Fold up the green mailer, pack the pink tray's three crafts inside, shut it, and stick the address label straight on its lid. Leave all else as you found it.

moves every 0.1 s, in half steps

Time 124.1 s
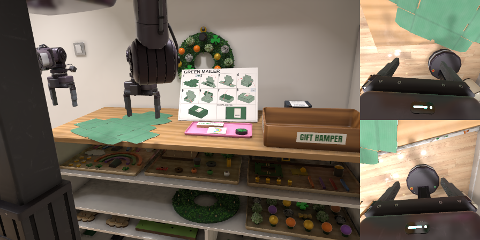C516 R466557473500600500592500460110e488503385 L370554527500600500592500460110e386502439

R501498497 L501498497
B500502500
B501507498
B503514497
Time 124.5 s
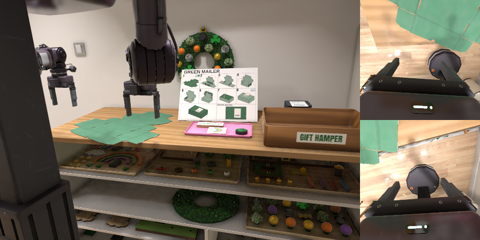C516 R465557474500600500591500459110e487503386 L369554528500600500591500459110e385502440

B504522495
B505529494
B506535493
B507540492
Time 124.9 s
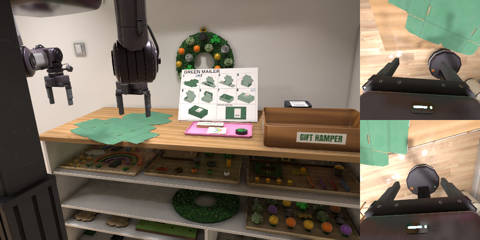C516 R455557481500600500591500458110e477503392 L360554537500600500591500458110e376502448

B508544490
B509548489
B510552488
B511555488
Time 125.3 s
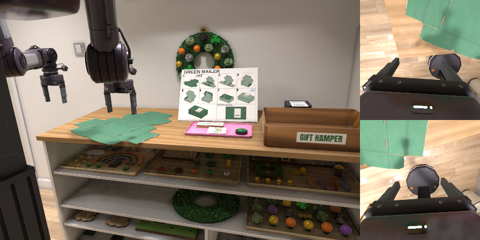C516 R440557493500600500589500454110e459503403 L347554552500600500589500454110e360502462

B511557488
B511558487
B510558487
B510557488
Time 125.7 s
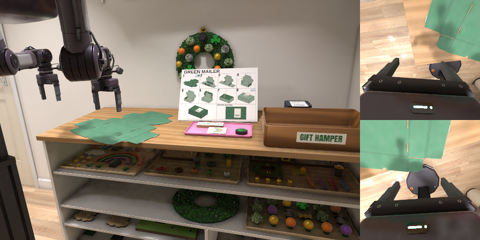C516 R422557508500600500587500451110e438503416 L332555571500600500587500451110e342502479

B510555488
B510553488
B509549489
B508545490
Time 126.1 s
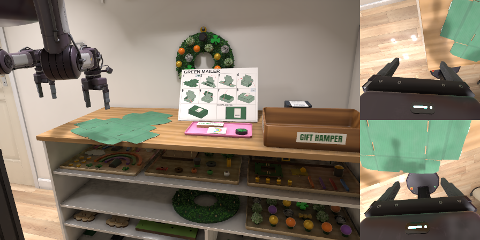C516 R407557521500600500585500448110e420503430 L320555587500600500585500448110e326502496

B507540491
B506534493
B505528494
B504522495
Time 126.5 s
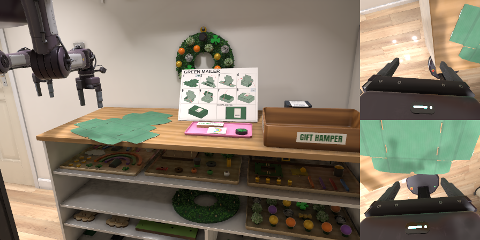C516 R398557530500600500584500446110e408503438 L312554598500600500584500446110e315502507

B503515496
B502507498
hold
hold
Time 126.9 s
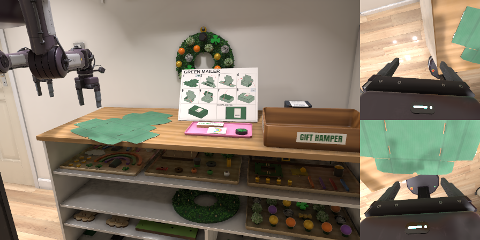C516 R397557532500600500584500446110e405503441 L311554600500600500584500446110e313502510

hold
hold
hold
hold
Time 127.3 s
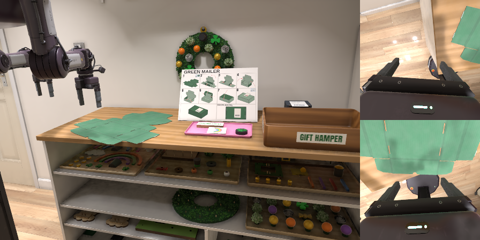C516 R397557532500600500584500446110e405503441 L311554600500600500584500446110e313502511

hold
hold
hold
hold
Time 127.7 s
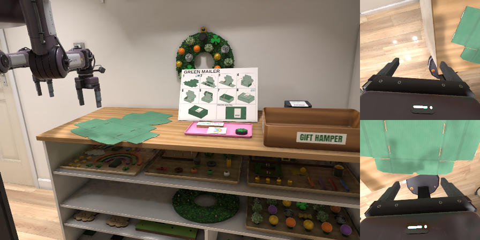C516 R397557532500600500584500446110e405503441 L311554600500600500584500446110e313502511

R502498499502500499500
R510498511504500496500
R527496527511500490500
R545494545520498486500
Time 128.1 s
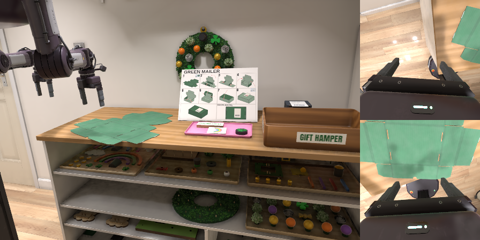C516 R401557536505600506584499446110e408503442 L311554600500600500584500446110e313502511

R558492558527496482500e561492523
R568486569531496482500e577486528
R576482571533496486500e588478532
R580480565530494489500e597468532
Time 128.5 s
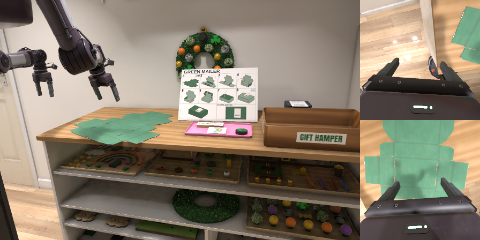C516 R416554552517594529586500448110e424500448 L311554600500600500584500446110e313502511

R584480552527494495500e600456530
R590480531519496502500e600446526
R596480508508500507500e596440521
R600482485499504512500e587436517
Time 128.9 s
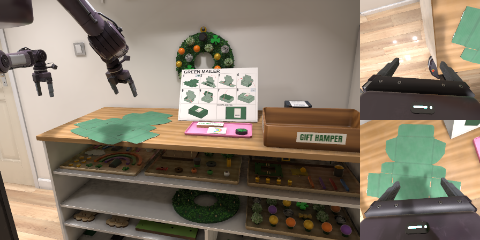C516 R436550558515591539586507450110e446489453 L311554600500600500584500446110e313502511

R600480468493510513500e577434511
R596476454488514513500e564438508
R583476452486516512500e552444505
R567478455487516509500e536456504
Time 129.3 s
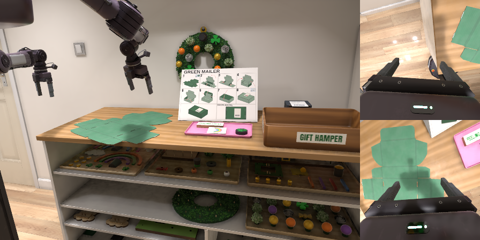C516 R456545549511595530580509440110e461476453 L311554600500600500584500446110e313502510

R547482465489514505500e524468504
R525490478493508504500e512482505
hold
R500498496
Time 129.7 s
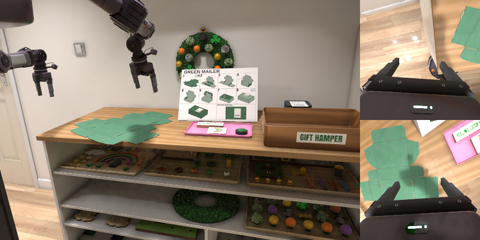C516 R461544545510596525576509436110e464471453 L311554600500600500584500446110e313502510

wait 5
R498498496
hold
L499498498
hold
hold
L500498500
L504498507504500500500
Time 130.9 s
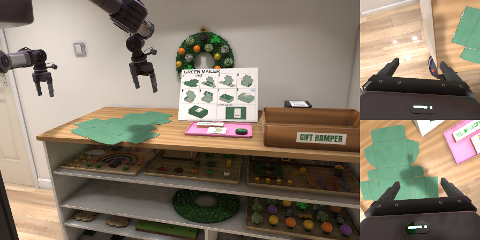C516 R461544545510596525576509436110e464471453 L311554600500600500584500446110e313502511

L511498517509498500500
L519496529512498501500
L527496540518498500500
L538496548521498498500
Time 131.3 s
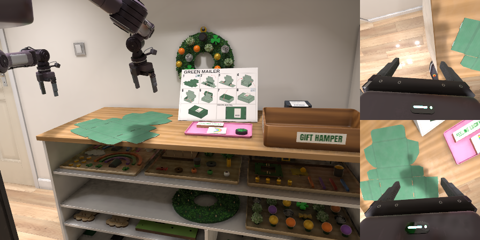C516 R461544545510596525576509436110e464471453 L315554607500600509585505447110e310502512

L548494552525498496500e476494523
L562494556527498491500e471492528
L578496553529500486500e471492528
L597494545529502481500e472490530
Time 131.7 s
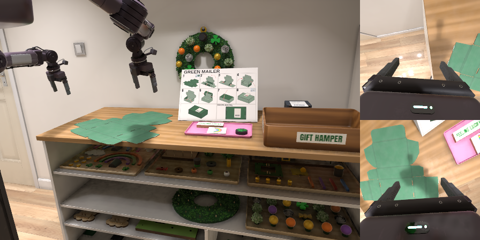C516 R461544545510596525576509436110e464471453 L329553619505596528586511450110e305501517

L616492531524506477500e477486534
L636486517518512473500e487484540
L653476501512516471500e499482547
L661464491509520473500e509478554
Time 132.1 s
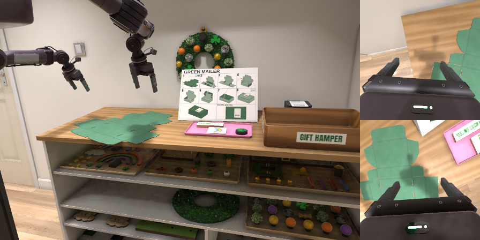C516 R461544545510596525576508436110e464471453 L358551624524588540583502444110e301497525

L660454480506522477500e516474559
L650448469503522479500e520468562
L635450461498520483500e522462565
L614456454496518488500e522458565
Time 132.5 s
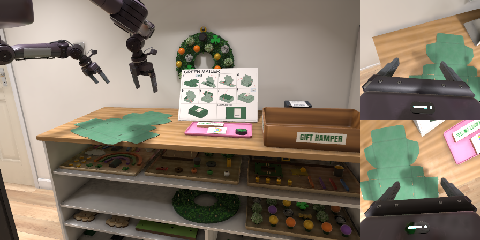C516 R461544545510596525576509436110e464471453 L391541619543582537573492432110e304491538

L589466451495518494500e520456562
L567480451492516497500e520454557
L545492455489512501500e518452554
L522500460487508506500e516450550
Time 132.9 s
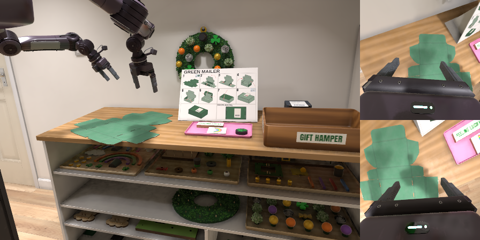C516 R461544545510596525576509436110e465471453 L407537609548583527565487425110e307482549

L504506467487504509500e515450544
L487510475487500511500e513452538
L473512482489498514500e511454535
L463514489490494516500e511458530
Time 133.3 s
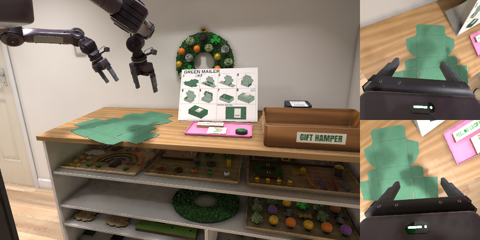C516 R461544545510596525576509436110e464471453 L405539604541589519566486426110e308471558

L460514496489492514500e509462527
L457512499491492513500e509466522
L456510502494492514500e509470518
L461508502495492512500e509474513
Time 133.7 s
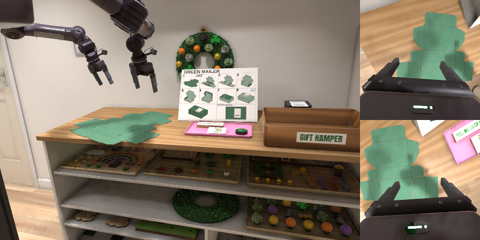C516 R461544545510596525576509436110e465471453 L396543604530594516572489432110e307464563

L465504502496492509500e508478512
L472502503497494508500e509484509
L483502502498496505500e512492505
L491500500
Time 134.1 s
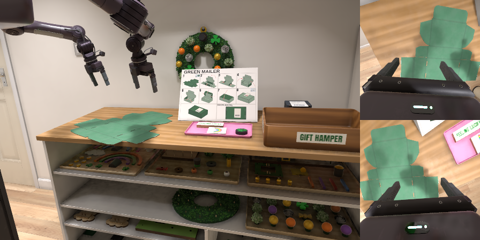C516 R461544545510596525576509436110e465472453 L390544605524596515576491436110e307460564

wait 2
L498498496
hold
R498500496 L499502498
R499510498e499510507 L499510498e512512501
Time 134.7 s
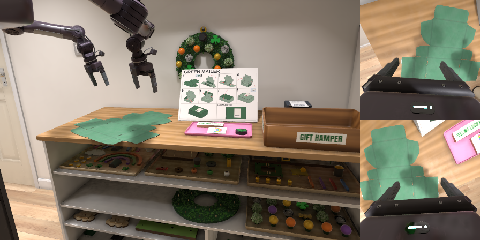C516 R461544545510596525576509436110e465471453 L390544605523596515576491436110e307460564

R499524498e499524507 L498524496e510526502
R499536498e498538505 L498536496e509538500
R499546498e496542504 L499546498e511544499
R499548498e496542506 L499546498e513544498
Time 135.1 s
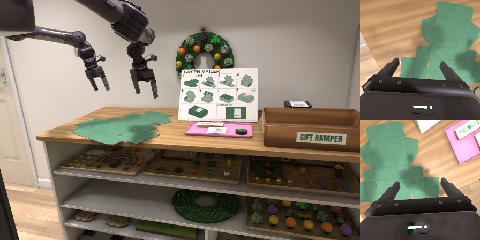C516 R461552545510596525576509436110e464479453 L390552605523596514576491436110e307468564

R496540497e498540505 L499540498500500500500e511540499
R496536497e498538505 L498536496e509538500
R499536498e498538505 L498536496e509538500
R501536497e498538505 L497536499e509538500
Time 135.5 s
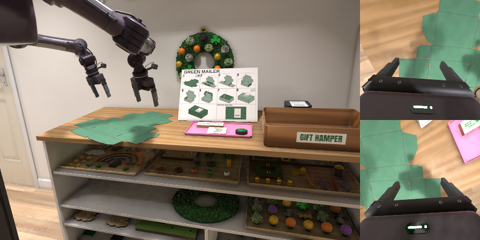C516 R461561545510596525576509436110e464487453 L390561605523596514576491436110e308476564

R499534498e499536507 L497534499e507538501
R499534498e499538507 L499534498e507538501
R499536498e498540505 L499536498e509540500
R499536498e498538505 L498536496e509540500
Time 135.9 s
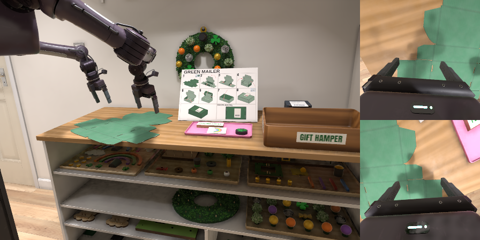C516 R461570545510596525576509436110e464496453 L390570605523596514576491436110e308485564

R499536498e498536505 L498536496e507538501
R499528498e501536506 L499528498e507534501
R498516496e501528506 L499516498e506526504
hold
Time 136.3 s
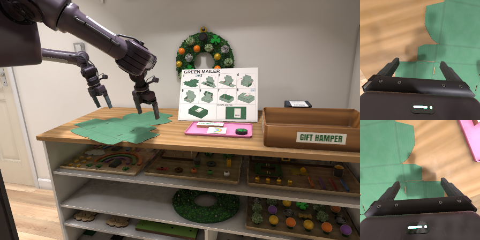C516 R461576545510596525576509436110e465503453 L390576605523596514576491436110e307492565

hold
hold
hold
hold
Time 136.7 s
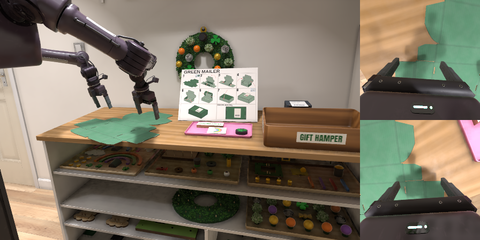C516 R461576545510596525576509436110e465504453 L390576605523596514576491436110e307492565

R504538504500500500468 L504536504500500500468
R508572512 L506570508
R506578508 L504576504
R502562504 L501562502
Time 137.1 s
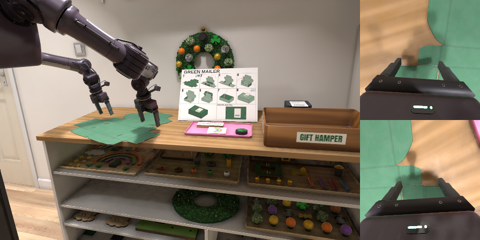C516 R462588547510596525576508436090e462507455 L391588606523596514576491436092e312496563

R497540495 L496540496
R493520490 L492520488500498500500
R487508484502494499500 L487506482500496500500
R481506476500486500500 L478506473500494500500
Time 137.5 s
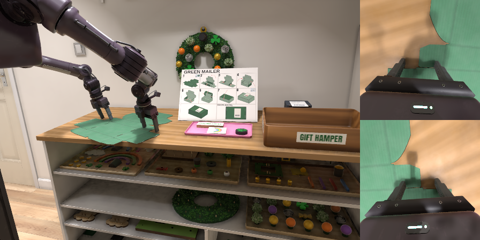C516 R461593546511596526578508438078e461508454 L391593605523596515577491437078e312499561

R476506470499482503500 L471506465498492501500
R476506470499484503500 L470506463498492501500
R482506478497490504500 L470506463498492501500
L470506463496492502500
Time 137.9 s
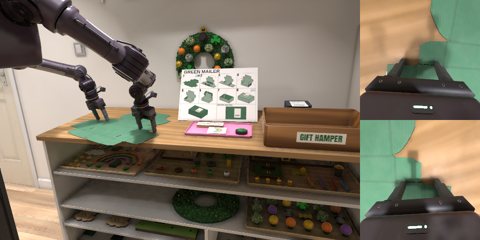C516 R458593542507596527584508447078e462508450 L386593599522596517580492440078e304500560

L471506465496490500500
L473506464497490499500e476500496
L473506464496492502500
L473506464496492502500
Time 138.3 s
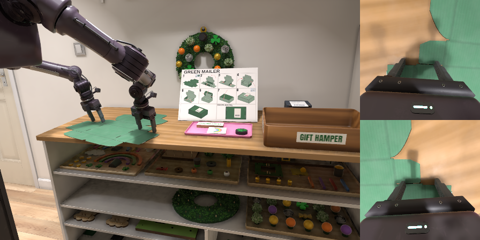C516 R458593542507596527585508447078e462508450 L381593593521596518583492445078e298500559

L480506474
hold
hold
hold
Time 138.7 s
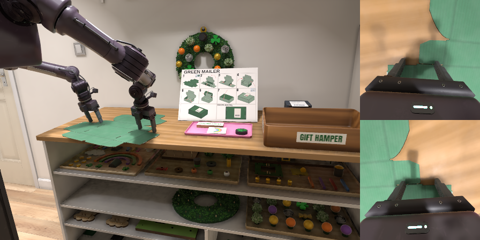C516 R458593542507596527585508447078e462508450 L379593591521596519584492446078e296500559

R499492503 L509482500495498503500
R504480512 L527462504492498506500
R504476521494500505500 L555466495487500511500
R496488520485500510500 L570490474484500517500
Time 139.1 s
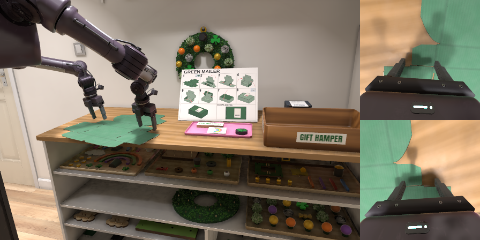C516 R458590545504597523585509447078e462507454 L387588590515598512585494447078e305499561

R490496521481500512500 L578502463482500522500
R487500518479498513500 L573504463484500521500
R484500517479498513500 L552516469488500515500
R483498515480498510500 L528532479494502510500
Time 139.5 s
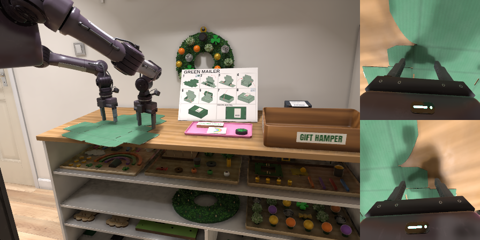C516 R456591550495600507584508447078e456504470 L402592584501600500585500447078e333499557

R486496507489498505500 L508528489497502504500
L500514496
L495510498
L495514498
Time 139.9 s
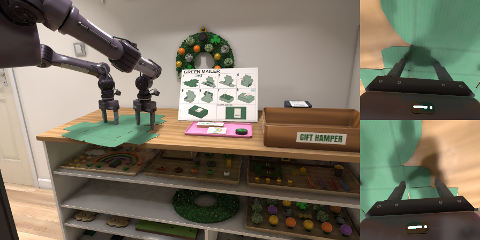C516 R454590550493600505584508447078e453502475 L403594583500600500585500447078e339499555

L495518498
L495522498
hold
hold
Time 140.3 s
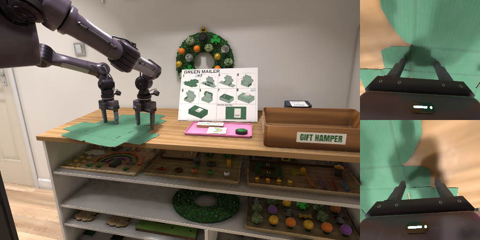C516 R454590550493600505584508447078e453502476 L403594583500600500585500447078e340499555

hold
hold
R501500502
R500500504
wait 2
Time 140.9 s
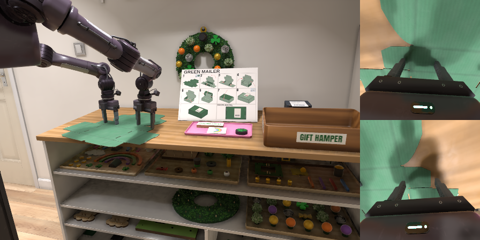C516 R455590551493600505584508447078e453502477 L403594583500600500585500447078e340499554

hold
R499510498
R497520499
R494522501
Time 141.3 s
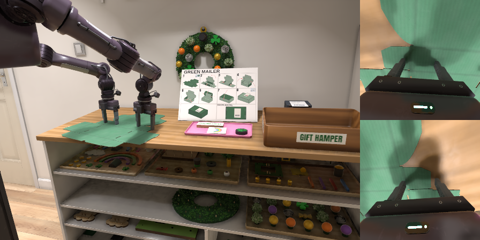C516 R454593550493600505584508447078e452503477 L403594583500600500585500447078e340499555

R492514506
R487506509
R479504513
R476502514
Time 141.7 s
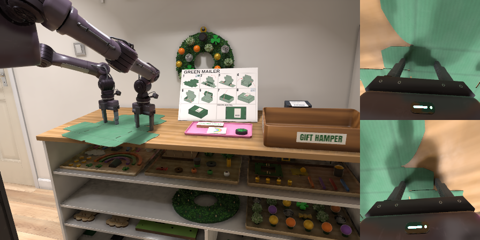C516 R453594552495600504584507447079e450503479 L403594583500600500585500447078e340499555

R481500512
R487494509
R485488510
R485478510
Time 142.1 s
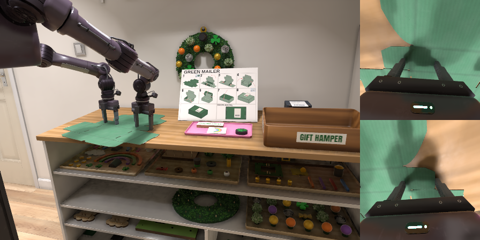C516 R452593552495600503584506447080e450503479 L403594583500600500585500447078e340499555

R483468511
R479462513
R477460516
R471462519e502484513
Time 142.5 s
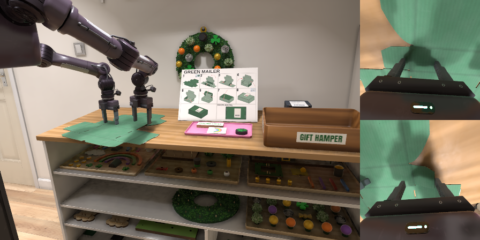C516 R450585553495600503584506447080e452501479 L403594583500600500585500447078e340499555

R468464521e499484516
R461474524e490492521
R454484525502494504500
R441496516503470505500
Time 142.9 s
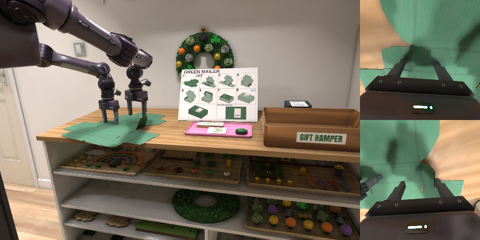C516 R444578557495600503587505450080e450498483 L403594583500600500585500447078e340499554

R432508503504446507500
R440520497504442512500
R457530490502450513500
R472534485502456513500
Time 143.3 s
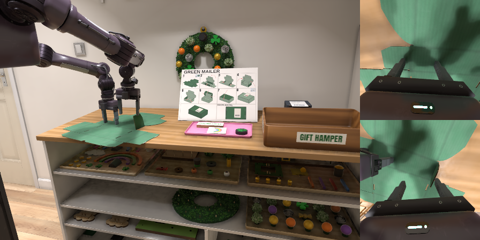C516 R433576558493600505599508488078e449497484 L403594583500600500585500447078e340499554

R479536481500460513500
R487538479500460513500
R493540477500458513500
R498538474499458512500
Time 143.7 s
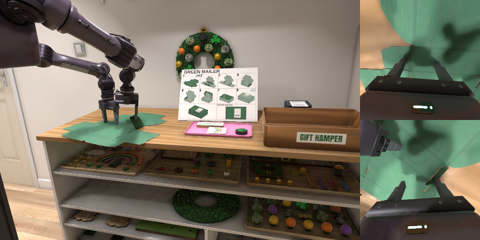C516 R431582555485599503597514521078e450499482 L403594583500600500585500447078e340499554

R490514494505458511500
R489510496508460507500
R493512495510460506500
R495516494510460506500
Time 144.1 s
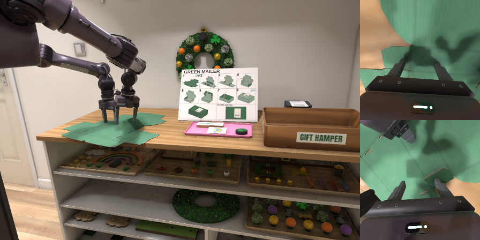C516 R429585554479598504585516551078e451500481 L403594583500600500585500447078e340499554

R496518493512458505500
R491522500517452507500
R487524504520446508500
R487524506517454507500
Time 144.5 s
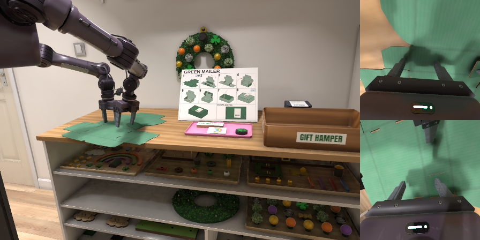C516 R427589554472596507559511580078e451501479 L403594583500600500585500447078e340499555

R490518507514468506500
R491510504509484504500
R491508504504494504500
R491508504503498505500
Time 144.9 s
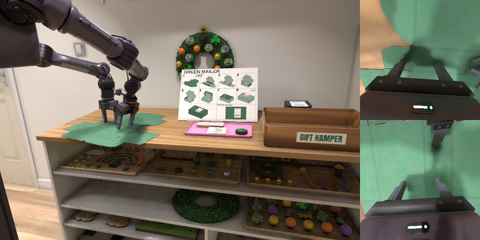C516 R427591555469594510551507586077e451501479 L403594583500600500585500447078e340499555

R489504505503500505500
R479494511507502501500
R464484518513504496500
R465488515509504496500
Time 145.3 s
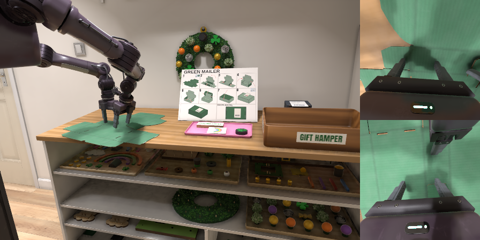C516 R422589557470594518552501585078e453503475 L403594583500600500585500447078e340499554

R472498512
R487506506
R504512496
R516518487
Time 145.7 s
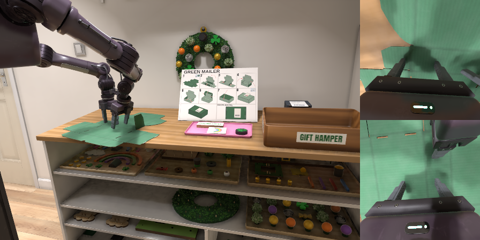C516 R421591558471594518553500585078e452504476 L403594583500600500585500447078e340499554

R521522485 L495520498
R515520490 L495502498
R505514497 L489482501
R501512497 L468478516498500496500
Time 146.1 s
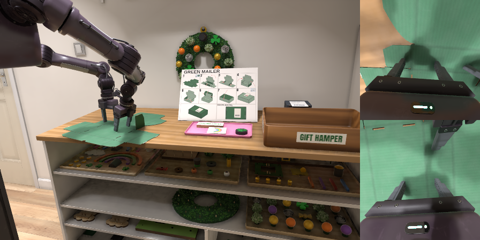C516 R423593556470594518553500585077e453505474 L402592584500600500585499447078e338499556

R500516496 L445484532496498493500
R500520496 L431492537494498492500
R500524496 L437494536494500492500e440492519
L464498522497500495500e468492512
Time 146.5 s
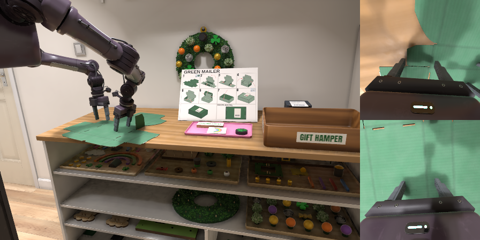C516 R423593556470594518553500585077e453504474 L388590591506600496585493448078e323498560

L491500509
L503500501
hold
L500502500
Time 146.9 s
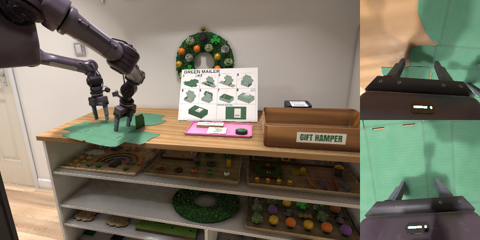C516 R423593556470594518553500585077e453504474 L388590592506600496585493448078e322498561

L501512502
L504522503
L506520499
L507514496
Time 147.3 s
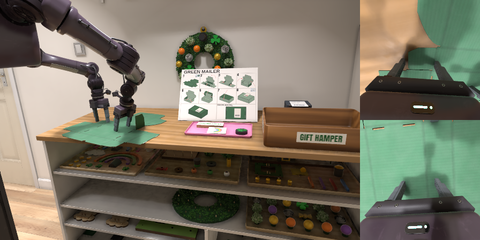C516 R423593556470594518553500585077e453504474 L389594592506600496585493448078e324499560

L512508492
L517504489
L521502487
L517500489
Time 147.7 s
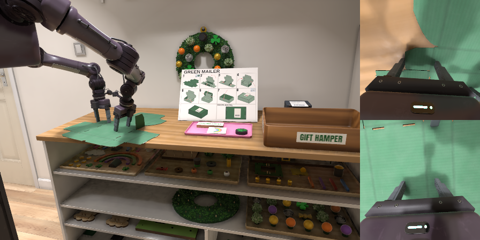C516 R423593556470594518553500585077e453504474 L390594591505600497585494448080e327499559

L515494490
L513488491
L515478490
L517470489
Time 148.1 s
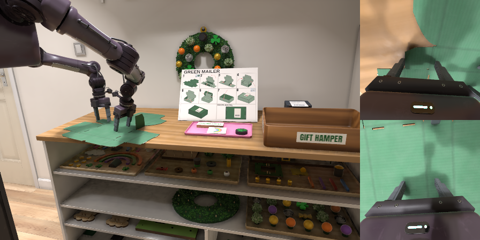C516 R423593556471594518553500585077e453504474 L390591591505600497585495448080e326498560

L521462487
L524460486
L529462481
L532466479
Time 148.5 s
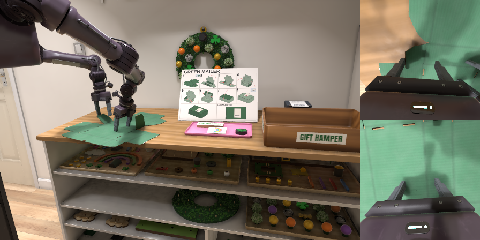C516 R423593556470594518553500585077e453504474 L394582589505600497585495448080e326496561

L538474477
L541486470496506496500
L539496453496530496500
L534508438495554494500e509496500
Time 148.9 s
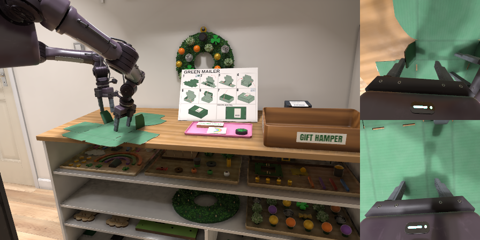C516 R423593556470594518553500585077e452504474 L400577583504600497577495436080e330494561

L523520444494558492500e500494504
L506530459489550492500e494502501
L495534469487544493500e495508498
L489536474488542495500
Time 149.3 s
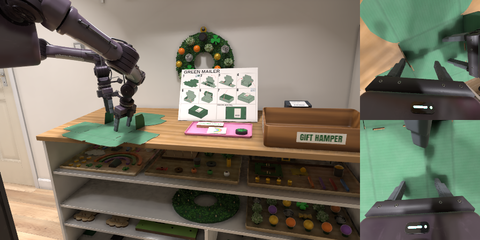C516 R423593556470593519553500585077e452504475 L405577576509599495547491412077e331491562

L486538480488540495500
L481538485488540495500
L483536488490542494500
L497512490493542490500
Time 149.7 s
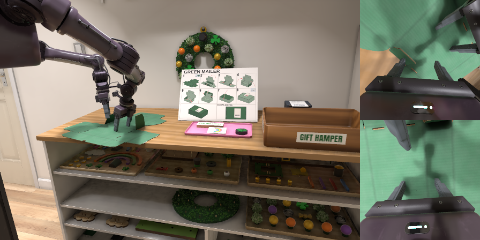C516 R423593556470594518553500585077e453505474 L403583573511599487516485402078e329493562

L499510489497540490500
L497514490499540489500
L496516491498540487500
L496516496500542487500
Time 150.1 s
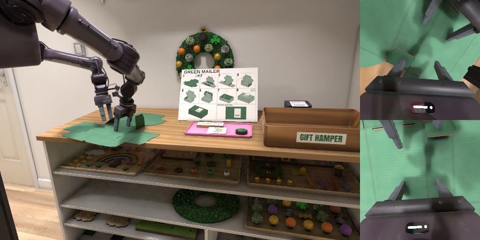C516 R423593556470594518553500585077e453504474 L402586571514597482484484403078e327493562

L502522495501550484500
L509526491501554479500
L512524492502546481500
L510518493502532486500
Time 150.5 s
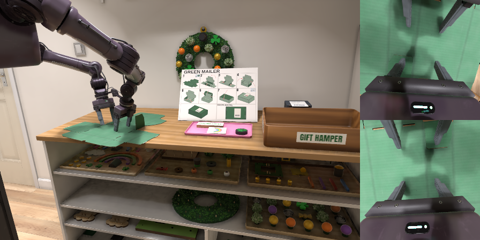C516 R423593556470594518553500585077e453504474 L404591569520595477449490415078e327494562

L508510494499516489500
L508508494496504493500
L508508494496500496500
L504504491
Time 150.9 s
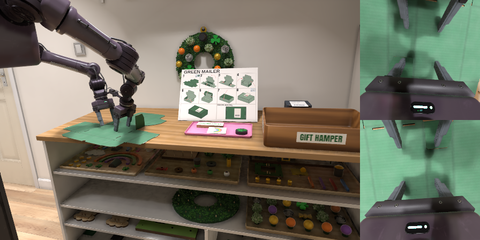C516 R423593556470594518553500585077e452504474 L404591570524594477446493416078e325495562

L492480475506500499500
L476456456517498503500
L461460444523494502500
L456482430522494495500
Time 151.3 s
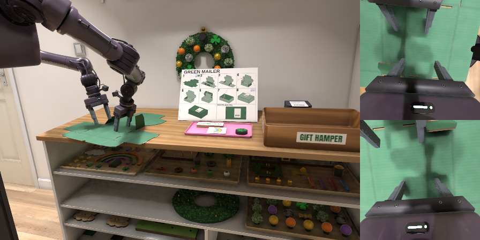C516 R423593556470594518553500585077e453505474 L398584559524597490448504415078e313494564

L455502424521494494500
L457508423521494492500
L459512422520494490500
L457512423520494490500
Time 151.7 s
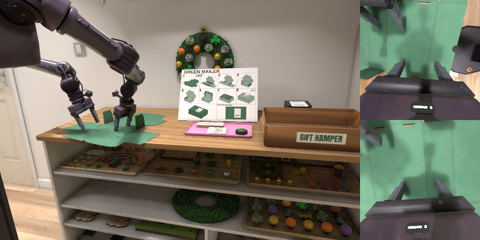C516 R423593556470594518553500585077e452504474 L389585542531595507453522414078e299498561

L457512423521496492500e463514485
L460512426519496493500e473512487
L475506454511496495500
L492502484
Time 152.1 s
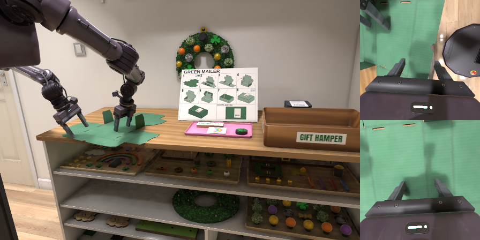C516 R423593556470594518553500585077e452504474 L382587529535592519457533416078e293500558

hold
hold
hold
hold
L502526504
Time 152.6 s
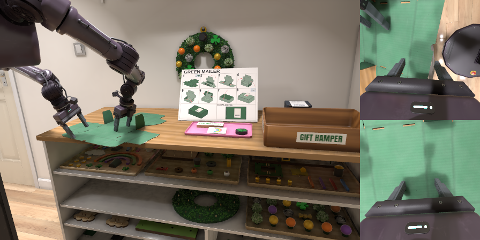C516 R423593556470594518553500585077e452504474 L382587529535592518457533416078e293500558

L503546510
L507534514
L511510517
L509494513
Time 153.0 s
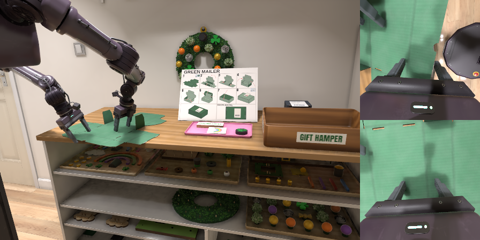C516 R423593556470594518553500585077e452504474 L383594532534592518457533416078e294502557

L506486508
L507476510502500499500
L508468512
L511460517
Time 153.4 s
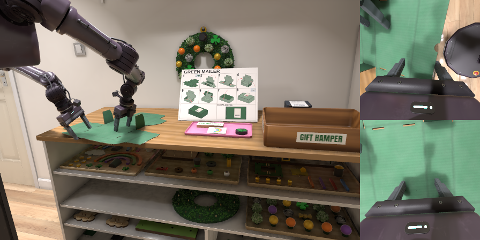C516 R423593556470594518553500585077e452504475 L383589533534592518456533417079e294501558

R499524494499500498500 L515454521
L521452528
L524456535e513484513
L530462543
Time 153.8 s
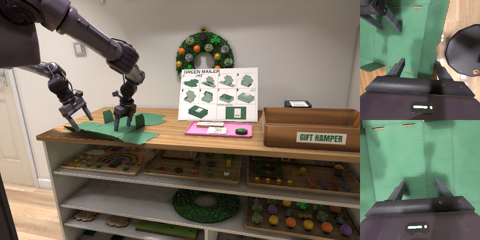C516 R424593557471594519553500585078e452504474 L386580538534592518456532416079e295498560

L531472549502498499500
L528486551496500502500
L523498551492500506500
L525508550490500507500
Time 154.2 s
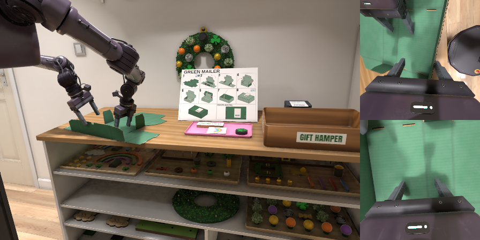C516 R424593557470594519553500585078e452505474 L392577547532594514454528416079e299496562

L531516547492502506500
L529524539492502506500
L527526531489502505500
L520522521493502504500
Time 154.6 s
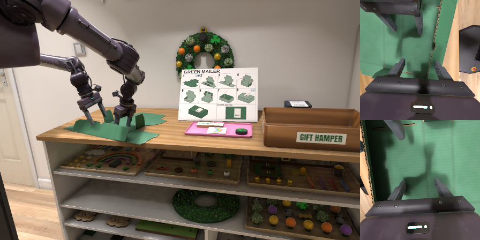C516 R424593557471594519553500585078e453505474 L397582555527596505452519414079e307497562

L507512510497500504500
L480492488502500504500
L449482470504500504500
L421492468505500506500e445488501
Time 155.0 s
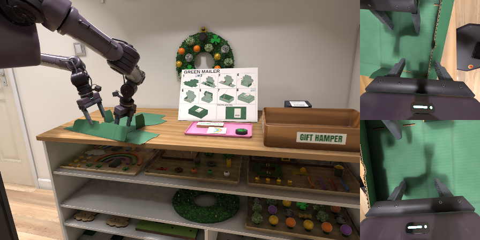C516 R424593557470594519553500585078e453505474 L393580553524597505451516414078e305496563

L409510479505500506500e436486498
L406520496505500506500
L409522510505500506500
L412520526504500509500
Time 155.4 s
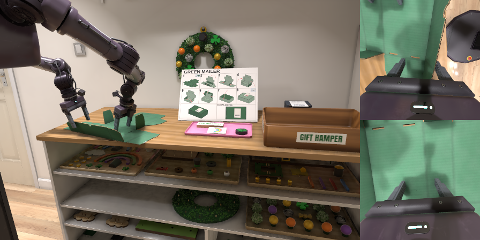C516 R424593557470594519553500585078e453505474 L373584551520598509450518415078e289493561

L421518535505500511500
L454512523
L486506507
L500500500
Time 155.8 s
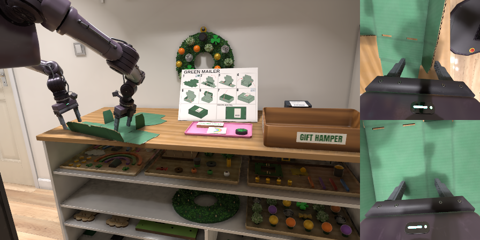C516 R424593557471594519553500585078e453505474 L362586556515598511449517416078e282490559

hold
L504500504
L515502535499502503500
L527502563499502507500
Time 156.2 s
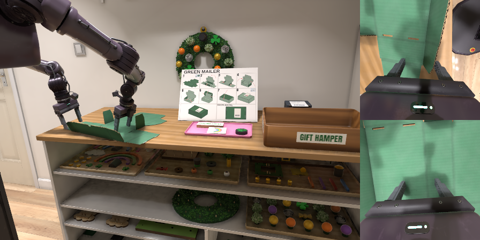C516 R424593557471594519553500585078e453505474 L363587559515598511449517416078e284490560

L537498560496502509500
L544494543492500511500
L550494520493500513500e582504517
L557494503494500514500
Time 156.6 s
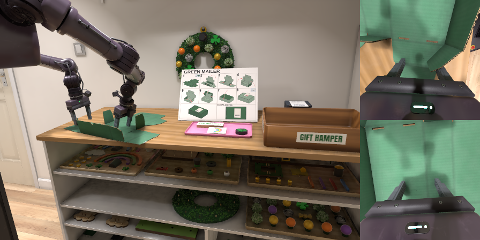C516 R424593557471594519553500585078e453505474 L372586569507600506447509416078e298492564

L561494492493500513500
L559498484488500508500
L553502476487500502500
L544504467487500496500
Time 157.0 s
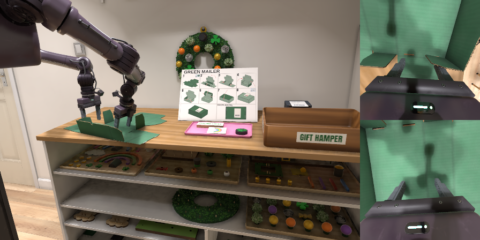C516 R424593557470594519553500585078e453504474 L384586566501600498447499415078e314493564

L531506455486500494500
L521510449486500494500
L514512448487500493500
L508514453490500494500
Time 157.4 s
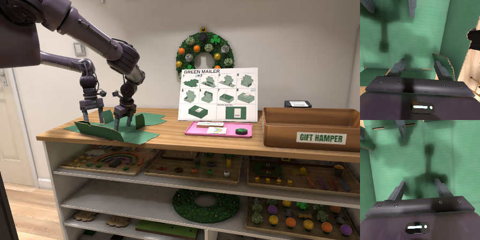C516 R424593557470594519553500585078e453504474 L390588556506599488446493416078e316497562

L504512464
L505508475
L504504485
L505504493499500498500
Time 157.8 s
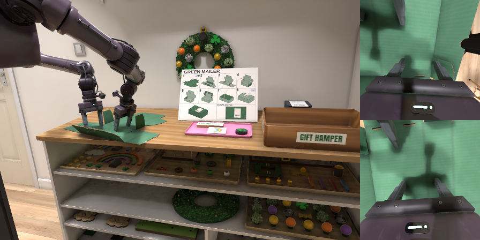C516 R424593557470594519553500585078e453504474 L391589550507599485446491416078e316499561

L530502503504498491500
L552502510511496486500
L548504512506498486500
L531510509499500489500
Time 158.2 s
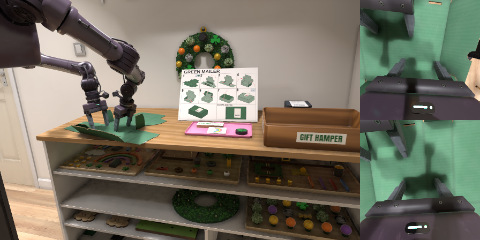C516 R424593557470594519553500585078e453504474 L399590551515598489446499416078e318500560

L515516508
R498522492 L506518504
R498506492 L501516502
R499482489 L500512500
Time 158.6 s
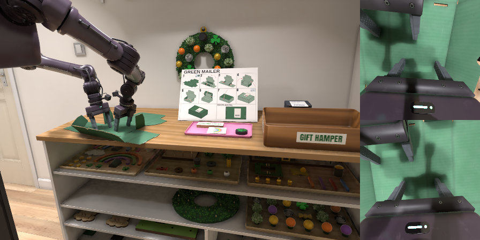C516 R424593556471594518553500585078e453505474 L401593553517598488446500416077e319501559

R502446472496500493500 L499510498
R507414456494500487500 L496514497
R512408445492500484500e541464479 L496518497
R513418437492502484500e546448481 L496522497
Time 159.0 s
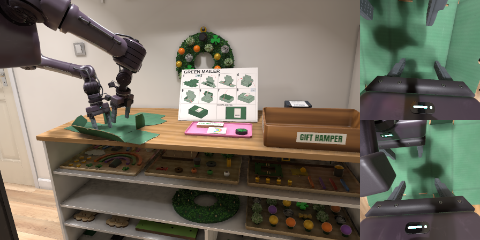C516 R425578548479597515553499585078e461500468 L402594553518598489446500416078e319501559

R514448421496502484500e552444465
R517478404500502482500e553448444
R519496394503502483500e542466432
R517504395504502482500
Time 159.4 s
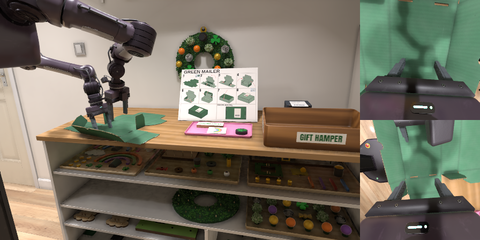C516 R428571528492599515554492584078e472489456 L402594553518598489446500416078e320501559

R515508396504502482500
R514506403504502485500
R510504439502500490500
hold
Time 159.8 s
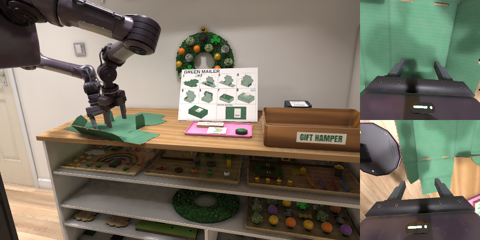C516 R431572509503598519554483582078e475488441 L402594553517598489446500416078e320501559

hold
hold
hold
hold
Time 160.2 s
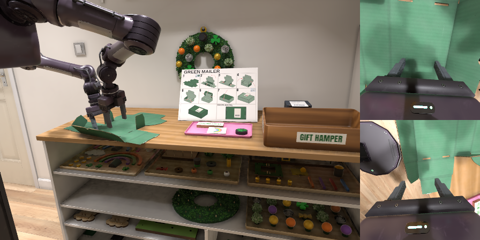C516 R431572509503598518554483583078e475488441 L402594553517598489446500416078e320501559

R499526494
R497554490
R499566494
R504562504
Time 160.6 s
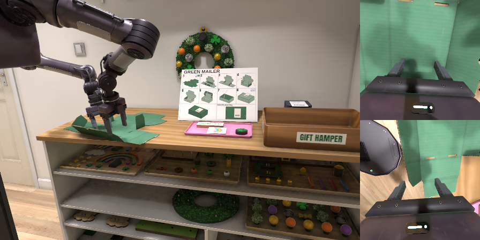C516 R431581508503598518554483583078e474491439 L402594553517598489446500416078e320501559

R518538522
R530514538497500499500
R537502546e498496537
R538502548497500499500
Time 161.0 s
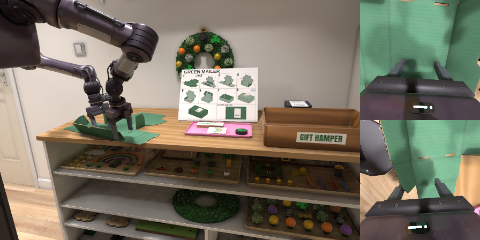C516 R437587515504599517553484583078e473493444 L402594553517598489446500416078e320501559

R530498550492500502500
R517494552487500502500
R497492553485500501500
R480492553485500501500
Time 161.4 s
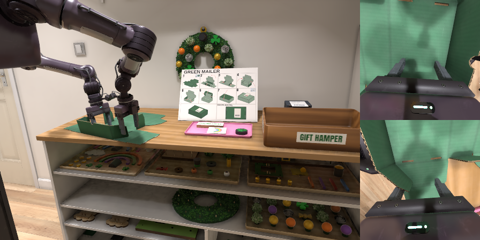C516 R441586526503600508553492584078e470493457 L402594553517598489446500416078e320501559

R467496550486500503500
R463498546489500505500
R456500538494500510500
R450502525498500514500
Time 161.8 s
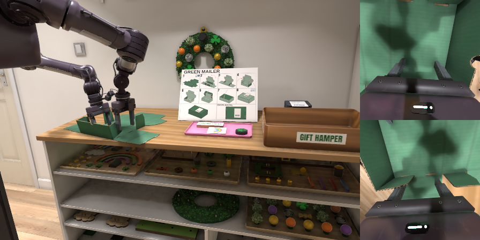C516 R433586536498600500553501585078e462495472 L402594553517598489446500416078e320501559

R443504502499500516500
R436504483499500516500
R441512480501500515500
R453518488502500513500
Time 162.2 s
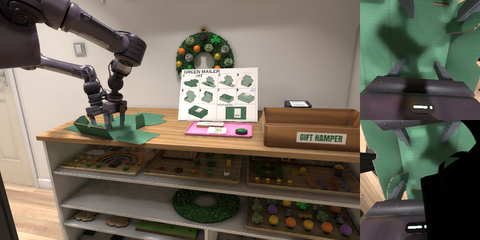C516 R420587534486599500552507585078e460498471 L402594553517598489446500416078e320501559

R468518494
R478514496
R486510498
hold
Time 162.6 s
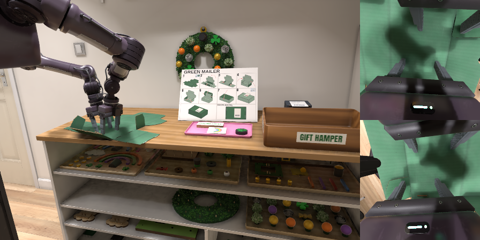C516 R414590533484599500552509585078e458501471 L402594553517598489446500416078e320501559

hold
R502500504
R521494528509502496500
R539486550515504490500
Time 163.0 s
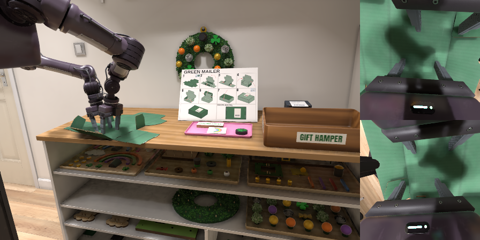C516 R416589536485599502552506585078e458500471 L402594553518598489446500416078e320501559

R531488536512502492500
R513496513
R503500501
hold
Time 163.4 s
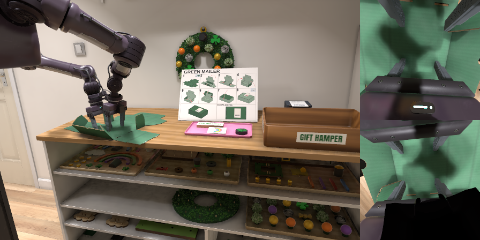C516 R420588541488599508553500585078e459499472 L402594553518598489446500416078e320501559

hold
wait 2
R501502497
hold
hold
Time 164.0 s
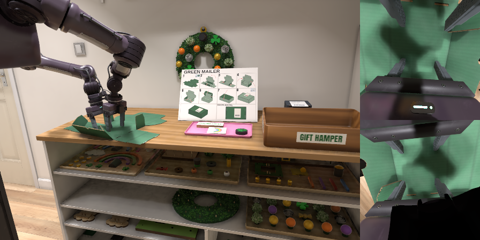C516 R420588540488599508553500585078e459499472 L402594553518598489446500416078e320501559

hold
R522478525499500498532e498478523
R546456551496500497500
R557448561496500496500
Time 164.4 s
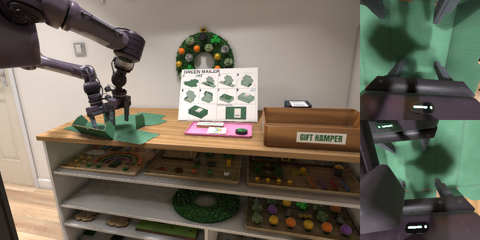C516 R426582548490599506553500585086e459495476 L402594553517598489446500416078e320501559

R562454556496500493500
R570458550496500493500
R575468538494500492500
R564494512493500490500
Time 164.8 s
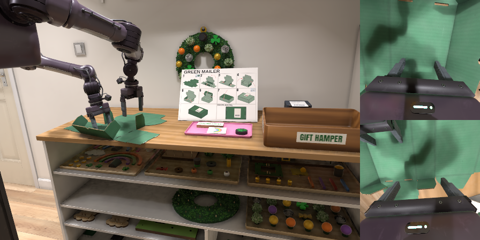C516 R441574557495600502553501585110e455487485 L402594553518598489446500416078e320501559

R545522486495500489500
R525542483
R508550489498500496500
R500534496
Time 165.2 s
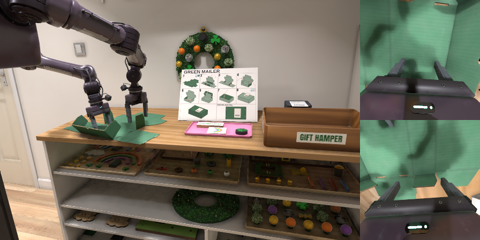C516 R446583555500600499553501585110e453489486 L402594553517598489446500416078e319501559

hold
hold
hold
R494500487
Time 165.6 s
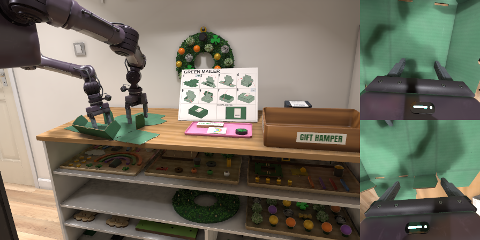C516 R445583554500600500553500585110e453489486 L402594553518598489446500416078e319501559

R487498478
R487490478
R487482478
R483476471496500504500e517484489
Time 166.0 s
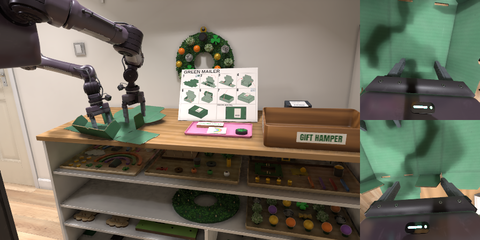C516 R443580551500600501553499585110e457489482 L402594553518598489446500416078e319501559

R478472460492500506500e518476495
R471472452487500509500e514470502
R466476446481500512500e508470507
R464484442474498515500e497474517
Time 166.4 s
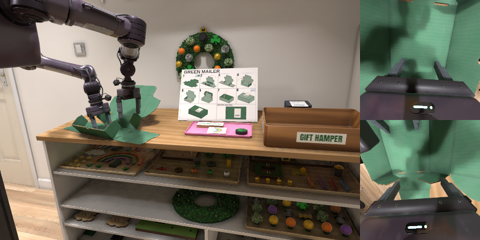C516 R437573542494600492553509584110e461483481 L402594553518598489446500416078e319501559

R466492441471498517500e490482521
R468508445479500513500e498490505
R473522451493500504500e509494491
R481528462504500498500e514496484
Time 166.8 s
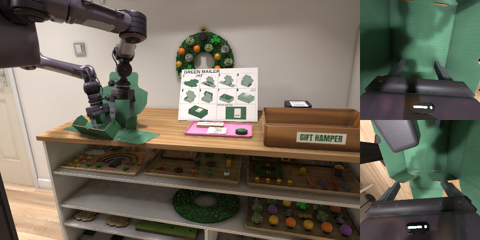C516 R431573532490598485552518583109e463479480 L402594553518598489446500416078e320501559

R489530474510500493500e514504479
R496524487508500494500e510504484
R498518492504500498500e504504494
R500516496502500499500e499508498
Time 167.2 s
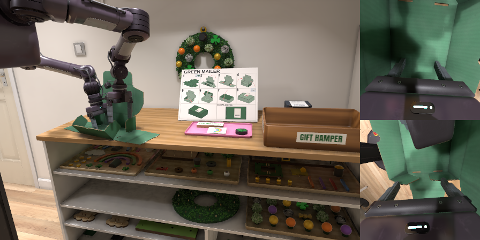C516 R430575530494599492553510584110e466478477 L402594553518598489446500416078e320501559

hold
hold
hold
R503518501504500496460 L498522496500500500479
R508520507508500494460
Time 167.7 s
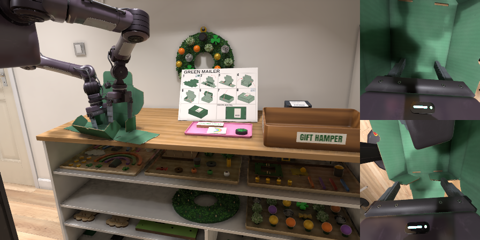C516 R430575530495600492553510584110e466478477 L402594553518598489446500416078e320501559

R510522511510500493460
R512526510512502492500
R511528508512502492460
R506528504510500493460
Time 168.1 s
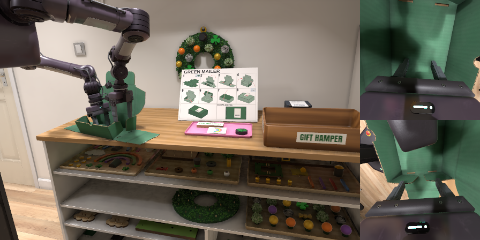C516 R432576534498600498554503584075e466478476 L402594553518598489446500416059e320501559

R504524498506500495465
R501522493
R499518494
R499518494 L496518496
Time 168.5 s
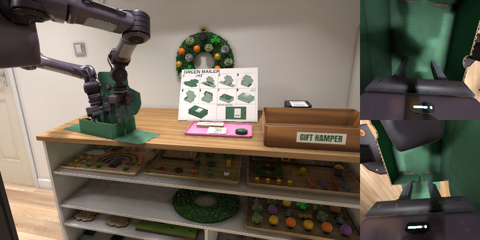C516 R433578534500600501554499584040e466479476 L402594553518598489446500416059e320501559

R499522494 L496502496
R499524494 L494478496
L488430499502498504500e490468521
L481388503504498507500e488448530
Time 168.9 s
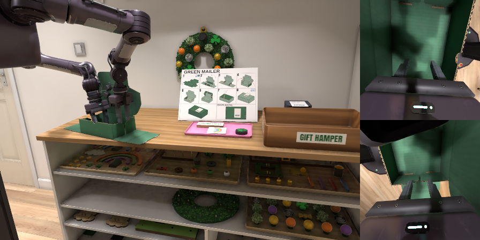C516 R433578534500600501554499584040e466479475 L400587552517598490447500415057e318498561

R499524494 L463384512505492511500e485428537
L444400522505480511500e475408539
L415442540504462513500e452408533
L391480555503448514500e431428519
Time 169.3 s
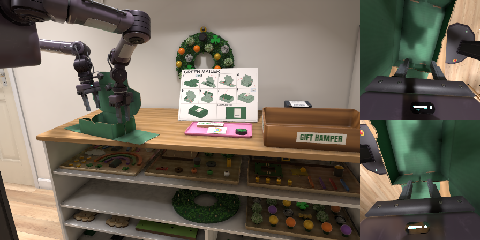C516 R433578534500600501554499584040e466479475 L388566557510599496461500408057e311480569

R499524494 L380498560500440513500e418452506
L381502562500438513500e417474495
L392510561501438511500e427490488
L409522559503436510500
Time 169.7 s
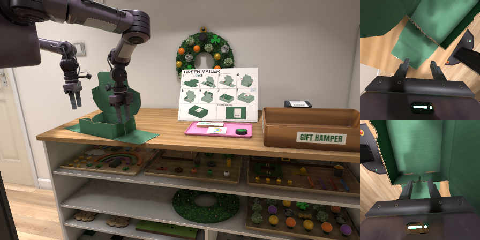C516 R433578534501600501554499584040e466479475 L363567571502600499507499400057e292473568

L429536556504434507500
L448548553502434504500
L456554556501434502500
L459554556504434503500
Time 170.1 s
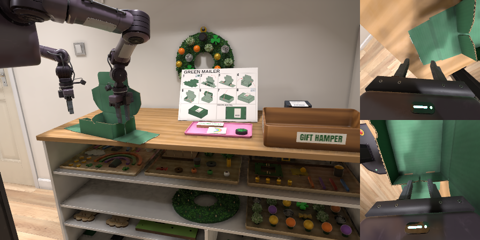C516 R433578534501600501554499584040e466479475 L349577583499600500555501416057e286477565

L460554554504434503500
L464550549503438501500
L477532530503462501500
hold
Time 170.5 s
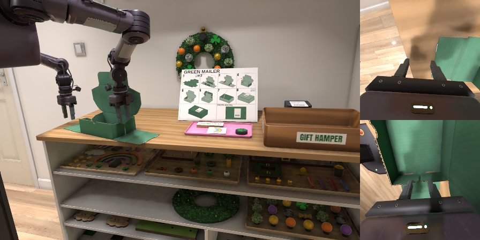C516 R433578534501600501554499584040e466479475 L341587593497600501585503447057e286481564

hold
L502498499
R499524494498500501510 L502504499500500500500
L503526501
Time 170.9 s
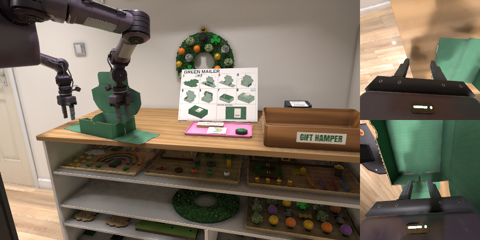C516 R433578534501600501554499584040e466479476 L341587593497600502585503447057e286481564

L504544500
L505538497
R499524494 L511520495
L516506492
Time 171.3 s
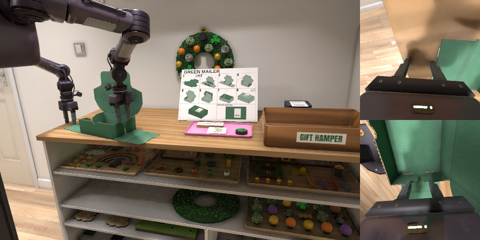C516 R433577535501600501554498584047e466479476 L342594593497600501585503447056e289485564

L521502487
L521502487
L517500489
R500526491 L518496491
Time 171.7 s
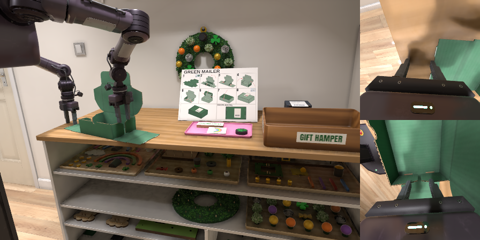C516 R432577535501600501554498584047e466479476 L344594592496600502585504447054e290485564

L518490491
L518482491
L519472488
L522466487
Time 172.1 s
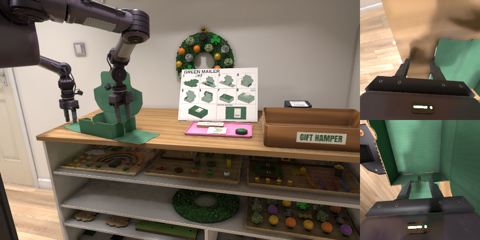C516 R432577535501600502554498584047e466479475 L344591592495600503585505447054e289484564

L524462486
L528462484
R502526490498498501500 L533462481
L541468475
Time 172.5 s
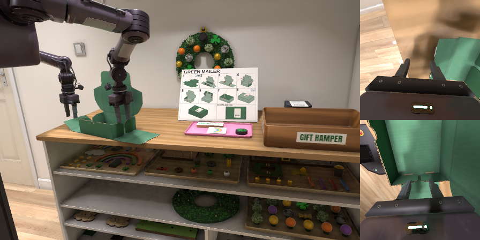C516 R432577535501600502554498584047e466479475 L347583590495600502585505447054e289482565

L550478470497500495500
R501526488496500502500 L558498464493502486500e511502504
L562518462486502476500
L543524474486500476500
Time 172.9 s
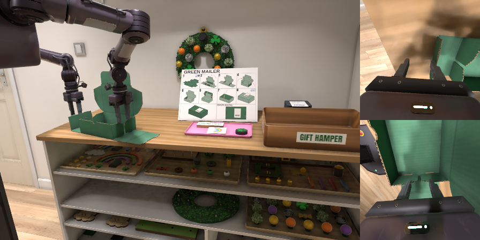C516 R432577535500600502553498584047e467479475 L358582583505600496584494446056e291482566

L525524483487498479500
L509532491492500488500
L498536501
L495530503502500504500
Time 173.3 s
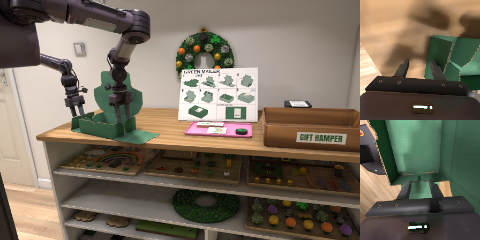C516 R432577535500600502553498584047e467479475 L360588582515598490583482447056e290485564

L495518503505500506500
L499500498506500508500
L504482496507500510500
L510468493504500509500
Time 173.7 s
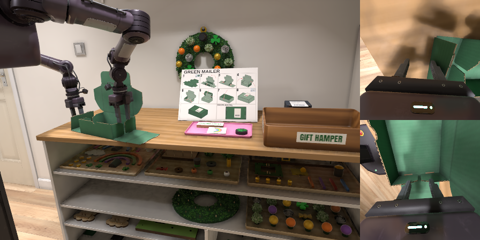C516 R432577535501600502553498584047e467479475 L360588582510599494584489447056e291486565

L511458490504500509500
L516454487506500508500
L525452483506502508500
L536454478511502504500
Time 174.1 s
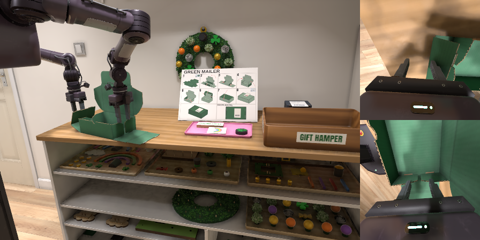C516 R432577535501600502553498584047e467479475 L363579580504600498585496447056e294483566

L542456472518500500500
L549464469520500495500e519492506
L554474466520500490500e521496505
L554488466519500488500
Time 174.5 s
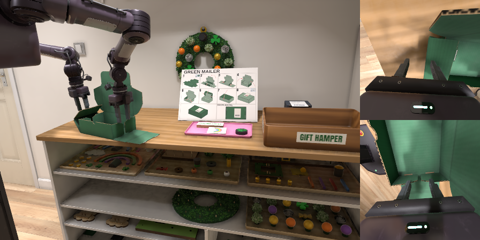C516 R432577535500600502553498584047e466479475 L373572574507599512585500447056e297482567

L554498466519500488500
L546508468519500488500
L538514474519500488500
L529522481517500489500
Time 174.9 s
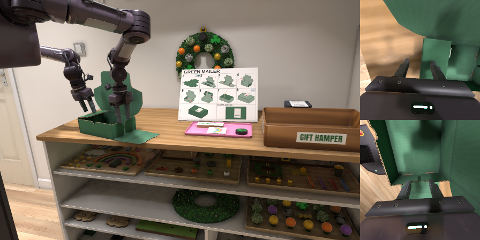C516 R432577535500600502553498584047e466479475 L383573568516595527585500447057e302486567

L525524487513502491500
L520526495510502493500
L513524500509500496500
L507514501505500497500
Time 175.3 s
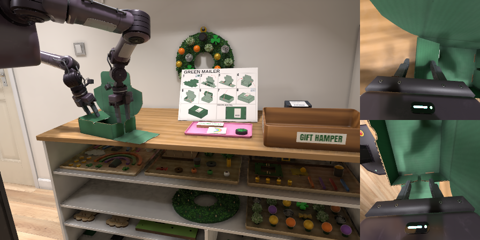C516 R432577535500600502553498584047e466479475 L387578566522591535585500447057e303489566

hold
hold
hold
L500502500500500500488
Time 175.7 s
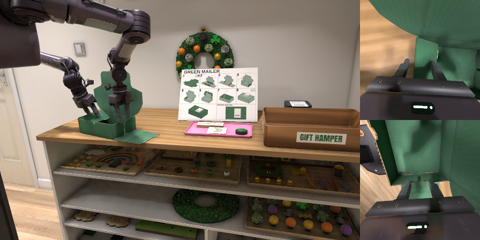C516 R432577535500600502554498584047e466479475 L387578566523591535585500447057e303490565

hold
hold
L502500499501500502500
hold
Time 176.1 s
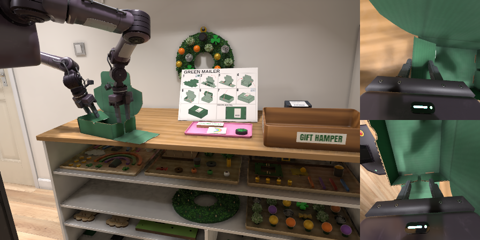C516 R432577535500600502554498584047e466479475 L387579566523591536585500447045e303490565

L510502497504500498500
L515506499507500496500
L516508501509500496500
L511512504507500496500
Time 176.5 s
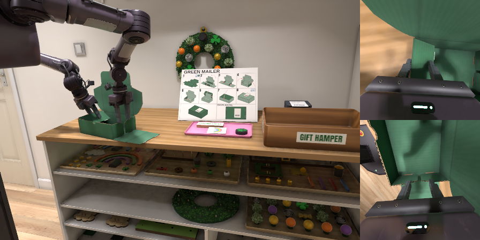C516 R432577535500600502554498584047e466479475 L390580566525588540585500447045e304491565

L507516505e507500501
L506520504502500499500e509500500
L505522502e506504499
L504524500500500500497e506506499
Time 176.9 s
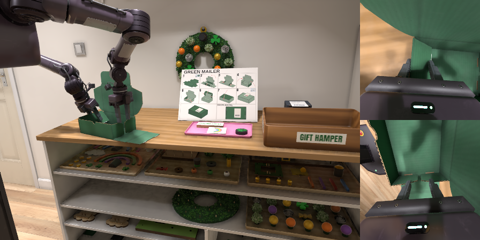C516 R432577535500600502554498584047e466479475 L390584567525587541585501447045e305491565

L502522499
L501522497
L501514497
hold
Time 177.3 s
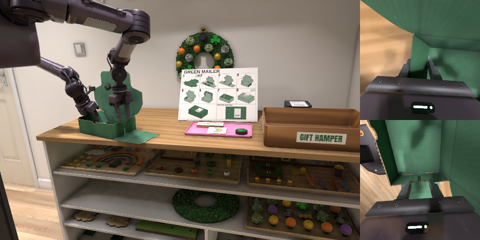C516 R432577535501600502554498584047e466479475 L390587568525588541585500447043e306492565

hold
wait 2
L498510501500500500490
L493518504500500500490
L487520506500500500460
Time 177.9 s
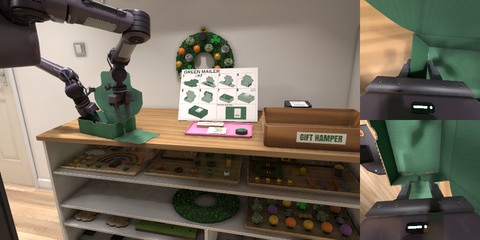C516 R432577535500600502554498584047e466479475 L390589568526588541584500447042e306492564

L485516510500500500460
L483512511500500500464
L492512506
R502526490 L500512500
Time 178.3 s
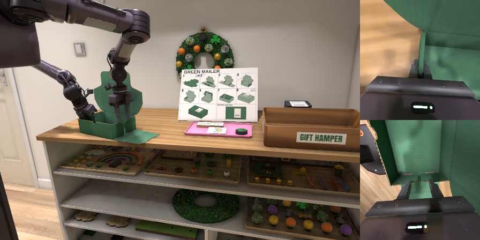C516 R432577535501600502554498584047e466479475 L386591570526588541585500447009e303492564

L502514499
hold
L502514499500500500500
hold
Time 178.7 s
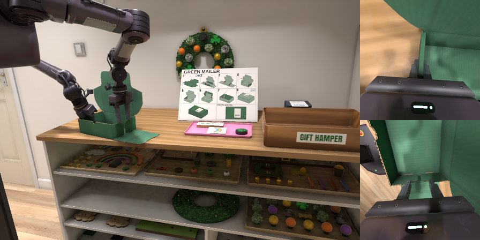C516 R432577535500600502554498584047e466479475 L386591570526588541585500447009e303492564

hold
hold
L502516499500500500508
L502520499
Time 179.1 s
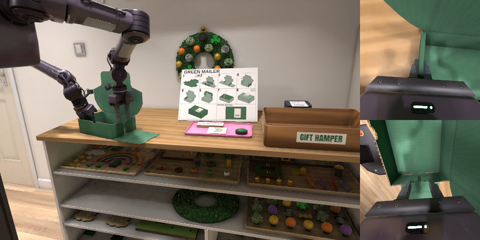C516 R432577535500600502554498584047e466479475 L386591570526588541585500447009e303492564

L502524499
L502526499
L502526499
L502526499
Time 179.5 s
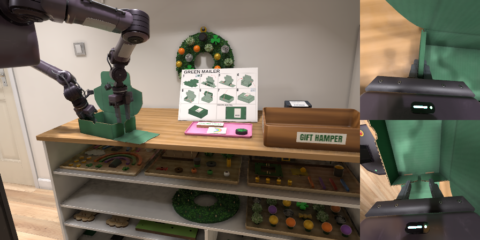C516 R432577535500600502554498584047e466479475 L386592570525588540585500447010e304492564

L502528499
L502528499504500498508
L503530501
hold
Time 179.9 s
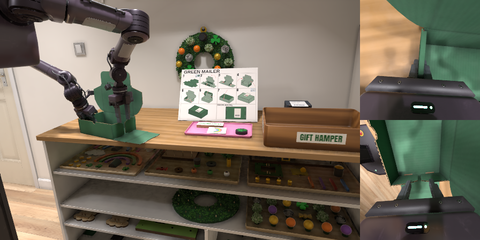C516 R432577535500600503554498584047e466479475 L386592570525588540585500447010e304493564

L503530501
hold
hold
hold
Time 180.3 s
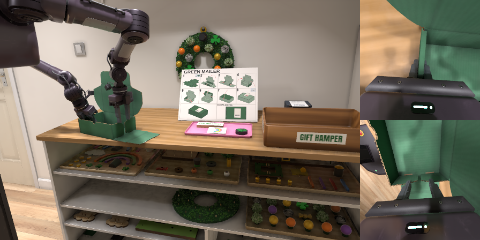C516 R432577535500600502554498584047e466479475 L386592569525589539585500447010e304493564

hold
R502492490496500500509 L503528501505500497490
R506464486496504500500 L503526501
R524460472500528500500
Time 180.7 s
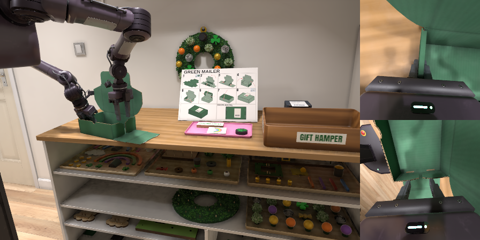C516 R433573533500600501557499582050e467478474 L386592569524589539585500447010e304493564

R544474449500556500500
R554488437498566501500e535492431
R554492439499568503500
R555502445498568501500 L503526501504500496500
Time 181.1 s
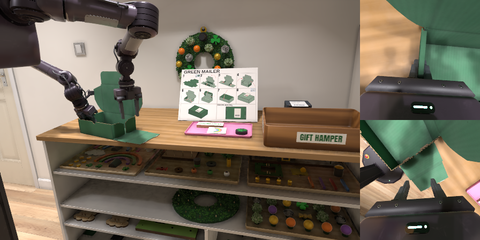C516 R445570519500600501590500544056e475476460 L386592569524589539585500447009e304493564

R561512452498568501500
R566528467499568498500
R571542476499568498500
R573548481499568498500
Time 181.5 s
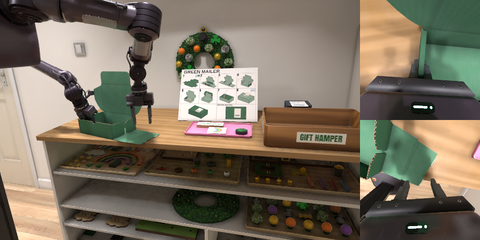C516 R460577512501600500600499493056e477478448 L386593569524589539584500447009e304493564

R574550483498568496500e499512485
R573550481500568496500
R567546482500562496500
R541530488499538498500
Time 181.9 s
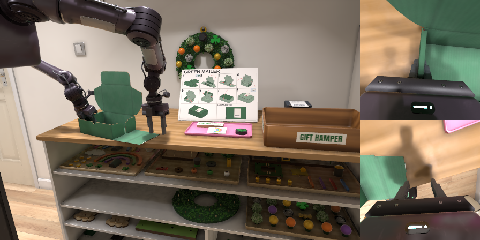C516 R475587508503600498585497448056e477482445 L386593569525589539584500446009e304493564

R513510498
hold
hold
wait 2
R499500503
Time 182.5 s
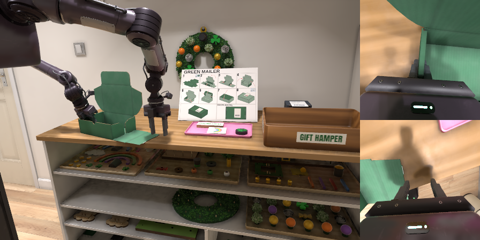C516 R476587508503600498584497446056e477483445 L387593569525589539584500446009e304493564

hold
R499500503
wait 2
R496526497500502500500
R493546495500504500500
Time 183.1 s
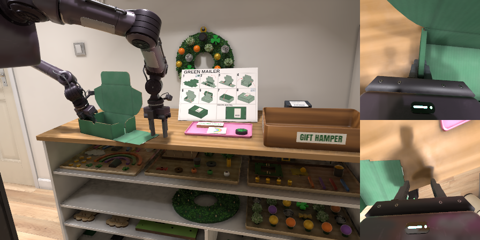C516 R475591508503600498584497446056e476484446 L387593569525589538584500446009e304493564

R490540498
R489520505
R485508510
R481502512
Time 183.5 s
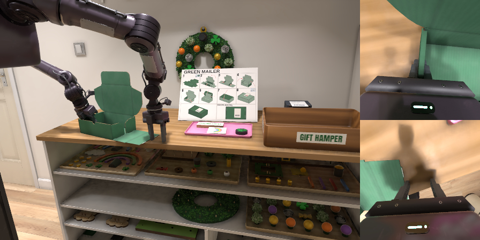C516 R473594509503600498583497445056e475486447 L387593569525589538584500446009e304493564

R479502513
R483500511
R483496511
R483492511
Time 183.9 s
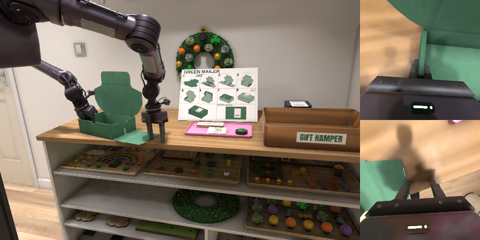C516 R473594509504600497583495444054e475487448 L387593569525589538584500446009e304492564

R482482513
R482474513
R479468515
R477464516e506482504
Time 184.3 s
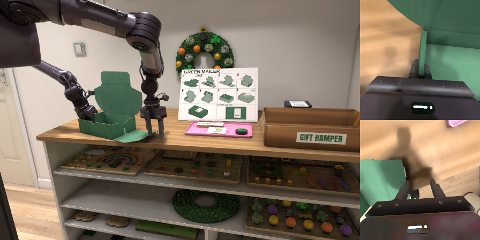C516 R472589510504600497583495445054e475485448 L387593569525589538584500446009e303492564

R473462518 Le513506500
R469462522
R460470527
R454480532503500505500
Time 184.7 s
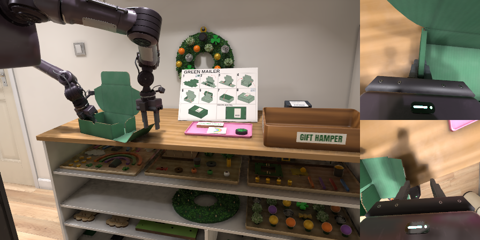C516 R467580513503600497583496445054e476482449 L387593569525589538584500446009e304492565

R446498536509500513500
R445516537515500521500
R458522528516500523500
R473526518514500520500
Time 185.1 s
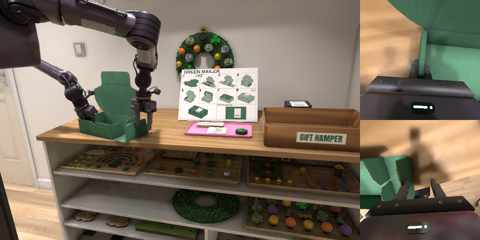C516 R457583520489599507583514446056e476484449 L387593569525589538584500446009e304492565

R489532505508500512500
R504536498
R507532496498500496500
R505520497496500493500
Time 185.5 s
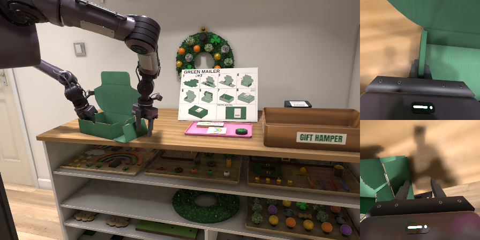C516 R457590519487599509582516446056e475487448 L387593569525589538584500446009e304492565

R500500500494500492500
R495484503494500492500
R489468505494500492500
R487458506494500492500
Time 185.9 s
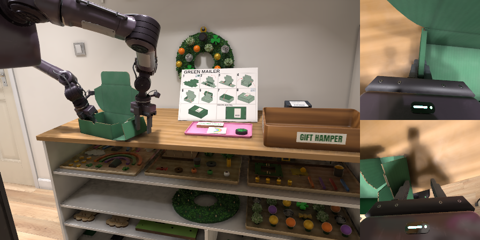C516 R457585519492600505583509445056e475486450 L387593569525589538584500446009e304492565

R483454511494498492500e501480524
R475452517496498491500
R467454523501500488500
R461458529508500485500
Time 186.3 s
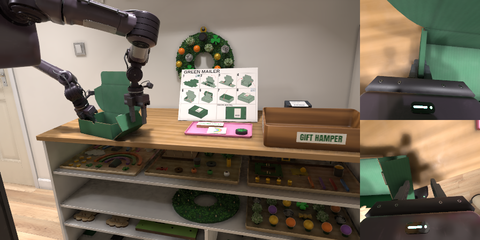C516 R451576523500600504584502445056e475483455 L387593569525589538584500446009e304492565

R452466533514500484500
R448476535518500487500
R446488536518500487500
R448498535518500487500
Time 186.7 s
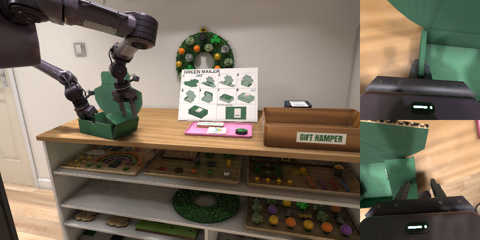C516 R440571530512598518584500445056e473484459 L387593569525589538584500446009e304492565

R454508530519500488500e486512525
R463514525519500488500
R472520521517500489500
R479526517513500491500
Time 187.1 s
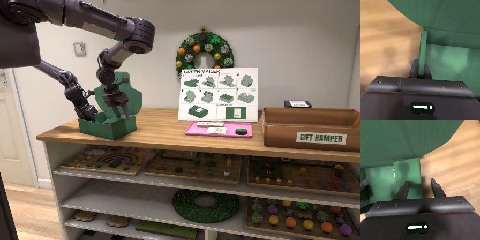C516 R432575535520593531583500445056e470487463 L387593569525589538584500446009e304492565

R488528515510498493500
R494524514508498494500
R499514507
hold
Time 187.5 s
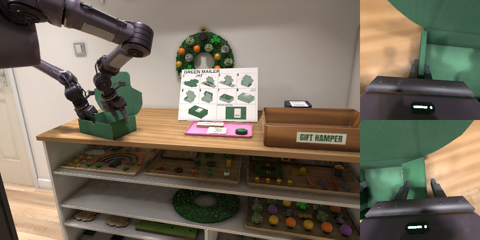C516 R431578538523591535584500445056e468490464 L387593569525589538584500446009e304492565

hold
hold
R501502502500500500488
hold
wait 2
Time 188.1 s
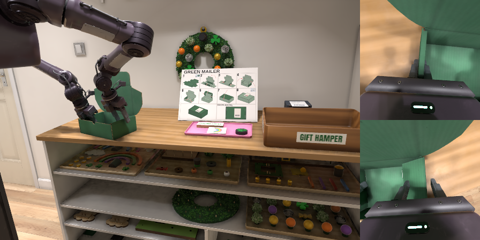C516 R431578538523591536584500445056e469490464 L387593569525589538584500446009e304492565

hold
hold
hold
R496504506504502498500
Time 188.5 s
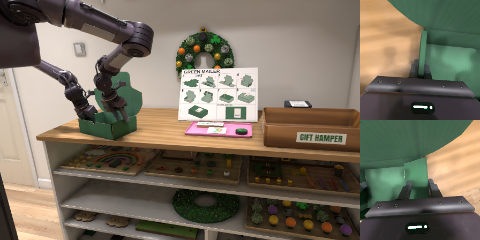C516 R431578538523591536584500445045e469490464 L387593569525589538584500446009e304492565

R495506512506502495500
R497510513508500494500
R499512512506500495500
R502516508
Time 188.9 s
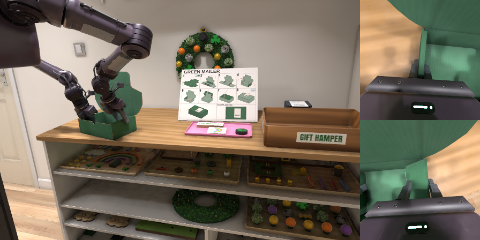C516 R431580540527588540583500445045e467491465 L387593569525589538584500446009e304492564

R502522508502500499500
R500524504
R499524503
R498524501501500502497e498498505
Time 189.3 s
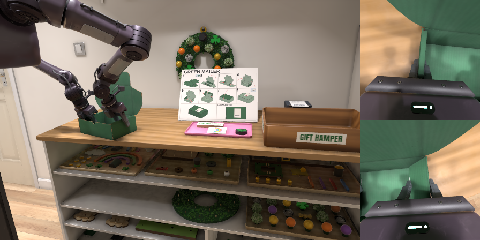C516 R431585540527587540583500445045e467492465 L387593569525589538584500446009e304492564

R500522500501500502496e498498505
R500514500500500500509e498502501
hold
hold
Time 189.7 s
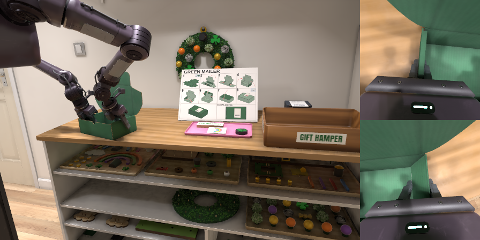C516 R432587540527587541583500445042e466492466 L387593569525589538584500446009e305492564

hold
hold
hold
hold
R504508498500500500490
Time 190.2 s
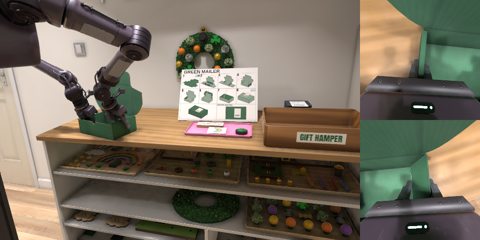C516 R431587540527587541583500445044e466492466 L387593569525589538584500446009e304492564

R508516494500500500490
R513520491498500501490
R518518491
R518514491500500500490 L499524503507498496500
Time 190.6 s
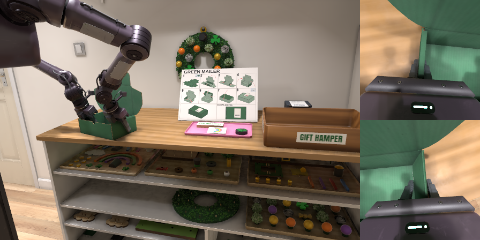C516 R432590539525588541584501445031e467493464 L387593569525589538584499446009e304492564

R518512491499500498465
R516514492
hold
R501512502
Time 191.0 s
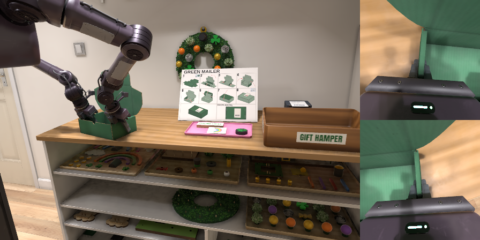C516 R435591538526588540583500445009e467492463 L387593569525589538584500446009e305492564

hold
hold
hold
R499516503502500499508
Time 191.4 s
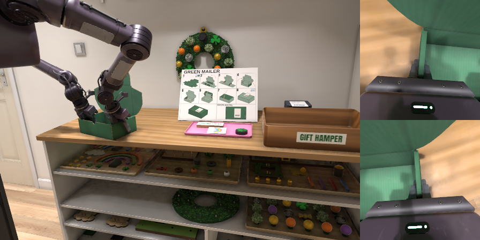C516 R435591538527588540583500445009e468492463 L387593569525589538584500446009e305492564

R499518503
R499522503
R499526503
R499526503
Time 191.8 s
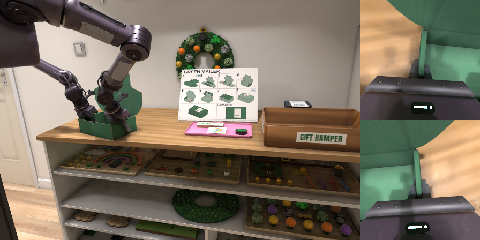C516 R435592538527588540583500445009e467493463 L387593569525589538584500446009e305492564

R499528503
R499528503
R499530503502500499508
R499530503
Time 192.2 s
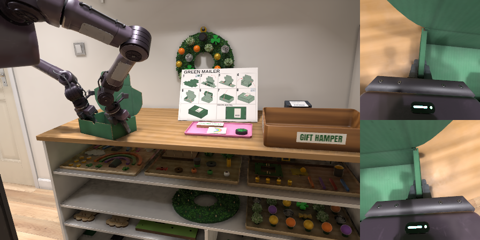C516 R435592538526588539583500445010e467493464 L387593569525589538584500446009e305492564

R499530503
hold
hold
hold
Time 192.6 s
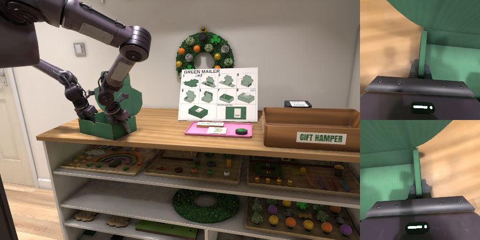C516 R435593538526589538583500445010e467493464 L387593569525589538584500446009e305492564

hold
hold
R500518504 L501516502
R500508504e502496504 L504508503
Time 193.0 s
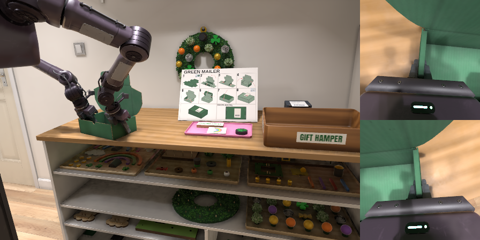C516 R435593538526589538583500445010e467493464 L387593569525589538584500446009e305492564

R500500504e504492503 L504500503
R504492503e506490499 L505492502
R513486494505500497500 L516484492
R524482481 L528482479
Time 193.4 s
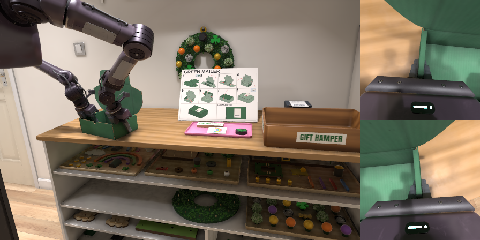C516 R437591537526588540583500445010e469492462 L389591569526588541584500446009e304492565

R537484470 L540484469
R540492469 L544490467
R526498480 L529496478
hold
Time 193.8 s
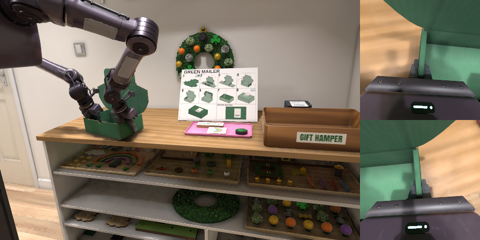C516 R444589532526588540584500445010e473488455 L396589564526587541584500446009e311495563

L500500500
hold
hold
B501494503
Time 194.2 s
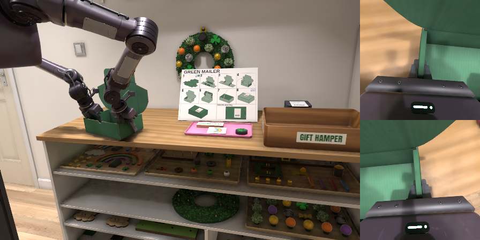C516 R444589532527588540583500445010e473488455 L396589564526587541584500446009e311495563

B503485509
B505474516
B507464522
B508456526
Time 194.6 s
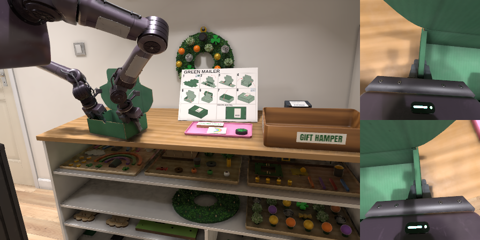C516 R451589533524588541586500450010e482488457 L402589562524587542587500451009e316496557

B510449530
B511445533
B512443535
B512442536
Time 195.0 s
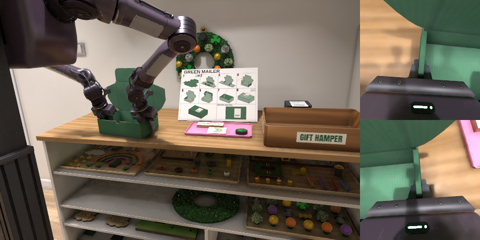C516 R466589534520588544591500459010e504488461 L414589558519587545592500460009e328495545

B511443535
R496498500 B510446533
B509451529
B508458525
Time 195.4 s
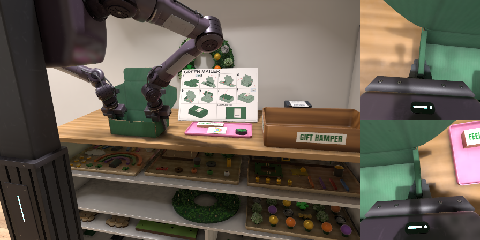C516 R480589536515588545595500468010e525488468 L426589555515587546595500469009e342495534

B507467520
B505477514
B502487508
hold
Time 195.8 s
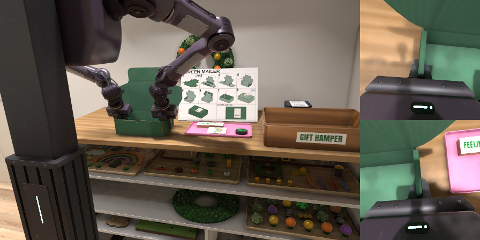C516 R485590538514588546596500471010e534488473 L430589555513587547596500473009e348495529

hold
hold
hold
hold
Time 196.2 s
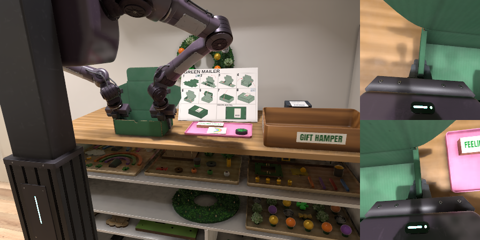C516 R484589538514588546596500471010e534488472 L429589555513587547596500472009e348495529

R502506499500500500500 L502506499500500500500
R499514498 L499514498
R496516497 L496516497
R497512499 L496512497
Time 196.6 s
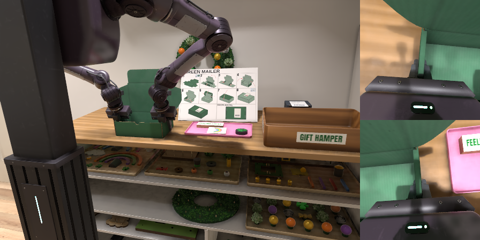C516 R484592538514588545596500471010e533489473 L429592555513588546596500472009e349496529

R499510498 L499508498
hold
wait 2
R498506496504500498520 L499504498506500499521
hold
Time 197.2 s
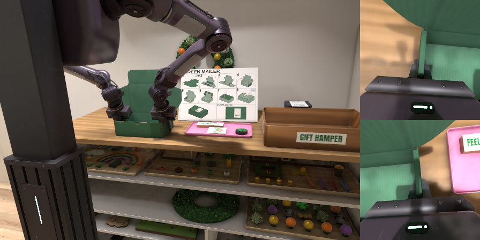C516 R484592538514588545596500471010e533489473 L429592555513589545596500472009e349497529

hold
hold
hold
hold
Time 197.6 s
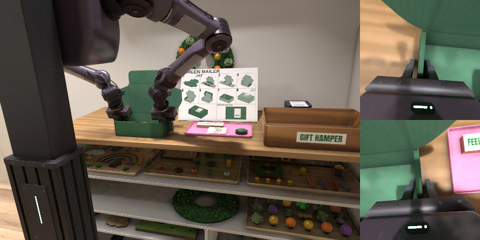C516 R484592538513588545596500471030e533489473 L430592555513588545596500472030e349496529

hold
hold
R501500497 L496500497
R503490501 L497490499
R500462496495500503500 L499464494495500503500
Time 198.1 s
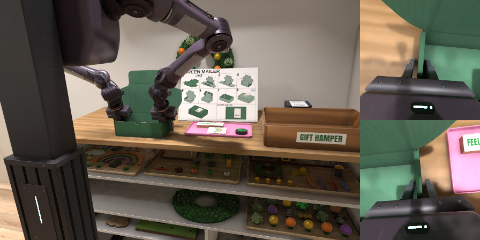C516 R484591538514588545596500471030e534489473 L430591555513588546596500472030e349496529

R495422485479500508500e511468504 L496428484480500505500e500484509
R500398473467496510500e509454513 L489406474469502509500e508472516
R512394467458494510500e509448513 L483398475463504512500e516462523
R546418463454484507500 L458410483467516514500e497434526
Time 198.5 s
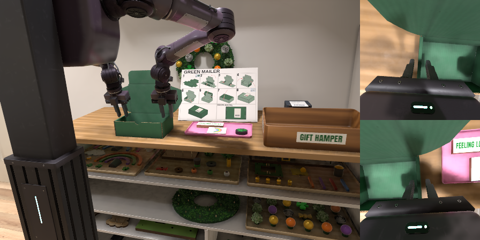C516 R485572533506597525597501474030e537480473 L428573550509596527595499470030e349491532

R591454463457468504500 L419434498475538517500e456404520
R608482475466452504500 L390452508479554515500e431392506
R593498498479440502500 L381460513479560513500e425412489
R572506520491432500500 L390466517484562508500e427448474
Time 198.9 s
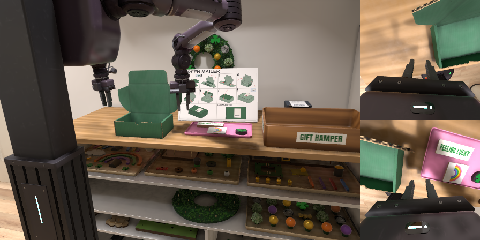C516 R505567529500600501600500508030e541472469 L408561552504600508579502438030e335471533

R559512533497430499500 L409472523492562497500e431470465
R555514537499430498500 L437478530497560486500
R555514537502430499500 L463484530503558474500
R556512537502430499500 L479488530506556468500
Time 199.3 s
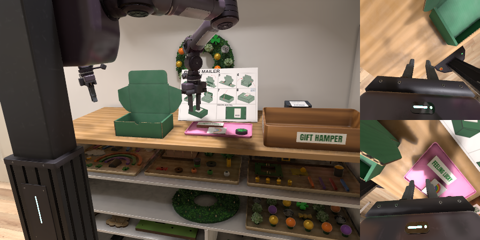C516 R518570538499600500581501558030e539471473 L393556558516599501543494410030e320466523

R556512537502430499500 L487490531507554465500
R554514536502428499500 L488488530507554465500
R554514536502430499500 L488488530507554465500
R543510528502446499500 L489488528507552465500
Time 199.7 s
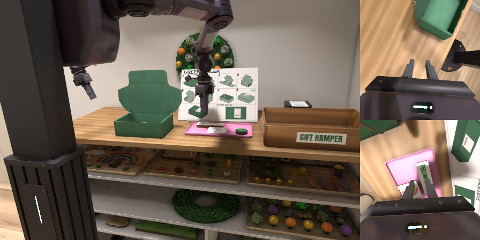C516 R530573546499600500540500592030e535470479 L390554565541591494501493400030e313466517

R521504512501474497500 L487488527508552462500
L489490519508542471500
R498498496500500500500 L496492506504520487500
L501496497
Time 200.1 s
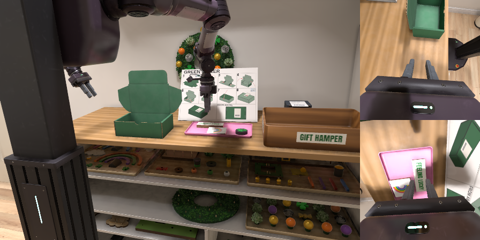C516 R533574548500600500529500596030e533470481 L388552570555582484472500404030e314467518

hold
hold
hold
hold
R499498494
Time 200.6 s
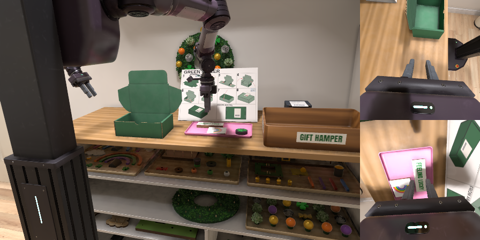C516 R533574548500600500530500596030e533470481 L388552570555582484472500404030e314467518

R498498492 L500498496
hold
hold
hold
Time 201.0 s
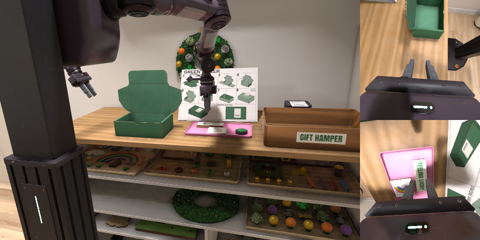C516 R532574547500600500530500596030e534470481 L388552569555582484472500404030e314467518

R502512499500500500526
R500524500
R497528499
R499528498
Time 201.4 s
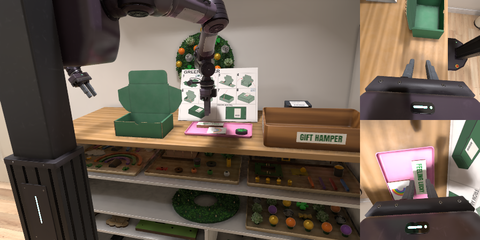C516 R532579548500600500529500596035e532473482 L388552569555582484472500404030e314467518

R501528497500498500500
R499526498
R499528498
R499528498
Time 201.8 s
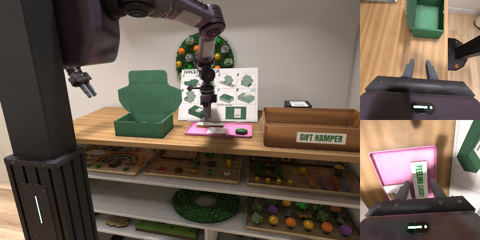C516 R533586548500600500529500596056e529477484 L388552569555582484472500404030e314467518

R499528498
R501528497
R501530497
R498528496
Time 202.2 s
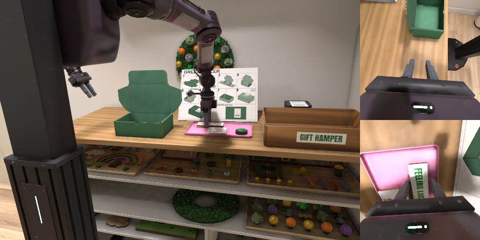C516 R533592548500600500529500596056e526481486 L388552569555582484472500404030e314467518

R500518496
hold
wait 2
R501500497500500500494
hold
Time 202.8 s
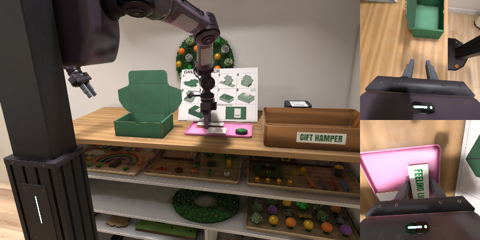C516 R532594548500600500529500596055e525482486 L388552569555582484472500404030e314467518

hold
hold
hold
R500500496500500500494
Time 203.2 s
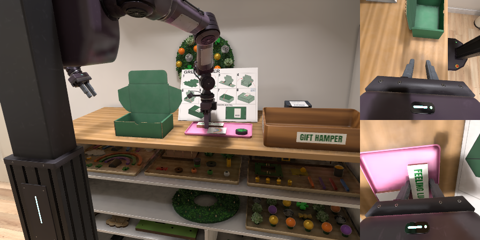C516 R532594548500600500529500596045e525483486 L388552569555582484472500404030e314467518

hold
R500500496500500500494
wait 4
R500460496e513472498
R496422493500506500500e530448489
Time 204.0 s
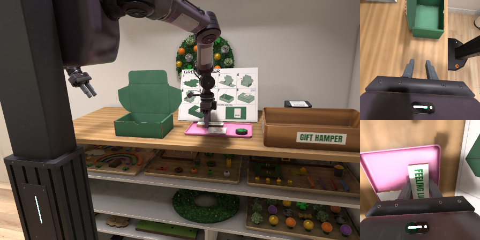C516 R532591548500600500528500596044e527480485 L388553569555582484472500404030e314467518

R483410484500522500500
R466424472500540500500
R456448466500554500500
R452470462499562503500
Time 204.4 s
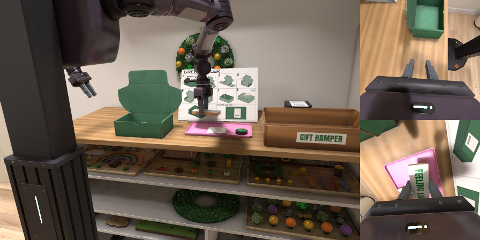C516 R526575543501600501554499584044e536472477 L388552569555582484472500404030e314467518

R449480461499564503500
R448478463500564500500
R449478461500564500500
R449480461500564500500e507500487
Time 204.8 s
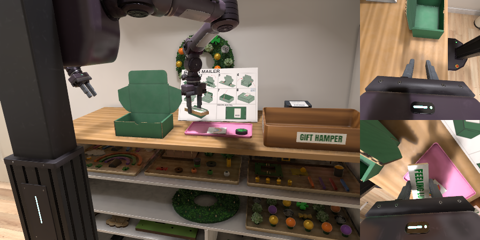C516 R515570535500600501587500549044e540473471 L388552569555582484472500404030e314467518

R448480463498564501500
R443480466498564501500
R424488482500560500500
R405496503500554500500e468504552
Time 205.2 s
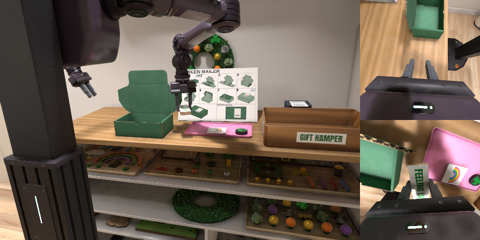C516 R501567529500600500600500503044e539475471 L388552569555582484472500404030e314467518

R395504526498542501500e450502574
R390508544501530502500e432514583
R387514548501524502500e421522580
R395512546500520500500
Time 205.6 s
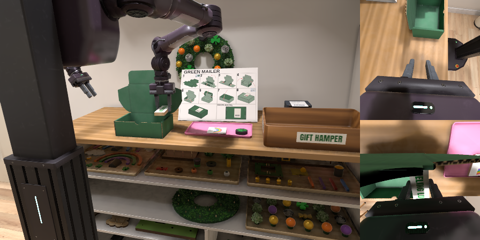C516 R477569537500600500597500477044e526477487 L388552570555582484472500404030e314467518

R437506525500512500500
R480500505
hold
hold
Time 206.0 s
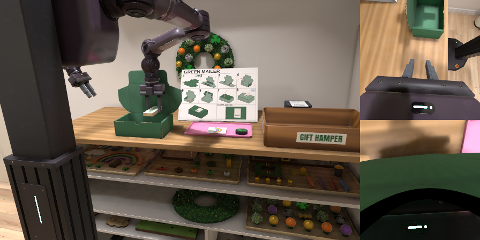C516 R469570541500600500596500472044e519479492 L388552569555582484472500404030e314467518

hold
hold
R502498499
hold
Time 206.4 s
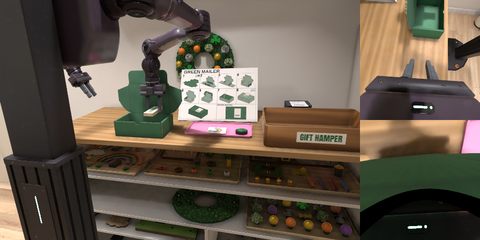C516 R469570541500600499596500472044e519479493 L388552569555582484472500404030e314467518

hold
hold
R504536498
R504576498
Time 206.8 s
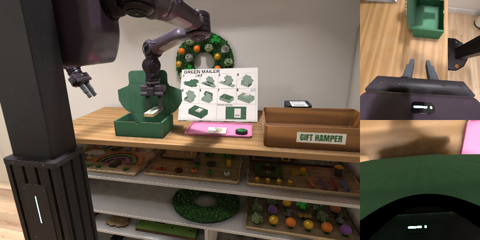C516 R469573541500600499596500472044e519480492 L388552569555582484472500404030e314467518

R501592497
R501586497
R501564497
R501538497e484514504
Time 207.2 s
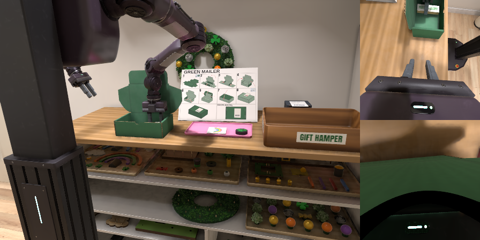C516 R469591541500600499596500472044e514489492 L388552569555582484472500404030e314467518

R501516497
hold
R501498497
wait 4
R503498496
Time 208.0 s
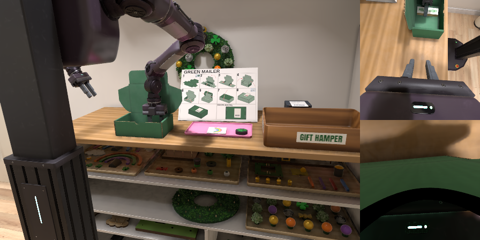C516 R469594541500600500596500472044e513489492 L388552569555582484472500404030e314467518

hold
R501498497
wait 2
R501498497502500499516
hold
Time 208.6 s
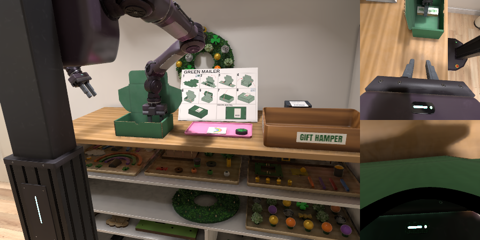C516 R469594541500600500596500472044e513489492 L388552569555582484472500404030e314467518

hold
hold
hold
hold
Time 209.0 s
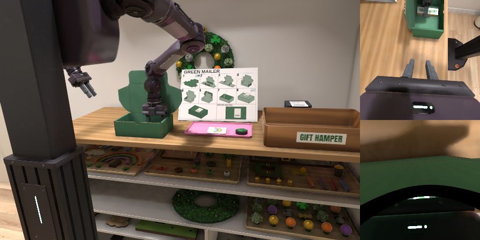C516 R469594541500600500596500472060e513489492 L388552569555582484472500404030e314467518

R501476497
R501434497
R501404497
R503398496e521452503
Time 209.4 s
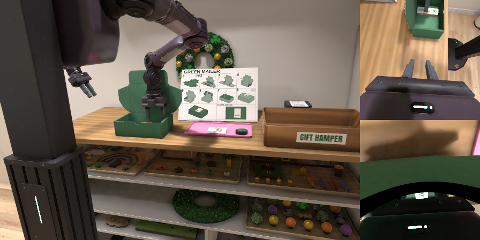C516 R469581541500600501596500472060e517484492 L388552569555582484472500404030e314467518

R520410486e530450494
R550428470e547442478
R578456454498500501500e563454455
R596480443e568476435
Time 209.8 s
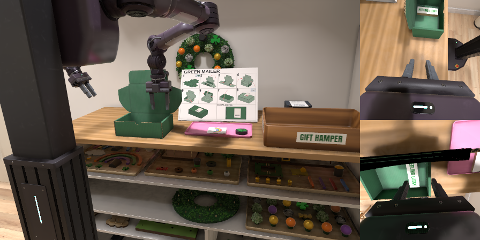C516 R479566536500600501596500472060e528473486 L388553569555582484472500404030e314467518

R606498440e566488422
R609504445e556492420
R613508457500498500500e545488426
R615514471
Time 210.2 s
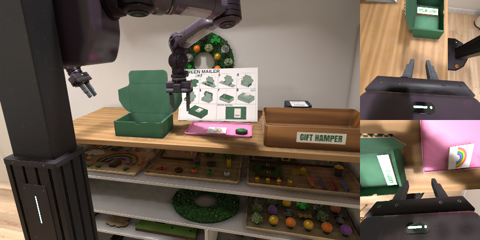C516 R503566525500600500596500473060e542470468 L388552569555582484472500404030e314467518

R616518486500498500500
R618522494
R618524499500496500500
R616524500
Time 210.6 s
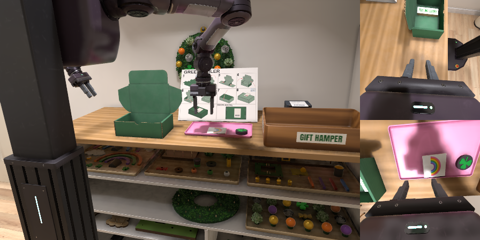C516 R529571524499600500597501475060e546470458 L388552569555582484472500404030e314467518

R589518500499498498500
R542508499
hold
R496496497502500499500
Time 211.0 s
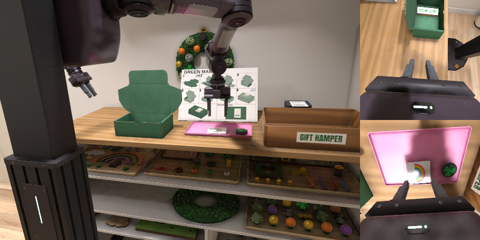C516 R541574524500600499597500476060e546471458 L388552569555582484472500404030e314467518

hold
R499498498
hold
hold
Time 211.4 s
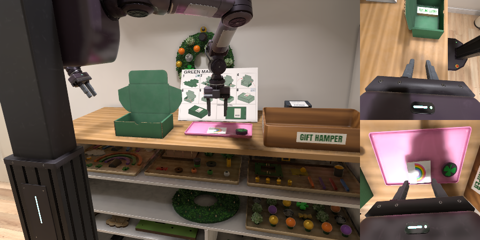C516 R541574524500600500597500476060e546470457 L388552569555582484472500404030e314467518

R498500501
hold
hold
hold
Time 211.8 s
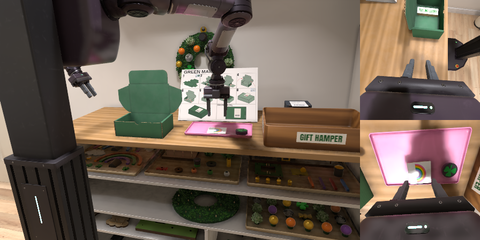C516 R541574524500600500597500476060e546471458 L388552569555582484472500404030e314467518

R499508498500500500540
R497520499500500500540
R497524499500500500540
R498522501500500500540
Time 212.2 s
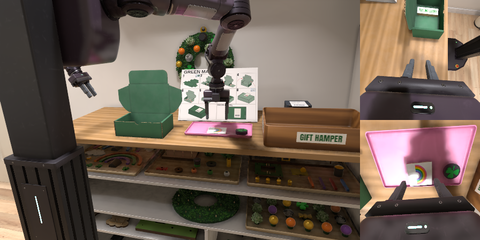C516 R541578524500600500597500476082e545472459 L388552569555582484472500404030e314467518

R500522500500500500534
R500522500
R497524499
R497524499
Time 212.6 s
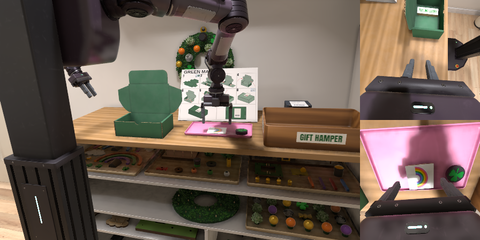C516 R540584525500600500597500476108e544475461 L388552569555582484472500404030e314467518

R499522498
R499522498
R499522498
R499524498
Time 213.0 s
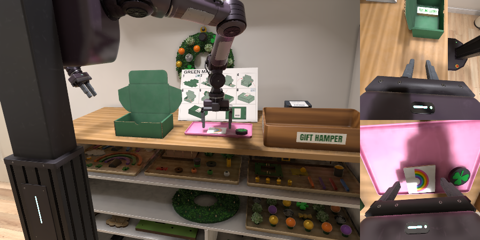C516 R540589525500600500597500476108e543477463 L388552569555582484472500404030e314467518

R501528497
R499528498
R499518498
hold
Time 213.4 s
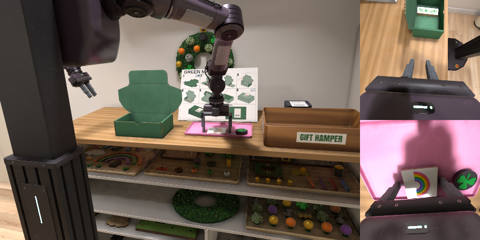C516 R540594525500600500597500476108e541480464 L388552569555582484472500404030e314467518

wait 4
R500498496
hold
hold
hold
R499498498500500500494
hold
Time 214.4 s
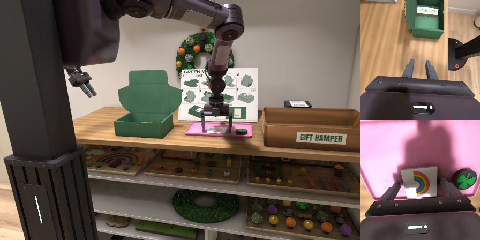C516 R540594525500600500597500476108e541480464 L388552569555582484472500404030e314467518

hold
hold
R501498497500500500494
hold
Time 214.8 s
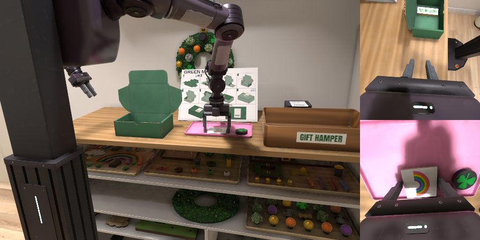C516 R540594525500600500597500476096e541480464 L388552569555582484472500404030e314467518

R499498498502500499494
hold
R499500498500500500494
hold
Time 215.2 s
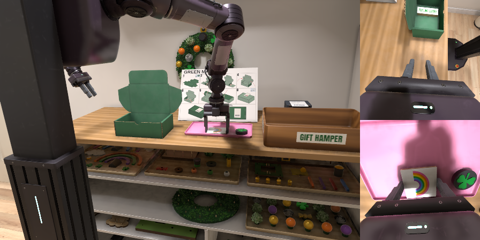C516 R540594525500600500597500476085e542480464 L388552569555582484472500404030e314467518

R499498498500500500494
hold
hold
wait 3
R498456496e508478498
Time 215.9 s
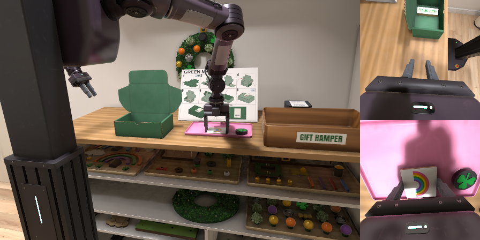C516 R540593525500600500597500476084e542480464 L388552569555582484472500404030e314467518

R492416497e517458485
R461406497e515462481
R425420493500502500500e508472494
R398438493
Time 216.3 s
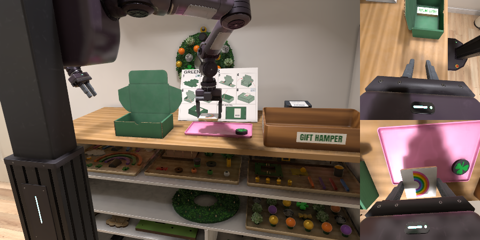C516 R529574524501600501597500475084e545472459 L388552569555582484472500404030e314467518

R381454495498504501500
R372462499
R371468507500502500500
R373482519500502500500e460508576
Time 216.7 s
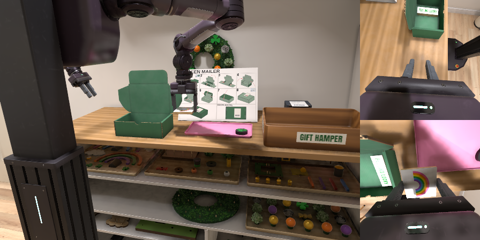C516 R501567525501600500596499473084e542472466 L388552569555582484472500404030e314467518

R375494532e446514588
R378502541e432516592
R380508547
R379508549501502502500
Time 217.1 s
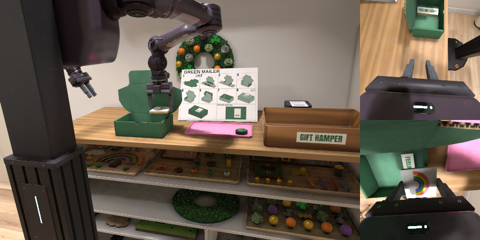C516 R474568535500600500596499472084e528475486 L388553569555582484472500404030e314467518

R379508549
R381508549
R390506544e395510557
R432502525e430500535
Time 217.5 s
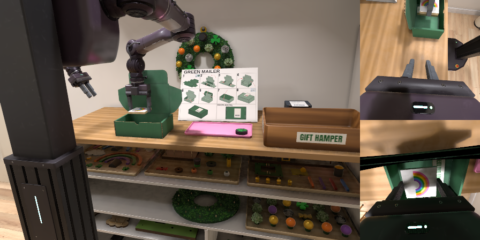C516 R449570545500600499596500472084e506479500 L388553569555582484472500404030e314467518

R479500506
R504498498
hold
hold
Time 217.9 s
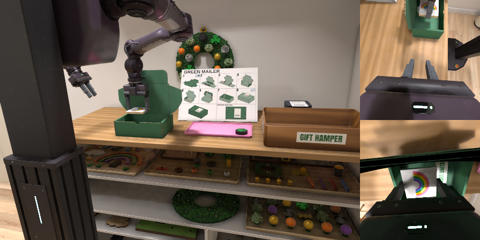C516 R449570545500600500596500471084e503479501 L388552569555582484472500404030e314467518

hold
R503538501
R507576501
R506592499
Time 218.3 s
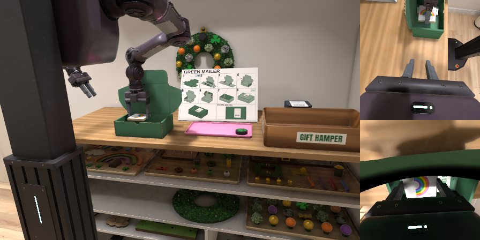C516 R449581546500600499596500472084e501483501 L388552569555582484472500404030e314467518

R504588498
R503566496
R500538496
R502516495
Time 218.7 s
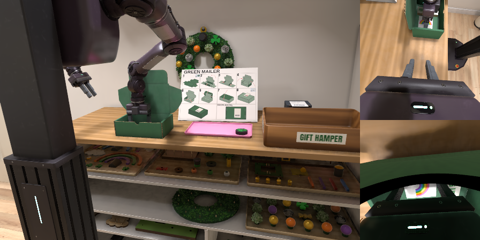C516 R449594546500600500596500471084e497490500 L388552569555582484472500404030e314467518

R501504497
hold
R501498497
R501498497500500500516
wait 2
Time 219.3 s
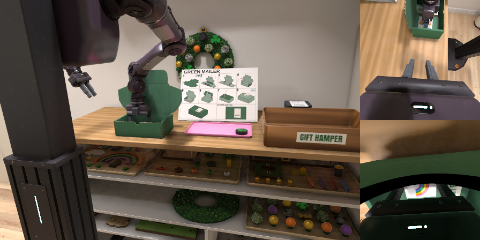C516 R449594546500600500596500472084e497491500 L388552569555582484472500404030e314467518

hold
hold
hold
R503490496
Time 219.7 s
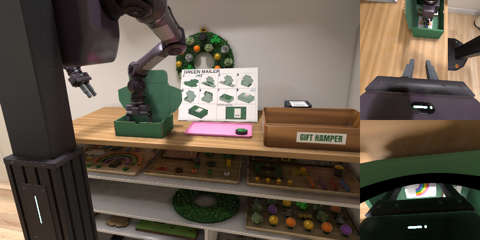C516 R449594546500600500596500472100e497491500 L388552569555582484472500404030e314467518

R503454496e511472508
R501414497
R503394496
R510396493
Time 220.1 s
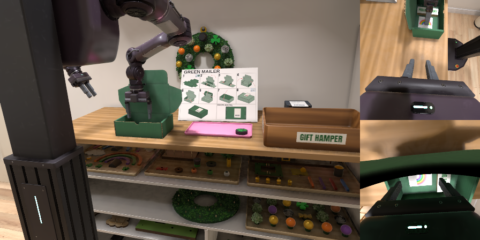C516 R449575546500600500596500472100e502483501 L388552569555582484472500404030e314467518

R542420481500496500500e549456491
R579448465500494500500e574450474
R604474452498492501500e588458456
R614492447498490501500e586476443
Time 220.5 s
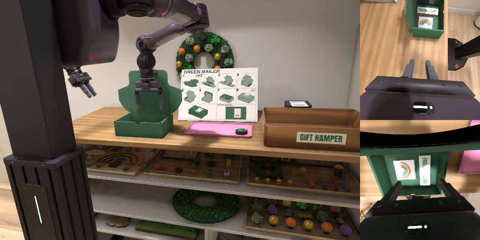C516 R467565538500600500597500477100e518473495 L388552569555582484472500404030e314467518

R618500445499490498500e584484431
R617498448500490500500
R615498449500488500500
R616502451499486498500
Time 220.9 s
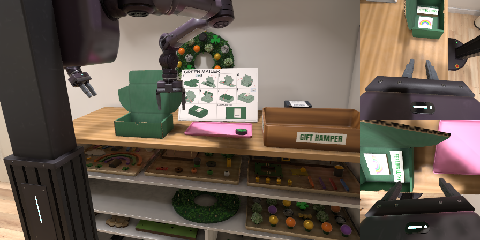C516 R493565527500600501599500485100e536470477 L388552569555582484472500404030e314467518

R619506460499480498500
R622508470498470501500e535484436
R623512478500460500500
R625514486500454500500
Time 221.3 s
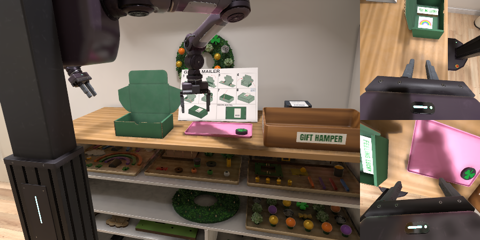C516 R520568522500600500599500511100e545467461 L388552569555582484472500404030e314467518

R624514489500450500500
R624514489500450500500
R624514489502450499500
R623514487501450497500
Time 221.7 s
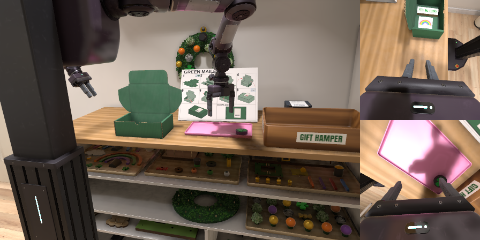C516 R548571520499600500588501547100e547466455 L388552569555582484472500404030e314467518

R624514489501450497500
R614514490500454500500
R569506494502470499500
R521500498
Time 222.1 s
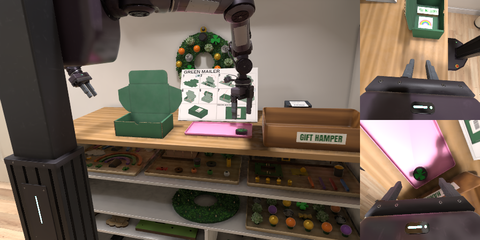C516 R568574519499600500572500569100e547467457 L389552569555582484472500404030e314467518

hold
hold
hold
R499498498
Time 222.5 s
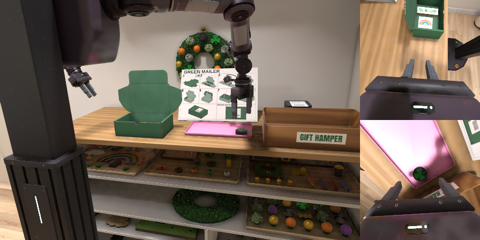C516 R567574519500600501572500569100e547467457 L388552569555582484472500404030e314467518

R499506498500500500471
R497518499
R496526497
R496528497e492510520
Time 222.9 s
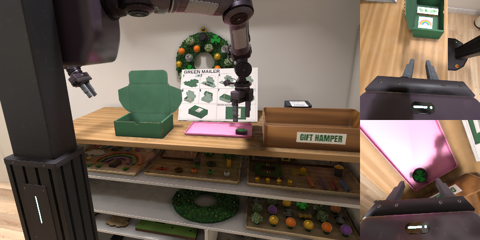C516 R567578519500600500572500569076e546469458 L388552569555582484472500404030e314467518

R497526499
R497526499
R498528496
R499528498
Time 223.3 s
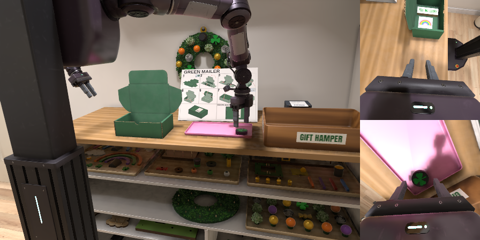C516 R567585519500600500572500569071e545471461 L388552569555582484472500404030e314467518

R497526499
R498526496
R499528498
R499532498
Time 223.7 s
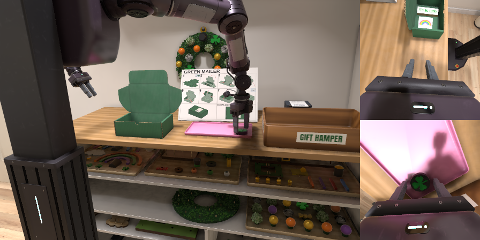C516 R567591519500600500572500569071e543475463 L388552569555582484472500404030e314467518

R499524498
R498510496
hold
hold
R498500496500500500494
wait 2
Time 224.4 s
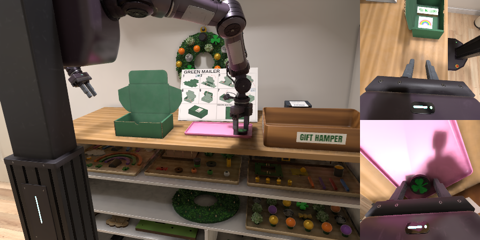C516 R567594519500600500572500569071e542477465 L388552569555582484472500404030e314467518

hold
hold
R499500498498500501494
hold
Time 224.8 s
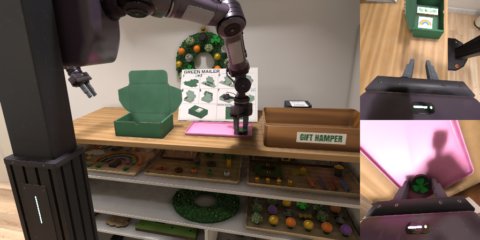C516 R567594519500600500572500569059e542477465 L388552569555582484472500404030e314467518

R499500498500500500494
hold
R499500498500500500494
hold
hold
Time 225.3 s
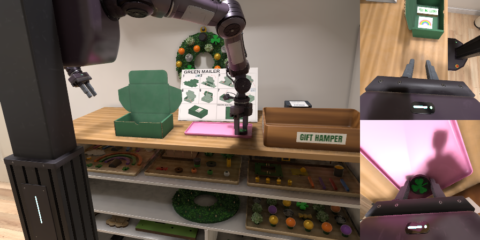C516 R567594519500600500572500569053e542477465 L388552569555582484472500404030e314467518

hold
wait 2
R499458498
R490418498500504500500
R460410500500516500500
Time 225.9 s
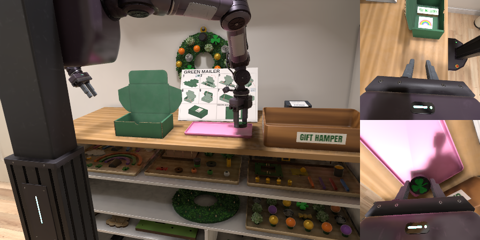C516 R565583519500600500574500567053e545472461 L389552569555582484472500404030e314467518

R425426502500528500500e514464475
R397448505500540500500e507478487
R378466507501548502500e502492499
R372476508499550503500
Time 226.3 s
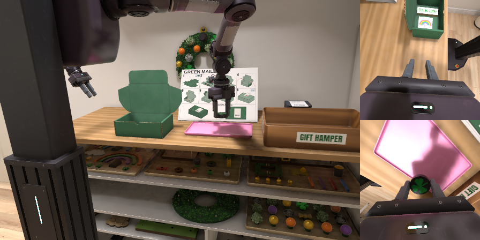C516 R542573520500600500592499540053e547467455 L388552569555582484472500404030e314467518

R372476508498550501500
R373476506500548500500
R373476506501548502500
R372478508501548502500e478510554
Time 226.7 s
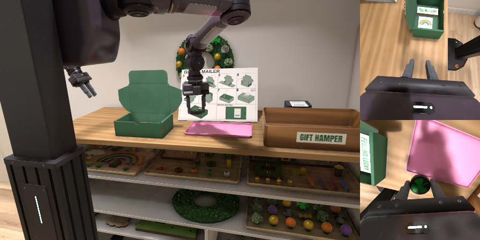C516 R514568522500600500600500504053e545469460 L388552569555582484472500404030e314467518

R373482515500542500500e468510570
R378492528498532501500e456512582
R378500539498522501500
R380506547501514502500
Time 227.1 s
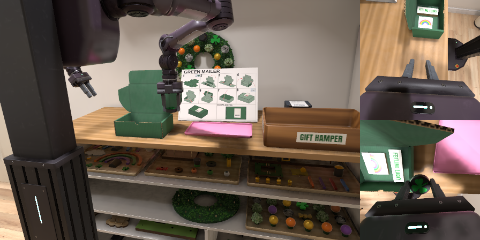C516 R486567529500600499599500483053e536471477 L388552569555582484472500404030e314467518

R383508548501510502500
R383508548500510500500
R383508548502510499500e402516576
R383508548503510501500e395512568
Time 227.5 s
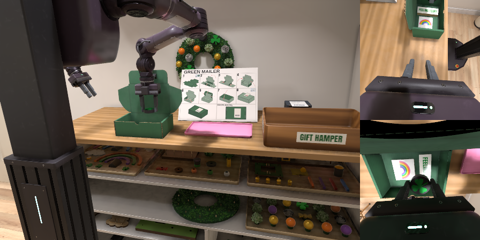C516 R460569540500600500597500475053e517476495 L388552569555582484472500404030e314467518

R392506543501510502500e397512554
R435502526
R481500507
R503500496
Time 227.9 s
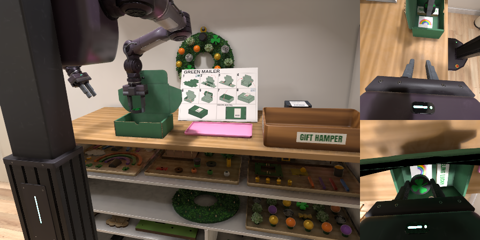C516 R448570546500600500596500472053e503478502 L388553569555582484472500404030e314466518

hold
hold
hold
R504532498
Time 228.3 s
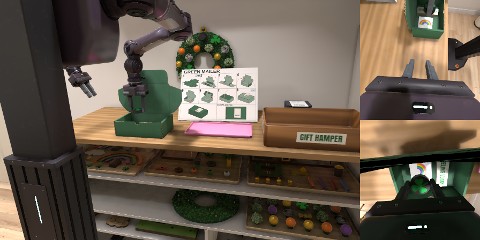C516 R448571546499600500596500472053e503478502 L388552569555582484472500404030e314467518

R511566499
R510578497502500499500
R504574498
R501558497
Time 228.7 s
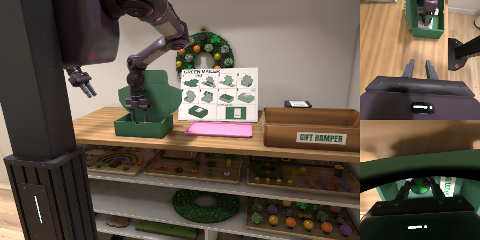C516 R449588546500600500596500472053e499486501 L388552569555582484472500404030e314467518

R501536497
R501516497
hold
R503500496
hold
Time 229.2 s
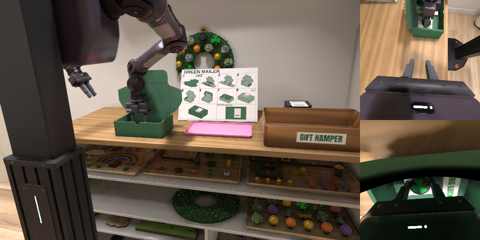C516 R449591546500600500596500472053e498489500 L388552569555582484472500404030e314467518

R501500497500500500516
hold
hold
hold
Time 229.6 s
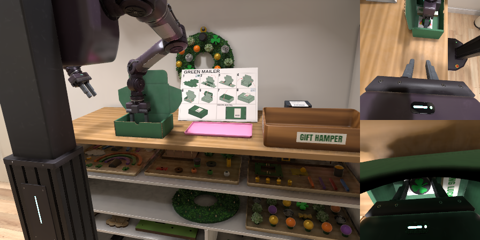C516 R449591546500600500596500472068e498489500 L388552569555582484472500404030e314467518

hold
hold
R501492497 L507498501499500498500
R501452497e509472509 L545496518495500485500
R504410498 L582496535491500469500
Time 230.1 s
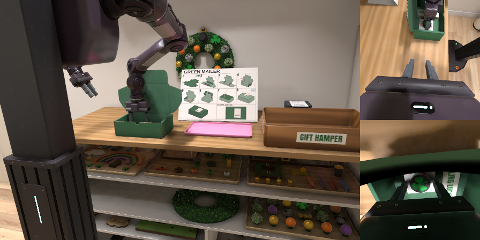C516 R449587545500600500596500472069e499486501 L392552571559579483472500404030e317468521

R507390496500496500500 L598496545490500462500
R511392495501490502500 L599494546488500463500
R527410491507468505500 L598492545493500472500
R546434484513446507500e574454469 L590494540496500484500
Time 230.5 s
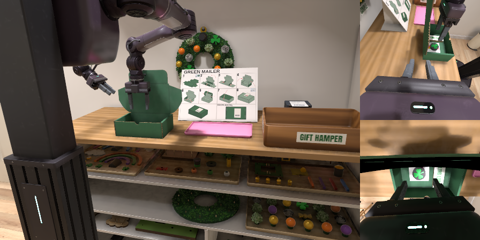C516 R452565545498600503599502483069e509475500 L413552582577560477471500404030e333476530

R555450481515436508500 L558496522
R555460479515434508500
R552462478515434508500
R550462479515436508500
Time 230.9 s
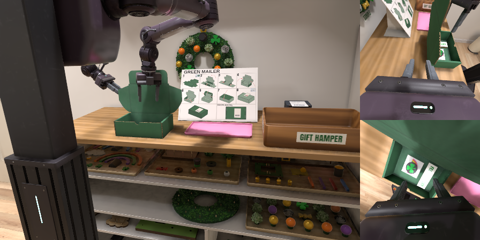C516 R464555541488599512594508533069e527468488 L420551585578558476471500404030e339477533

R552462483515436508500
R554462482515434508500e550474439
R554462482516434510500e545470439
R553462480516434510500e537478439
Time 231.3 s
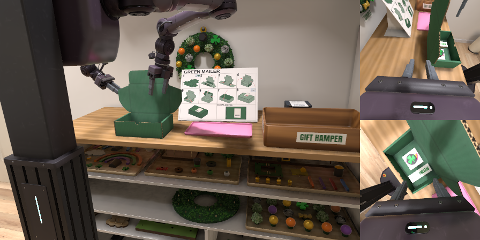C516 R475547538475596514566506575069e539462473 L420552585578558477471500404030e339477533

R557456489518436513500 L501496497
R560450508521444519500
R564444542520462530500
R559442569516482537500
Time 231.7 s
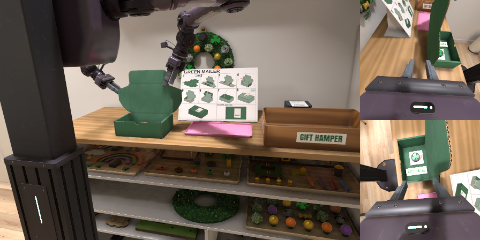C516 R488536541455588514531501595069e545460462 L420551585578558477472500404030e339477533

R537464551510494524500 L499500498
R509488518
hold
hold
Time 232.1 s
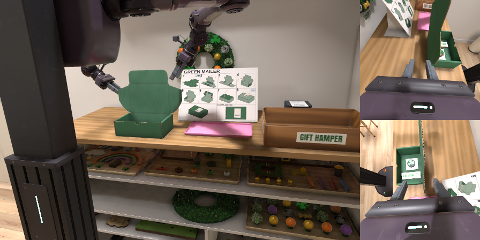C516 R493532548445582516528500596069e545460462 L421551586578558477472500404030e339477533

hold
hold
hold
R499502498
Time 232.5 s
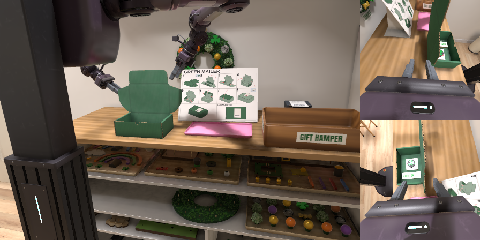C516 R493532548445582516528500596069e545460462 L420551585578558477472500404030e339477533

hold
hold
hold
hold
R481502516498500501494 L513502494500500500520
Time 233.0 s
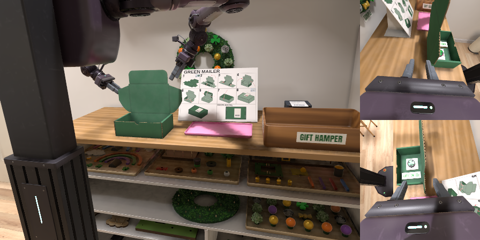C516 R493532548445582516528500596069e545460462 L420551585578558477472500404030e339477533

R462504535 L526504489
R442506536498500501500e471500555 L529506487
R430506526 L523506488
R425504520500500500494 L513502491
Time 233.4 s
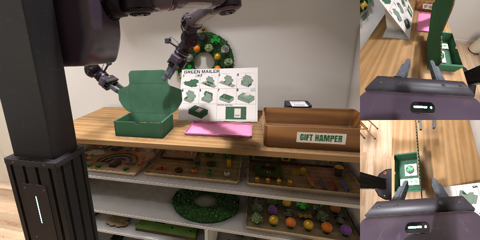C516 R481534555445582515528502596063e540460472 L426553584578558476472499404050e341479533

R423502516
R426502517502502499494 L502496495
R431504519
R458502510500500500494
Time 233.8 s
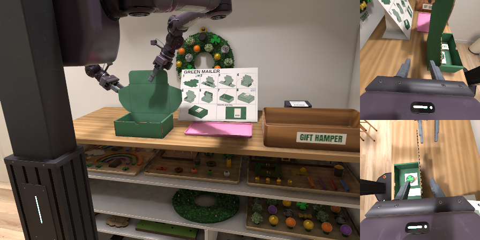C516 R465535559445582515529501596053e534463481 L427553583578558477472500404050e341479533

R487500502 L499498498
R501498497501500502494
hold
R502498495500500500494
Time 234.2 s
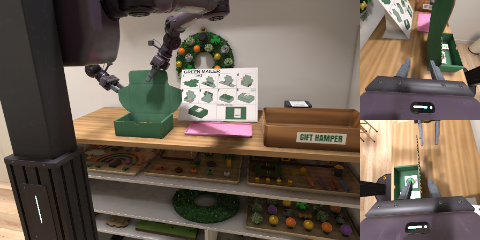C516 R463535560444582515529502596041e534463481 L427553583578558477472500404050e341479533

hold
R499500498500500500494
hold
R501498497500500500495 L500496496
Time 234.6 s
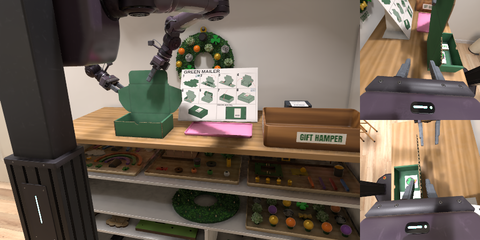C516 R463535560445582515529502596029e534463482 L427553583578558477472500404050e341479533

hold
hold
hold
R501498497500500500476 L508498489
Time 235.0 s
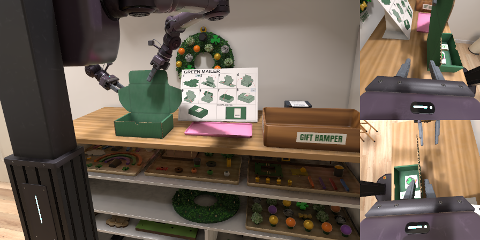C516 R463535560445582515529502596024e534463482 L427552583578558477472500404050e341479533

L513498482
R500500496 L508500480
L500500482
L495498476
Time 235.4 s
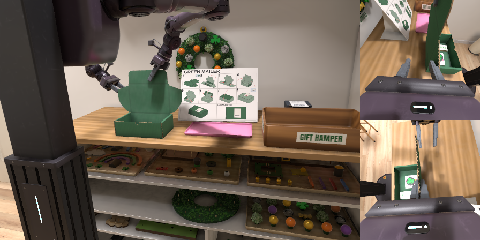C516 R463535560445582515528502596002e534463482 L428553580578558477472500404050e339480532

L493498468
L495498462
L499498458
L510498457
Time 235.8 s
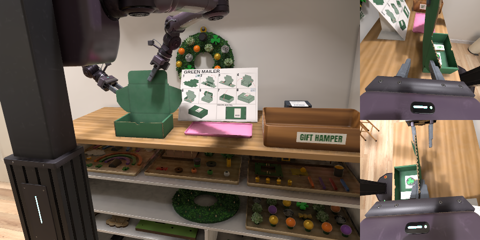C516 R463535559444582513526503596002e533463482 L427552573578558477472500404049e332481529

L519498457
L529498461
L535498467
L539500476e517502507
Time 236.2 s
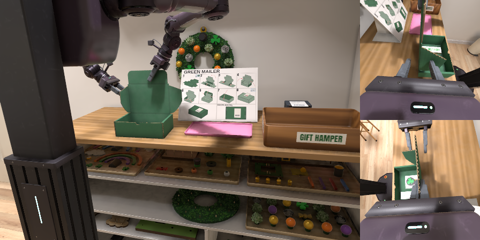C516 R463535559444582513526503596003e533463482 L432552566578558477472500404050e330482527

L544500485
L545496495
L539498503
L523498502500506500500
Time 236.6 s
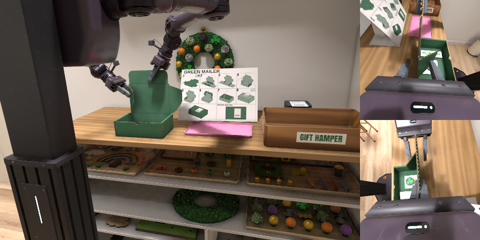C516 R464535560445582515528502596002e534463481 L441552565578558476471500404050e335483530

L509498496497512499500
L504498494
hold
L500498496500500500500
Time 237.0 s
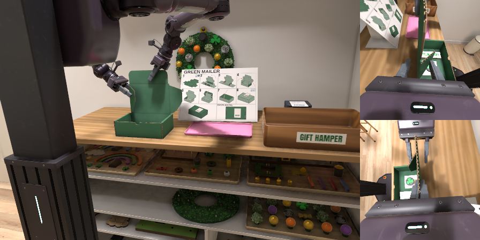C516 R464535560445582515528502596002e534463481 L442552565577557471466498406050e339482531

hold
hold
L502498499500500500460
L500500500500500500460
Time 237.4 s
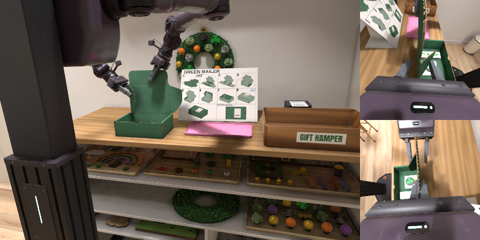C516 R464535560445582515528502596002e534463481 L442552565577557471466498406050e339482532

L499498498500500500460
L499498498
hold
L500498500500498500464
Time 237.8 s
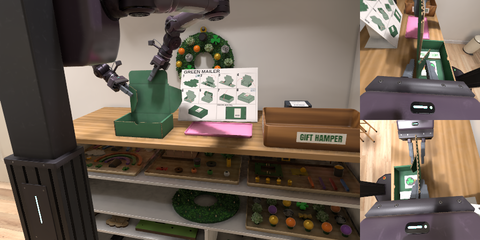C516 R464535560445582515529502596002e534463481 L442552565577557471465498406022e339482532

hold
hold
hold
hold
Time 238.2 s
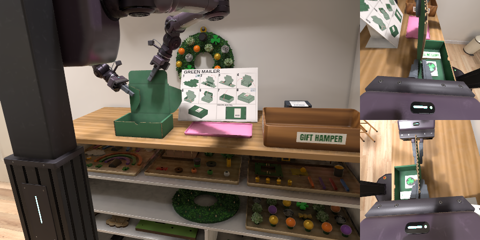C516 R463535560444582515528502596002e534463482 L442552565577557471466498406007e339482532

hold
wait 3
R502500499500500500516
hold
hold
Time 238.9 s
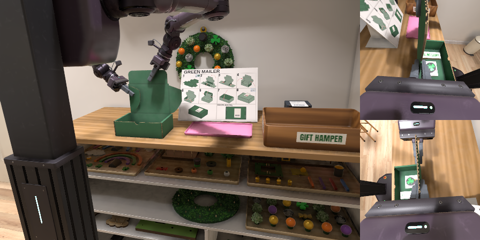C516 R463535560444582514528502596002e533463482 L442552565577557471467498406006e339482532

hold
hold
hold
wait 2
R510496493501500502500
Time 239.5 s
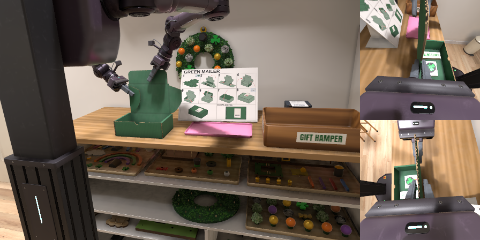C516 R464535560445582515528502596018e533463482 L442552565577557471466498406006e339482532

R553494480504500507500e525496465
R595494466505500511500
R614494460507500514500
R614500468507500519500
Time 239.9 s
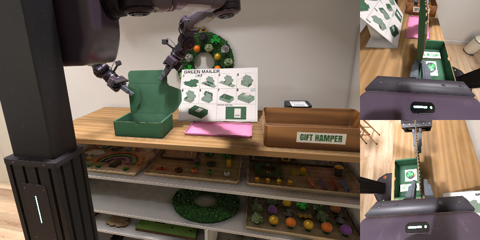C516 R481534554439577518528501596018e542463469 L442552565577557471466498406006e339482532

R598522500511500530500
R575550525513500538500
R543584519508500529500
R513596500505500515500
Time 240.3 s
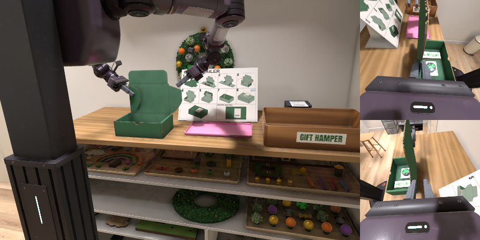C516 R498545557423559522528501596018e542471468 L442552565577557471466498406006e339482532

R494560479
R486516462
R479496459
R473498460 L498500496503500501500
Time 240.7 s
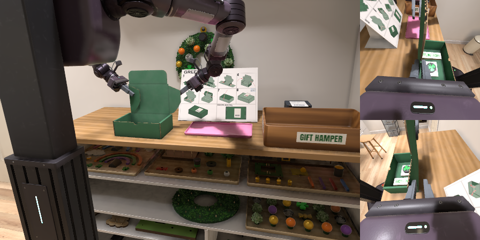C516 R496553550421557523528500596018e543476463 L442552564576557470465498406006e339482532

R464500464e510498479 L498500496508498498500
R453502468 L498500492513496496500
R447508471 L496502487520496495500
R452512475 L494502479528496493500
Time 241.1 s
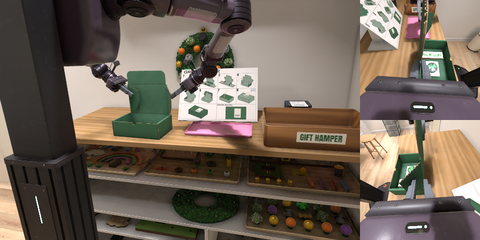C516 R489553543421557523528500596018e545476457 L441552562578557475464507407007e335482530

R463518476 L493506472533496490500
R476522474 L494508470539496489500
R482526473 L493512468541498488500
R484528472 L494516465543498487500
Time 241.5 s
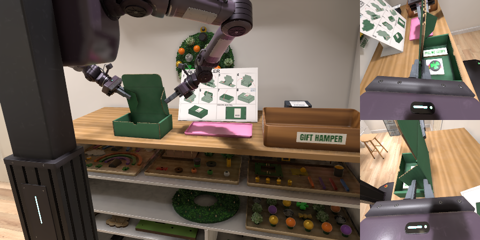C516 R484558538422558523528500596018e546478454 L439554557583555492467536412007e324484522

R487530475 L494520465545498486500
R489530479 L495522467545500486500
R491530482 L496524470539500489500
R494526487 L498522474533500490500
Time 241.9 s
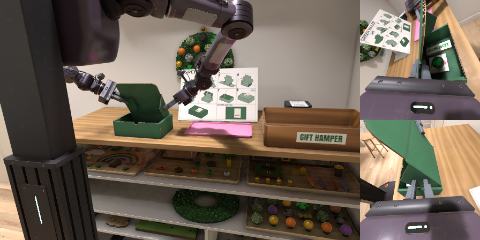C516 R482565533421557523528500596018e546480452 L437558550588547509473565429006e317487514

R496516491 L500514482
L502506490504502498500
L502502495500502500500
hold
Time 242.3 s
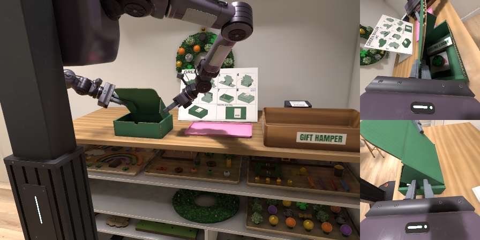C516 R482567532421557523528500596018e545481452 L437560549589544513474571435006e316488513

R501490497500500500482
R519460488501504497500
R531426482501508493500
R517396480499510485500 L502502495
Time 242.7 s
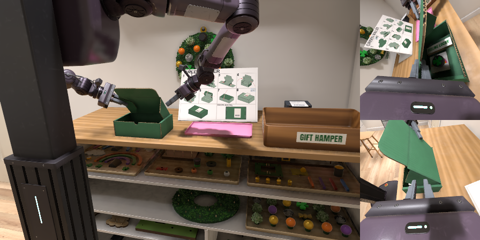C516 R486556530425561527532499595015e548476445 L437560549589544513474571435006e316488513

R490384485499510480500
R456396493499508480500
R426420504500504482500e502478517
R395456515 Le504496507
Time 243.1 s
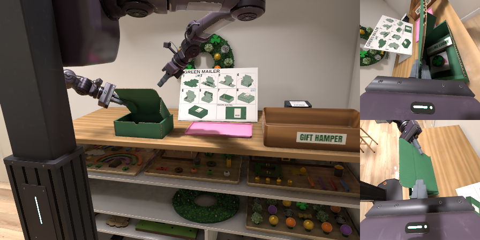C516 R475535529436570531537493593000e550468439 L437560548589544513474571435006e316489513

R375486523499500498500
R369500524
R368500522
R369506519
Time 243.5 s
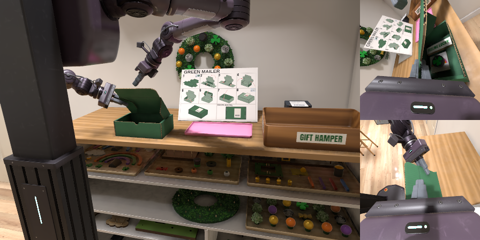C516 R446535534436570530537494593000e545473459 L437560548589544512474571435006e316488514

R380514515502502499500e451530594
R426522495505506497500e471522548
R472528476510508497500e494522501
R495534473513512498500e504526480
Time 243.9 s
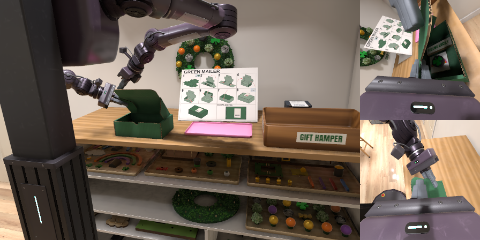C516 R431541533438570536541489591000e539479470 L437560548589544512474571435006e316488514

R499542476514516497500e503530479
R498550479515516495500 L500500500502498499500
R495558482514516493500 L500498500503498496500
R496560487514516493500 L501496497504500496500
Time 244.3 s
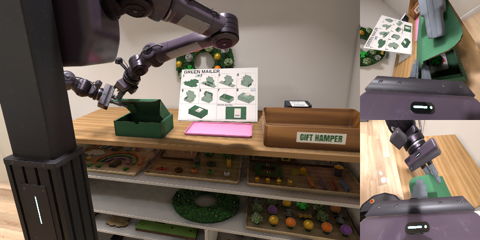C516 R430551530446566552552477583000e538486466 L437561548589544514474573437007e316488513

R496558491513514494500 L500498496506500495500
R499560498509510496500 L500504491514498493500
R504560503505506497500 L500508487520498490500
R507552505 L500506487515500490500
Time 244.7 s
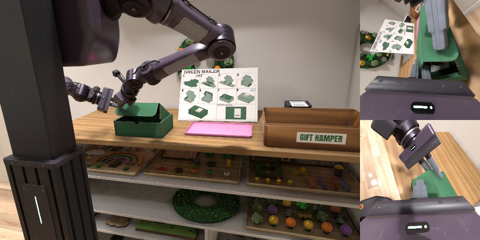C516 R430561530451563560557470577000e535495464 L436564547590538520477582447007e316491512

R511540508 L501504488512500492500
R514534506499500498500e495502507 L502500490508502494500
R513526504 L502498490506502495500
R511518504 L500498491
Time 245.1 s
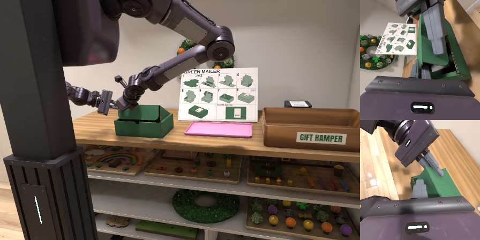C516 R431566531451564560556471577000e534496465 L436565546591534523480586453006e317493511

hold
hold
hold
R509510504 L498500492499502498500
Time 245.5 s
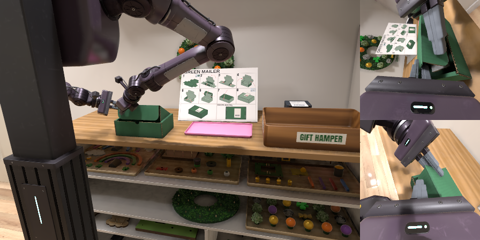C516 R431567531451564560556471577000e534496465 L436565546591534523480586454006e317493510

R512518505 L498502492501502497500
R511520504 L497506490506502495500
R507518501 L496510488511502495500
R505516497 L497514486513502496500
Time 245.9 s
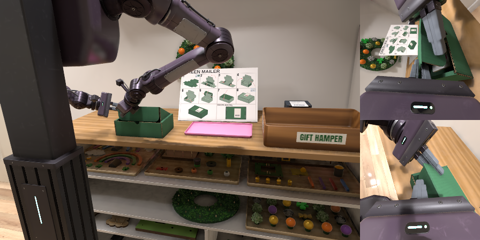C516 R432570531451564560556471577000e534497464 L436566545592529525483590460006e317495510

R507514496 L497516486513502496500
R505506497 L496514487512502496500
R503498496 L496512488510502497500
R498478492 L496512491
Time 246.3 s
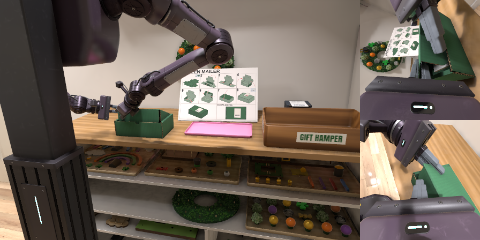C516 R432572529452565559556471578000e533498464 L436568544593524527486594468006e318498509

R498458487
R511432495
R528420502499498498500e533448490 L496506493
R547434519488486499500
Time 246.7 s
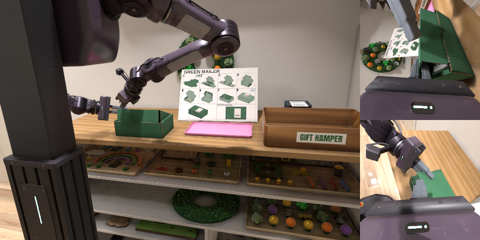C516 R435557529451565558555471579000e538492462 L436568544594523527486594468006e319498509

R565462532475476499500
R574496537477482498500
R570524532
R547538512
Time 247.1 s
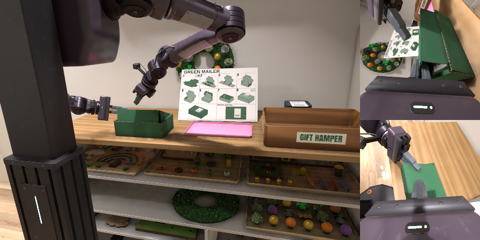C516 R450558537446572544546481587000e542482461 L436568544594523526486594468006e318498509

R526540494
R511526490
R504508496
hold
hold
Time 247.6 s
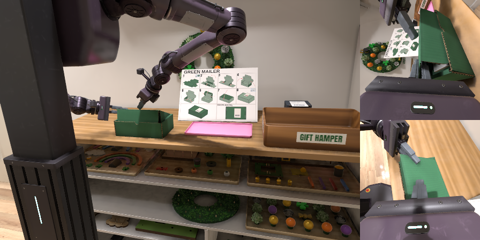C516 R452563536446572544546481587000e543484459 L436568544594523526486594468006e319498509

R499500498
hold
L498506496499500503515
hold
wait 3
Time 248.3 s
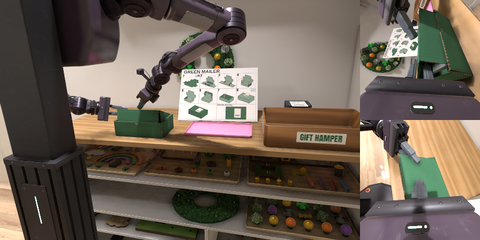C516 R452563536446572544546481587000e542484459 L436569544593524526485593468021e319498509

hold
R500498496 L493498499
R497500490500498500500 L478498505
R496504488 L467498510
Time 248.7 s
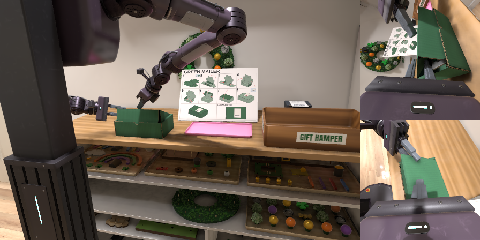C516 R451563535446571544546481587000e543484459 L433569544593525526484593468022e317497508

R497506490 L463498512
R499508494 L462500510
R499508494 L464500509
R498514492 L457490513495498503500
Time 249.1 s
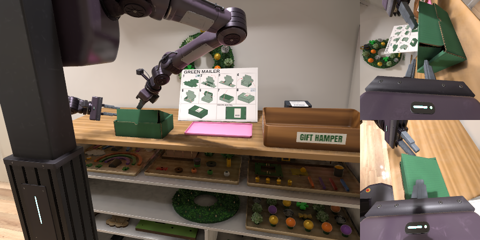C516 R451563534446571544545481587000e543484458 L424569547593525526484593467021e314494506

R496522484 L444470517487492509500
R496522484 L448462522474486520500
R496524484e495506507 L480474519459480530500
R497526490 L507484519451476536500
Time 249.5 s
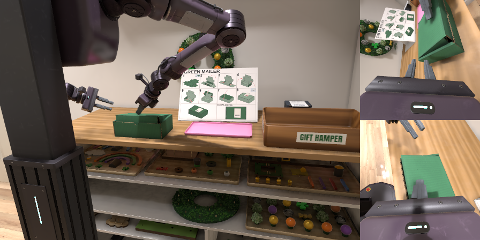C516 R450569531446572544545481587000e542485458 L417563552584547529476579443021e306483504

R498526492 L515490517449476537500
R499524494 L513490518449476537500e527484545
R499522494 L510488515448474539500
R499514494 L510486515448474539500
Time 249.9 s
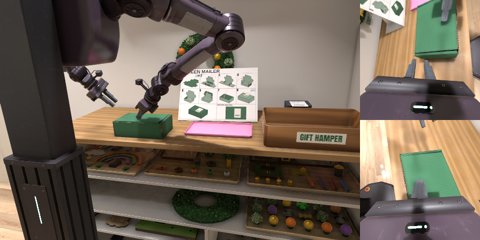C516 R450574531446572544545481587000e541488459 L419560556561577518472542414021e311479512

R499508494 L511486513448474539500
R500496496 L508486507458480532500
R501472497 L504492503479490517500
R524452499502502495500 L501498497
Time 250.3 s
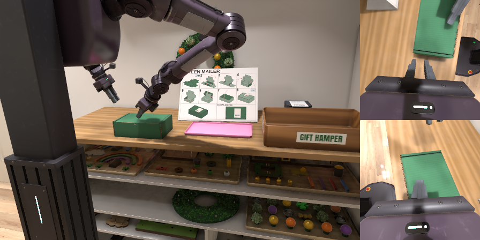C516 R451570531446572544545481587000e541487458 L421559558544589505478516404021e323479524

R572452495504504487500
R611456494508508480500 L500498496
R625458495509510478500
R628460496507510479500e520446434
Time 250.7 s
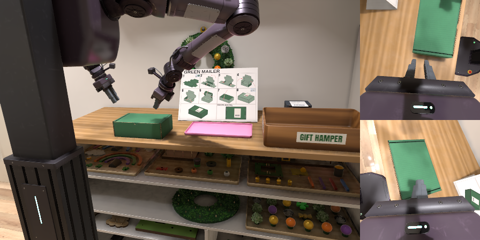C516 R475561530460576551547469583000e548477445 L421558558545589505478516404021e324479524

R628462496507510479500
R626468497508510476500
R628480496508510476500
R629490493506510477500
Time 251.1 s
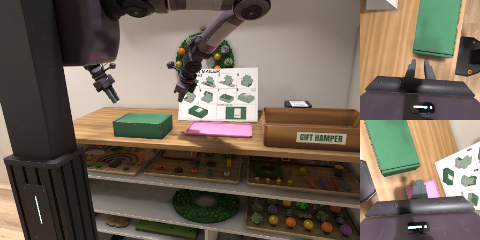C516 R504555529478578558546456577000e550468429 L421558558545589505478516404021e324479524

R631494494508510476500
R633498493508510476500
R633500493508510476500
R632500496509510478500
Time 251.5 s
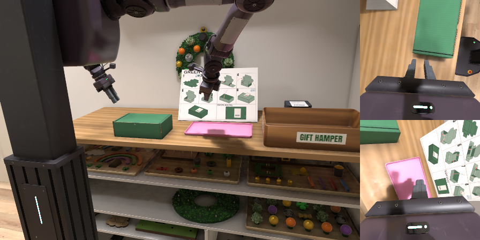C516 R533555528496577564543444571000e549464419 L421558558545589505478516404021e324479524

R631498494508512476500
R631498493508512476500
R631498493508510476500
R631498493508510476500
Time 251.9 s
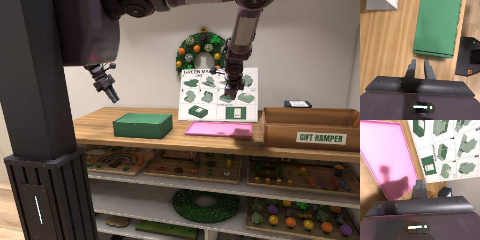C516 R563555527515572568537432564000e548463416 L421558558545589505478516404021e324479524

R631496494510512475500
R631496493510512475500
R629496493508510476500
R603496495506508481500
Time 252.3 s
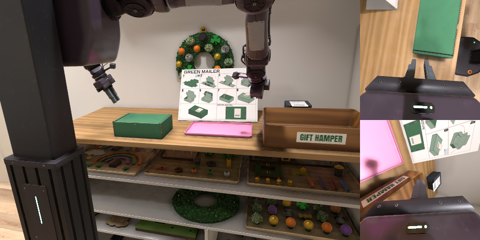C516 R592555526533563570529423556000e549465419 L421558558545589505478516404021e324479524

R549496495
R508496498503502496500
hold
hold
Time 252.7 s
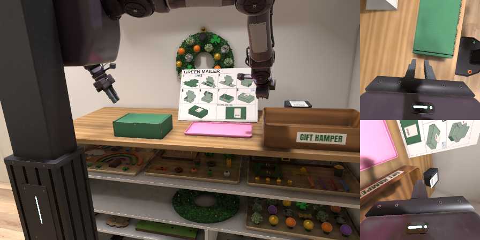C516 R596554526535561571527421555000e549466420 L421558558545589505478516404021e324479524

hold
hold
R496498500 L498500501
R496496500
hold
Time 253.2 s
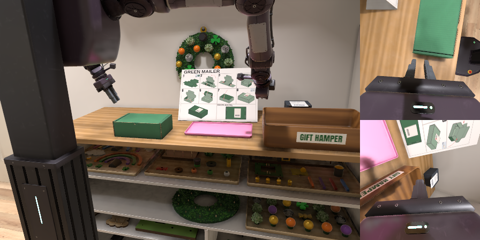C516 R595555527535561571527421555000e549466420 L421559558545589505478516404021e324479524

hold
hold
B500499501
B499492503
B499482506
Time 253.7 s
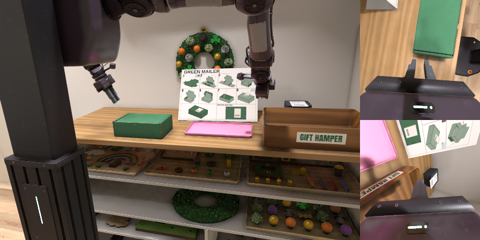C516 R596554527535561571527421555000e550466420 L421559558545589505479516404021e325479523

B498472510
B498464513
B497456515
B497451517
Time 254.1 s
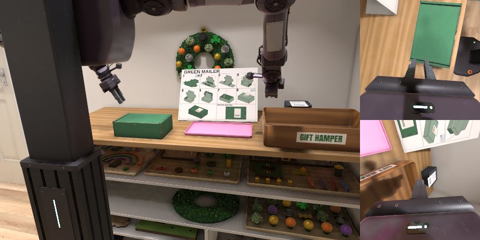C516 R607554528532561572525421556000e565466420 L431559553544589507482516403021e336479515

B497447519
B498445520
B498444520
B497446519
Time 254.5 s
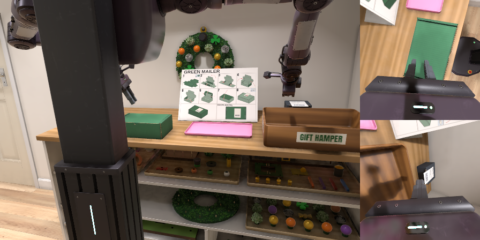C516 R624554532528561574522421557000e589466422 L447559546544589509488516402021e354479502

B497449518
B498454516
B498460514
B498468511
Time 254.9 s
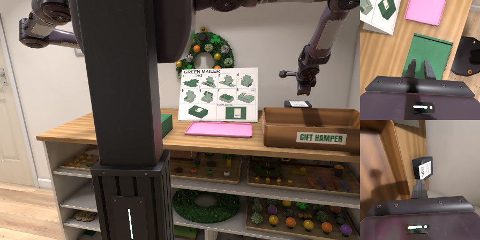C516 R639555536524561575519421558000e609466424 L461558541543589512493516402021e370479492

B498476509
B499486505
hold
hold
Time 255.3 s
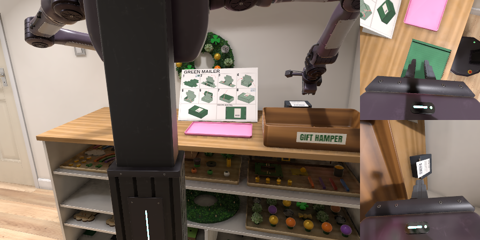C516 R643555537523561576518421559000e615466424 L466558539543589512495516401021e376479489

hold
hold
hold
hold
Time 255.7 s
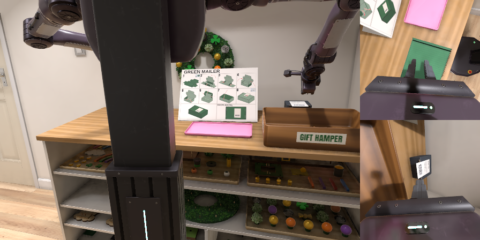C516 R643554537523561576518421559000e615466425 L465559539543589512495516401021e376479489

hold
hold
hold
R504510516500500500540 L497500499500500500479
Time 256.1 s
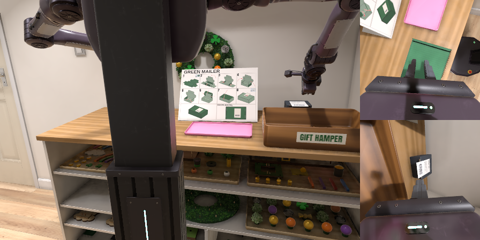C516 R643554537523561576518421559000e615466424 L466559539543589512495516401021e376479489

R513522536498500501540
R515528544496500502540
R514528542497500499540 L499498498
R513526540497500499540
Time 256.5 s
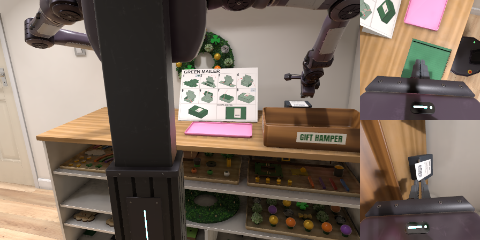C516 R646561546522563575518422560013e614472435 L466559539543590512494516401000e376479489

R513524538497498499535
R513522536
R512524532498500501500
R507522528
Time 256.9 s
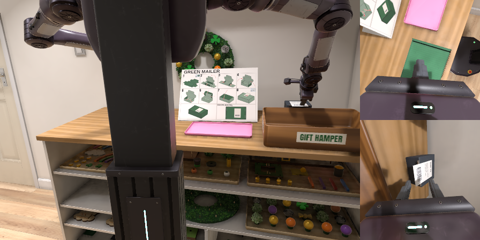C516 R650567555521564574518423562048e611478445 L466558539543589512495516401000e376479489

R505518524
R506518521
R504518521
R504518521
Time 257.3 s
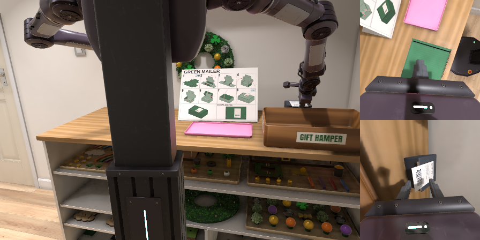C516 R651572560521565573518424562048e606484453 L466558539543589512494516401000e376479489

R505516520
R502510513
hold
hold
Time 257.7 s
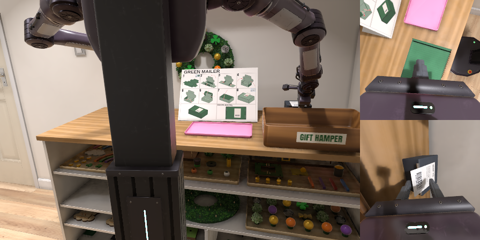C516 R652575564521564573518424562048e602487458 L466559539543589512495516401000e376479489

hold
hold
hold
hold
R498494496
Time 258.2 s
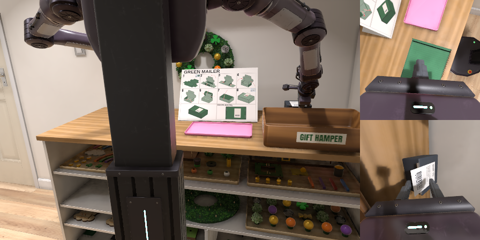C516 R652575564521564573518424562048e603487458 L466559539543589512495516401000e376479489

R498494496
hold
hold
R497496499500500500460
R497496499500500500460
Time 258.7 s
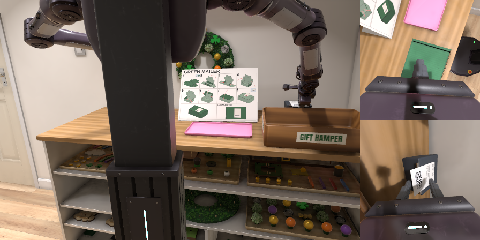C516 R653574564521564573518424562048e603487458 L466558539543589512494516401000e376479489

R496496497500500500460
hold
R499494498502500499465
hold
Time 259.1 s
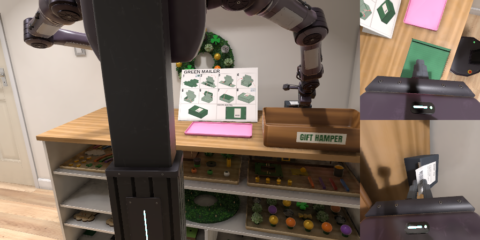C516 R652574562521564573518424562007e603487457 L465558538543589512494516401000e376479489

hold
hold
hold
hold
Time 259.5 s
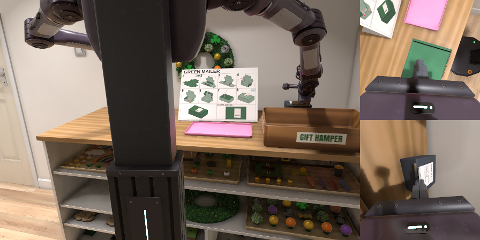C516 R653573565521563574518423561000e603487458 L466559539543589512495516401000e376479489

hold
hold
hold
R496492493497500499500
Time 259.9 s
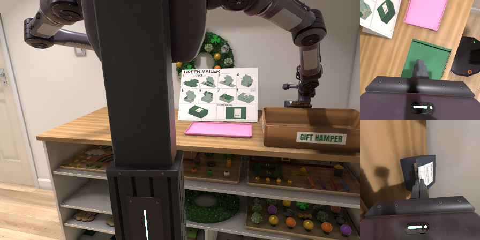C516 R653574565521563575518422561000e603487458 L466559539543589512495516401000e376479489

R498480496502500499500
R499466498508500498500
R497458495513502496500
R494446483517502494500
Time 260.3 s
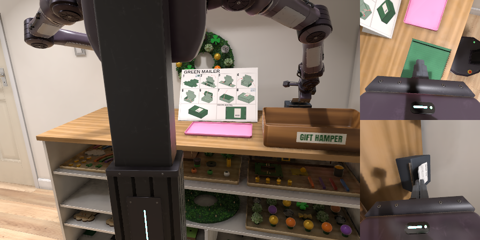C516 R653568564523559578517419556000e606485454 L466558539543589512494516401000e376479489

R487438471521500494500
R476432456525498492500
R456436448523498493500
R423456445518498495500
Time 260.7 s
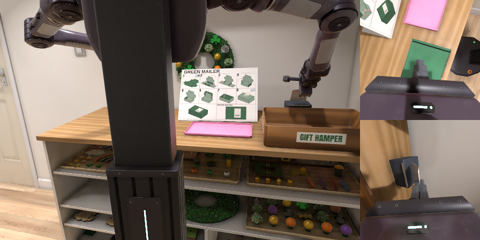C516 R648554556526544586512410542000e613477438 L466558539543589512494516401000e376479489

R392478445513496498500
R378490445506494499500
R375494447505494497500
R373498447506494499500
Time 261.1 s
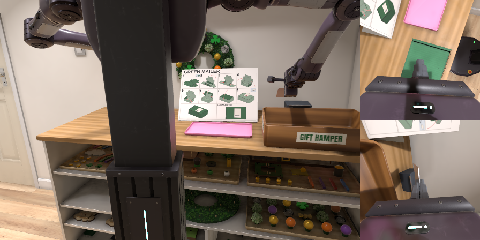C516 R623551544524538590509407537000e615471427 L466559539543589512494516401000e376479489

R373500447504494500500
R372500455504494500500e499508507
R369502463506494499500
R366502473506494499500
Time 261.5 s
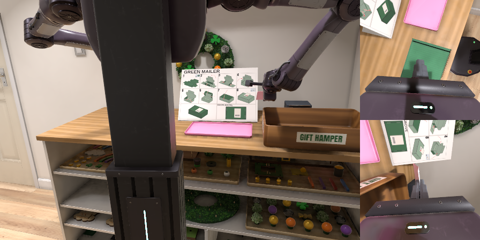C516 R595551534520534592508406533000e614473428 L466558539543589512494516401000e376479489

R364508479504494498500
R365508485505494497500
R366508487506494499500
R364506488506494499500e455588561
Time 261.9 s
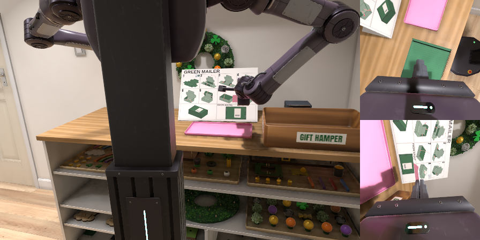C516 R566553530516531594506405531000e609488437 L466559539543589512494516401000e376479489

R364506488506494499500e441596552
R364506488506494499500e428608521
R366506487506494499500e414614489
R368504486506496499500e402610471
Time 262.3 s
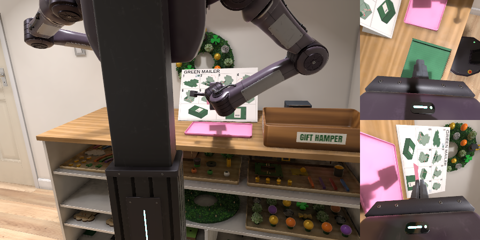C516 R536555528512527596504404527000e594511442 L465559539543589512495516401000e376479489

R368504486506496499500e391600461
R366506487506494499500e382586452
R367506489506494499500e376572444
R368506488506494499500e369556440
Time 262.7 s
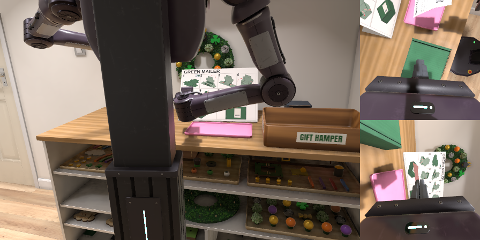C516 R506556525509523597502403523000e568530431 L465559539543589512495516401000e376479489

R377506486504494500500e378536454
R426502490e427514479
R476498496502498499500
hold
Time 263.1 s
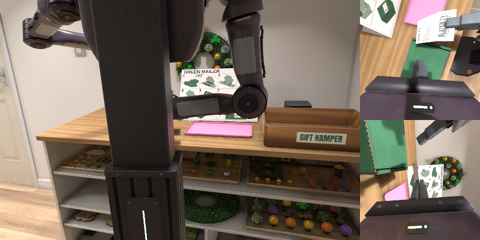C516 R489557523507521598501402521000e551535425 L465558539543589512495516401000e376479489

hold
hold
hold
R501500497
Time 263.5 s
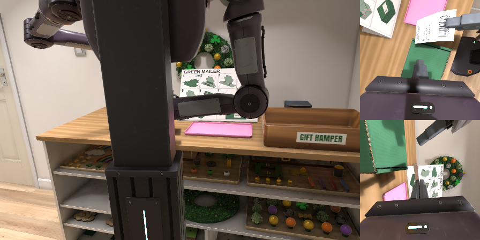C516 R489557523506521598501402521000e551535425 L465559539543589512495516401000e376479489

R503500496
hold
hold
hold
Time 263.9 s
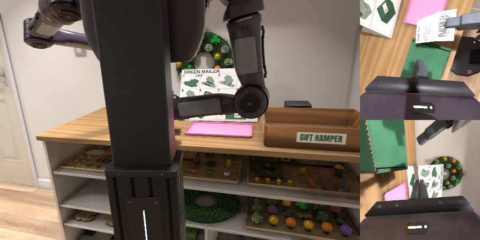C516 R489557523506521598501402521000e551535425 L465559539543589512495516401000e376479489

hold
B500502499
B500509495
B500520490
R497500499 B500530485
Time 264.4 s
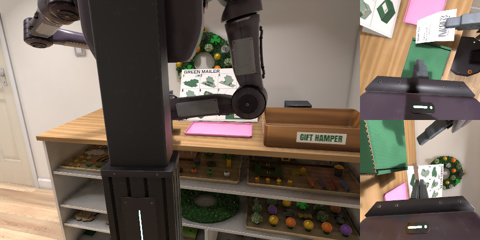C516 R488557523508521598502402521000e547535424 L464558540543590512493516402000e373479492

B501539481
B501546477
B501551474
B501554472
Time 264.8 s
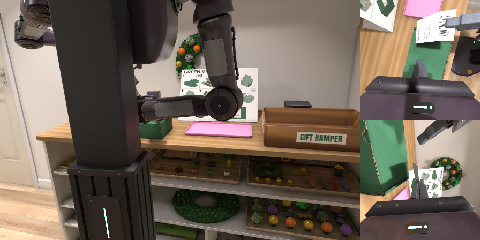C516 R475557526514521597503402521000e529535422 L452559544544589509486516402000e359479502

B501555472
B501555472
B501553473
B501548475
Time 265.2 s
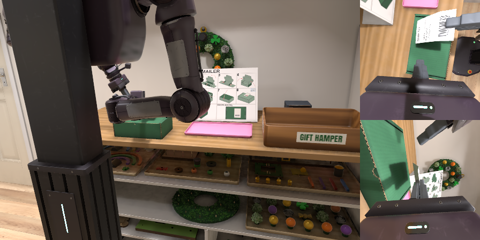C516 R460557530523521595504402520000e505535422 L439559549545589505478516404000e343479516

B501542479
L505498497 B501534483
B501525487
B500515492
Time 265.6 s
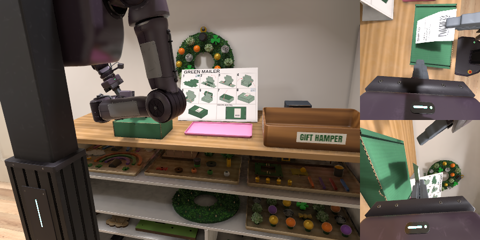C516 R451557533528521594505402520000e490535423 L431559554545589502473516405000e334479526

B500506497
hold
hold
hold
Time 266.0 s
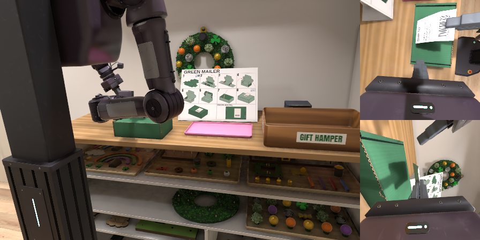C516 R451557533528521594506402520000e489535423 L431558554545589502472516405000e333479526

hold
hold
hold
hold
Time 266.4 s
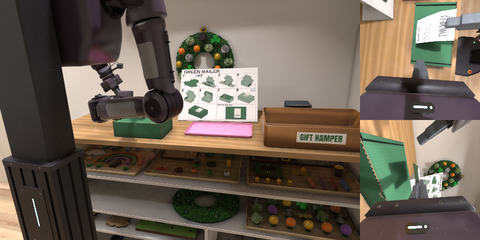C516 R451557533528521594505402520000e489535423 L431559554545589502472516405000e333479526

hold
hold
R512518496
R520536495
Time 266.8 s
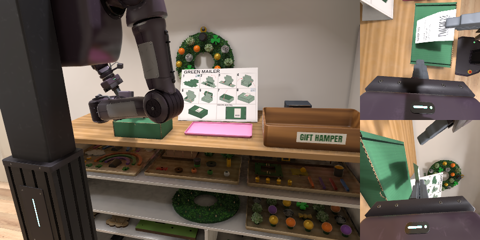C516 R452559533528521594506402520000e489535423 L431559554545589502472516405000e333479526

R514544493
R507544492
R503534492
R498522492
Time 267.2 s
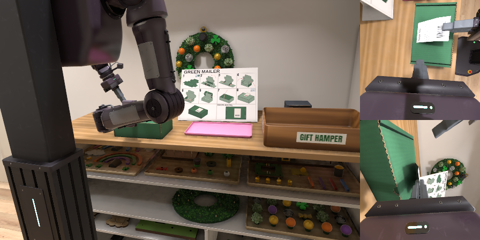C516 R454568532528521594506402520000e489535422 L431559554545589502472516405000e333479526

R496516493
R499514494
hold
hold
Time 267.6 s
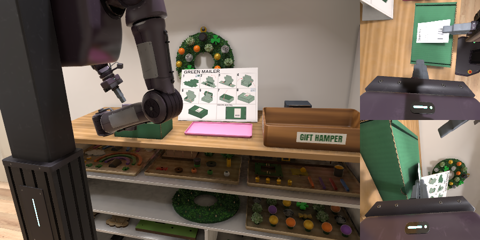C516 R453571531528521594506402520000e488535422 L431559554545589502472516405000e333479526

R501500497
hold
L507500496
L545512486500498500500
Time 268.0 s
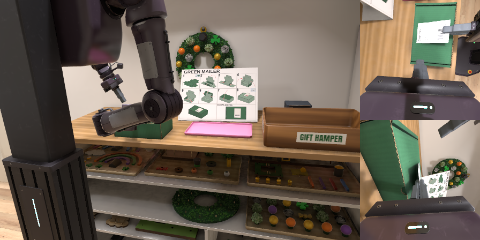C516 R453571531528521594506402520000e488535422 L431559554545589502472516405000e333479527

L584526476500494500500
L602532471500492500500
L600534472500492500500
L580544477
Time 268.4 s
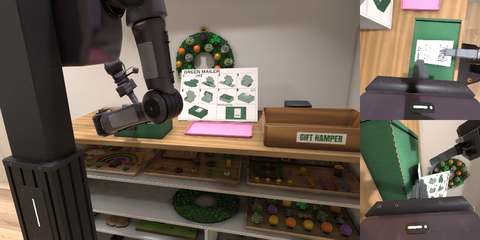C516 R454571531528521594506402520000e488535422 L452566549545589504477515404000e349486532

L558552482500496500500
L530540489e536520500
L509522496e513506500
R499498498 L497512499502500499500e504502500
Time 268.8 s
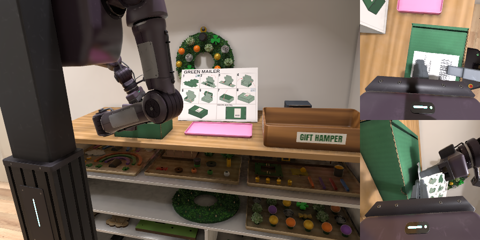C516 R453571531528521594506402520000e488535422 L460574547545589504479515403000e358491532

L499510498
L499510498
hold
L499508498
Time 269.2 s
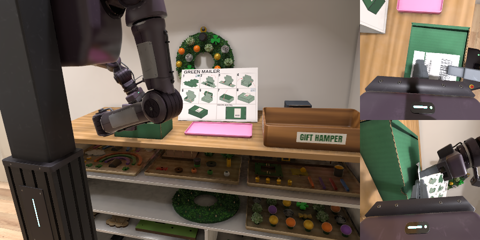C516 R453571531528521594506402520000e488535422 L459575547545589505479516404000e358491532

hold
R499498498500500500514
hold
hold
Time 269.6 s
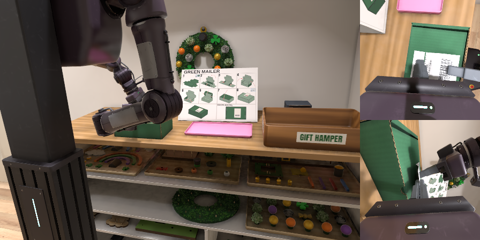C516 R453571531528521594506402520006e488535422 L459575547545589505479516404000e357491532

hold
R499498494
R495494476
R487490457
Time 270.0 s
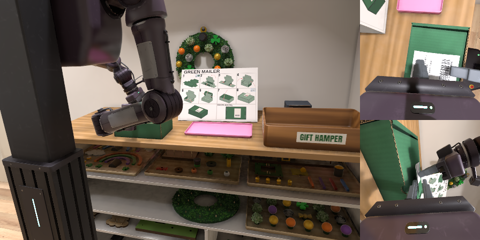C516 R453570529528521594506402520014e488535421 L459575547545589505479516404000e357491532

R486488449
R495488449e498494456 L499506498
R530486462496500502500e527488455 L497496495
R566482476491500504500 L496488487
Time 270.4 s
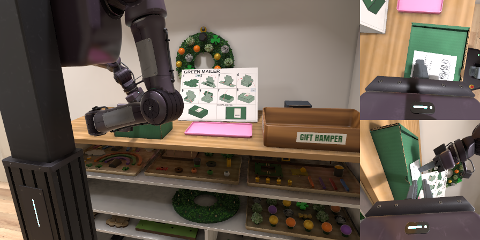C516 R453568519528522593506403521014e490533412 L459575547545589505479516404000e357491532

R584478480488500504500 L492488466
R586478479488500504500 L486496449
R584478480490500503500 L488510459
R581478479490500503500 L494518483
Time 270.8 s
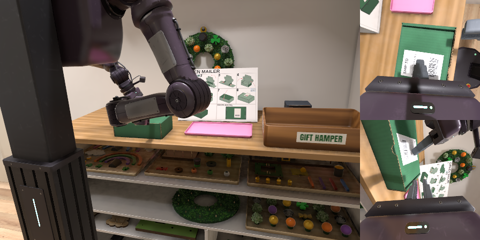C516 R472563515527531591509405530014e508526406 L457574539545589505479516404000e354492531

R582480481488500504500 L499514498
R585480482488500504500 L500506500
R585480482488500504500e580434491 L498496496
R583478483488502504500e580424495 L496486488
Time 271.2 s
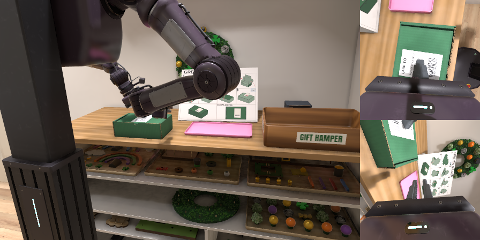C516 R490559511526540588511408539014e525513402 L457575539545589505479516404000e354492530

R582478481490502503500 L489486465
R575478480490500503500 L482496446
R544486485 L483512457
R513494494 L492520484
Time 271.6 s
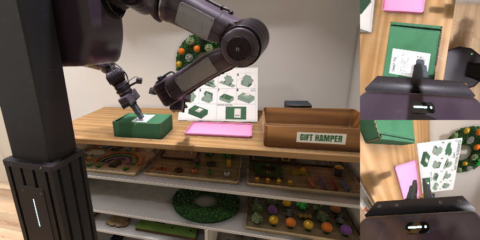C516 R506555508525547585513412545014e539495401 L455574530545589505479516404000e350493529

L497516499
L498504501
L498478501
L500452500e499476512
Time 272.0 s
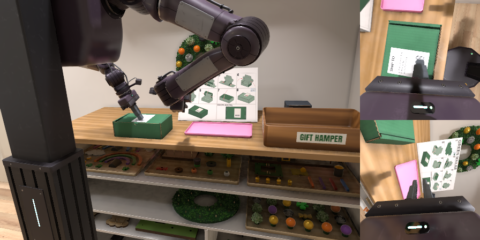C516 R506555508525547585514412545014e539495401 L454574530545589505479516404000e350493529

L499458498
hold
hold
L500498500
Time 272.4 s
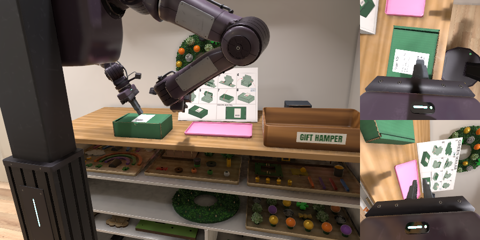C516 R506555508525547585513412545014e539495401 L454569530545589505479516404000e350490530

hold
hold
R498500501
L499498498
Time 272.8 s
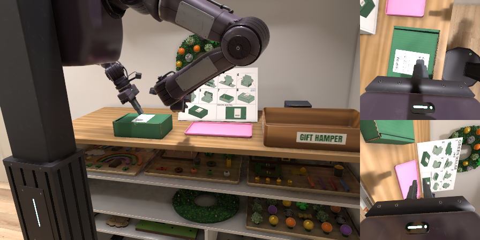C516 R506555508525547585513412545014e539496401 L455569530545589505479516404000e350490530

hold
hold
R499498498500500500540 L460480505497502504540
R499498498500500500540 L421462508494504505540
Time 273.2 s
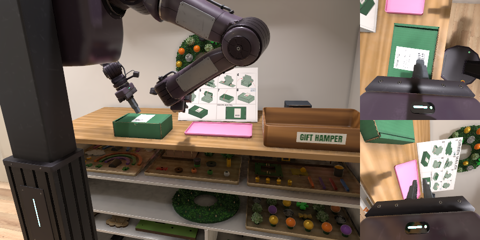C516 R506555509525547585514412545014e539496401 L449566531543590503477514404000e348489530

R496498497500500500540 L406456509494504505540
R495498498500500500540 L403456508492504506540
R496500497500500500540 L406456509492504506540
R499500498500500500540 L408458508493504508540
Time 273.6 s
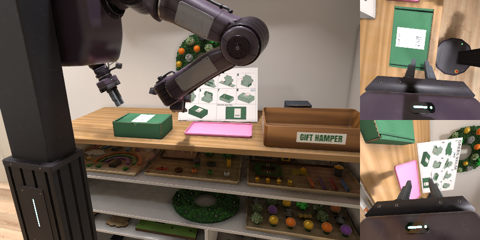C516 R506555508525547585514412545052e539495401 L429556533539592497474508404029e331480525

R499500498500500500535 L408456508493504508540
L408456508493504508540
R499498498 L406456509493504508529
L414460507494504505500
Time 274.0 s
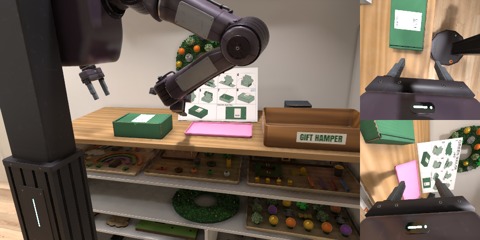C516 R506555508525547585514412545080e539496401 L409547535534594492471502404080e318472516

L448474504496502504500
L482490500
hold
L502500499500500500500
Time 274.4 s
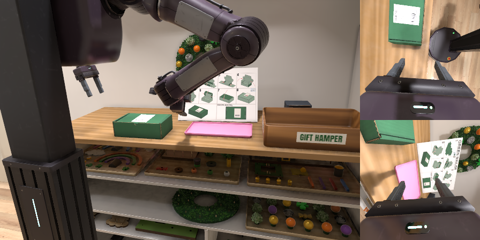C516 R506555509525547585514412545080e539496401 L404545536532594490471500404080e315469513

hold
hold
R498498496
R498498496 L498500496
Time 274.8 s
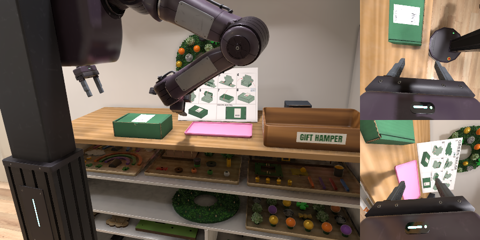C516 R506555508525547585514412545080e539495401 L404545536533594490471500404080e315469513

hold
hold
hold
hold
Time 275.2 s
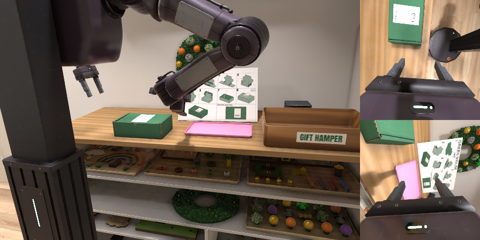C516 R506555508525547585514412545080e539495401 L404545536533594490471500404080e315469513

hold
hold
hold
hold
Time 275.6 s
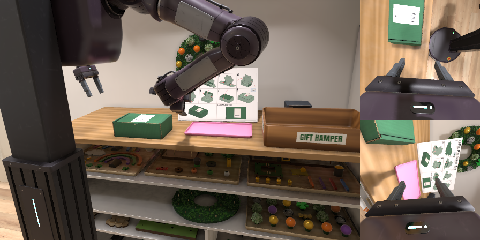C516 R505555508525547585514412545080e539495401 L404545536533594490471500404080e315469513

done
